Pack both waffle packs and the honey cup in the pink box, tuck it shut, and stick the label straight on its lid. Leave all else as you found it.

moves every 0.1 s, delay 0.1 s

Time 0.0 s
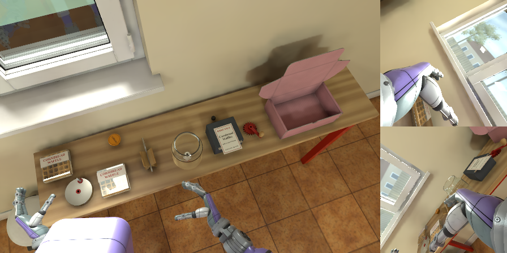C564 R492741299402509516518519597096t515488623i521606624m504606625r487607622e580717211 L371737302516483597598497483096t515512623i521394624m504394625r487393622e397749179

hold
Lt500501499i500498499
Lt500508497i500491496m500495498r500498499
Lt499515492i500485492m500486492r500491495
Lt500520488i500479486m500484489r500485490
Lt501517487i500482485m500485488r500483488
Lt500510490i500489489
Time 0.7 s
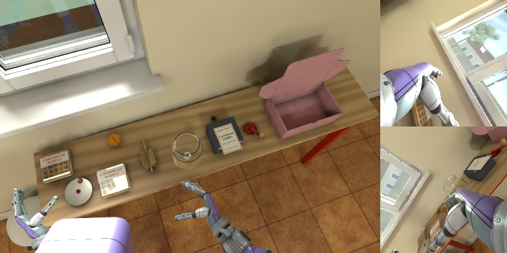C564 R492741299402509516518519597096t515488623i521606624m504606625r487607622e580717211 L371737302516483597598497483096t515529614i521378616m504380616r487382615e397749179

Lm500492493r500492494
Lm500495496r500494495
hold
Rt500499499i500502499
Rt500492497i500509496m500505498r500503499
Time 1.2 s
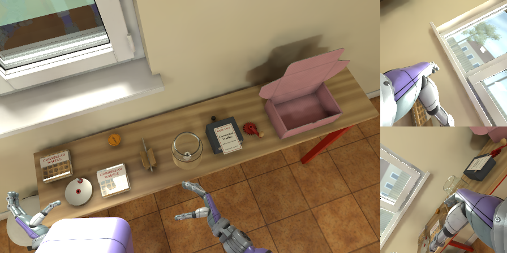C564 R492741299402509516518519597096t515488623i521606624m504606625r487607622e580717211 L371737302516483597598497483096t515536606i521370607m504370608r487369605e397749179

Rt498485492i500517490m500513493r500510495
Rt500480487i500522484m500520486r500516490
Rt500484487i500517487m500514488r500516488
Rt499490491i500510490m500510491
Rt500496495i500504495m500506495r500507493
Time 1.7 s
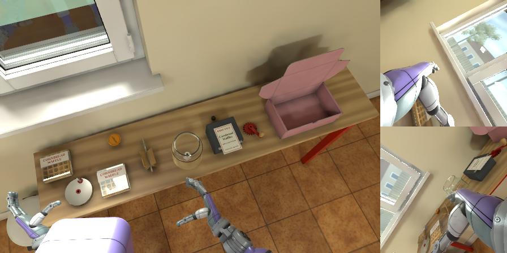C564 R492741299402509516518519597096t515466609i521627610m504625612r487624611e580717211 L371737302516483597598497483096t515536606i521370607m504370608r487369604e397749179

Rr500506495
Rt501500500i500498501m500501500r500502499 Li500501501m500500501r500501501
R497502497504500498500t501504504i500496504m500495504r500496504 L503495505500500504500t500496505i500505505m500505505r500506505
R492505492510501496500t500505505i500496504 L507488512501501510500
R489510489514501493500i500495504m500495504r500494504 L511481518501502515500t500496504i500506505m500506504r500506505
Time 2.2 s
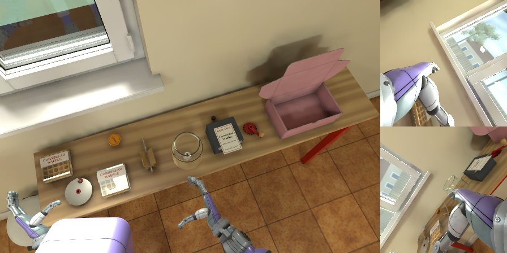C564 R491742298402510516518516597096t515465608i521628609m504628610r487628607e579718210 L372737303517483597599499483096t515536607i521372609m504371609r487371606e396749180

R489517489514502490500t500504503i500495504m500496504r500496503 L513477522501502518500t500496503i500505504m500505504r500505504
R493522494508503487500t500503502 L514476523501502519500i500504502
R497525502499504485500t500503502 L515476524501502519500t500497502i500502501
R494521508495503483500t500501500m500499500 L515475524501502519500t500499500i500501500
R486515511496500482500t500505503i500495503m500497501 L515476524501502519500t500498501i500503502m500502501
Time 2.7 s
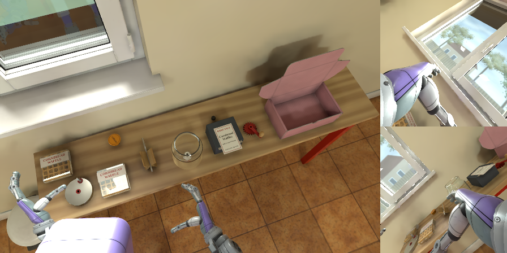C564 R487753296407529523524497597096t515472613i521621614m504622616r487622612e570728204 L380724315525489596592533480096t515529613i521379615m504378616r487378612e390751194

R479509513498497481500t500499500i500499500m500499500 L514475524501502519500t500499500i500499500m500501500
R475504513499495481500t500504503i500497502m500498501 L514476523501503519500t500499501i500501500m500501500
R474502512500495481500t500508504i500495502m500497501 L515476523501503519500t500494503i500504501m500502500
R473502512501494481500t500499499i500502499m500501500 L514476523502502520500t501500500i500499500m500499500
R472501512501494481500e485512546 L515475524502502520500t500501499
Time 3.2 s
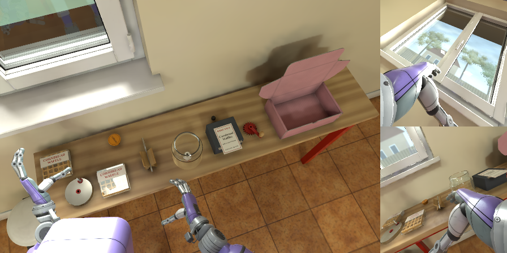C564 R476758302421559517516492598096t515478617i521616617m504618617r487622612e567735223 L388711328532497595574563477096t515525615i521383616m504380616r487378612e382749208

R472502512500494481500m500503499 L514476523501502519500i500497499
R472502512500495481500 L515475523501502519500
R472502512500495482500 L514475523501502519500
R472503512501494482500 L514475523501502519500
R471503512501494481500 L515476523501502519500
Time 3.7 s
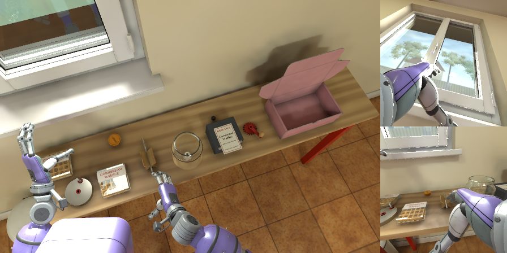C564 R461760308443582511502488599096t515473614i521621615m504621616r487622612e551742245 L396699341534506594546586477096t514526614i521379615m504379616r487378612e373740224

R472503512501495481500 L516476523501503519500
R472502512500495481500 L515475523501503519500
R471502512500494481500e458496536 L515475523501502519500
R470503512501494482500e459493534 L515477523500502519500
R471504512501494482500 L517482518500504518500
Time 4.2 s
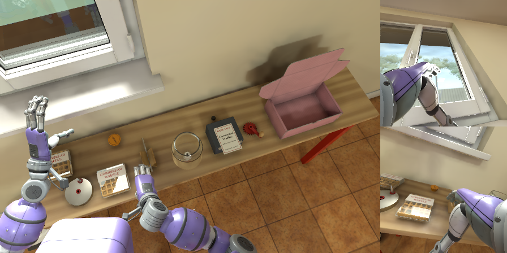C564 R449762314471595508489488599096t515473614i521621615m504621616r487622612e533743260 L403687352534516593516596478096t514526615i521379615m504379616r487378612e365728237

R471503512501494481500 L520487513499507518500
R471503511501495481500 L523497505497511516500
R471504511501495482500 L525505497496513513500
R470504511501494482500 L523515491495514512500
R471504512501494482500 L518521489494514512500
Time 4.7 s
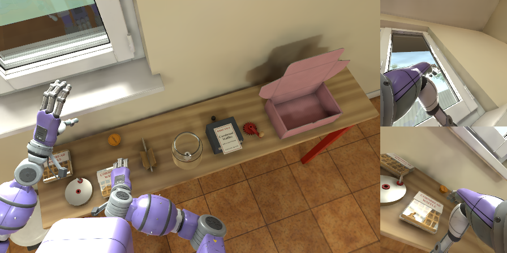C564 R433765320506599508475493597096t515473614i521621615m504621616r487622612e506735275 L415684356542530586481595475096t514526615i521379615m504379616r487378612e360714246

R472504511501495483500e458476514 L506528490493512514500
R477504509501496486500e465474513 L491534491494509515500
R484502506501497490500e477481509 L478538492495506517500
Re490492504 L471541494495503518500e490497487
L467542495495502519500e488493488
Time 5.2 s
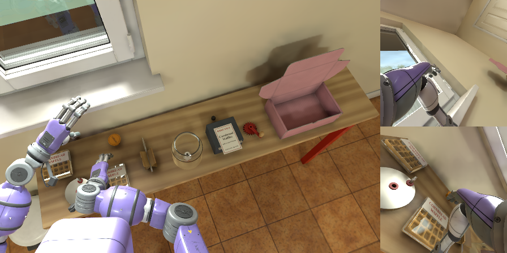C564 R423766325531594511466500594096t515473614i521621615m504621616r487622612e490725280 L413702351543551574452583471096t514526615i521379615m504379616r487378612e358716241

L467542494495502519500e491493490
L467543494495502518500e493495491
L467542495495502519500
L468543495495502519500
L467542495495502519500
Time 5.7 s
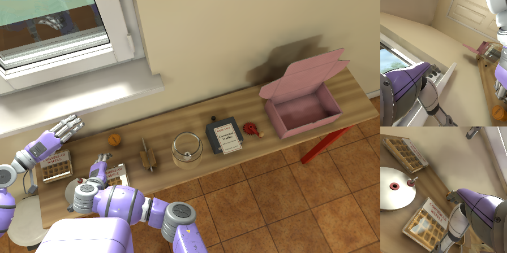C564 R423766325531595511466500594096t515473614i521621615m504621616r487622612e490725280 L395725348525569568426559467096t514526615i521379615m504379616r487378612e354713237

L467543495495502519500
L467543495495501519500
L468542494495501519500
L468543494495502519500e499497501
L469542495496502518500e500498503
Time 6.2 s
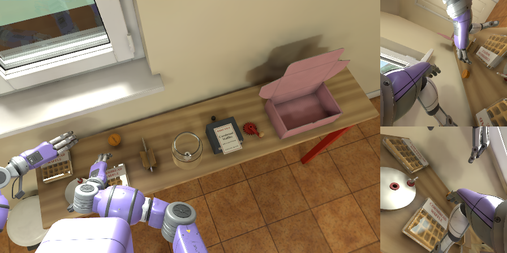C564 R423766325530595511466500594096t515473614i521621615m504621616r487622612e490725280 L376749344501580561410527466096t514526615i521379615m504379616r487378612e354713237

L471539495496501517500
L476532496496501515500
L482524497497501511500
L490513498499501506500
L496506499
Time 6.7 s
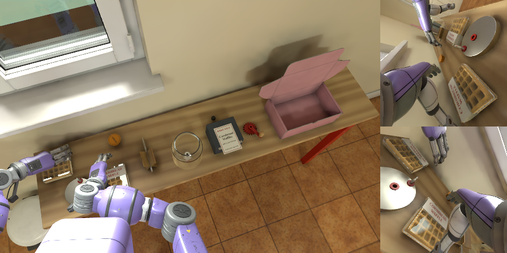C564 R423766325531595511466500594096t515473614i521621615m504621616r487622612e490725280 L363765342482581556405501468096t514526615i521379615m504379616r487378612e355713238

hold
hold
L501501500500499500500
L503507497499498500500
L506515495499498500500
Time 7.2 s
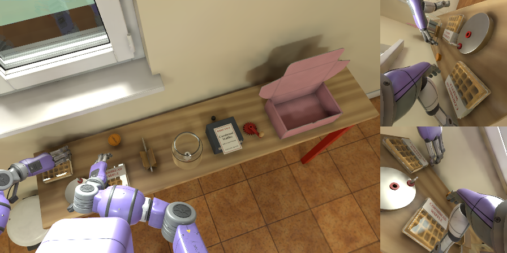C564 R423766325531595511466500594096t515473614i521621615m504621616r487622612e490725280 L363767342481581555406500467096t514526615i521379615m504379616r487378612e355714238

L505520496
L502521499500499500500
L500518500
L500514500
L500509500
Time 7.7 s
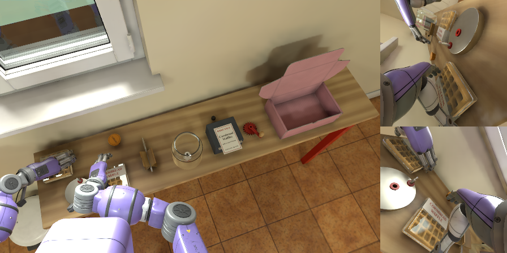C564 R423766325531595511466500594096t515473614i521621615m504621616r487622612e490725280 L364777341480581555406500466096t514526615i521379615m504379616r487378612e358718238

hold
hold
hold
R502499500499501500500 L499499499t501496503i500506504m500505504r500505504
R504498500499502500500e502496504 L499498498
R503499500500502500500 L499498498t500496503i500506504m500506504r500505504
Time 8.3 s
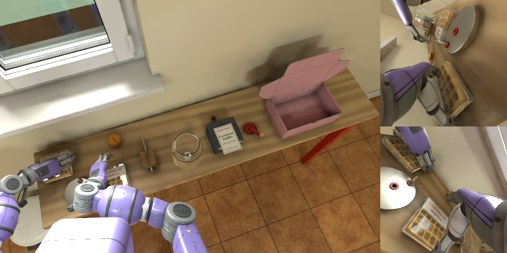C564 R423766325531595510468500595096t515473614i521621615m504621616r487622612e491725280 L364777340480581555406500466096t515524616i521384618m504382619r487382615e358718238

L499499498i500506503m500506503r500506504
L499499499i500505503m500506503r500506504
Lt500498501i500505503m500505503r500507503
Lt500497502i500498499m500505503r500507503
Lt500499500m500505502r500506502
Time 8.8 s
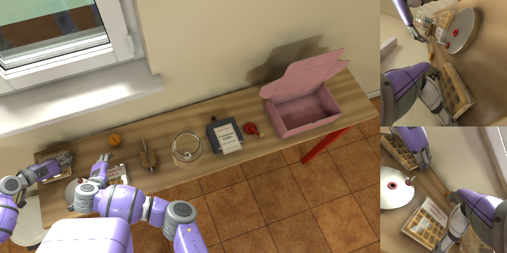C564 R424766325531595510469500595096t515473614i521621615m504621616r487622612e491724281 L364777340480581555406500466096t515521618i521389621m504390624r487391621e357718237

Lt500501499m500505502r500505501
Lm500505501r500505500
Lm500504500r500505500
Lm500505500r500505500
Lm500501500r500500501
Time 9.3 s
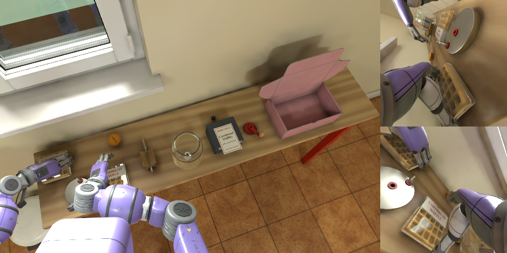C564 R424766325531595510469500595096t515473614i521621615m504621616r487622612e491724281 L363777340480581555406500466096t515522617i521386620m504397625r487399621e357718237

Lt500495502i500503501r500498500
Lt500490503i500505502m500502500
Lt500488504i500507502m500504500r500502500
Lt500492503i500505502m500506501r501504501
L500499500t499494502m500509501r501505501
L500490500r501505501
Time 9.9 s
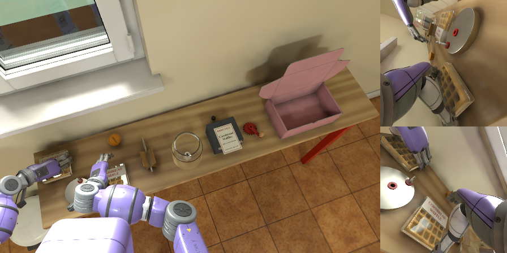C564 R424766325531595510469500595096t515473614i521621615m504621616r487622612e491724281 L363777340480581555406500466096t515516620i521390621m504394625r487396621e357718237

L501479500
L503468500e487483495
L506463499t497494501i500505502m500511501r500502500
L513458498
L520455497500499500500
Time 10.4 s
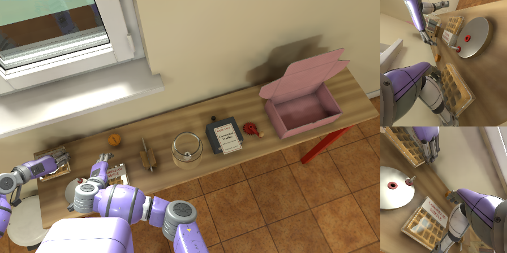C564 R424766325531595510469500595096t515473614i521621615m504621616r487622612e491725281 L365763340480581555406500465096t515515621i521392622m504395625r488401622e351710235

L525454496t498495501m501512501r500498500
L526454496500499500500
L526454496500499500500
L525454496500499499500r500501500
L525453496500499499500
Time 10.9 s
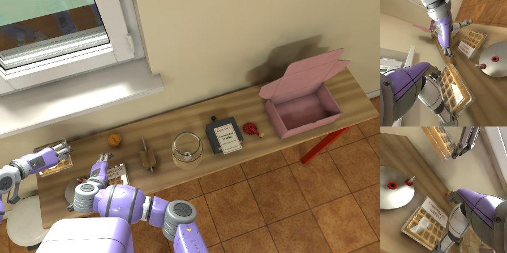C564 R424766325531595510469500595096t515473614i521621615m504621616r487622612e491725281 L378738338478581555407499463096t515516620i521392622m504395625r488399622e348702234

L526454496500499500500e500485510
L527454496500499500500e501484512
L526454496500499500500
L526454496500499499500
L525454497500499499500
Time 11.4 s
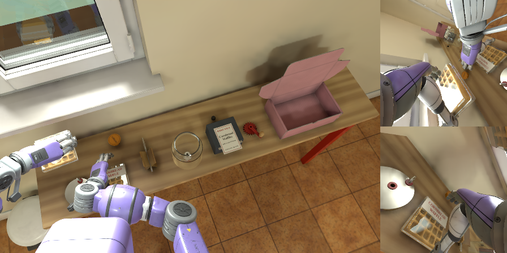C564 R424766325531595510469500595096t515473614i521621615m504621616r487622612e491724281 L391716336477581554408500461096t515516620i521392622m504395625r488400622e348696239

L524456497500499500500
L522461497500499500500
L517469497
L512479498
L506489499
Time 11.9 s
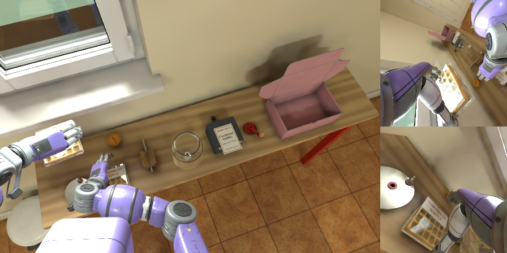C564 R424766325531595510469500595096t515473614i521621615m504621616r487622612e491724281 L403694334477581554408500460096t515516620i521392622m504395625r488400622e352688249

hold
hold
hold
R500508500e501498502
R500516499e501496504
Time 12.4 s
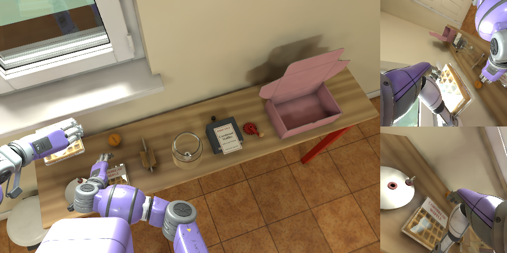C564 R424766325531595510469500595096t515473614i521621615m504621616r487622612e491724281 L404692334477581554408500460096t515516620i521392622m504395625r488400622e353688250

R500519500e501495504
R500519500500500500500e501496503
R501517500e500497502
R501514500e500499501 Lt499495501m500512501
R500508500e500499500
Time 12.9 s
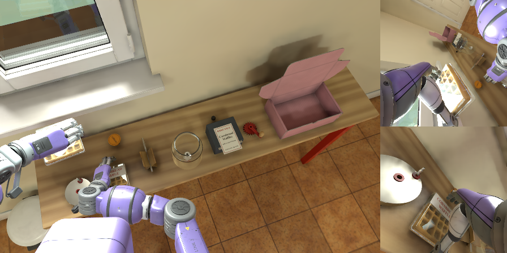C564 R424776325531594510469500595096t515473614i521621615m504621616r487622612e491722282 L404692334477581554408500460096t515516620i521392622m504395625r488400622e353688250

hold
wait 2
Rt500504503i500495504m500495504r500495504
Rt500505504
Rt500504503i500494504m500495504r500495504
Rt500503501i500493504m500494503r500494504
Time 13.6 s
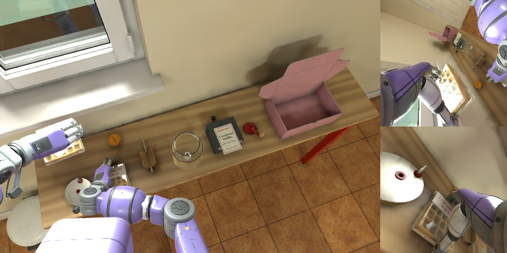C564 R424777325531595510469500595096t515476617i521617618m504617619r487617616e491722282 L404692334477581554408500460096t515516620i521392622m504395625r488400622e353688250

Ri500494503m500494503r500494503
Rt500502501i500495503m500494503r500493503
Rt500503502i500495503m500495503r500494503
Rt500503502m500495502
Rt500501500i500499500m500495501r500496501
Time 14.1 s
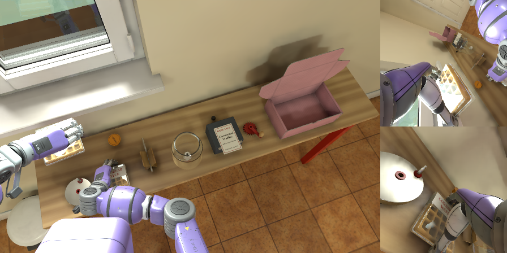C564 R424777325531595510469500595096t515479619i521610622m504609624r488608621e491722282 L404692334477581554408500460096t515516620i521392622m504395625r488400622e353688250

Rt500499499m500495501r500495501
Rr500494500
Rm500493500r500494500
Ri500501500m500494500r499500500
Rm500499500r500499500
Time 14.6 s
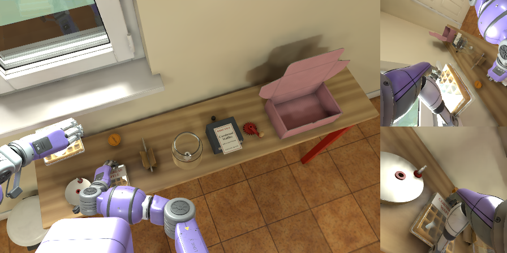C564 R424777325531595510469500595096t515478617i521609622m504602625r487601621e491722282 L404692334477581554408500460096t515516620i521392622m504395625r488400622e353688250

R500500500t500506502i500498501r500498500
Rt500511504i500494502m500498501
Rt500513504i500493502m500495501r500497501
Rt499510503m500493501
R500494500t499507502i500494502r501494501
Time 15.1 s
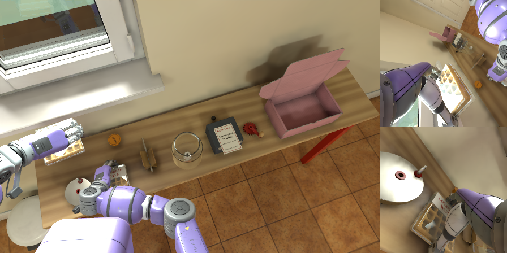C564 R424777324531595510469500595096t516483620i521608623m504604625r487604621e491722282 L404692334477581554408500460096t515516620i521392622m504395625r488400622e353688250

R500484500t498507502r501494501e502491508
R502474501501498500500e507486512
R507467502500494500500t496507501
R512468503500489500500
R517476504500485500500
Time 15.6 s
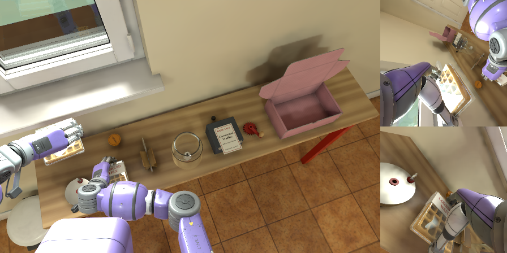C564 R426764325530595513460500592096t516483620i521608623m504604625r487603621e497717288 L404692334477581554408500460096t515516620i521392622m504395625r488400622e353688250

R519481504499483500500
R520483504499482499500
R519484505500481500500
R520484505500481500500t496506501m501492501
R521484505500482500500e537485504
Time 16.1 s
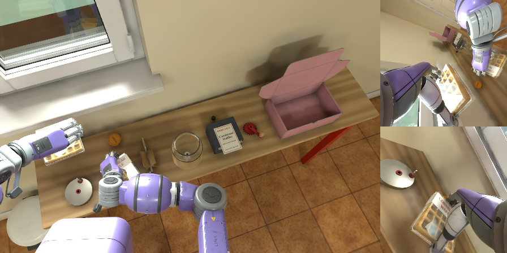C564 R436755328524594522432500574096t515483620i521608623m504604625r487603621e517712292 L404692334477581554408500460096t515516620i521392622m504395625r488400622e353688250

R520484504500482500500
R520486504499482500500
R521486505499482500500
R522486505499482500500
R522486505500482500500
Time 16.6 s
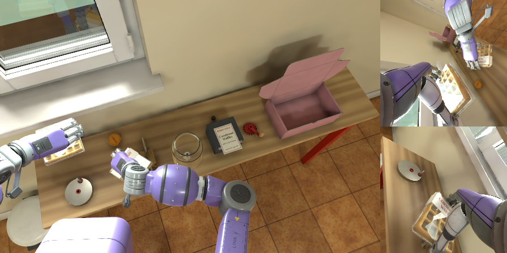C564 R447747331516594529412500547096t515482619i521608623m504603625r488603621e535704291 L404692334477581554408500460096t515516620i521392622m504395625r488400622e353688250

R522487505500481500500t498505502r500494502
R522488506499482500500
R523488506499482500500
R523489506500482500500r500496501
R523489506500482500500
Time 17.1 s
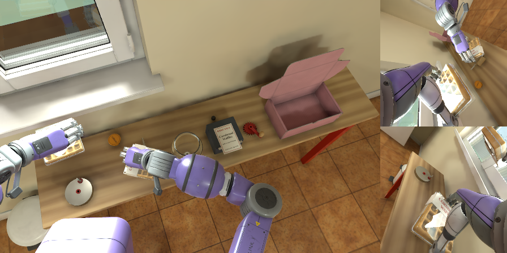C564 R458740334505594533401500515096t515481619i521607623m504603625r487603622e548697288 L404692334477581554408500460096t515516620i521392622m504395625r488400622e353688250

R524490506500482500500
R524491506500482500500e514489494
R524491507500482499500
R524491507500481499500
R524492506499481500500
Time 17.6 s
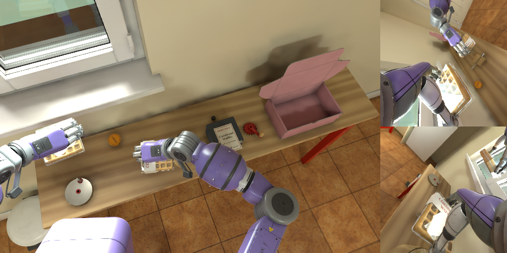C564 R471735337494594533402501481096t515481619i521607623m504603625r487603622e555693285 L404692334477581554408500460096t515516620i521392622m504395625r488400622e353688250

R522492506499482500500
R519493505500485500500
R514495503500489500500
R507498501
Rt499507501i501495501m500493500
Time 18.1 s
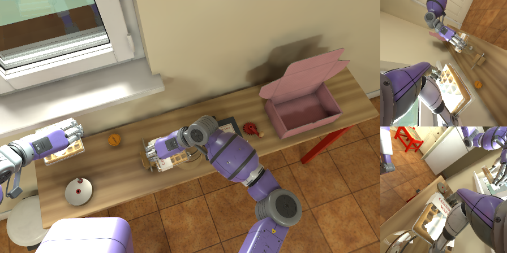C564 R479732339486594530409499459096t515481619i521607623m504603625r487603622e556693284 L404692334477581554408500460096t515516620i521392622m504395625r488400622e353688250

hold
hold
hold
B501498500
B502495500
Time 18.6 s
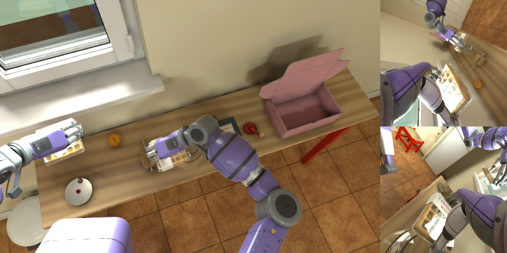C564 R479732339487595530409500460096t516482619i521606623m504603625r487603622e556693285 L404692334477581554408500460096t515516620i521392622m504395625r488400622e353688250

B502492499
B503489499
B504486498
B505484498
B506482498
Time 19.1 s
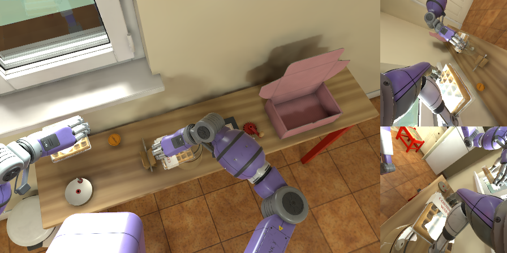C564 R484732341487595530408500460096t516482619i521606623m504603625r487603622e560693286 L409692336477581554408500460096t515516620i521392622m504395625r488400622e357688252

B507480499
B507477498
B507474498
B508472497
B509471497
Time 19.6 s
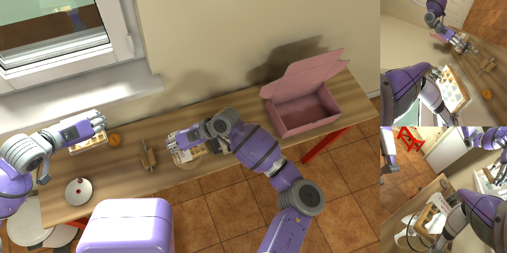C564 R497732347487595530408500461096t516482619i521606623m504603625r487603622e571693291 L422692342477581554408500461096t515516620i521392622m504395625r488400622e368688258

B510469497
Rt496506502m500492501 Li500502501 B510467497
B511466497
B511465497
B512463497
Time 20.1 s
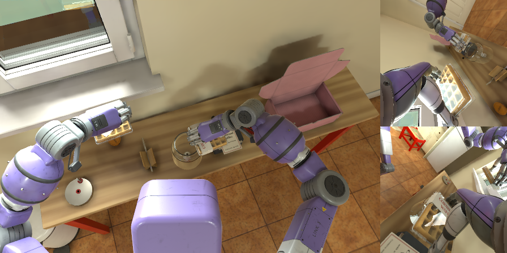C564 R516732355487595530408500462096t515482619i521606623m504603625r487603622e592693299 L441692351478581554407500462096t515516620i521391622m504395625r488400622e388688269

B512461496
B512461496
B512459496
Rt499506502 B512460496
B512459496
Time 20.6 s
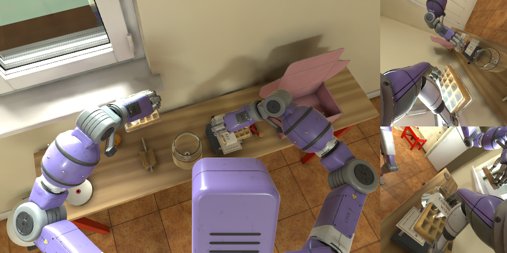C564 R538732364488595530407500463096t515482619i521606623m504603625r487603622e613693306 L463692361479581555407500463096t515516620i521391622m504395625r488400622e409688279

B513458496
B513459496
B513459496
B512459496
B512460497
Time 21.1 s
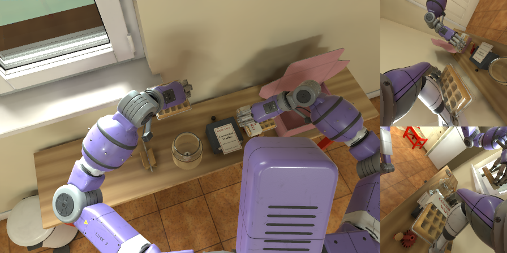C564 R561732373488595530407500464096t516481620i521606623m504603625r487603622e635693314 L486692371479581555406500465096t515516620i521391622m504395625r488400622e431688290

B512460497
B512461496
B512462496
B512463497
B511465497
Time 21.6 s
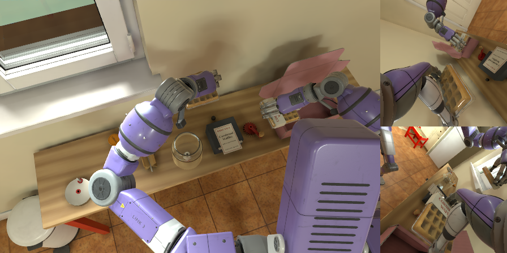C564 R583732381489595531406500466096t516481620i521606623m504603625r487603622e656693322 L508692380480581555406500466096t515516620i521391622m504395625r488400622e451688300

B510467497
L499500499500499500500 B510468497
B509469497
B509471497
B508474497
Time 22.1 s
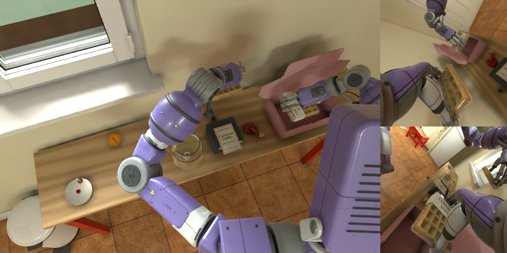C564 R601732387489595531406500467096t516481620i521606623m504603625r487603622e673693327 L526693388480581555406500466096t515516620i521391622m504395625r488400622e468688308

B508475498
B507478498
B506480498
B505483498
B504485499
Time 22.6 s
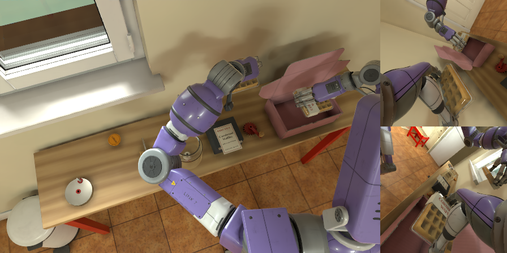C564 R613732391489595531405500467096t516481620i521606623m504603625r487603622e685693331 L538692392481581555406500467096t515516620i521391622m504395625r488400622e480688313

B504488499
B503490499
B502493499
B501496500
hold
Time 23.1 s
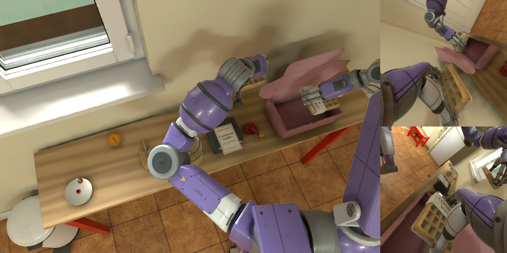C564 R618732393489595531405500468096t516481620i521606623m504603625r487603622e690693332 L543692394481581555406500467096t515516620i521391622m504395625r488400622e485688315

hold
hold
hold
R500502501
R499511504
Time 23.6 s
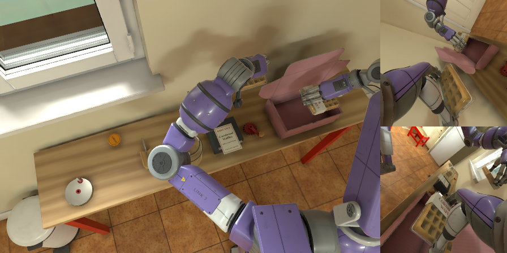C564 R618733393489595531405500468096t516481620i521606623m504603625r487603622e690693332 L543692394481581555406500467096t515516620i521391622m504395625r488400622e485688315

R497522508
R495534513500499500500
R494541515
R495546512
R496547509501499500500e485518504
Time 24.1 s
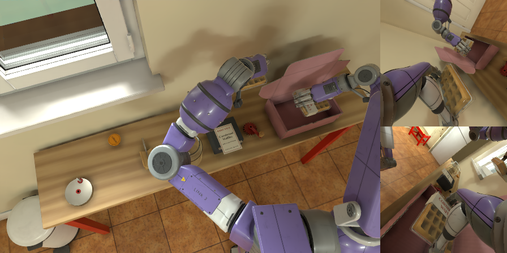C564 R616751399489595530406499467096t516481620i521606623m504603625r487603622e682701335 L543693394481581555406500467096t515516620i521391622m504395625r488400622e485688315

R498545504
R500544501
R501536500
R500529500
R500521500
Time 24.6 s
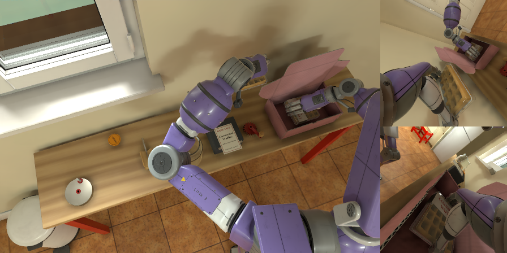C564 R615770400488594531406500466096t516481620i521606623m504603625r487603622e678709335 L543692394481581555406500467096t515516620i521391622m504395625r488400622e485688315

R499514500
R500507500
hold
hold
hold
R500501500t499503501i500498501m500496501r500498500
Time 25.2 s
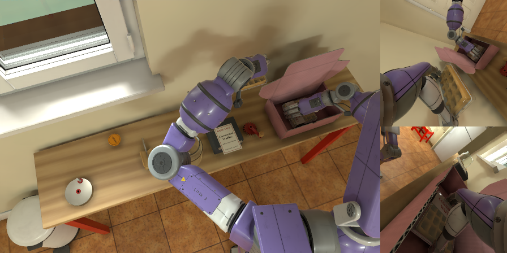C564 R615776400489594531406500466096t516481620i521606623m504603625r487603622e675712334 L543692394481581555406500467096t515516620i521391622m504395625r488400622e485688315

Rt500499500i500500501m500499500r500500501
Rt500499499i500501499m500501500r500501500
R500499500t500499499i500501499m500502500r500502500
Rt500499499i500501498m500503500r500502500
R500498500t498498499i500503498m500503499r500503499
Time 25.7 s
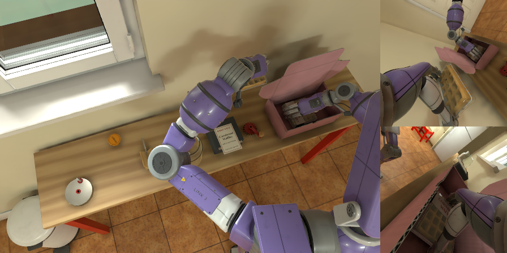C564 R615776400489594531406500466096t516479618i521608622m504605626r487605622e675712334 L543693394481581555406500467096t515516620i521391622m504395625r488400622e485688315

R500498500t502494496i500508495m500511494r500510495
R500496500t500497498m500512493r500511493
R500487500t499499499i500506498
R500476500t499501500i500503499r500505497e508486502
R501465500
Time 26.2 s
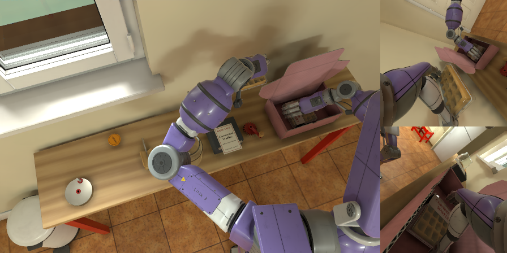C564 R615770400489594531406500466096t515475616i522617617m504618618r487617615e677709335 L543692394481581555406500467096t515516620i521391622m504395625r488400622e485688315

R500458500r500502499
R501456499498502501500
R503456498496504503500 L501500499
R507463495494507506500 L508503493
R509471493492509509500e516492492 L516508486
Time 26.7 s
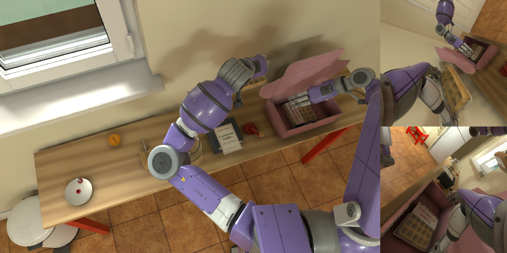C564 R616748399486595528404495472096t516476616i522617617m504618618r487619614e684701334 L544693393481581555406500467096t515516620i521391622m504395625r488400622e485688315

R510476493490511511500e517494489 L526514480
R510478493490512512500 L534518477
R511480493490512511500 L539522480
R511480492490511511500 L541526486
R511479492490512512500 L544529494
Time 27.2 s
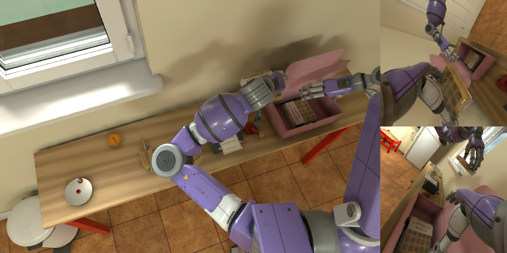C564 R621736395472595515404472495096t516476616i522617617m504618618r487619614e693699328 L561703383481581555406500467096t515516620i521391622m504395625r488400622e489693318

R510480493490512511500 L543531501
R510480494490512511500 L542532508
R509479496490511511500 L540532512
R509479497490511512500 L540531513
R508480498491512511500 L539531514
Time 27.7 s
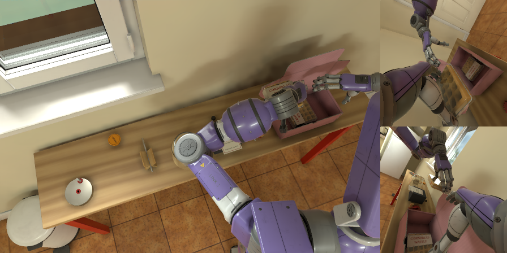C564 R626725392455589506413455522096t516476616i522617617m504618618r487619614e700698320 L584720387481581555406500467096t515516620i521391622m504395625r488400622e505703328

R508480500491512511500e511494488 L540532514
R507480502490511511500 L540532514
R506481503490511511500 L539531514e535512509
R506480505490512511500 L539532514e536511508
R505480506491512511500 L537530513
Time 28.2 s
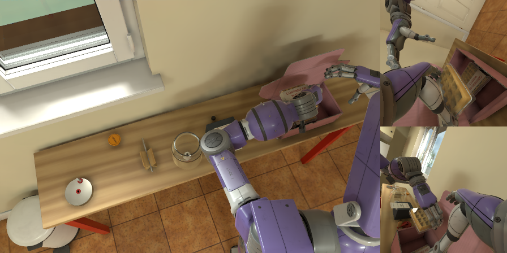C564 R629714393439579502431446548096t516476616i522617617m504618618r487619614e704696315 L605737395480581555406500467096t515516620i521391622m504395625r488400622e524711334

R505480507491512511500 L532526512
R504480509491512511500 L524519510
R504480511490512512500 L517514507
R503480511490512512500 L509507503
R502480512491512511500 L503502501
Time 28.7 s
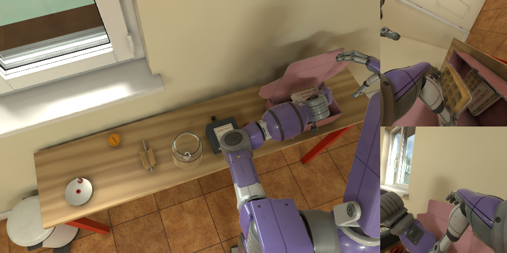C564 R631703398425566504456445571096t516476616i522617617m504618618r487619614e706694313 L617747399481581555406500467096t515516620i521391622m504395625r488400622e536714335

R502480512491512511500
R502480513490512511500
R503480513490512511500e503489498
R502481512491511511500e502488500
R502483510492510510500
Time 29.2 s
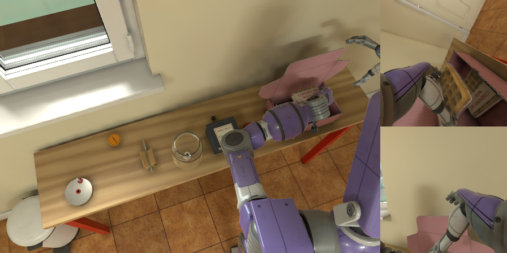C564 R631692404415551511483453587096t516476616i522617617m504618618r487619614e708690312 L617746399481581555406500467096t515516620i521391622m504395625r488400622e536714335

R501486508493509508500
R501491505
R500497502499502501500
hold
hold
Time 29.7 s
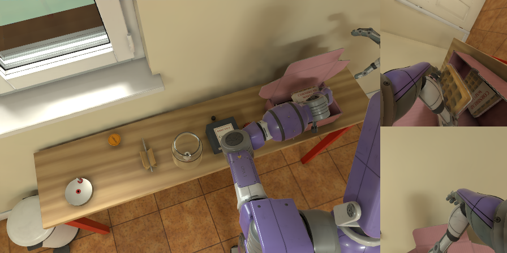C564 R631688407412545515494458591096t516476616i522617617m504618618r487619614e708687312 L616747399481581555406500467096t515516620i521391622m504395625r488400622e536714335

L499510506
L498521510499499500500
L499533508
L500538504
L500536501
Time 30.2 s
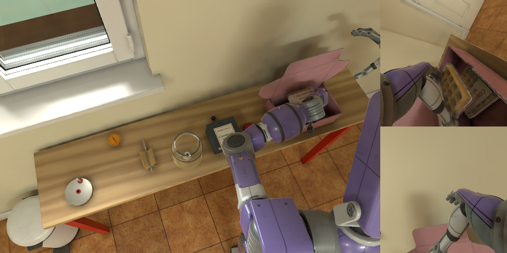C564 R631688407412545515494458590096t516476616i522617617m504618618r487619614e708687312 L616759402480582554406500466096t515516620i521391622m504395625r488400622e538719333

L500528500
L500521499
L500515499
L500507500
L500503500
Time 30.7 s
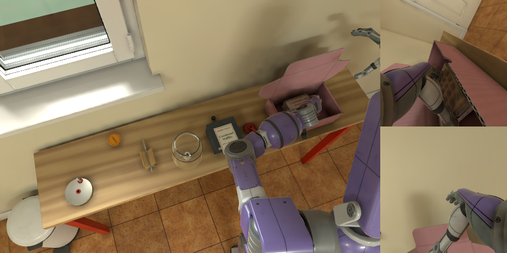C564 R631687407412545515494458590096t516476616i522617617m504618618r487619614e708687312 L616769402481581555406500466096t516516620i520391622m504396625r488400622e539723330

hold
hold
R491501503t499502501i499499501m500496502r500497502 Lt498496501i500503501m501508501
R481501506t499508505i499493505m500491505r500492505 L500503500t499499500i500501500m500503500
R472501510t500512507i500489507m500488507r500488507 Lt500501500i500499500m500499500r500499500
R469502511i500488507m500488505r500488505 L500501500t500501499i500498499m500499500r500498500
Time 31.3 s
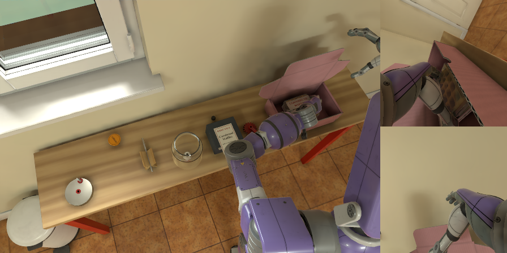C564 R626688409412545515494458590096t515480619i521614620m504613622r487614618e705686316 L616769403481581555406501466096t515517620i520391622m503395625r488400622e540723330

R473501509i500486504m500488502r500489503 Lt500501499i500498499m500498500r500497500
R481500506501500500500t500508502i500487502m500489500r500490501 L500499500t500502499i500498498m500498499r500497500
R491500503t500511502i500489500m500488500r500487500 L500498500t500505497i501494496m500493496r500493498
Rm500488500r500488500 L500495500t498506497m500488493r500488495
Rt500506500i500492499m500488500r500488500 L500486500t499504498i501496498r500487493
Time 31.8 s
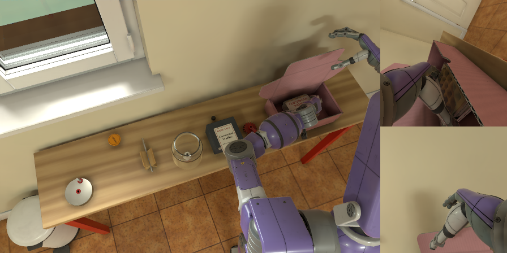C564 R616688412412545515494457590083t515495625i521593626m504593625r487594622e701685322 L616769402480582554406500466096t516522618i520385618m503390623r488393621e540723330

Rt500508500i500488500m500488500r500488500 L500475500t500501499r500490494e494488508
R500500500t500511500i500487500m500488500r500488500 L498464500r500495497
Rt500511500i500489500m500495500r500495500 L493461498m501500500
Rt500510500i500495500m500495500r500495500 L477470491500501500500
Rt500510500i500497500 L459485484501502500500
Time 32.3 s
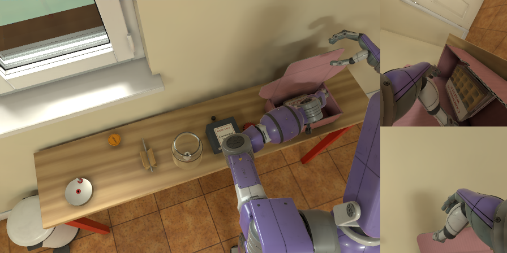C564 R616688412412545515494457590053t515509625i521577625m504578625r487579622e701685322 L614753402481581555406500467096t515524616i521382617m504381618r488381614e532716333

Rt500501500i500498500 L449496480
Rt500505499i500495499m500497499 L447499479501502499500
Rt500503500i501500500m499500500 L447501479e446495475
Rt500504500i500499500m499500500 L446501479500502500500
Ri500503500 L445500479500502500500
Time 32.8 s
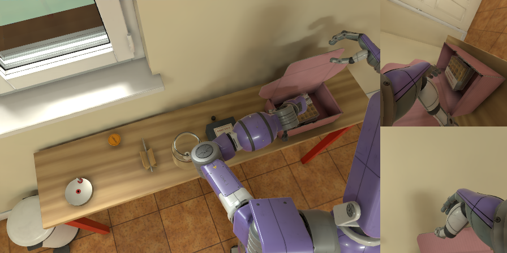C564 R616688412412545515494457590042t515517624i521573625m504574625r487576622e701685322 L588750391483580557405502470096t515524616i521382617m504382618r488381614e504715321

Rm500501500 L447501479500502500500
L446501479501502500500
L446501481
L444500488500502499500
L443500497500502499500
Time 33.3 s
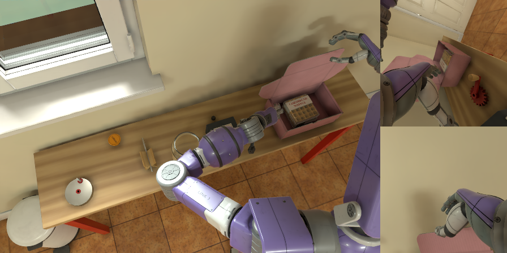C564 R616688412412545515494457590042t515518625i521576625m504575625r487576622e701685322 L560750380486579559404503474096t515524616i521383617m504382618r488381614e481707302

L446501510501502499500
L451501522501502500500
L455500534501502500500
L460499540501502499500
L466499541
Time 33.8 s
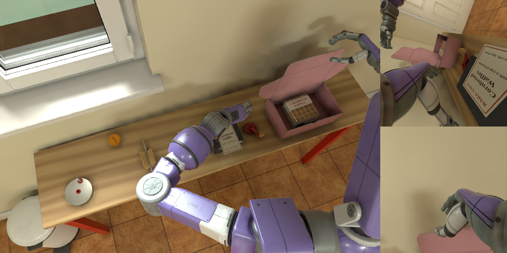C564 R616688412412545515494457590042t515518625i521576625m504575625r487576622e701685322 L535750388489579561403504477096t515524616i521383617m504382618r488381614e475698296

L470500538501501500500
L477500529501501500500
L484500519501501500500
L492500510
hold
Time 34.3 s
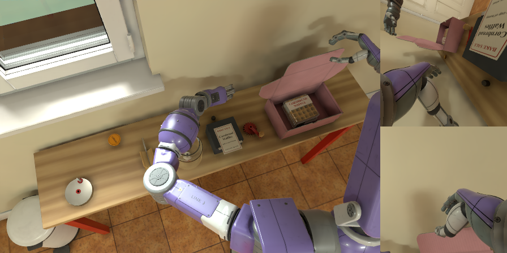C564 R616688412412545516494457590042t515518625i521576625m504575625r487576622e701685322 L521750406492578562402506480096t515524616i521383617m504382618r488381614e480701304

hold
L500500500
hold
B500503503
B499508508
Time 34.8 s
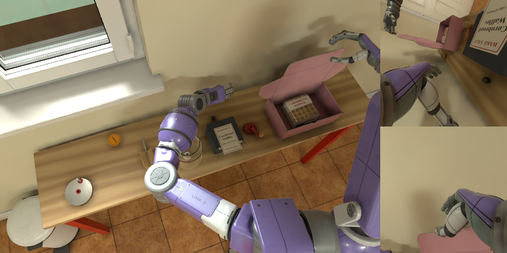C564 R616688412412545515494457590042t515518625i521576625m504575625r487576622e701685322 L520750406491578562402505479096t515524616i521383617m504382618r488381614e480701304

B498514513
B498519518
B497524523
B497528528
B496532532
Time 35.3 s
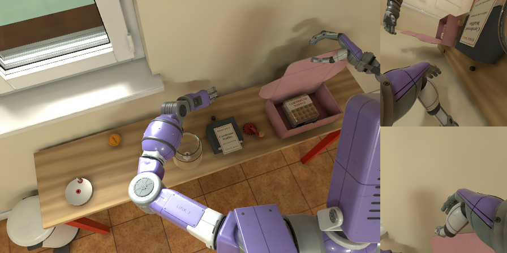C564 R593688411411545509487457589042t515518625i521576625m504575625r487576622e685685328 L498750398486578562404505472096t515524616i521383617m504382618r488381614e466701293

B495534534
B495536536
B495536536
B495537537
B495537537
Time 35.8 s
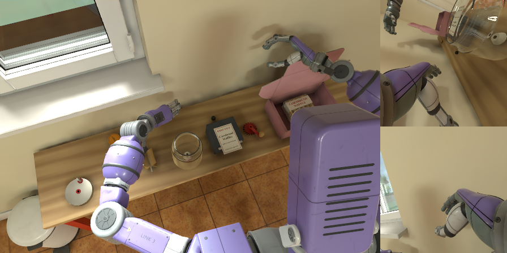C564 R554688405411545497475457587042t515518625i521576625m504575625r487576622e656685334 L462750380479578559409505460096t515524616i521383617m504382618r488381614e443701271

B496534534
B496532531
B496529528
B497524524
B498520520
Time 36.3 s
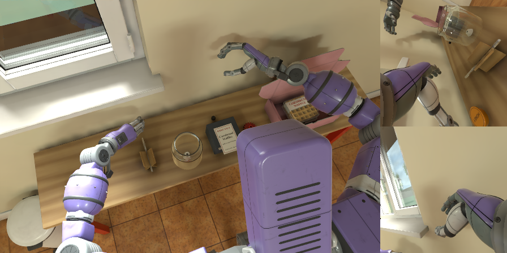C564 R521688396412545487466457584042t515518625i521576625m504575625r487576622e630685337 L432750360472578557414506450096t515524616i521383617m504382618r488381614e426701251

B498514514
B499509509
hold
hold
hold
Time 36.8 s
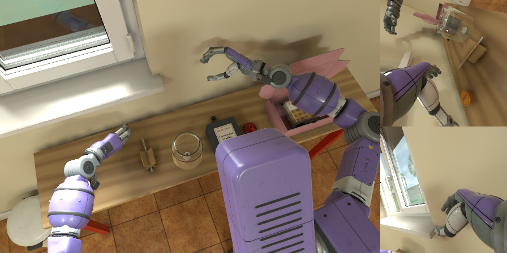C564 R512688393412545485463457583042t515518625i521576625m504575625r487576622e623685337 L425750355471578556415506448096t515524616i521383617m504382618r488381614e422701245

hold
hold
hold
hold
L500501501m500501500r500501501
L497509506t500494504i500506504m500506504r500506504
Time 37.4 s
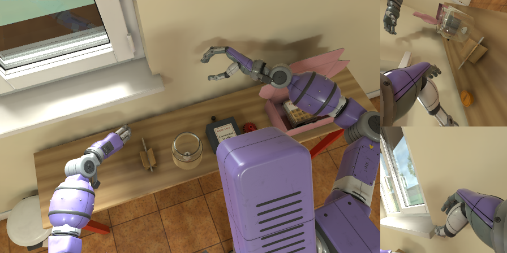C564 R513688393412545485464457583042t515518625i521576625m504575625r487576622e623685337 L425750355471578556415505448096t515524616i521383617m504382618r488381614e422701246

L494518513t500489507i500512507m500512507r500512507
L492527519i500512507m500512506r500513506
L491530522t500493504i500513505m500512504r500513503
L492526518t500492502i500512502m500511501r500511501
L494518513t500488502i500508501m500512501r500512500
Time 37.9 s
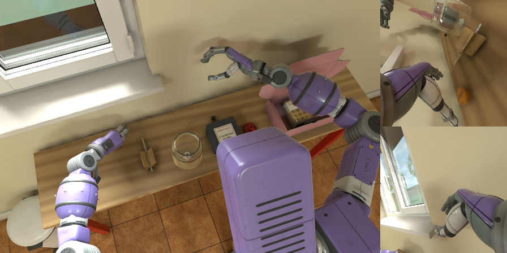C564 R513688393412545485464457583042t515518625i521576625m504575625r487576622e624685337 L421762363471578556415506448096t515512623i521398625m504397625r488398621e428709257

L497510506t500491501i500504500m500505500r500505500
Lt500493500i500504500m500505500r500505500
Lt500495500r500502500
Li500501500m500501500
L500501501i501501500m500501500
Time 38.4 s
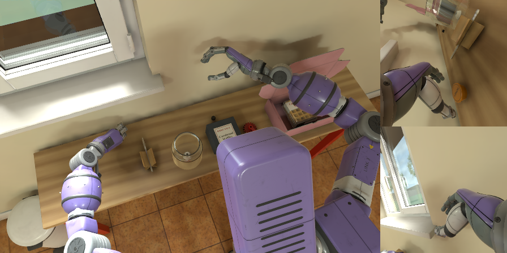C564 R513688393412545485464457583042t515518625i521576625m504575625r487576622e623685337 L420765366471578556415506448077t515499624i520407625m504407625r488407621e430711259

L500508501t500496500i500502500
L500515502t500492501i500505501m500503500
L500519501t500501500i500501500m500501500
L500519501t500503500i500499500
L500518500
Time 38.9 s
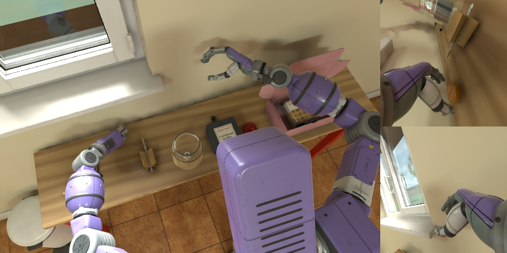C564 R513688393412545485464457583042t515518625i521576625m504575625r487576622e623685337 L420772366471578556415505448073t515496625i521409626m504409625r488407621e433714262

L500515500
L500509500
hold
hold
hold
hold
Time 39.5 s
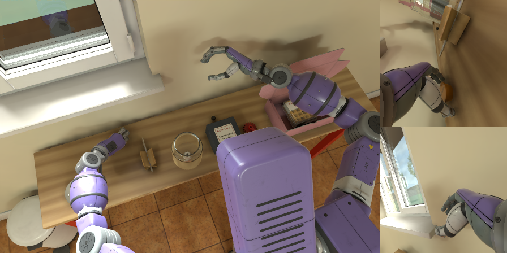C564 R513688393412545485464457583042t515518625i521576625m504575625r487576622e623685337 L420777366471578556415505448074t515498625i521408626m504409625r488407621e435717263

hold
L500499500
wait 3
Lt500496500i500503500m500505500r500505500
hold
Li500503500m500505500r500505500
Lt500497500i500503500m499505500r500505500
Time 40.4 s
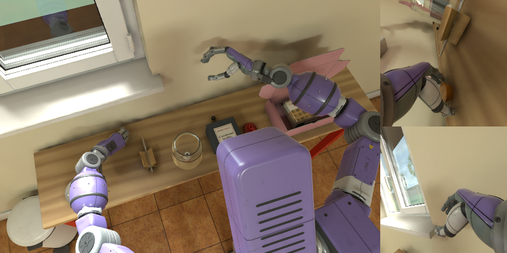C564 R513688393412545485464457583042t515518625i521576625m504575625r487576622e623685337 L420776366471578556415505448068t515495625i521411626m505413625r488412621e435716263

Lt500497500i500503500m499505500r500505500
Lt500497500i500503500m500505500r500505500
Lt500496500i500503500m500505500r500505500
Li500504500m500505500r500505500
Lt500496500m500505500r500505500
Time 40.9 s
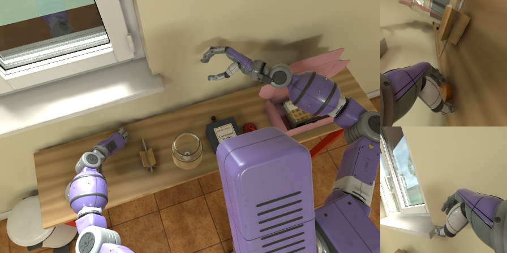C564 R513688393412545485464457583042t515518625i521576625m504575625r487576622e623685337 L420776366471578556415505448059t515491625i521415626m504419626r488419621e435716263

Lt500496500i500504500m500505500r500505500
Lt500496500i500504500m500505500r500505500
Lt500496500i500504500m500505500r500505500
Lt500501500i500505500m500501500r500505500
Li500505500r500505500
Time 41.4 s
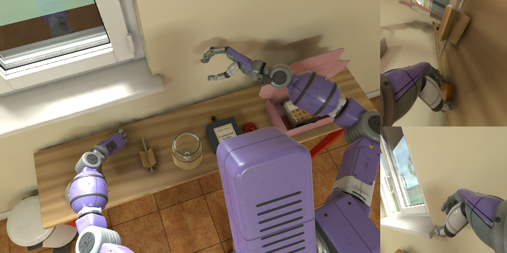C564 R513688393412545485464457583042t515518625i521576625m504575625r487576622e623685337 L420776366471578556415505448048t515486625i521421626m504426626r488426621e435716263

L499500500i500506500r500505500
Li500506500r500505500
Li500506500r500505500
Lt500499500i500507500r500505500
Lt500493499i500503499m500502499r500499500
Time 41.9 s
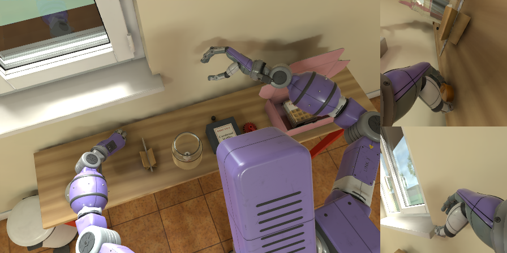C564 R513688393412545485464457583042t515518625i521576625m504575625r487576622e623685337 L420776366471578556415505448046t515489625i521429626m504426626r488435622e435716263

Lt500487499i500504499m500504499
Lt501483498i500506498m500504499
Li500508498
L500493501t501485498i500510498m500506499r500502500
L500482500e490489495
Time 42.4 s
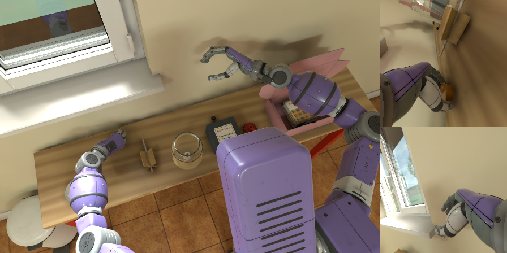C564 R513688393412545485464457583042t515518625i521576625m504575625r487576622e623685337 L420776366471578556415505448042t515485624i521429626m504427625r488433622e435716263

L504471500e485483490
L510466499500501500500t501488499i499509498m501505499e485481488
L522465498500502500500t501490499i499508498m501504499e486481487
L534467497500502500500t501489499e487481488
L544469497500503500500i500507499m500504499e488481490
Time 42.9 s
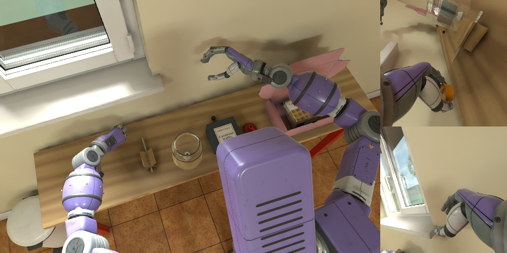C564 R513688393412545485463457583042t515518625i521576625m504575625r487576622e623685337 L426760366471577556414505449042t516486625i521429626m504428625r488436621e427706257

L547470497500503500500
L547472497500503499500t500487499i500508499
L548472497500503499500t500489499i499507498
L549475496500503499500
L552476496500503500500
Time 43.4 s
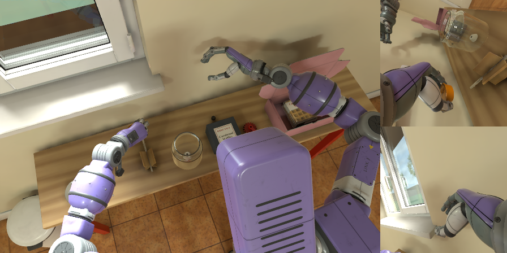C564 R513688393412545485463457583042t515518625i521576625m504575625r487576622e623685337 L448747365473577558412505453042t515486625i521429626m504428625r488436621e424700256

L552479497500503500500
L552481497500503499500
L551484497499503499500e508499518
L549486497499503500500e510499520
L542488497500503500500e510500519
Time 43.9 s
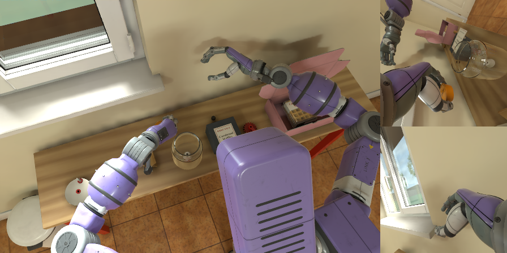C564 R513688393412545485463457583042t515518625i521576625m504575625r487576622e623685337 L479735363477577559409505458043t515486625i521429625m504428625r488436621e428698265

L531492497e508502514
L518495498
L507497500
hold
hold
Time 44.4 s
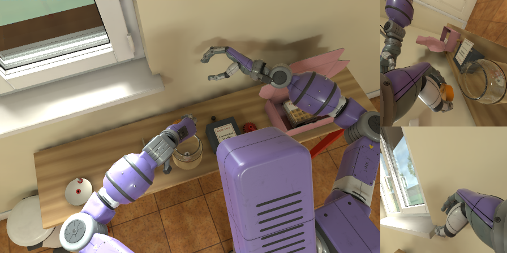C564 R513688393412545485463457583042t515518625i521576625m504575625r487576622e623685337 L490732362478577559409505460043t515486625i521429625m504428625r488436621e430699269

hold
hold
hold
L501501499
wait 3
B500499500
B500497500
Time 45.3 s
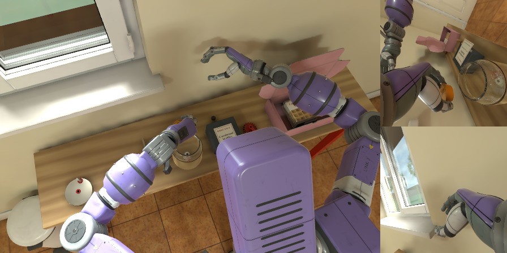C564 R513688393412545485463457583042t515518625i521576625m504575625r487576622e624685337 L490732362478577560409505460043t515486625i521429625m504428625r488436621e430699269

B499495499
B498492499
L500500500 B498488499
B498485499
B497483498
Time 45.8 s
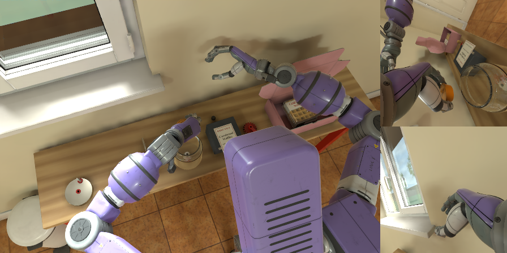C564 R518688394412545485464457583042t515518625i521576625m504575625r487576622e629685338 L495732363479577560408505460043t515486625i521429625m504428625r488436621e435699271

B496481498
B496478498
B496475497
B495472497
B495471497
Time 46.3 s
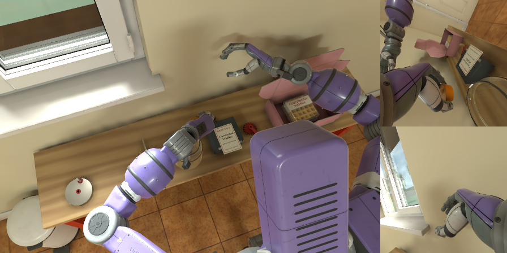C564 R531688398412545486465457583042t515518625i521576625m504575625r487576622e642685340 L509732367479577560408505461043t515486625i521429625m504428625r488436621e448699275

B494469497
B494467497
B494465497
B494464496
B493463496
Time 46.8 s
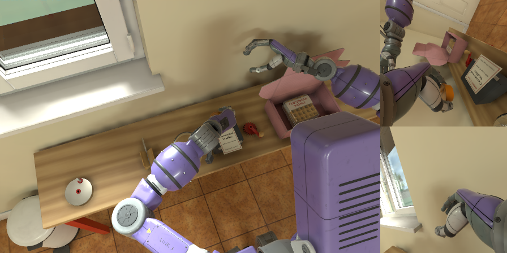C564 R551688402412545487466457584042t515518625i521576625m504575625r487576622e661685344 L528732372480577560408505462043t515486625i521429625m504428625r488436621e466699280

B493462496
B493460496
B493460496
B493460496
B492459496
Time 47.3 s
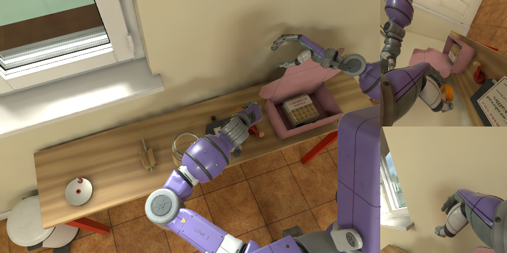C564 R574688407412545488467457584042t515518625i521576625m504575625r487576622e683685347 L550732377481577560407505463043t515486625i521429625m504428625r488436621e487699286

B492459496
B493460496
B493460495
B493460496
B493460496
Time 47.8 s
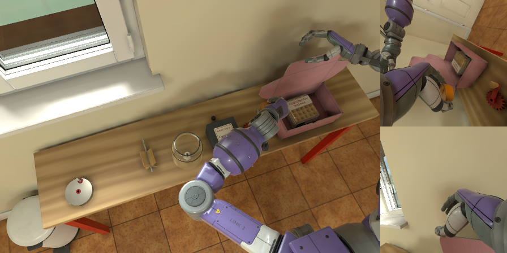C564 R598688412411545490468457585042t515518625i521576625m504575625r487576622e706685350 L574732382482577561407505465043t515486625i521429625m504428625r488436621e509699292

B493462496
B493464496
B494465496
B494466497
B495468497
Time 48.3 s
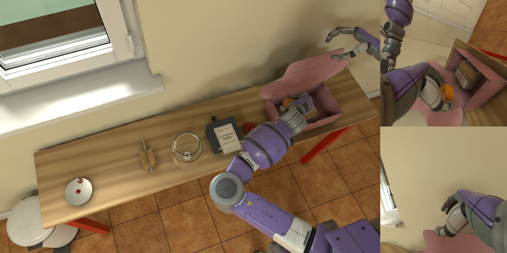C564 R617688415411545491469457585042t515518625i521576625m504575625r487576622e722685352 L593732386482577561406505466043t515486625i521429625m504428625r488436621e525699296

B495470497
Li500507499m500505498 B495473497
B495475497
B496477498
B497480498
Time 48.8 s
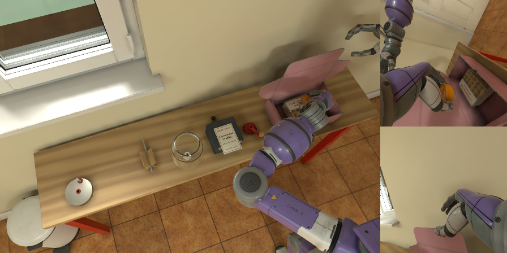C564 R636688418411545492470457585042t515518625i521576625m504575625r487576622e742685354 L611732389483577561406505467042t515486625i521429626m504428625r488436621e543699301

B497483498
B497485498
B498488499
B498490499
B499494500
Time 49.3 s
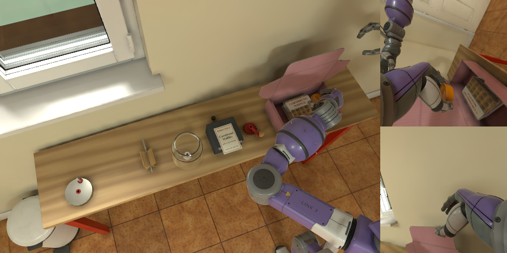C564 R643688419411545492471457585042t515518625i521576625m504575625r487576622e748685354 L618732390483577561406505468042t515486625i521429626m504428625r488436621e550699303

B499497500
hold
hold
hold
hold
L499510505
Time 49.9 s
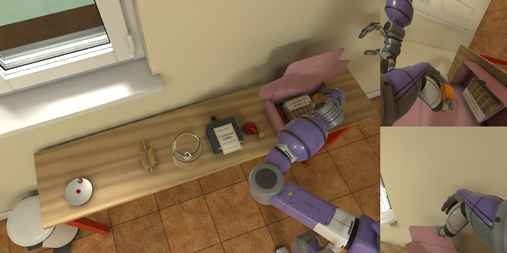C564 R644688419411545492471457585042t515518625i521576625m504575625r487576622e750685354 L619732390483577561406505468042t515486625i521429626m504428625r488436621e552699303

L497520510
L495531514
L494536517
L495541516500499500500
L497540512t500486498
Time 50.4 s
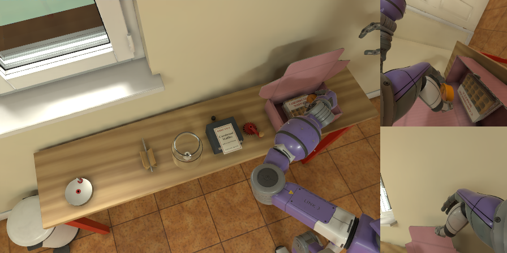C564 R644688419411545492471457585042t515518625i521576625m504575625r487576622e750685354 L618744396483578561406505468042t515486625i521429626m504428625r488436621e555704304

L498534506t500485498i500508499m501505499
L499525502m501506499
L500519500t500487498
L500513500t500489499i499507499m500505499
L500507500i499507498m500505498
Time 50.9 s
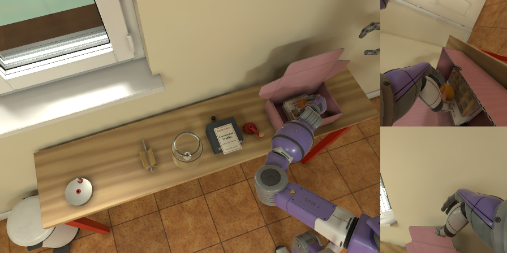C564 R644688419411545492471457585042t515518625i521576625m504575625r487576622e750685354 L617761399483578561406505467042t515486625i521429626m504428625r488436621e559712305

L500502500
hold
hold
R499509505 Lt500491499i500504499m500503499
R497519510 L499500500t500497500i500501500m500501500
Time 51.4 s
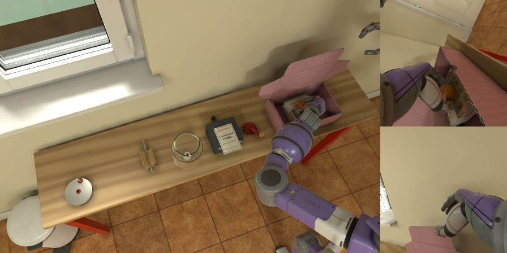C564 R644688419411545492471457585042t515518625i521576625m504575625r487576622e750686355 L617762399483577561406505467042t515486625i521430626m504428625r488436621e559712305

R496527514 Lt500501500i500499500m500499500r500499500
R495529516 Lt500502500i500499500m500499500r500498500
R496526513499500500500 L500499500t500502500i500498500m500498500r500497500
R497518509 L500498500t500502500i500498500m500498500r500497500
R499510505500500500500 L500497500t500504500i500493500m500493500r500493500
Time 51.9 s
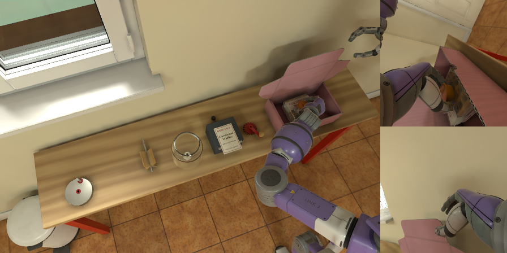C564 R642701426411545491470458586042t515518625i521576625m504575625r487576622e743697357 L616762399483578561406505467047t515489625i521427626m504426625r488433622e559712304

L500496500t500508500i500487500m500488500r500487500
L500487500t500508500i500486500m500488500r500481500
R500500500 L499477499499500499500t500504500
L495470498498497495500t500499499i500497499r500491500
L490468497497493491500e488486494
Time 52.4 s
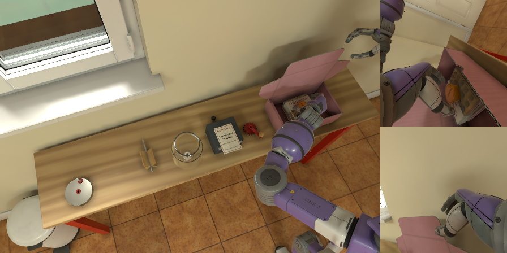C564 R642703427411545491470458586042t515518625i521576625m504575625r487576622e742698357 L616755399484578560406506466070t515497625i521412626m504413625r488413622e557708304

L485474496495490489500t500499500
L483480496495489487500
L483484495494488486500
L483484495494488486500
L483483496495488487500
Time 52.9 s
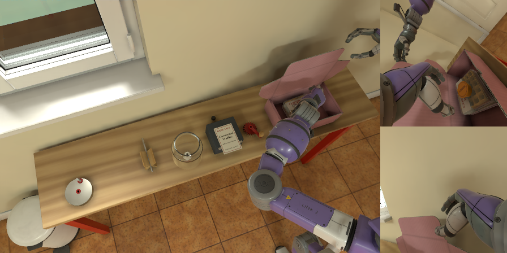C564 R642703427411545491470458586042t515518625i521576625m504575625r487576622e742698357 L609743396491586551418523448068t515495625i521412625m504412625r488411622e551705298

L482484495495488486500
L482484495494488486500
L482484495494489486500
L482483495495488486500
L482484495495488486500
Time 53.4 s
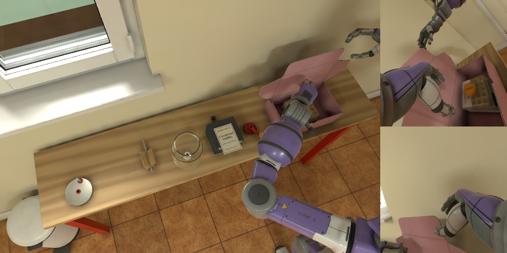C564 R642703427411545491470458586042t515518625i521576625m504575625r487576622e742698357 L600734393504591541438535429068t515495625i521412625m504412625r488411622e546703291

L482484495494488487500
L482485495494488487500
L482484495495488486500
L482485495495488486500
L482485495494488486500
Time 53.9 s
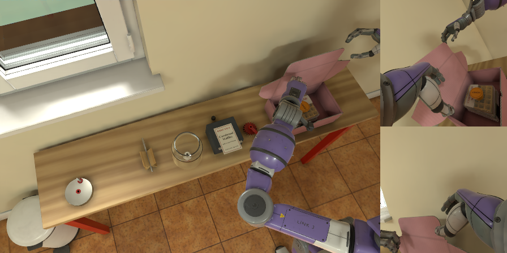C564 R642703427411545491470458586042t515518625i521576625m504575625r487576622e742698357 L591726390519592535465540415068t515495625i521412625m504412625r488411622e543701285

L482486496494488486500
L483489498495489487500e495493492
L482490499495489487500
L483492501494488486500
L483493502494488486500
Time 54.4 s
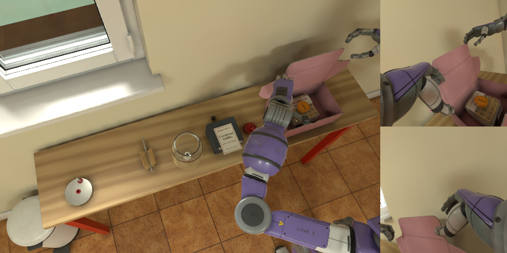C564 R642703427411545491470458586042t515518625i521576625m504575625r487576622e742698357 L582719389535588531494535407068t515495625i521412625m504412625r488411622e541698281

L484497504495488487500
L483499505495488487500
L484501507495488486500
L485503509494488486500
L485505511494488487500
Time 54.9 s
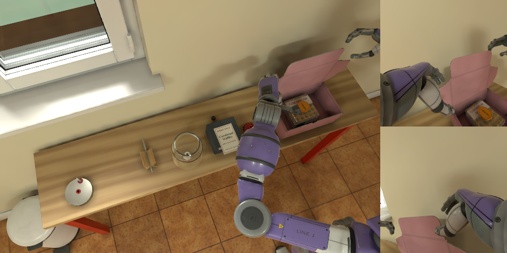C564 R642703427411545492470458586042t515518625i521576625m504575625r487576622e742698357 L574718391550580532523524406068t515495625i521412625m504412625r488411622e541699281

L484506512495488487500
L484508513495488487500
L485510514495488487500
L488510513495490488500
L490509511496491490500
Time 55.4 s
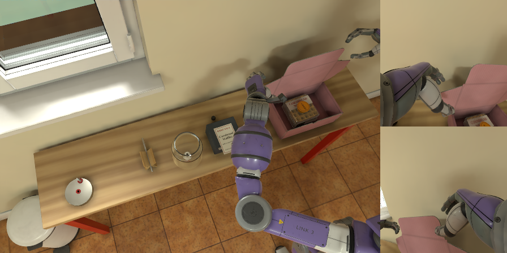C564 R642703427411545492470458586042t515518625i521576625m504575625r487576622e742698357 L566722398561570536546506412068t515495625i521412625m504412625r488411622e543701285

L494505507498495495500
L498502502500498498500
hold
hold
R493504499t500503500i500498501m500498501r500497500
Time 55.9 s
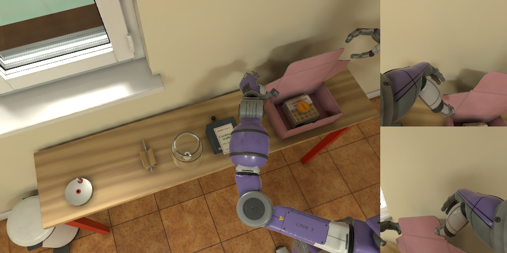C564 R642703427411545492470458586042t515518625i521576625m504575625r487576622e742698357 L564723400564566539552500415068t515495625i521412625m504412625r488411622e544702286

R486507499t500505500i500496501m500496501r500495500
R481510499t500505500i500496500m500495500r500495500
R480510499t499505500i500494500m500494500r500495500
R482510498t499505500i500494500m500494500r500495500
R487507498t500504500i500495500m500494500r500495500
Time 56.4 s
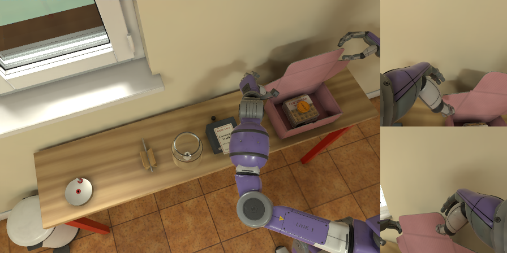C564 R634707426411545491470458586030t515524625i521570626m504569626r487570622e737701359 L564723400564566539552500415068t515495625i521412625m504412625r488411622e544702286

R493503499t500505500i500494500m500494500r500495500
Rt500505500i500494500m500494500r500495500
Rt500505500i500494500m500494500r500495500
Rt500505500i500494500m500494500r500495500
Rt500505500i500494500m500494500r500495500
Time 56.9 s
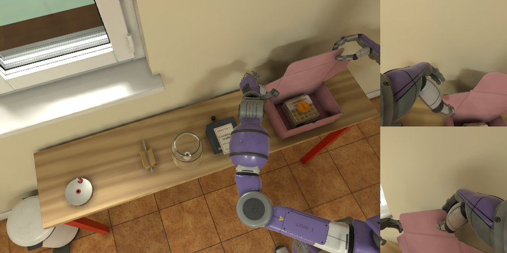C564 R632708426411545491470458586014t515531625i521561626m504560626r487562622e736701359 L564723400564566539552500415068t515495625i521412625m504412625r488411622e544702286

R500501499501499500500t500505500i500494500m500494500r500495500
R501502495506499502500t500506500i500493500m500494500r500495500
R503503490512500504500t500506499i500494499m500495499r500495500
R504504486516500506500t500504499i500496498m500499499r500492500
R504505486517500506500t500509496i499493496m501499498e496542479
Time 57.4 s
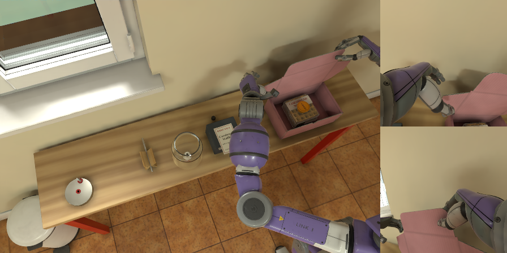C564 R632709424410543496472447580002t516537625i521555627m504551625r487554622e736711355 L564723400564566539552500415068t515495625i521412625m504412625r488411622e544702286

R504507487517500506500t500513495i499490496m501498498e489545477
R503508489518500506500i499488495e482545476
R504510490518500507500r500499500
R503512491518500507500i499486495m500498499
R503514492518500506500t497510496i499487495
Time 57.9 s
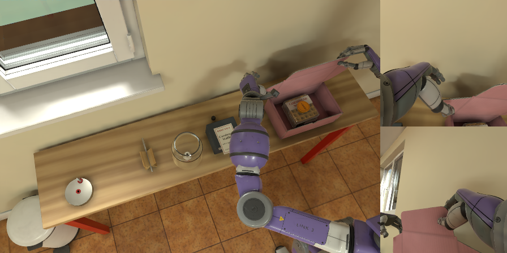C564 R635711418405531508479422559000t519541623i521557626m505550624r487548622e727732343 L564723400564566539552500415068t515495625i521412625m504412625r488411622e544702286

R502515493517500506500t495508497i499488496 L500500501
R502517496517500506500
R501518498518500506500t492505498
R500518499518500506500
R500519500517501506500
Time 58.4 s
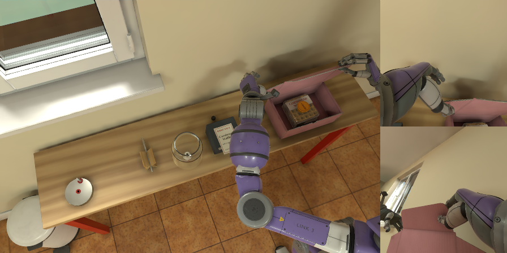C564 R636715414402516515489405531000t520544622i521559627m504551624r487548622e713742336 L564723400564566539552500415068t515495625i521412625m504412625r488411622e544702286

R499518500517501506500t492503499m500495498
R499517499517500506500
R499517499515500505500i499483494m500492496r500499499e486493510
R499516500512500504500r501497498
R499512500507500501500r501495498
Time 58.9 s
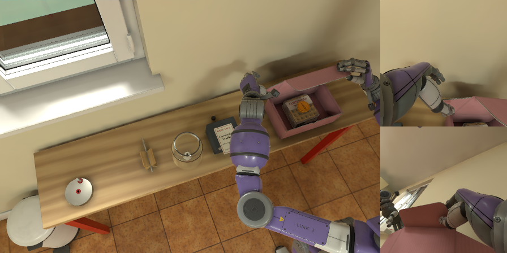C564 R636720414402499518501400501000t515543623i521557626m504554626r486551623e703740339 L564723400564566539552500415068t515495625i521412625m504412625r488411622e544702286

Ri499487495m501491495r502493497
R499506501t498505498r502492496
hold
R499505501498500499500t499504499i500492497m501493497r501494497 Lt500498500i500504500m500503500r500502500
R499501502492500497500t500502499i500497499m500498499r500498499 Lt500492500i500510500m500508500r500508500
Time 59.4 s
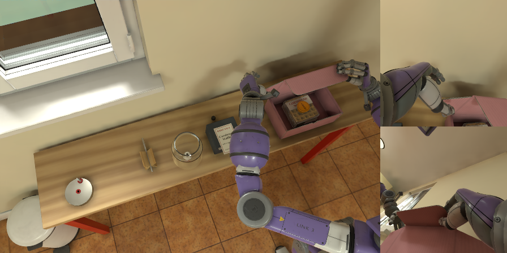C564 R636721413402497518502400496000t514541623i520555626m504553625r487552623e702739340 L564723400564566539552500415068t515495625i521412625m504412625r488411622e544702286

R499496502486500495500t500499500i500501500m500501500r500501500 Lt500489500i500513500m500512500r500512500
R499492502483500494500i500501500m500501500r500502500 Lt500489500i500511500m500512500r500512500
R500489502482500493500t500498500i500501500m500502500r500502500 Lt500490500i500505500m500505500r500505500
R501488502482500494500t500497500i500501499r500503500 Lt500497500i500503500m500504500r500505500
R503489503482500494500t500494501i499504499m500507500r501507500 Lt500497500r500503500
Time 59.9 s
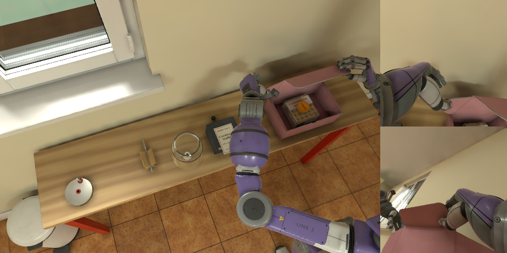C564 R636717415402513517491403524004t514539623i521560627m504556626r486554623e711742336 L564723400564566539552500415040t515481625i521427625m504426625r488425622e544702286

R505488503483500494500t500487501i500511499m500511500r500515499
R509487503483500494500t501484501i500516498m500513499r501513499 Lt500493499i500504500m500502500
R518485502483500495500i501510499m500511499r501508499e544481507 Lt500498499i500500501m500501500
R527484501483500495500i500503500m500506500r501507499 Li500499500m500499500
R532483501484500494500i500499501 L500500500t500502500m500499500
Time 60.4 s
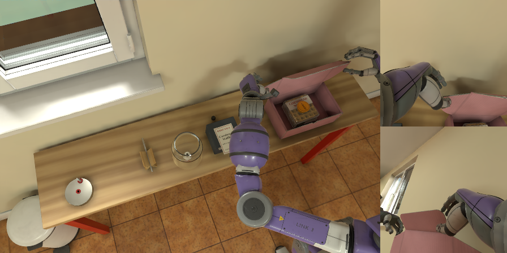C564 R643711416404528510482417552035t515522624i521574625m504572625r487570622e731734339 L564723400564566539552500415034t515477624i521428626m504428625r488427622e544702286

R533483502484500494500r500503500
R524490505484501494500
R514499508484503493500
R507506511484505492500
R504510512484506492500
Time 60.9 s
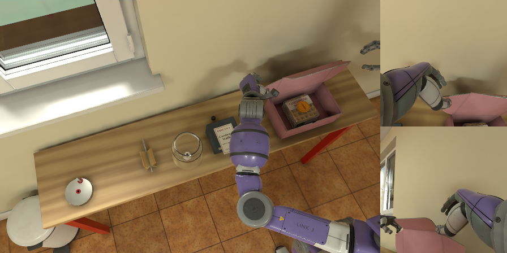C564 R654708419409541504475439575036t515521624i521573625m503572625r487573622e751715343 L564723400564566539552500415036t515479624i521428625m504427625r488427622e544702286

R502513512485506492500
R501513513485506492500
R501513513485506492500e503454516
R502513513484506492500e499454516
R503514513484507491500e495459514
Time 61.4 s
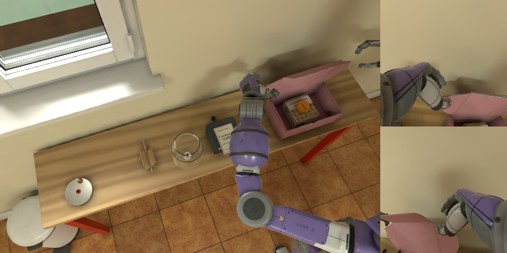C564 R655714425415553500477462590036t515521624i521573625m503572625r487573622e753698349 L564723400564566539552500415036t515479624i521428625m504427625r488427622e544702286

R502514513484506491500e490465514
R502514514485506491500e487471513
R502514514485506491500
R502512513486506492500
R501509510489505494500
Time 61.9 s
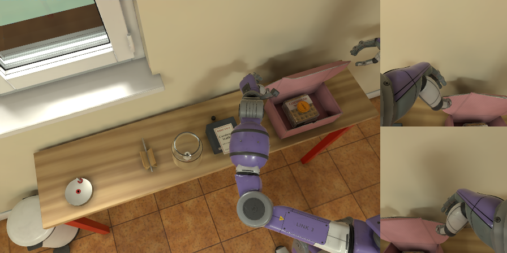C564 R657722432424565492485494599036t515521624i521573625m504572625r487573622e747680357 L564723400564566539552500415036t515479624i521428625m504427625r488427622e544702286

R500505505494503496500
R500502502
hold
hold
R495506498t500503500i500497500m500497500r500497500 L505506502t500498500i500502500m500503500r500503500
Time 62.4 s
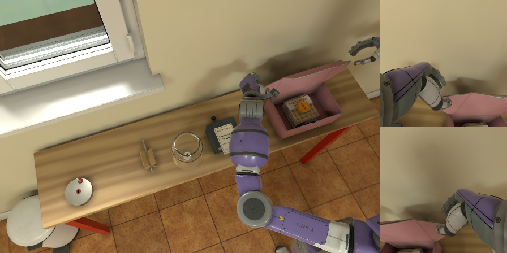C564 R657723433426567490487500599036t515521624i521573625m504572625r487573622e745679358 L564723400564566539552500415036t515479624i521428625m504427625r488427622e544702286

R489511496t500505500i500495500m500495500r500495500 L510511505t500496500i500504500m500505500r500505500
R485516495t500505500i500495500m500495500r500495500 L514516506m500505500r500505500
R484515496t500505500i500495500m500495500r500495500 L514516507t500497500i500504500m500505500r500505500
R487514496t500504500i500495500m500495500r500495500 L513514506t500497500i500504500m500505500r500505500
R490510497t500504500i500495500m500495500r500495500 L510510504t500497500i500504500m500505500r500505500e502500504
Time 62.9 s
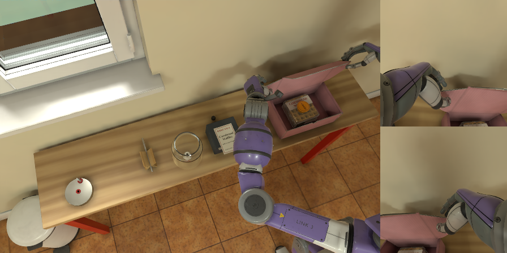C564 R650730431427567490487500599022t515528624i521565626m504565625r487565622e740680361 L571730403564566539552500415025t515474624i521433625m504435625r488435622e546706289

R495505498t500504500i500494500m500495500r500495500 L505506501t500497500i500504500m500505500r500505500e501499502
Rt500504500i500494500m500495500r500495500 Lt500497500i500504500m500505500r500505500
Rt500504500i500494500m500495500r500495500 L500501500t500497500i500504500m500505500r500505500
R500501500t500504500i500494500m500494500r500495500 L500500500t500496500i500504500m500505500r500506500
R500502499500504500500t500504500i500494500m500494500r500494500 L501500499499496500500i500504500m500505500r500506500
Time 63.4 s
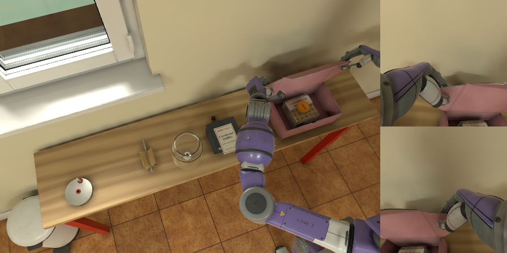C564 R649732431426567490487500599008t515534624i521557626m504557626r487558622e739680361 L572732404564566539552500415014t516469624i521439625m504442625r488442622e547705289

R500502496500507500500t500505500i500494500m500494500r500494500 L502501497499493500500t499496500i500504500m500505500r500506500
R500500493500508500500t500501500m500498500r500499499 L502501495500491500500t499496500i500504500m500505500r500501499
R500501493499511500500t500506498i500496498m501499499r500497499 L503501494500489500500t500496500i500504500m500504500
R501501493499516500500t501513495i500494496m501497497r501496498 L505501493500485500500t500501500i500505500
R501501492500519501500t502517494i500493496m501496497r501496498 L506502492500482500500i500505500m500501499
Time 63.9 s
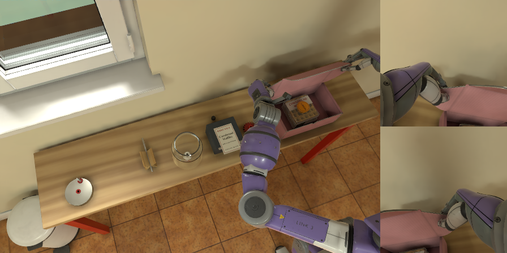C564 R649733428426568503505501600000t515537624i521550625m504553625r487556622e743684359 L573732402555567549567499426005t515466624i521445625m504448626r488444622e546708286

R501501491501519501500r501495498 L507502492500481500500t500498500i500501500m500502499r500501500
R500501491500519500500t502516494i499494498m500495498e497512500 L507502493500481500500t501490498i500502499m500503499e507513503
R498501492500519500500r501495498e491508504 L508501494500482500500t502483495i499505497m500504498r500502499
R497501492500519500500r501494498e489508505 L509502495500482500500t503481493i499507496m501506497r500504498
R496501491500519500500e484508507 L509502496499481500500t502484494m501507496r501506498
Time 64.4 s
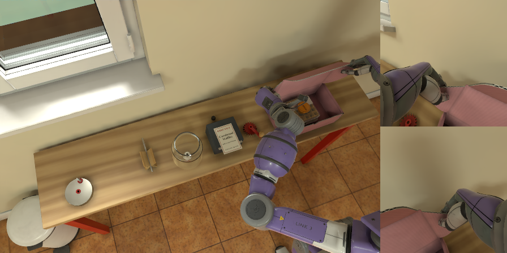C564 R649733425431567529538499592000t515538624i521550625m504554625r488557622e741691359 L575732399536567566588500452000t514464624i520450623m504447626r487442622e550715287

R496502490499519500500e481508508 L510502496499481500500t503484494i500504498m501509496r501505498
R496502491499519500500e478507509 L510502496499482500500t502485495
R493502489499518500500 L513503496500482499500
R488503486499517500500 L518503497500483499500
R484503485499514500500 L523503499499487500500
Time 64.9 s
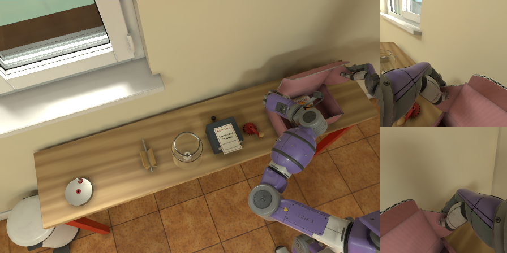C564 R647733420444567550566500575000t515539623i521551625m504553625r488554622e730695363 L580733396512566574599500484000t515462624i521449624m504448626r488445621e559722296

R481503487t502514495i499491496 L524502502499493500500i499507498r500501500
R484503492499502500500 L519502504
R490503496 Li499509496m500505498
Ri500489496m500499500 Lt499486495i500508497
R497503499499499499500 L505503502
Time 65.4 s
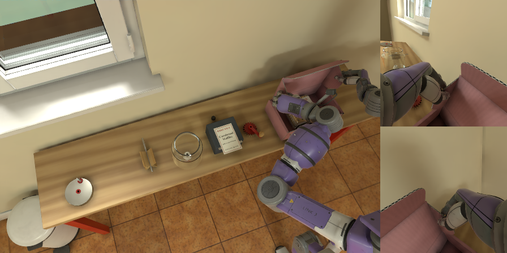C564 R642733417448566554572500569000t517539624i520554626m504551624r488551621e722697365 L585732397506566575600500491000t517462624i520447625m504451625r488446621e565724301

hold
R497502499
Rt498513495
R498502501499495500500t499507498i499494498 L501502501499505500500t499493498i500505498m501502499
R502501504499489500500t501500500i500499500m500499500e517493497 L496501500499512500500t499500500i500501500m500501500e483493487
R505500506499484499500t500499500i500501500m500501500r500501500e527490494 L491500499499518499500t500501500i500499500m500499500r500499500e475489478
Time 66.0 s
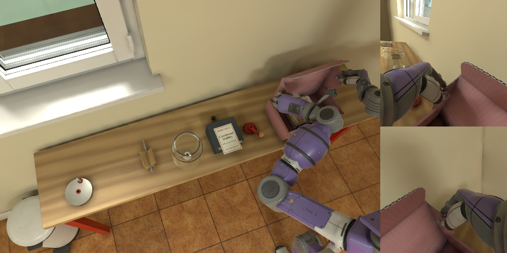C564 R642733417446566552570500572000t518538624i521555626m504551625r488551621e725696365 L585732397509566574599501488000t517462624i521446625m504450625r488446621e562723299

R507500507499481499500t500499500i500502500m500502500r500502500e530490492 L488498499499520499500t500501500i500498500m500498500r500498500e473487474
R509498507500481500500t500498500i500502500m500503500r500503500e531490490 L486497498499520500500t500502500i500498500m500497500r500497500e475486474
R511497507500482500500t500497500i500502500m500503500r500504500 L486496498500520500500t500503500i500497500m500497500r500496500e476484475
R512495507500482500500t499491500i500511500m500511500r500509500 L485494497500520500500t499509500i500492500m500490500r500491500e477481475
R512494506500482500500t498486500i500515499m500516500r500512501 L484492496500519500500t499513500i500487500m500485499r500490500
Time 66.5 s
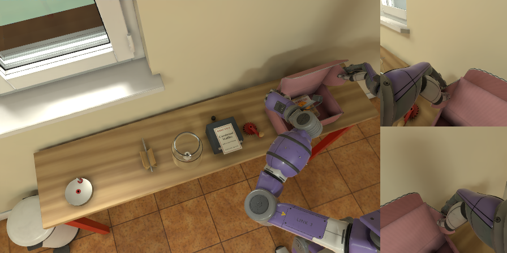C564 R646732420434567534546500589006t518536624i521558626m504554625r488554620e737692361 L580731396532567567590500457005t517465624i521443625m503446626r488443621e552717289

R514492506500482500500t498482500i500517499m500515500r500515501 L482488494500519500500t499517500i500483500m500484499r500487501
R517489506499482500500t498487500m500514500r500511501 L481485493500519500500t499513500i500487500m500485500r500488501
R519485506499481500500t499494500r499512500 L481482493500519500500t499506500r500489501
R519484505500481500500 L483480496500520501500
R517482502501482500500 L486480500501519503500
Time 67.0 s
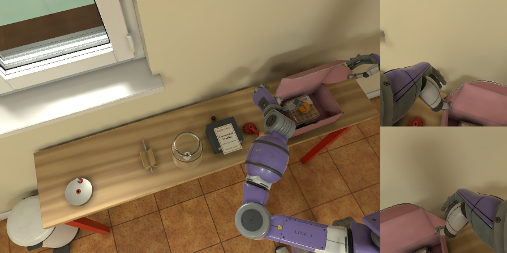C564 R654726422426567508511501599045t515517624i521577625m504576625r488575621e751683354 L571724392554567550568500426044t515483624i521424625m503424625r488424622e541703277

R514480496502483498500e511475492 L491480504501518504500
R511479492504483497500e510478492 L494482507502518505500
R508481491505483497500e507487494 L496488508502519506500
R504489496504483497500e501498499 L497496507502519506500
R500495503504482496500e494506505 L496501507502519506500
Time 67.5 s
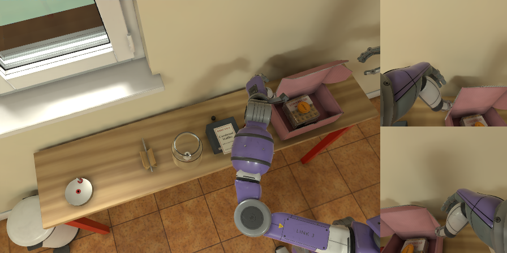C564 R660716419429570490480495598045t515517624i521577625m504577625r487578621e755675351 L568716394562571532539507408045t515483624i521423625m503424625r488422622e542698283

R497502509505482496500e487513511 L496508508502518506500
R495507514505482497500e482515513 L497513508502518506500
R494510517505483497500 L497514507501517506500
R493512520505482497500 L497514506501515506500
R493513520505484497500 L498512504501511505500
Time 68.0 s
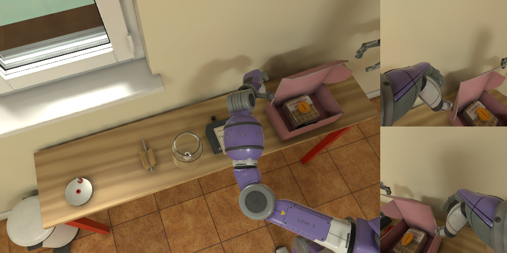C564 R659719425440576475450489586045t515517624i521577625m504577625r487578621e744682359 L566721397562577514507512401045t515483624i521423625m503424625r488422622e547700295

R493511517504487497500 L498505502
R496508512503491498500 L499501500
R498504506 L500500500500500500500
hold
hold
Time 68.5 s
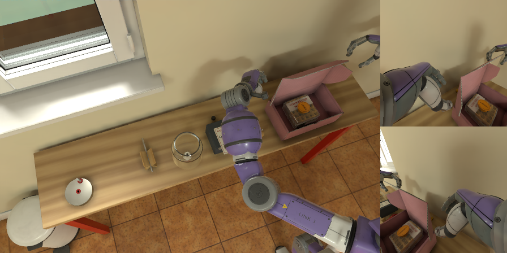C564 R657723431447579468436487576045t515517624i521577625m504577625r487578621e733686364 L565723398561579510500513401045t515483624i521423625m503424625r488422622e549700297

hold
R495507497500499500500 L507506500
R491514495 L514511500500499500500
R486516493500499499500 L518515501
R484513492501499499500 L518513502500499500500
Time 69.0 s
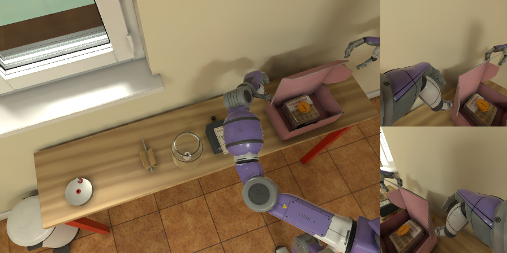C564 R654727429447579468435487575045t515517624i521577625m504577625r487578621e732688364 L569726398560579511500513401045t515483624i521423625m503424625r488422622e549703296

R481507491 L520509504
R480503491 L522505505
R478501490e496495503 L523502506
R478501489 L523502505
R482502488501500501500 L521502501502500500500t501500500e499501499
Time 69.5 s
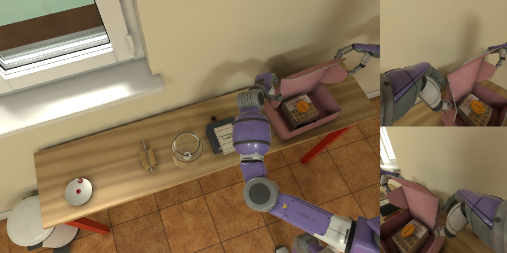C564 R644730425448579468435487574046t515516624i521577625m504577625r487578621e730688365 L580730400560579511501513401045t514484624i521423625m503424625r488422622e551705298

R486504485503500502500 L519504496503499501500
R495508481505500502500 L515508489505499502500
R503511479507500502500t501502500 L510511483507500502500t503498500
R506514479508499503500 L507513481508500503500
R506515479508499504500i501499500 L507514482509500503500
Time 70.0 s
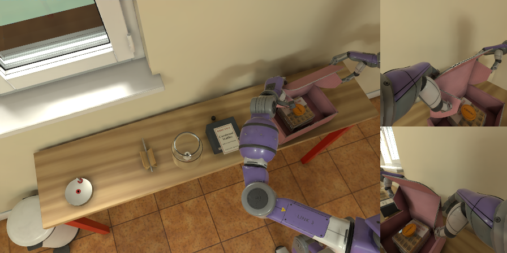C564 R641733416445580476436478573045t515517624i521577625m504577625r487578621e738690361 L588733396558580518501521402046t515485624i521423625m503424625r488422622e547708289

R506516481508499503500 L507516483509500503500t502497500
R507517482508500503500 L507518483508500503500t501497500
R506519485508500503500 L506519484508500503500
R505520487509499504500t500499500 L506521486508501503500t500497500i500504500
R504520488508499503500 L504523488508501503500
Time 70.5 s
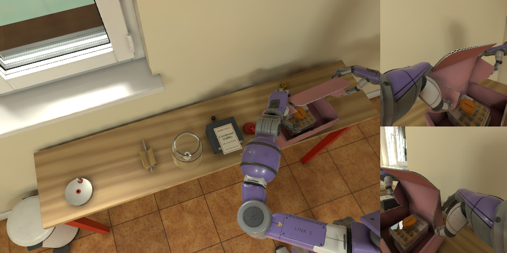C564 R644742408441579488437464569044t515518624i521577625m504577625r487578621e747697354 L591741387553579531500537407047t516484624i521420625m503424625r488422622e545712277

R503517490507500502500 L504521490506500503500i499505500
R501510494 L503512495504500502500t499497500
R501506497501499501500 L502507498
Ri500498500
Lt499497500
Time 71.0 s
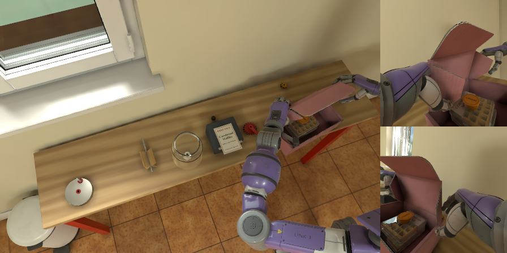C564 R646747405438578494439455565046t515517624i521578625m504577625r487578621e749703351 L592746384551578537498544410044t516483625i520424626m503424625r488422622e546715274

R499499501i500497500 Lt498498500i501502500
R499494505
R499488510499499499500
R499483511496497498500e493485510
R498479509492495496500i500501500e490481513 Li500502499
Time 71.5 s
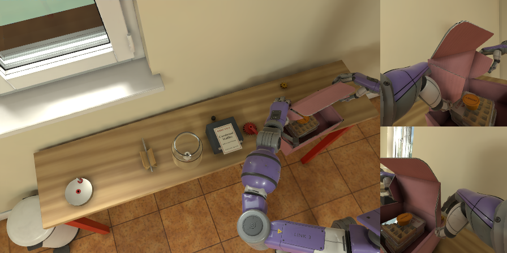C564 R645745407438578493438456565046t514515624i521575625m504577625r487578621e748702352 L592746384551578537498544410045t515483625i521424626m503424625r488422622e546715274

R496479505489493495500t501502500e488482513 Lt499498499
R496483501488492494500t501503500e486486513 L499502501
R496486499490493495500t500501500i500501500e487488511 L496497502500499500500
R496488500492495496500 L492491502499499499500i500501500
R493490501494497497500i501500500 L492486500496497498500i500499501
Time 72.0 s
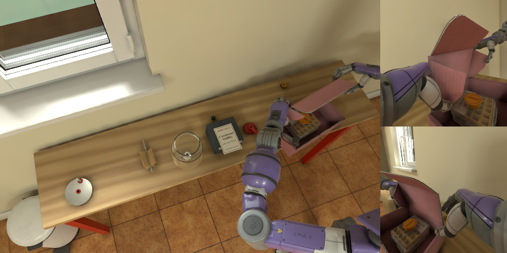C564 R644735408447580471427474563045t515517624i520577625m504577625r487578621e741693359 L591746385551578537498543410045t515484624i521425625m503424625r488422622e545714274

R490494502496499498500 L495485497493495497500
R487495500 L497483495491495496500i500499500
R486497497499500499500i501500500 L498483494491495496500t502496500
R485498494 L498483494491495496500
R486500493 L498483494492495496500t503496500
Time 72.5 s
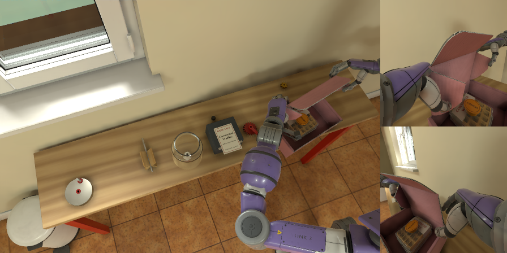C564 R638732408450580466425480563045t515516624i521577625m504577625r487578621e736691362 L589738382553579530508530405045t513484624i521424625m503424625r488422622e543709273

R488501493 L499485495493495497500
R490500494 L499489496493496498500t503497500
L499493498496498498500
Ri501499500
hold
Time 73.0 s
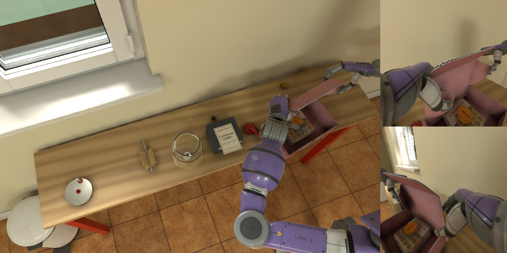C564 R634732405450580466425480563046t515517624i521577625m504577625r487578621e735691362 L588733380556579525516520403044t515483624i521423625m503424625r488422622e542706273

hold
hold
R509497503t501495500i500506500m500505500r500505500
R520494507t501494500i500507500 Li500500501
R531493511501499500500t500495500e515496494
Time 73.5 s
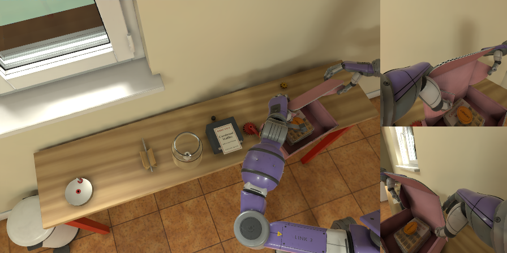C564 R636731406450580466425480563050t515514624i522580625m504579625r487580621e737691361 L588733380556579525516520403044t516482624i521422625m503424625r488422622e542706273

R537494511502498499500i499501500 Lt501498500
R533495503506495498500
R528496494511491498500 Lt501499500i500503499
R522498486514489497500
R519500483515489497500 Lt500499500
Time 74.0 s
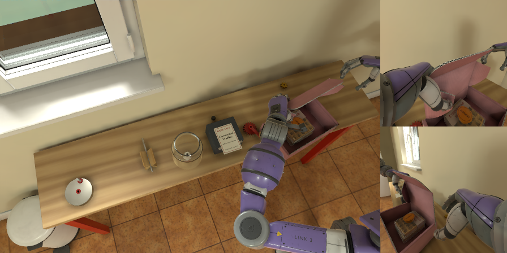C564 R653729408455585471419475553056t515511624i521583625m504582625r487583621e747690356 L588733380556579525516520403045t516483624i521422626m503424625r488422622e542706273

R516500483514489497500
R515500483514489496500 Li499503500
R512501483514489496500
R509503484514489497500
R505505486514489497500 Lt500499500i500503499
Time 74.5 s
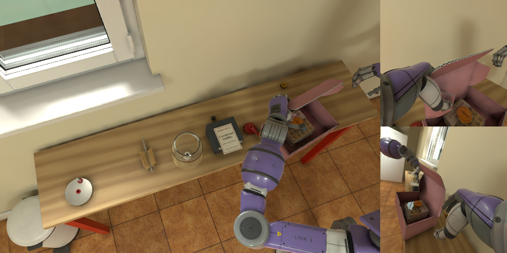C564 R661729399465593487409470529056t515511624i521583625m504582625r487583621e755689350 L588732380556579525515520403045t516483624i520423626m503424625r488422622e542706273

R502507488514489497500e505497496
R497509489514489497500 Li501503499
R493510490514488496500
R489512491514488496500 Lt499498500
R486514493515489497500 Li500502500
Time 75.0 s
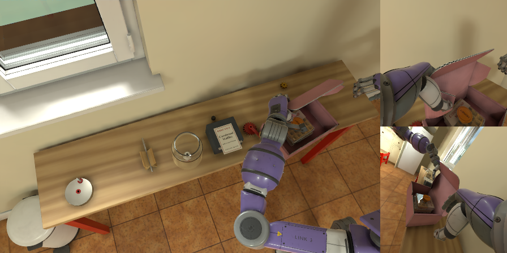C564 R660734394471596506404471501056t515511624i521583625m504582625r487583621e755689350 L588733380556579525516520403045t515484625i521424625m503424625r488422622e542706273

R484515493514490497500
R483516493514489497500
R482515494515489497500
R483515495515489497500 Li500502500
R482516494515489497500
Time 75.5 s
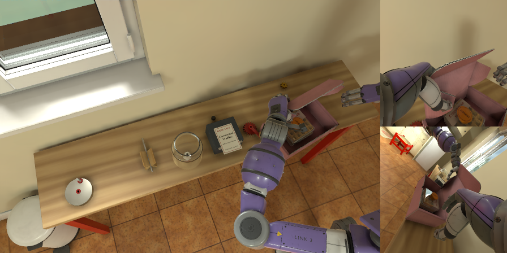C564 R652742391473593526405480475056t515511624i521583625m504582625r487583621e750692353 L588733380556579525516520403045t515483625i521423625m503424625r488422622e542706273

R482516493514489497500
R482516494514489497500e487503508
R483516495514489497500
R484519496513491497500
R486523497511492497500
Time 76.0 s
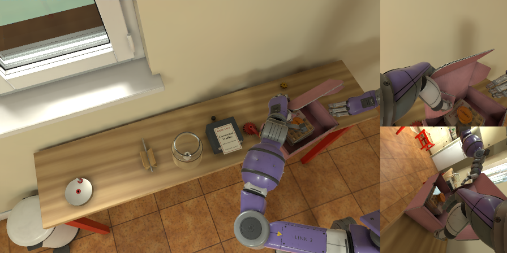C564 R643749389471586542411493455056t515511624i521583625m504582625r487583621e745694356 L588732380556579525516520403045t515484625i521423625m503424625r488422622e542706273

R489526501507495498500
R493527505 Li500502501
R496524505
R497520504 Lt500498499
R498511502
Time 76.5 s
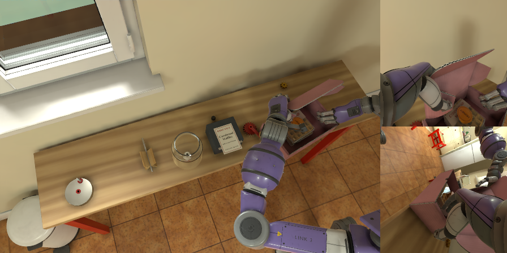C564 R638763390470582549415500448056t515511624i521583625m504582625r487583621e738702358 L588732380556579525516520403045t515484625i521424626m503424625r488422622e542706273

Li500501499
hold
hold
R500500501t500503500i500497500m500498500r500497500 Lt500498500
Rt500506500i500495500m500496500r500495500
Ri500495500m500496500r500495500 Li501502500
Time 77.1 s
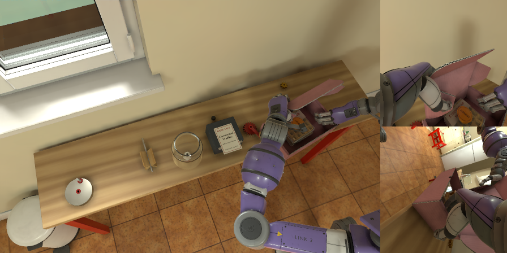C564 R637765391470582549415500448054t515512624i521581625m504581625r487581621e737702358 L588733380556579525516520403045t515483624i521423625m503424625r488422622e542706273

Rt500505500i500495500m500496500r500495500
Rt500504500i500495500m500496500r500495500
Rt500504500i500495500m500496500r500495500 Lt501498500
Rt500504500i500495500m500496500r500495500
Rt500504500i500495500m500496500r500495500
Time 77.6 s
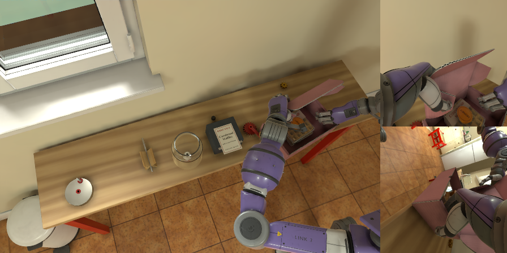C564 R637765391470582549415500448039t515520624i521573625m504574625r487573621e737702358 L588733380556579525516520403045t515483624i522423626m503424625r488422622e542706273

Rt500504500i500495500m500496500r500495500 Li499501499
Rt500504500i500495500m500496500r500495500
Rt500504500i500495500m500496500r500495500 Lt500498501
Rt499504500i500495500m500496501r500495500
Rt499505500i500495500m500496501r500495500
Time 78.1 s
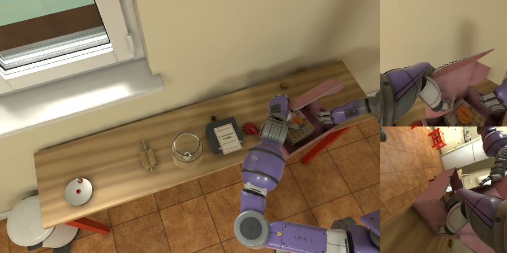C564 R637765391470582549415500448026t516525624i521565625m504568625r487565621e737702358 L588733380556579525515520403045t515483625i521423625m503424625r488422622e542706273

Rt500505500i500495500m500495500r500495500
Rt500505500i500495500m500494500r500495500 Li500502501
Rt500505500i500495500m500494500r500495500
Rt500505500i500494500m500495500r500495500 Lt501498499
Rt500505500i500494500m500494500r500495500
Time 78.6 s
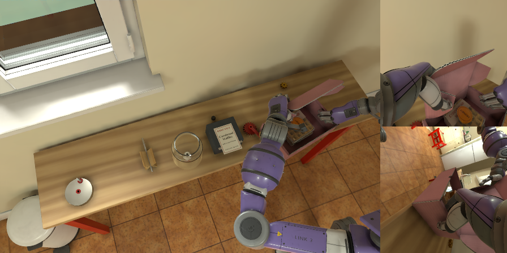C564 R637765391470582549415500448011t515533625i521557626m504560626r487557621e737702358 L588732380556579525515520403044t515483625i521423626m503424625r488422622e542706273

Rt500501500i500494500m500494500r500495500
Ri500499499m500494499r501500500
Rt500504499i500496499m500499499r500499499 Lt500499500
Rt501515496i500492497m500498499r500498499
Rt502524492i499487495m500496498r500497499 Li501501499
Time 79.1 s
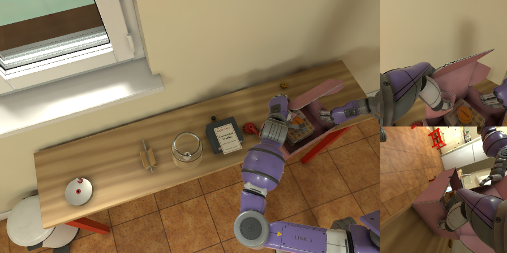C564 R637765391470582549415500448007t515533625i521554626m504555626r487555622e737702358 L588732380556579525516520403044t515483624i521423626m503424625r488422622e542706273

Rt503529488i499483492m501493496r501496499
Rr501496498
Ri497483493m501493497 L499500501
R502501501500501500500 L497499502500501500500
R503501503 L496499504
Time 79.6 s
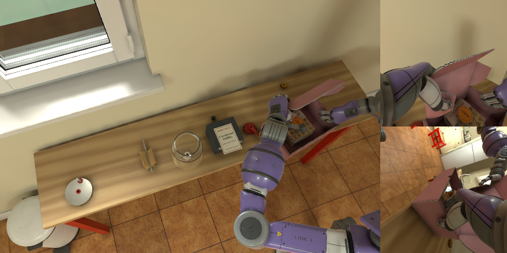C564 R637765391470582549414500448004t516535625i525553626m505554625r488554621e737702358 L588733380556579525515520403045t515483624i522423625m503424625r488422622e542706273

R504501506500502500500 L496499507500502500500i499501500
R505501508500503500500 L496499511500503500500t499499499
R506501509500504500500 L497499513500504500500
R507501510500505500500 L497499515499504500500
R508501511500505500500 L497498517499504500500
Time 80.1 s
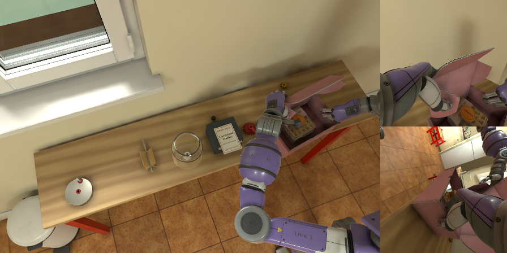C564 R640765394473582550412500452004t515535625i522554626m505555625r487555622e739702358 L586732385557579521510519402045t515484624i521423625m503424625r488422622e544707279

R508500512500505500500 L497498518499504499500
R508500512500505500500i497482492e502496500 L497499518498503499500t501499500
R507501511500505500500e502496500 L497499518498503499500t501499501
R507501511500505500500 L497499518498504500500i500499500
R507501510500504500500i492482491 L498499517498503500500
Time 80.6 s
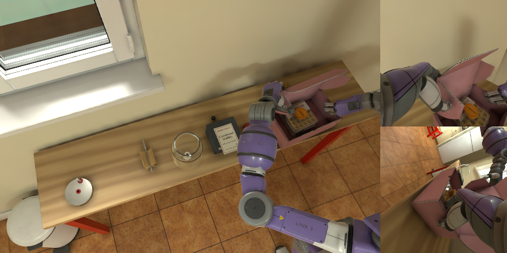C564 R644765400477582552408500460004t517534625i528552626m505554625r488554621e740701357 L584731394560579515504516401045t515483624i521424625m503424625r488422622e548708291

R507501509500504500500 L499499517499503500500
R505501508500503500500 L498499514499502500500
R504501506500502500500 L498499511499502500500t501499500
R502501504500502500500 L498499507
R502501503 L499500504t500501500
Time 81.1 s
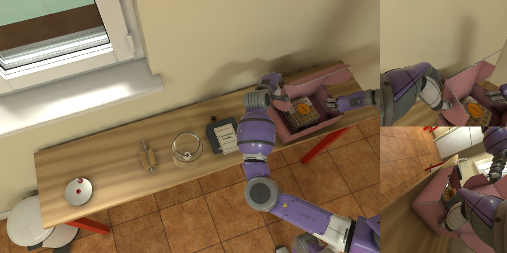C564 R647765404480582554406500466004t515534625i524552626m505554625r487554621e740701357 L583731401561579510498514401045t515483625i521423625m503424625r488422622e552707299

L499500502499500500500
Rt504529488i496483492
L500500501500500500500
L500501500
Rt504522492i502488496m500495498r501496499
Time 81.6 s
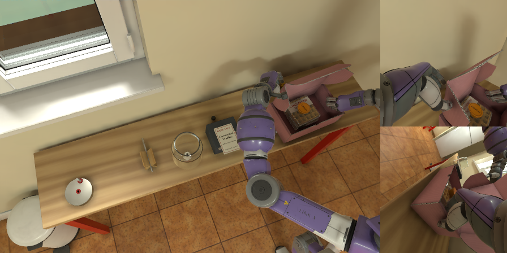C564 R647765405481582554406500466004t514534625i517553625m505554625r487555621e741701357 L583731402561579509498513401045t515484625i521423625m503424625r488422622e553707300

Rt502508498i502495499m500498499r500499500
Rt501500500i501500500m500501500r500501500
Rt500499500i500501500m500501500r500501500
Rt500499500i500502500m500502500r500502500
Rt500498500i500502500m500503500r500503500
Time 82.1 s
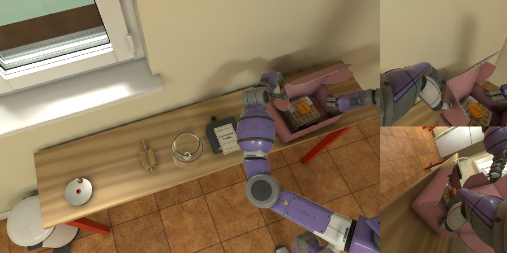C564 R647765405481582554406500466008t514532625i519554626m505555626r487556622e740701357 L583731401561579509498513401045t515484625i521423625m503424625r488422622e553707300

Rt500495499i499508499m500506499r500506500
Rt501491499i500513499m500511500r500509500
Rt501488499i501517499m500514500r500515500
Rt500488500i502516500m500515500r500511500
Rt500493500r500511500
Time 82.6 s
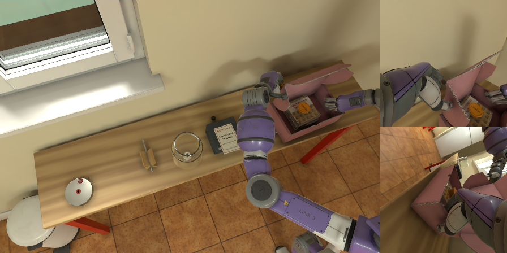C564 R647765405481582554406500467033t515521624i519570625m505569625r487569622e740701357 L583731401561579509498513401045t515484625i521423625m503424625r488422622e553707300

hold
hold
hold
R500498500
R501489498
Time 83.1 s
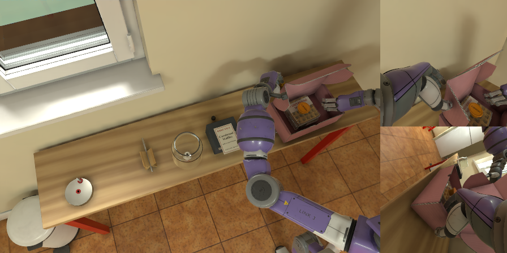C564 R647765405481582554406500467046t515516624i521577625m504577625r487577622e740701357 L583731401561579509498513401045t515484625i521423625m503424625r488422622e553707300

R503478497
R508471498497503501500
R513469500493505502500
R518472502489507503500
R520477505487509505500
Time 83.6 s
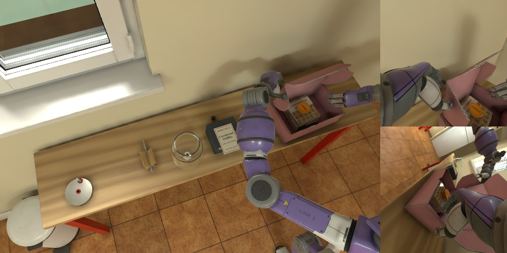C564 R651752404482585549404496471046t515516624i521577625m505577625r487577622e747695355 L583731401561579509498513401045t515484625i521423625m503424625r488422622e553707300

R521481506486511505500
R522481507486511505500
R522481507486510505500e511490494
R522481507486510505500
R521481506486510505500
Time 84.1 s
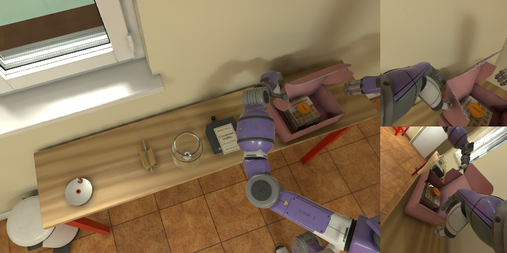C564 R663742407481593530402482492046t515516624i521577625m505577625r487577622e753690351 L583731401561579509498513401045t515484625i521423625m503424625r488422622e553707300

R520481507485511505500
R517483508486510505500
R514484510486510505500
R509487512486510504500
R503488514486510504500
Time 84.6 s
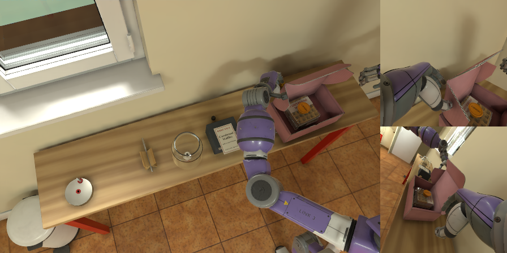C564 R672733410476597509405475517046t515516624i521577625m505577625r487577622e755688350 L583731401561579509498513401045t515484625i521423625m503424625r488422622e553707300

R498490517486511505500
R494491519486511505500
R490493520486510505500
R486494522486510505500e477498516
R484495523486511505500
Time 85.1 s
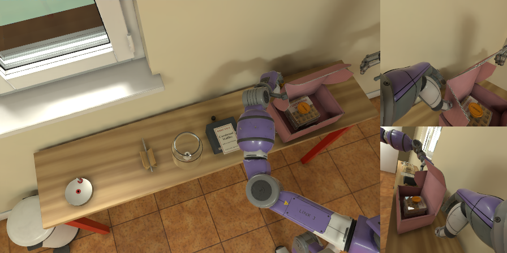C564 R669728418468594491411474538046t515516624i521577625m505577625r487577622e749688355 L583731401561579509498513401045t515484625i521423625m503424625r488422622e553707300

R483496523486511504500
R482496523486510505500
R483496523487510505500
R483496523487511505500
R481498521487511504500 L500500499
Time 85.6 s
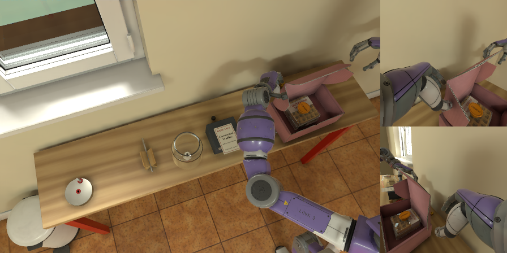C564 R659725430456585473424481562046t515516624i521577625m505577625r487577622e730688365 L583731401561579509498513401045t515484625i521423625m503424625r488422622e553707300

R478505511490508503500 L498500494500499500500
R476511501494505502500 L496500489500497500500e490498485
R480513495497503501500 L497500486500495500500
R485511493 L500500486500495500500
R492507495 L501501492500497499500
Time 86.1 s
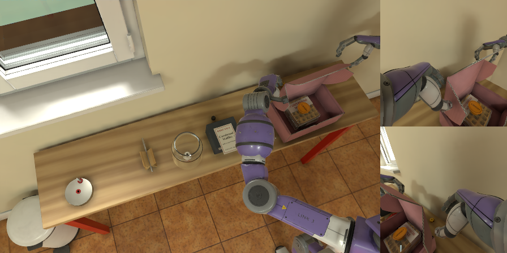C564 R648729433449579466432487572046t515516624i521577625m505577625r487577622e722691366 L582731397560579513504513401045t515484625i521423625m503424625r488422622e548706292

hold
L500500500
hold
R500500499 L501500500
R500501496500499500500 L502501502
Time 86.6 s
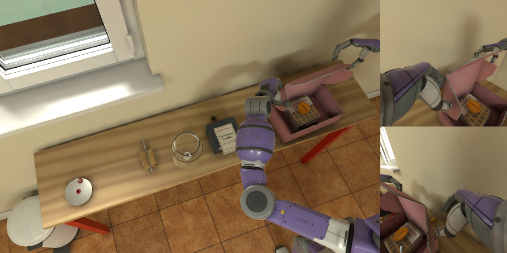C564 R646730432449579466432487572046t515516624i521577625m505577625r487577622e722692366 L582731396560579514505513401045t515484625i521423625m503424625r488422622e548706292

R500501493 L504501504
R500501490e512497498 L506500505
R499502488 L508500504
R497501487 L509500503
R496501487 L509500503t500499500
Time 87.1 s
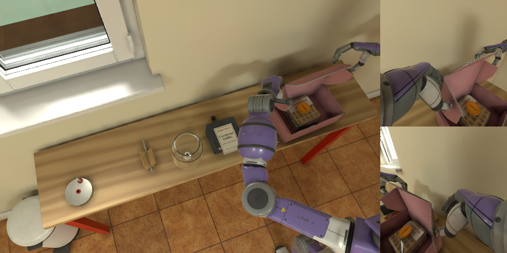C564 R646731426449579466432487572045t515517624i521577625m505577625r487577622e728691365 L585731398560579513505513401046t515484625i521423625m503424625r488422622e549707294

R495501488 L508500503
R493501489 L507500503
R491501491 L507500503t501498500
R489500493 L507500503
R488500494 L507500502
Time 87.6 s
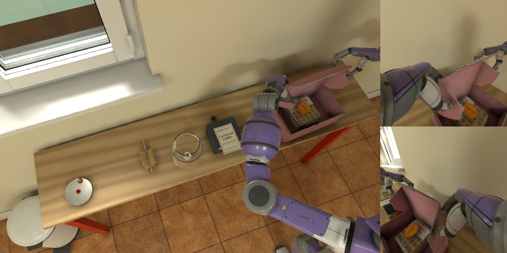C564 R642731421449579466432487572046t514516624i521577625m505577625r487577622e730691364 L589731399560579513505513401045t514483625i521423625m503424625r488422622e550707296

R488500495t502501500 L506500502t502499499
R490501495 L504501501
R491501496t502503500 L503501501
R494500497 Lt502499500
hold
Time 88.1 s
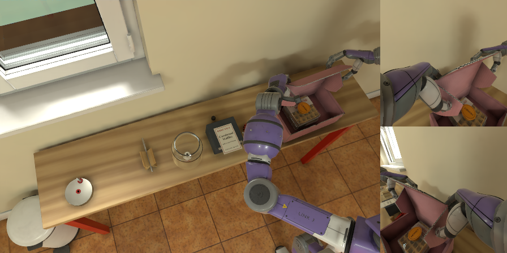C564 R638731419449579466432487572046t514516624i521577625m505577625r487577622e729691365 L591731400560579513505513401045t515483624i521423625m503424625r488422622e551708296

Rt503502500
Rt503502501
R500501499 L501500498501500501500t502500501
R503504493504501502500 L503504491504500502500
R507508485507501503500 L505508484507500503500
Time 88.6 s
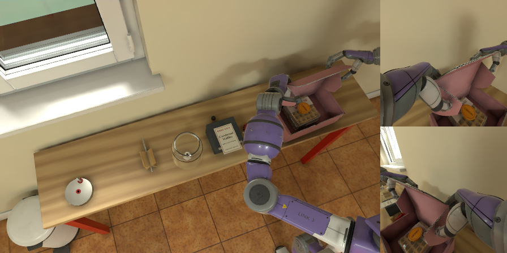C564 R637731419449579466432486572045t515517625i521577625m505577625r487577622e729691364 L592731399560579514505514401045t515483624i521423625m503424625r488422622e551708296

R509512480509501504500t502501500e528505487 L505511479509500503500
R509514480509500504500 L504513479510500504500t500499500i500501500
R508515481509500504500 L503516480509500504500
R508517483509500504500t501500499i501498500 L503517481508500503500e493504476
R508520484509500504500t501499499 L502519482509500503500i500503501
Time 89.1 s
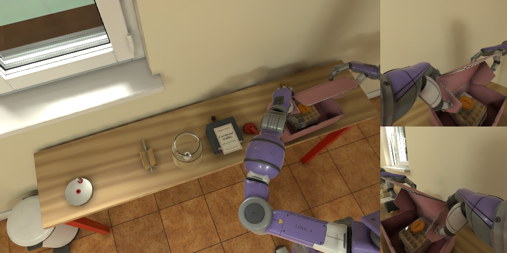C564 R642739409442580482434468568045t516518625i521579625m505577625r487577622e744696357 L594739388553579529503532405046t516483625i521421625m503423625r488422622e546712280

R508521487508500504500 L501520484509500504500t499500500
R507521489508500503500i500497500m499500500 L501520486508501504500i500504500m501500500
R506518491507500503500t500501500i499496500 L500518488506501503500
R503511495t500504500i499498500r500495500 L500512493504500501500i500504499
Rt500508500i499496500m500498500 Li500504499
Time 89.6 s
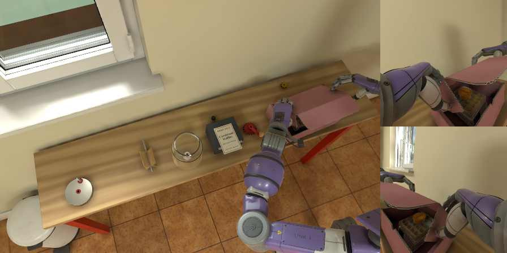C564 R646747404438578492437456563046t515516624i521577626m504578625r487576622e749705350 L594747382549578539501545411046t515484625i521423626m504422626r488422622e545715272

R500501501500500500500 Lt500499499
R500501500t501507499i500496499m500497500r500498500 Lm500502499
Rm500497500r500497500 L499501500
Lt501502500i499500500m499498500r500497500
R500500497t501498500i500501500m500501500r500503500 L497499496t501509500i499493500m499491500r500491500
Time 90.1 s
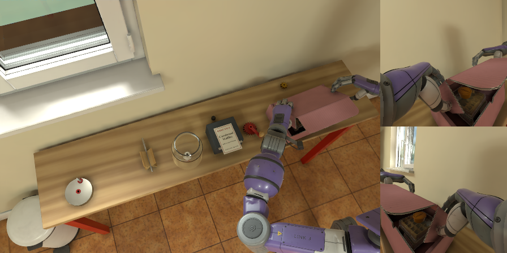C564 R646747404438578492437456563039t514522624i521575625m504576625r487570622e749705350 L594747382550577539501545411046t514484624i521423625m504422625r488422622e546715272

R501496496499499499500t501491501i500507501m500507500r500512500 L495496494499499500500t501512500i499489500m499488500r500490500
R502484505496499498500t501486501i500511501m500511500r500513500 L491484501496499499500i500489500m500492500
R502472517493499497500t501486501i500510500m500510500r500513500e494475513 L486472510493500497500t500504500i500495500m500497500
R503464522492500496500i500507499 L482463513492500497500t500500501
R504463520492500496500t500497500i500502500m500502500 L483461510492500497500m500501500
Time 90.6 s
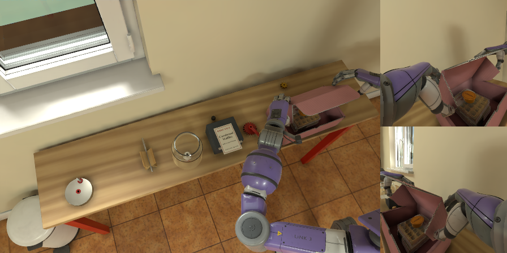C564 R646739407440579486434462565064t515508625i521587626m504587625r487586622e748699353 L589739383551579534503539408068t515495624i521412625m504412625r488412622e544711272

R504470518494499494500 L487458505493499498500t500499500
R502482517496497492500i500499500 L493457502494498499500
R496504516499495489500 L503454500495495501500
R491523515502493487500 L514453499495492504500i500501500
R488534514503492485500 L528459500495489506500
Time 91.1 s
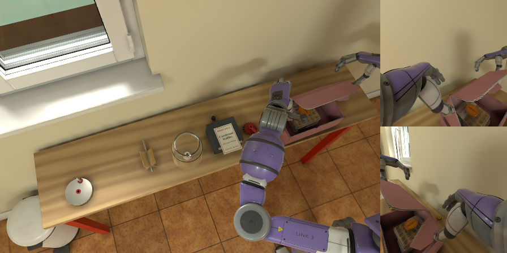C564 R647732416453585477427477564066t515506625i521587625m504588625r487588622e741690359 L586717385551582528508527404067t515494624i521412625m504413625r488412622e541701278

R488536515503491484500 L539468504495488507500
R487536515503491484500 L547483508495488507500e516493545
R488534514503492486500 L550496511495488506500e523496550
R490528511503494488500 L551506512496489506500e529501550
R493520508502496491500 L551510513496490506500e534502549
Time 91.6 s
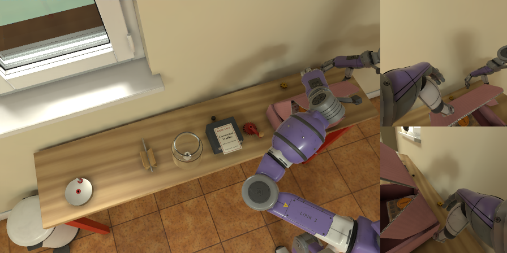C564 R641752424483596476413497550066t515506625i521587625m504588625r487588622e715694367 L610707389533590529527520406066t515494624i521413625m504413625r488412622e550696302

R497510504502498495500 L548511512496491505500
L543510511497492505500
L532508508498494504500
L522506505498496502500
L510504502499498501500
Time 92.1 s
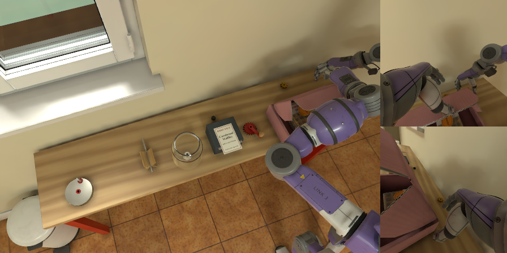C564 R641754425488597477412500548066t515506625i521587625m504588625r487588622e711694367 L629712394523593528538518409066t515494624i521413625m504413625r488412622e567696320

hold
hold
L500500500
R500502499 L500501500
R499509493500501500500 L498508500501501500500
R498517487500503500500 L497517498501503501500
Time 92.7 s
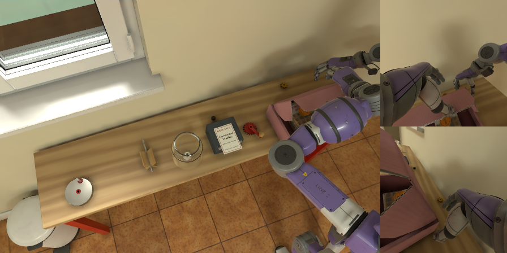C564 R641755425488597478413500548066t515506625i521587625m504588625r487588622e712695367 L630712394522593528538518409066t515494624i521413625m504413625r488412622e567697320

R498519486e512504498 L499522493502503501500e493511490
R498515489500501501500 L503523490503501501500t499500501e494512491
R498508493 L505524487503500501500
R500503498 L505523488502500501500
L504525491502500501500
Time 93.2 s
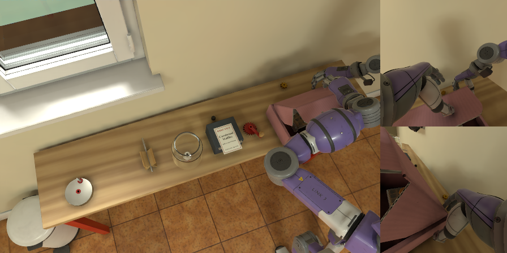C564 R640762419486597478414499551066t515506625i521587625m504588625r487588622e716697366 L631724390521593531535522409067t515495625i521413625m504413625r488412622e565704315

L502526495502500501500
L499525503502500500500
L495523511501500500500t500497499
L493520516497500499500e501502500
L493517518493500498500t499494499e502497503
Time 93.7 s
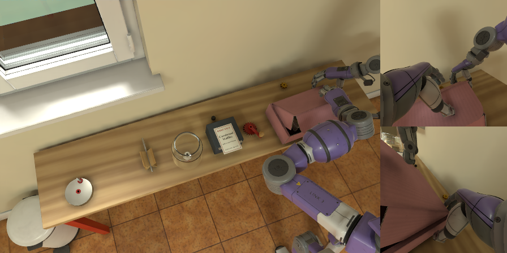C564 R640762419486597478414499551067t515506625i521589625m504588625r487588622e716697366 L631736390521592532535524409070t516498624i521413625m504413625r488412622e565710313

Ri500498500 L493515517492500497500e504497505
R499501499499500500500 L493513516492499497500t499492500
Ri501496501 L496507510495499498500
Ri501496501 L498502505t499493501
Ri501495501 Lt499492501
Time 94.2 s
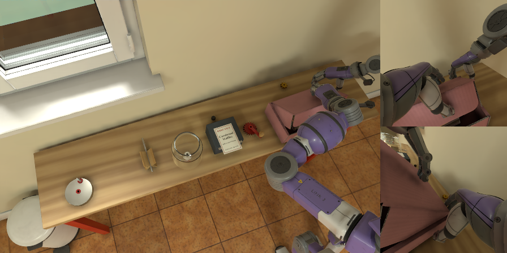C564 R640762419486596478414500551068t515506625i520590625m504588625r487588622e715697366 L628742396525595520536510407068t515496624i521413625m504413625r488412622e567709315

L499501502501500500500
R500501499i502494500 Lt499491500
hold
Lt500492500
Ri502494500
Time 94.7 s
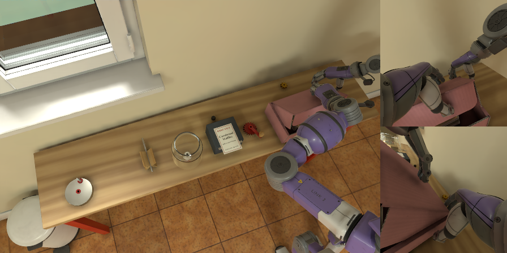C564 R640762419486596478414500551067t515506625i520589625m504588625r487588622e715697366 L628742396526594521536510407066t515494624i521413625m504413625r488412622e567709315

hold
Ri502493500 L499502501t500495501i500498500m500498500r500498500
L499508500501500501500t500496501i500497500m500497500r500497500
L500515498503500501500t500497501
Ri501493500 L501518496507499503500
L502517494510499504500t500496500
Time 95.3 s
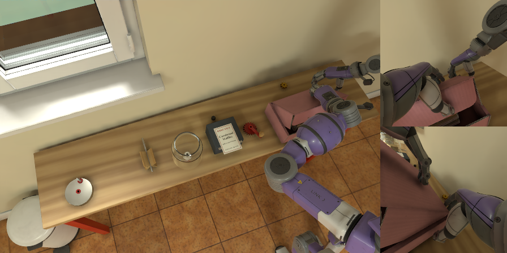C564 R640762419486596478414500551067t515506625i522588625m504588625r487588622e715697366 L629746395525594523536513408070t515495625i521410625m504410625r488409622e567712313

L502516493509500503500t500496500
L502514493t500497500r499501500
L502511494495500498500e500500500
L502509495486499495500m500503501e501493506
Ri500495500 L501508497482500494500t500496500m500504501r499504500e502491508
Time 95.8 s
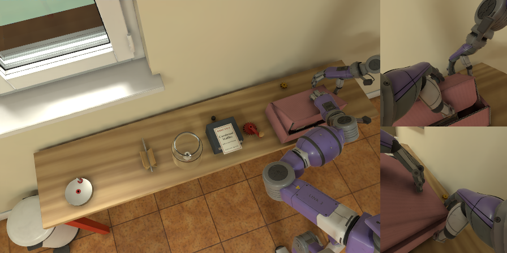C564 R640762419486596478414500551066t515506625i521587625m504588625r487588622e715697366 L630751392522593529535519409074t515497624i521410625m504406625r488406621e567715311

L501510497482500493500t500496500i500501500m500502501r499501500e503493507
L501510497483500493500t501492500i500504500m500503500
L501510498485500494500t501486501i500506500m500505500
L501506499491500496500t501490500i500503500
Ri500499501 Lt500504500i500496500r499506501
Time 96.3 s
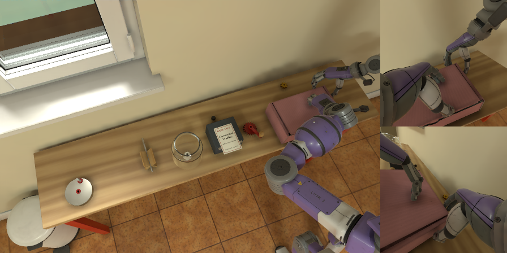C564 R639762419486596477414500551064t515506625i521583625m504588625r487588622e715697366 L631754390531595504536492407064t515490625i521415625m504409625r488404621e568712314

Ri500500501 Lr500507501
Ri500501501 L500503499r500509501
R501499501t500501500i500500499m500497500r500498500 L500501499t500497500i500503500m500503500r500506501
R503492505t500507500i500502499m500492500r500492500 L500492499t500490500i500510500m500509500r499509501
R505483510t500510500i500503500m500488500r500489500 L497482498499499500500t500488500i500512500m500512500r499512500
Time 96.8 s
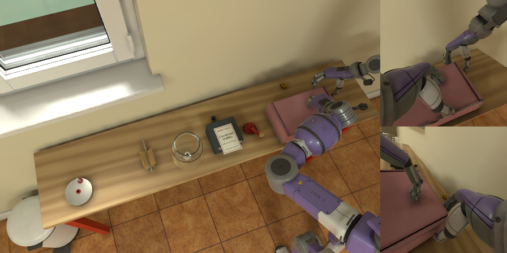C564 R640762419486596477414500551064t515507625i521584626m504586625r487587622e715696366 L631754390532595503536491407067t515494625i521412625m504411625r488409621e568712314

R506473509501499500500t500510500i500503500m500488500r500488500 L485477493503499502500t500489500i500512500m500512500r500512500
R505468505503498499500t500510500m500488500r500488500 L472481484506499505500t500490500i500512500m500512500r500512500
R502474500506494499500t500510500i500501500m500495500r500494500 L461489478509499507500t500492500i500505500m500506500r500511500e467492471
R498484496510489499500t500509500m500495500r500494499 L456496475510499509500t500498500i500505500m500505500r500505500
R497494494512487499500t500503499i500495500r500501500 L454500474510499509500t500497500m500503500r500504500
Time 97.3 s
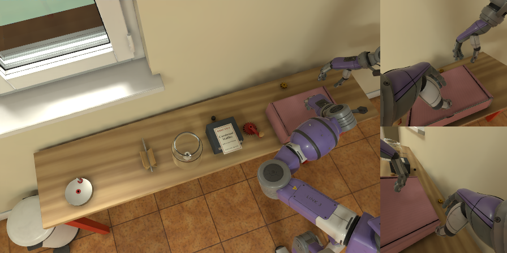C564 R642749422489598482411498545042t515522625i521588626m504570625r487571622e719691367 L618746383524596513538503407035t515478625i521428625m504428625r488428622e555708303

R496497493512487500500t500501500i500498500r500498500 L455500474510499509500t500497499i500504499m500501500
R496499493511487500500t500501500i500494500e506498499 L455500475511499509500t500498500i500501500m500501500e473493453
R496499493512487499500i500491500 L454500475511498509500t500495499i500503500m500501500e475490451
R496499493512487499500i500489500 L455500475510498508500t500491498i500505499m500503499e480488451
R496501493511487499500i500488500 L455501475510499509500t500501500i500499500m500501500e483487449
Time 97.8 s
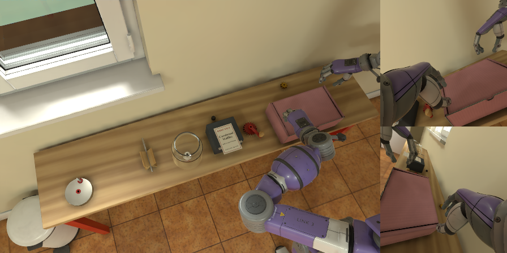C564 R640748419492600503403491522033t515526625i521579626m504568625r487568622e722690366 L593745370508594533538528412027t515474624i521433625m504430625r488430622e542704278

R497500494511487499500t500505499i500499500m500498500 L455501475511499509500e486484448
R497500494512487499500t501513497i500497499m500496499 L455501475511499509500
R496499494512487500500t500499500i500496500m501500500 L454501474511499509500
R496500493511487500500t500496501m500501500 L455501475511498509500
R497500494512487499500 L454501475511498509500
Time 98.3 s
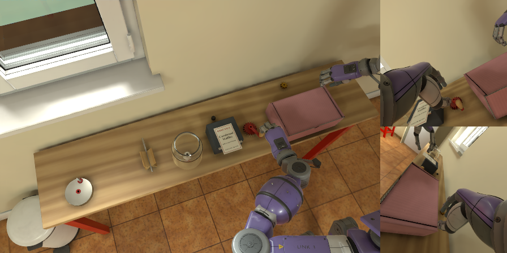C564 R638747417490597522401490496022t515531624i521570625m504566625r487568622e725691366 L568745357492586551533550420030t515476624i521431625m504431625r488430622e537694252

R497500494512487499500 L454501476511498509500
R497500494510489499500t500499500 L457501477510499508500
R498501495508491499500 L463501480509499507500
R499500497505494500500 L471501484507499506500
L481501489505499504500
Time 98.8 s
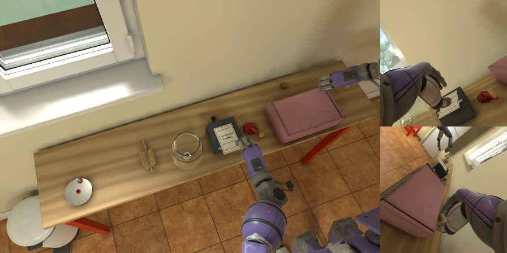C564 R636747414485592537404495474026t515527625i521568626m504567625r487568622e727692365 L546745346478573565526568431030t515476624i521431625m504431625r488430622e538685240

L490500494
hold
hold
L500500501
hold
hold
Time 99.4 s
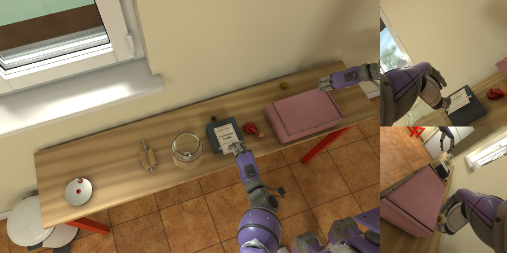C564 R636747414484592537404495473026t515526625i521568626m504567625r487568622e727692365 L542745344476571567525571434030t515476624i521431625m504431625r488430622e538684239

L499510501t500499500i500501500r500501500
L499521503t500493499i500504500m500502500
L498530505500501500500t500498500i500501500m500501500r500501500
L498533506t500493498i500504499m500502499
L497526509t500503501i500499500m499500500
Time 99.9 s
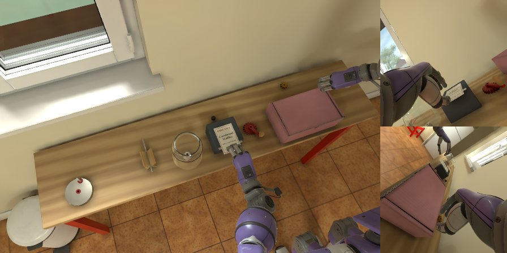C564 R636747414485592537404495473026t515526625i521568626m504567625r487568622e727692365 L541754345477570567524571434024t515472624i521433625m504432625r488431622e538689242

L496517512m500500501
L495509514m500499501e500509512
L495504514
L497500509
L499500503
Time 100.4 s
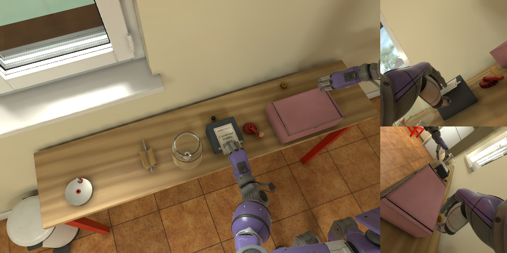C564 R636747414485592537404495473026t515526625i521568626m504567625r487568622e727692365 L539761352477570567524571434027t515474625i521433625m504432626r488431622e539697248

hold
L500500500
Lt500496500i500502500m500503500r500503500
Lt500494500i500504500m500506500r500505500
Lt500494500i500505500r500505500
Lt500495500i500505500m500506500r500505500
Lt500495500i500505500m500506500r500505500
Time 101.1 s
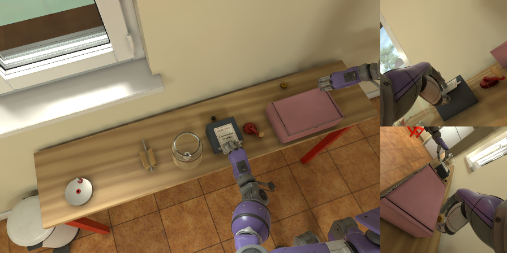C564 R636747414484592537404494473026t515526625i521568626m504567625r487568622e727692365 L539761352477570567524571434015t515468625i521438625m504438626r488437622e539697249

Lt500495500i500505500m500506500r500505500
Lt500495500i500505500m500506500r500505500
Lt500494499i500505500m500501499r500505500
L500501500t500498499i500505500r500505500
Lt500496499i500501500m500504498r500506500
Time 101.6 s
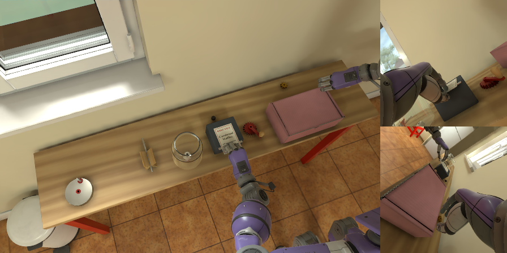C564 R637747414484592537404494473026t515526625i521568626m504567625r487568622e727692365 L539761352477570567524571434007t515465625i521444626m504441626r488445622e539697248

Lt500492498i500504498m500505499r500505500
Lt501489497m500505499r500502499
Lt501489497r500503499
L500501500
L500500500i500504499
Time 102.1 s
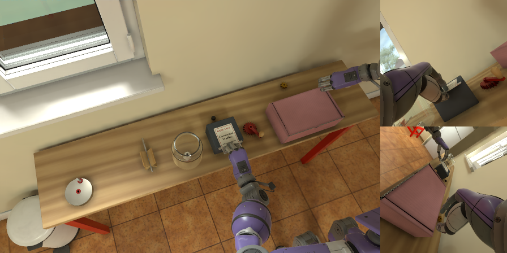C564 R637747414484592537404494473026t515526625i521568626m504567625r487568622e727692365 L539760352476570567523571434004t515462624i521445625m504442626r487446623e539697248

L500500500i500505498m501505497r501504498
L500500500t501491497m501505498r501505498
L500500500t501490497i499506498m500505498
L500500500
Lt501489496i499507497m500505498
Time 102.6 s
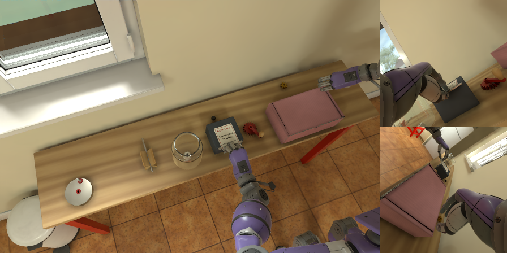C564 R636747414484592537404494473026t515526625i521568626m504567625r487568622e727692365 L539759352476570567523571434000t515460624i521445625m504444625r487447622e538697248

L500500500
L499494501
L499487503
L498478505
R500500500 L497472507
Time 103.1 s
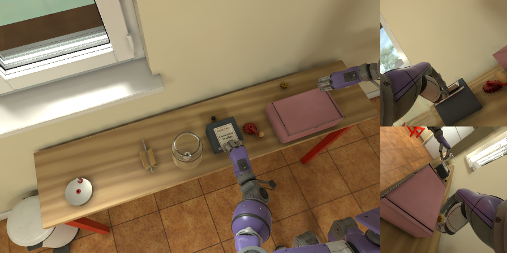C564 R636747414485592537404495473026t515526625i521568626m504567625r487568622e727692365 L539754353477570567524571434000t515458623i520447624m504446625r488451621e538694247

L497467508
L498462510t501493498i500506498
L506461511
L517463512
L532472513
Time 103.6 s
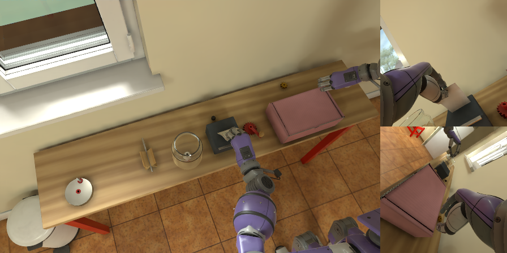C564 R636747414484592537404495473026t515526625i521568626m504567625r487568622e727692365 L541736358477571567524571434000t515458623i520447624m504446625r488451621e537687245

L545481515
L551486517500499500500
L552487517e501523534
L551488517e504524540
L552491517e508527544
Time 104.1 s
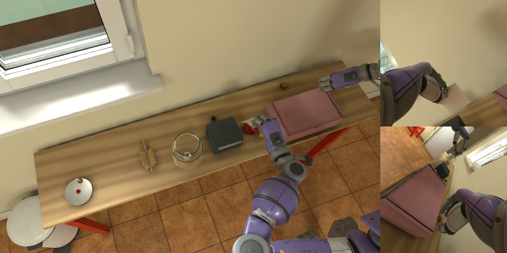C564 R636747414485592537404495473026t515526625i521568626m504567625r487568622e727692365 L566727367476571567525571434000t515458623i520447624m504446625r488451621e538697259

L554496517500499500500e514530550
L552499517e519530551
L552503517e525531550
L552506517e530530548
L552509517e535528545
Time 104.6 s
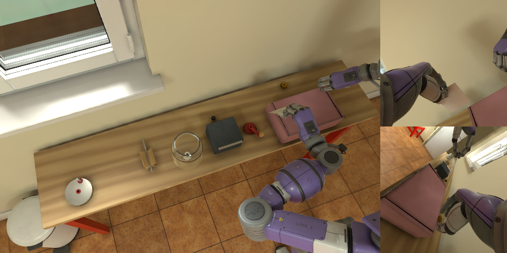C564 R636747414485592537404495473026t515526625i521568626m504567625r487568622e727692365 L594727376475571566525571434000t515458623i520447624m504446625r488451621e549714286

L550511517e538525541
L549511516500499500500i500507497e540522537
L544510514e538517532
L535508511e530512523
L524506507e521508514
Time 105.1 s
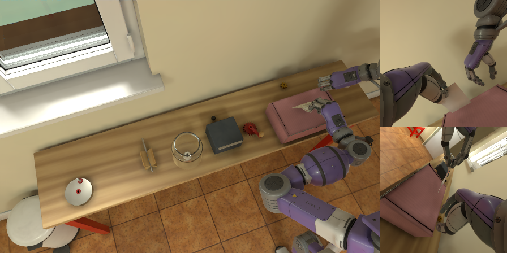C564 R637747414485592537404495473026t515526625i521568626m504567625r487568622e727692365 L618733384475571566526571434000t515458623i521447624m504446625r488451621e568724304

L512502504
hold
hold
hold
hold
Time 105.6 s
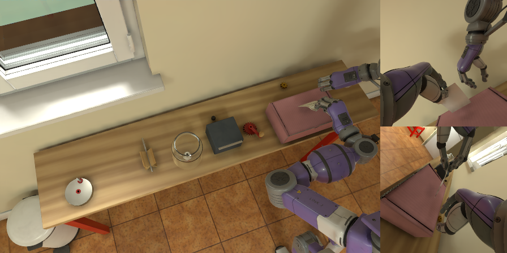C564 R636747414485592537404495473026t515526625i521568626m504567625r487568622e727692365 L621733385475571566526571434000t515458623i521447624m504446625r488451621e571725306

L496502509
L493504518
L491506522500500499500
L493506519
L496509510e499498501
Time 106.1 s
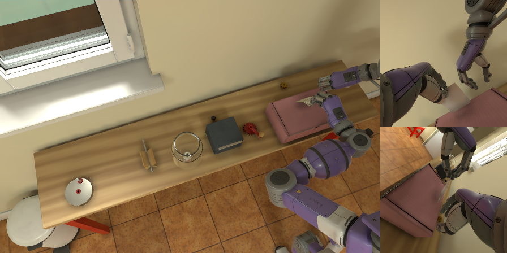C564 R636747414485592537404495473026t515526625i521568626m504567625r487568622e727692365 L618735393475571566526571434000t515458623i521447624m504446625r488451621e571724306

R499500499 L500513501
R492501497 L502514493
R484503494500501500500 L504515488
R475505491e483497505 L504516487
R470506488 L504517489
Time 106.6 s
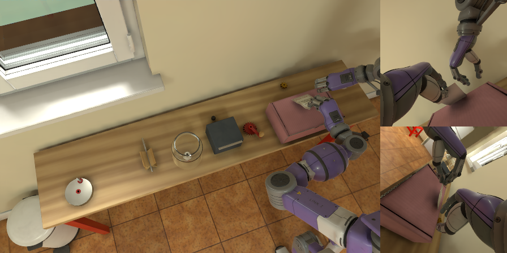C564 R630748412485592537404495474026t515526625i521568626m504567625r487568622e723692366 L619743390475571566526571434000t515458623i521447624m504446625r488451621e571727304

R468505488500501500500 L503518491
R470505489 L503519493
R477504491 L502518494e502505496
R485503494 L502516496
R492501497 L501509498
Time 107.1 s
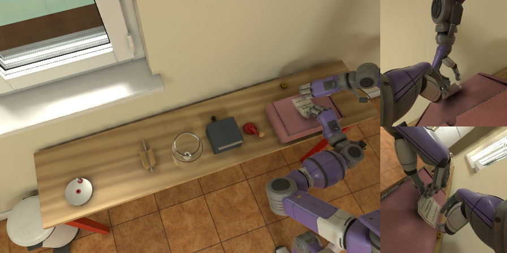C564 R617751407485592537403495475026t515526625i521568626m504567625r487568622e713692368 L620752386475571566526571435000t515458623i521447624m504446625r488451621e572731301

hold
L500501500
hold
R499501500
R494506499
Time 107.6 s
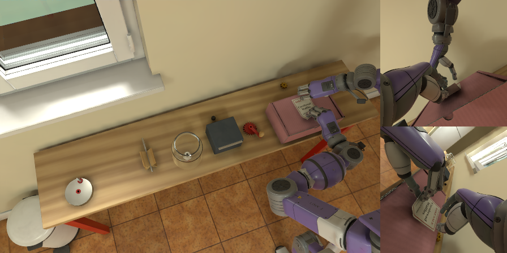C564 R616751406485592537403495475026t515526625i521568626m504567625r487568622e712692368 L620753386475571566526571434000t515458623i521447624m504446625r488451621e573731301

R489511497
R491514497
R497513499
R499508500
hold
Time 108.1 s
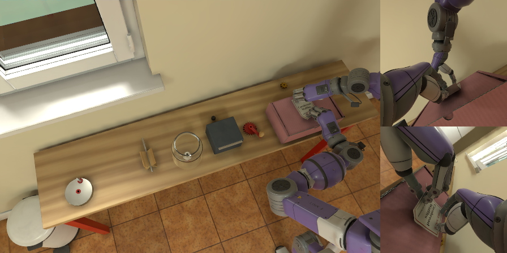C564 R613756405485591538403494475026t515526624i521567625m504567625r487568622e709695367 L620753386475571566526571434000t515458623i521447624m504446625r488451621e573731301

R500504500
hold
Ri500501500 Lt501495498i499506498m500502499
Lt500498500i500502500m500501500
L500499500t500501500i500499500m500499500r500499500
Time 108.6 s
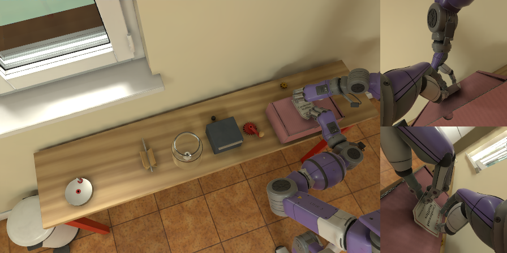C564 R613756405485591538403494475026t514526624i521567625m504567625r487568622e708695367 L621753386475571566526571434000t515458623i521447624m504446625r488451621e573731301

Lt500501500i500498500m500498500r500498500
L499499501t500502500i500498500m500498500r500497500
Rt501501500 L500499501t500503500i500497500m500497500r500497500
L500498500t500507500i500494500m500494500r500493500
Lt500512500i500491500m500491500r500488500
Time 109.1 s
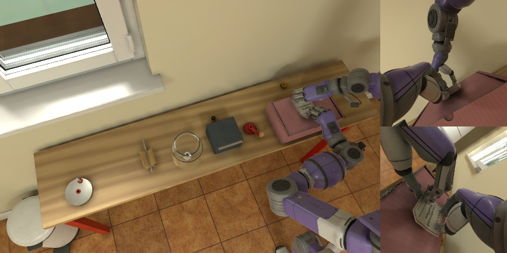C564 R613756405485591538403495475026t514526624i521567625m504567625r487568622e708695367 L621752386475571566526571434005t515462624i521443624m504442625r488447621e573731301

Rt502501500 L500499499t500513500r500488501
Ri500501500 L501499498t500511500i500495501
L502499497t499508500
R500500500 L500500501
Rt501499500 L499501502t499503501
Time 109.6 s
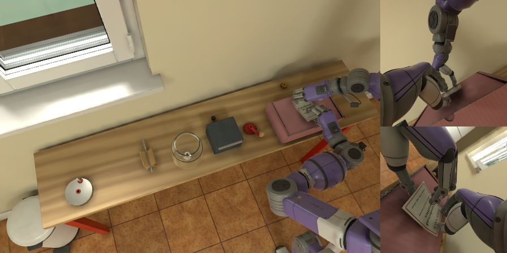C564 R613756405485592538403495475025t515528624i521568625m504567625r487568622e708695367 L621752386475571566526571434027t515477624i521435625m504435625r488435622e573731301

Lt500500501
Lt500497501
Rt500499500 Lt499496500
Rt500499500 Lt499496500
R501502500 Lt500497500
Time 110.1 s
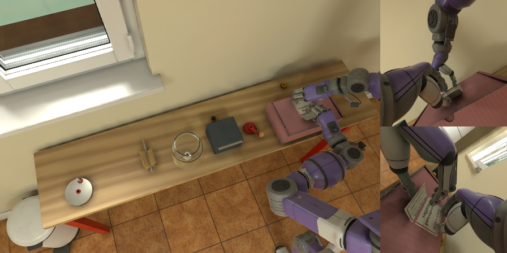C564 R613755405485592537403495475025t516527624i521568625m504567625r487568622e708695367 L620752386475571566527571434025t515475625i521435625m504435625r488435622e572731300

R502503499t500499500 L500499500
R502504498500501500500i500499500
Rt500498501 L501499499
L501499498
Rt501498501 L501499497
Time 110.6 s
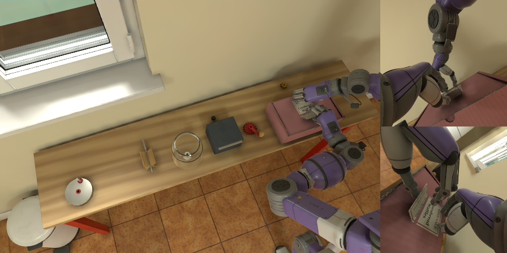C564 R613756405485591538403494476025t514527624i521568625m504567625r487568622e709695367 L621751385475571566526571434023t515472625i521435625m504435625r488435622e572731300

L501499496
L501499496
Rt502497500 L502499496
Rt502497501 L502498496
Ri501499501 L502498495
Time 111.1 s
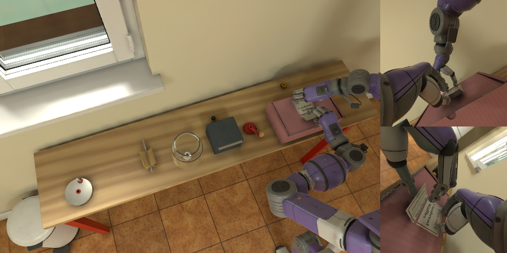C564 R613756405485591538403494476025t514527624i521567625m504567625r487568622e709695367 L621751383475571566527571434023t515472625i521435625m504435625r488435622e572731300

Rt502497501 L502498495
L502499496
hold
hold
Ri501500499
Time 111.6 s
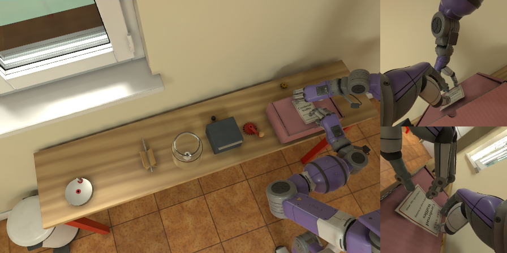C564 R613755405485591538403494476026t515526625i521567626m504567625r487568622e709695367 L622750381475571566526571434022t515472625i521435625m504435625r488435622e572732299

Rt502498500
L497501496
L493503488498501499500
L488505478496501499500e483497485
L483507470494501499500e479495480
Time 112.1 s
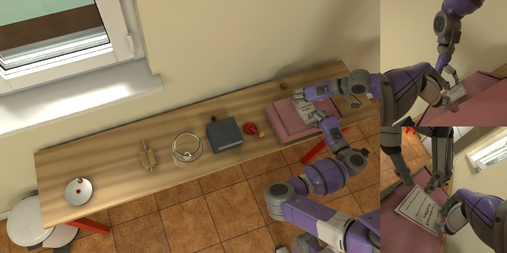C564 R613756405485591538403494476026t515526624i522567625m504567625r487568622e709695367 L620751376477573565527569432022t515472625i521435625m504435625r488435622e569731295

Ri499500500 L480509466493501498500e476494474
L480510464493501498500e476493471
L483516471495500499500e482495475
L489524486497500499500
R502504496 L495527498
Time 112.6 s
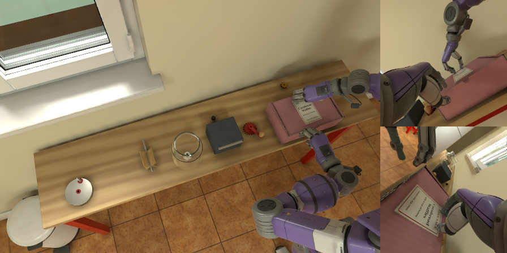C564 R613756405485591538403494476026t514526624i521567625m504567625r487568622e709695367 L611759361480579558527561426022t515472625i521435625m504435625r488435622e559729283

R505504488i500501501 L497521504499500500500
R508504480 L498512505
R509504477t504499500 L499505503
R509504476i501500500
R509504476t503500500 Lm500499501
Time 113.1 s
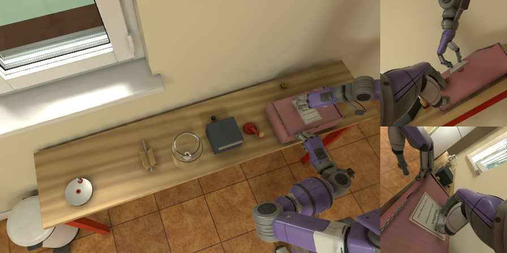C564 R616756397485591538403494476027t515525624i520568626m504567625r487568622e714694367 L610765362479579557527561425022t515472625i521435625m504436625r488435622e560730282

R509504476
R509504476t503500500e512500498
R508504478 Lm500497501
R507504480t502501501
R505504485
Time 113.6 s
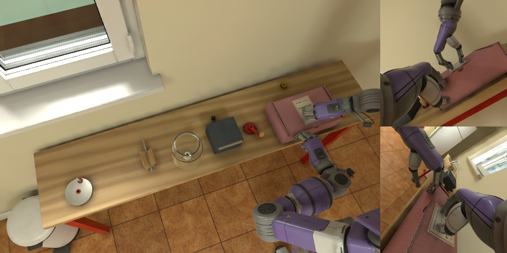C564 R620756385485591538403494476026t515526624i521567626m504567625r487568622e722695366 L610765362480580557527561425022t515472625i521435625m504436625r488435622e560731282

Lm500496501
R501503498
Rt503500500
Lm500496501
R502498499t503495500i501505500m500505500r500504500 L500496498t500501500i500499500m500494501r500498500
R503490499t503488499i501512499m500510500r500510500 L501491491
R508480499t502485499i500513499m500511500r500511500 L494484488m500497501r500499500e490491494
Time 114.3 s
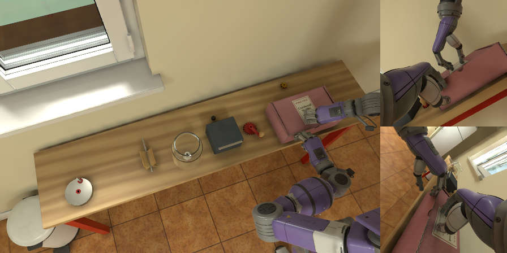C564 R622756383486592538403495476031t517524625i522570626m504570625r487570622e723694365 L610764361479580557527561425025t515473625i521434625m504432626r488434622e559730281

R517474496t499491500i499507500m500508500 L482477488m500502500e481482490
R527474494t498497500 L471473491m500503499e475475485
R534474492t498501500 L466471491e472470480
R535476492 L467471492e475468478
R533479493 L469473493e478469478
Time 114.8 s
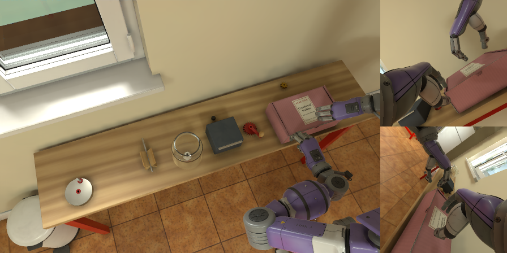C564 R632744381485591538403494476051t516513624i521580625m504579625r487580622e734688363 L600753356480580557527560425025t515473625i521434625m504433625r488433622e550721275

R525484495 L476479495e484475482
R518488496 L482485496e489481486
R511492498 L489491498
R505497499 L495497499
hold
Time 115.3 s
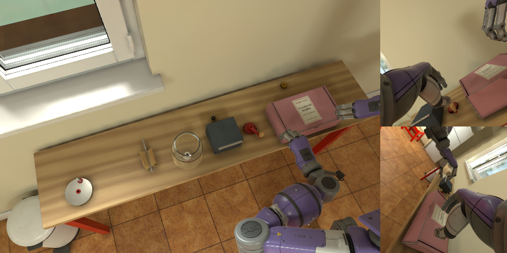C564 R644736378485591538403494476050t515514624i521579625m504580625r487580622e747683357 L588743353480580557527560425025t515473625i521434625m504433625r488433622e542708266

hold
hold
hold
hold
hold
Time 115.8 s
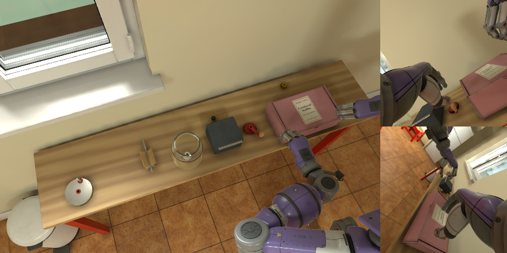C564 R644736378486592538403495476050t515514624i521579625m504580625r487580622e747683357 L588743353480580557527560425025t515473625i521434625m504433625r488433622e542708266

hold
hold
hold
hold
hold
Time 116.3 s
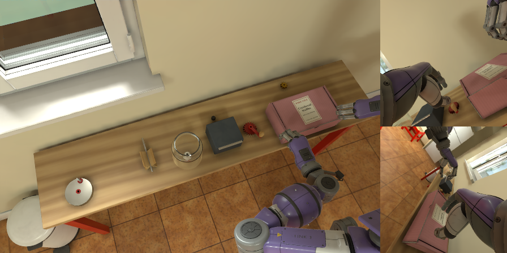C564 R644736378486592538403495476050t515514624i521579625m504580625r487580622e747683357 L588743353480580557527560425025t515473625i521434625m504433625r488433622e542708266

done
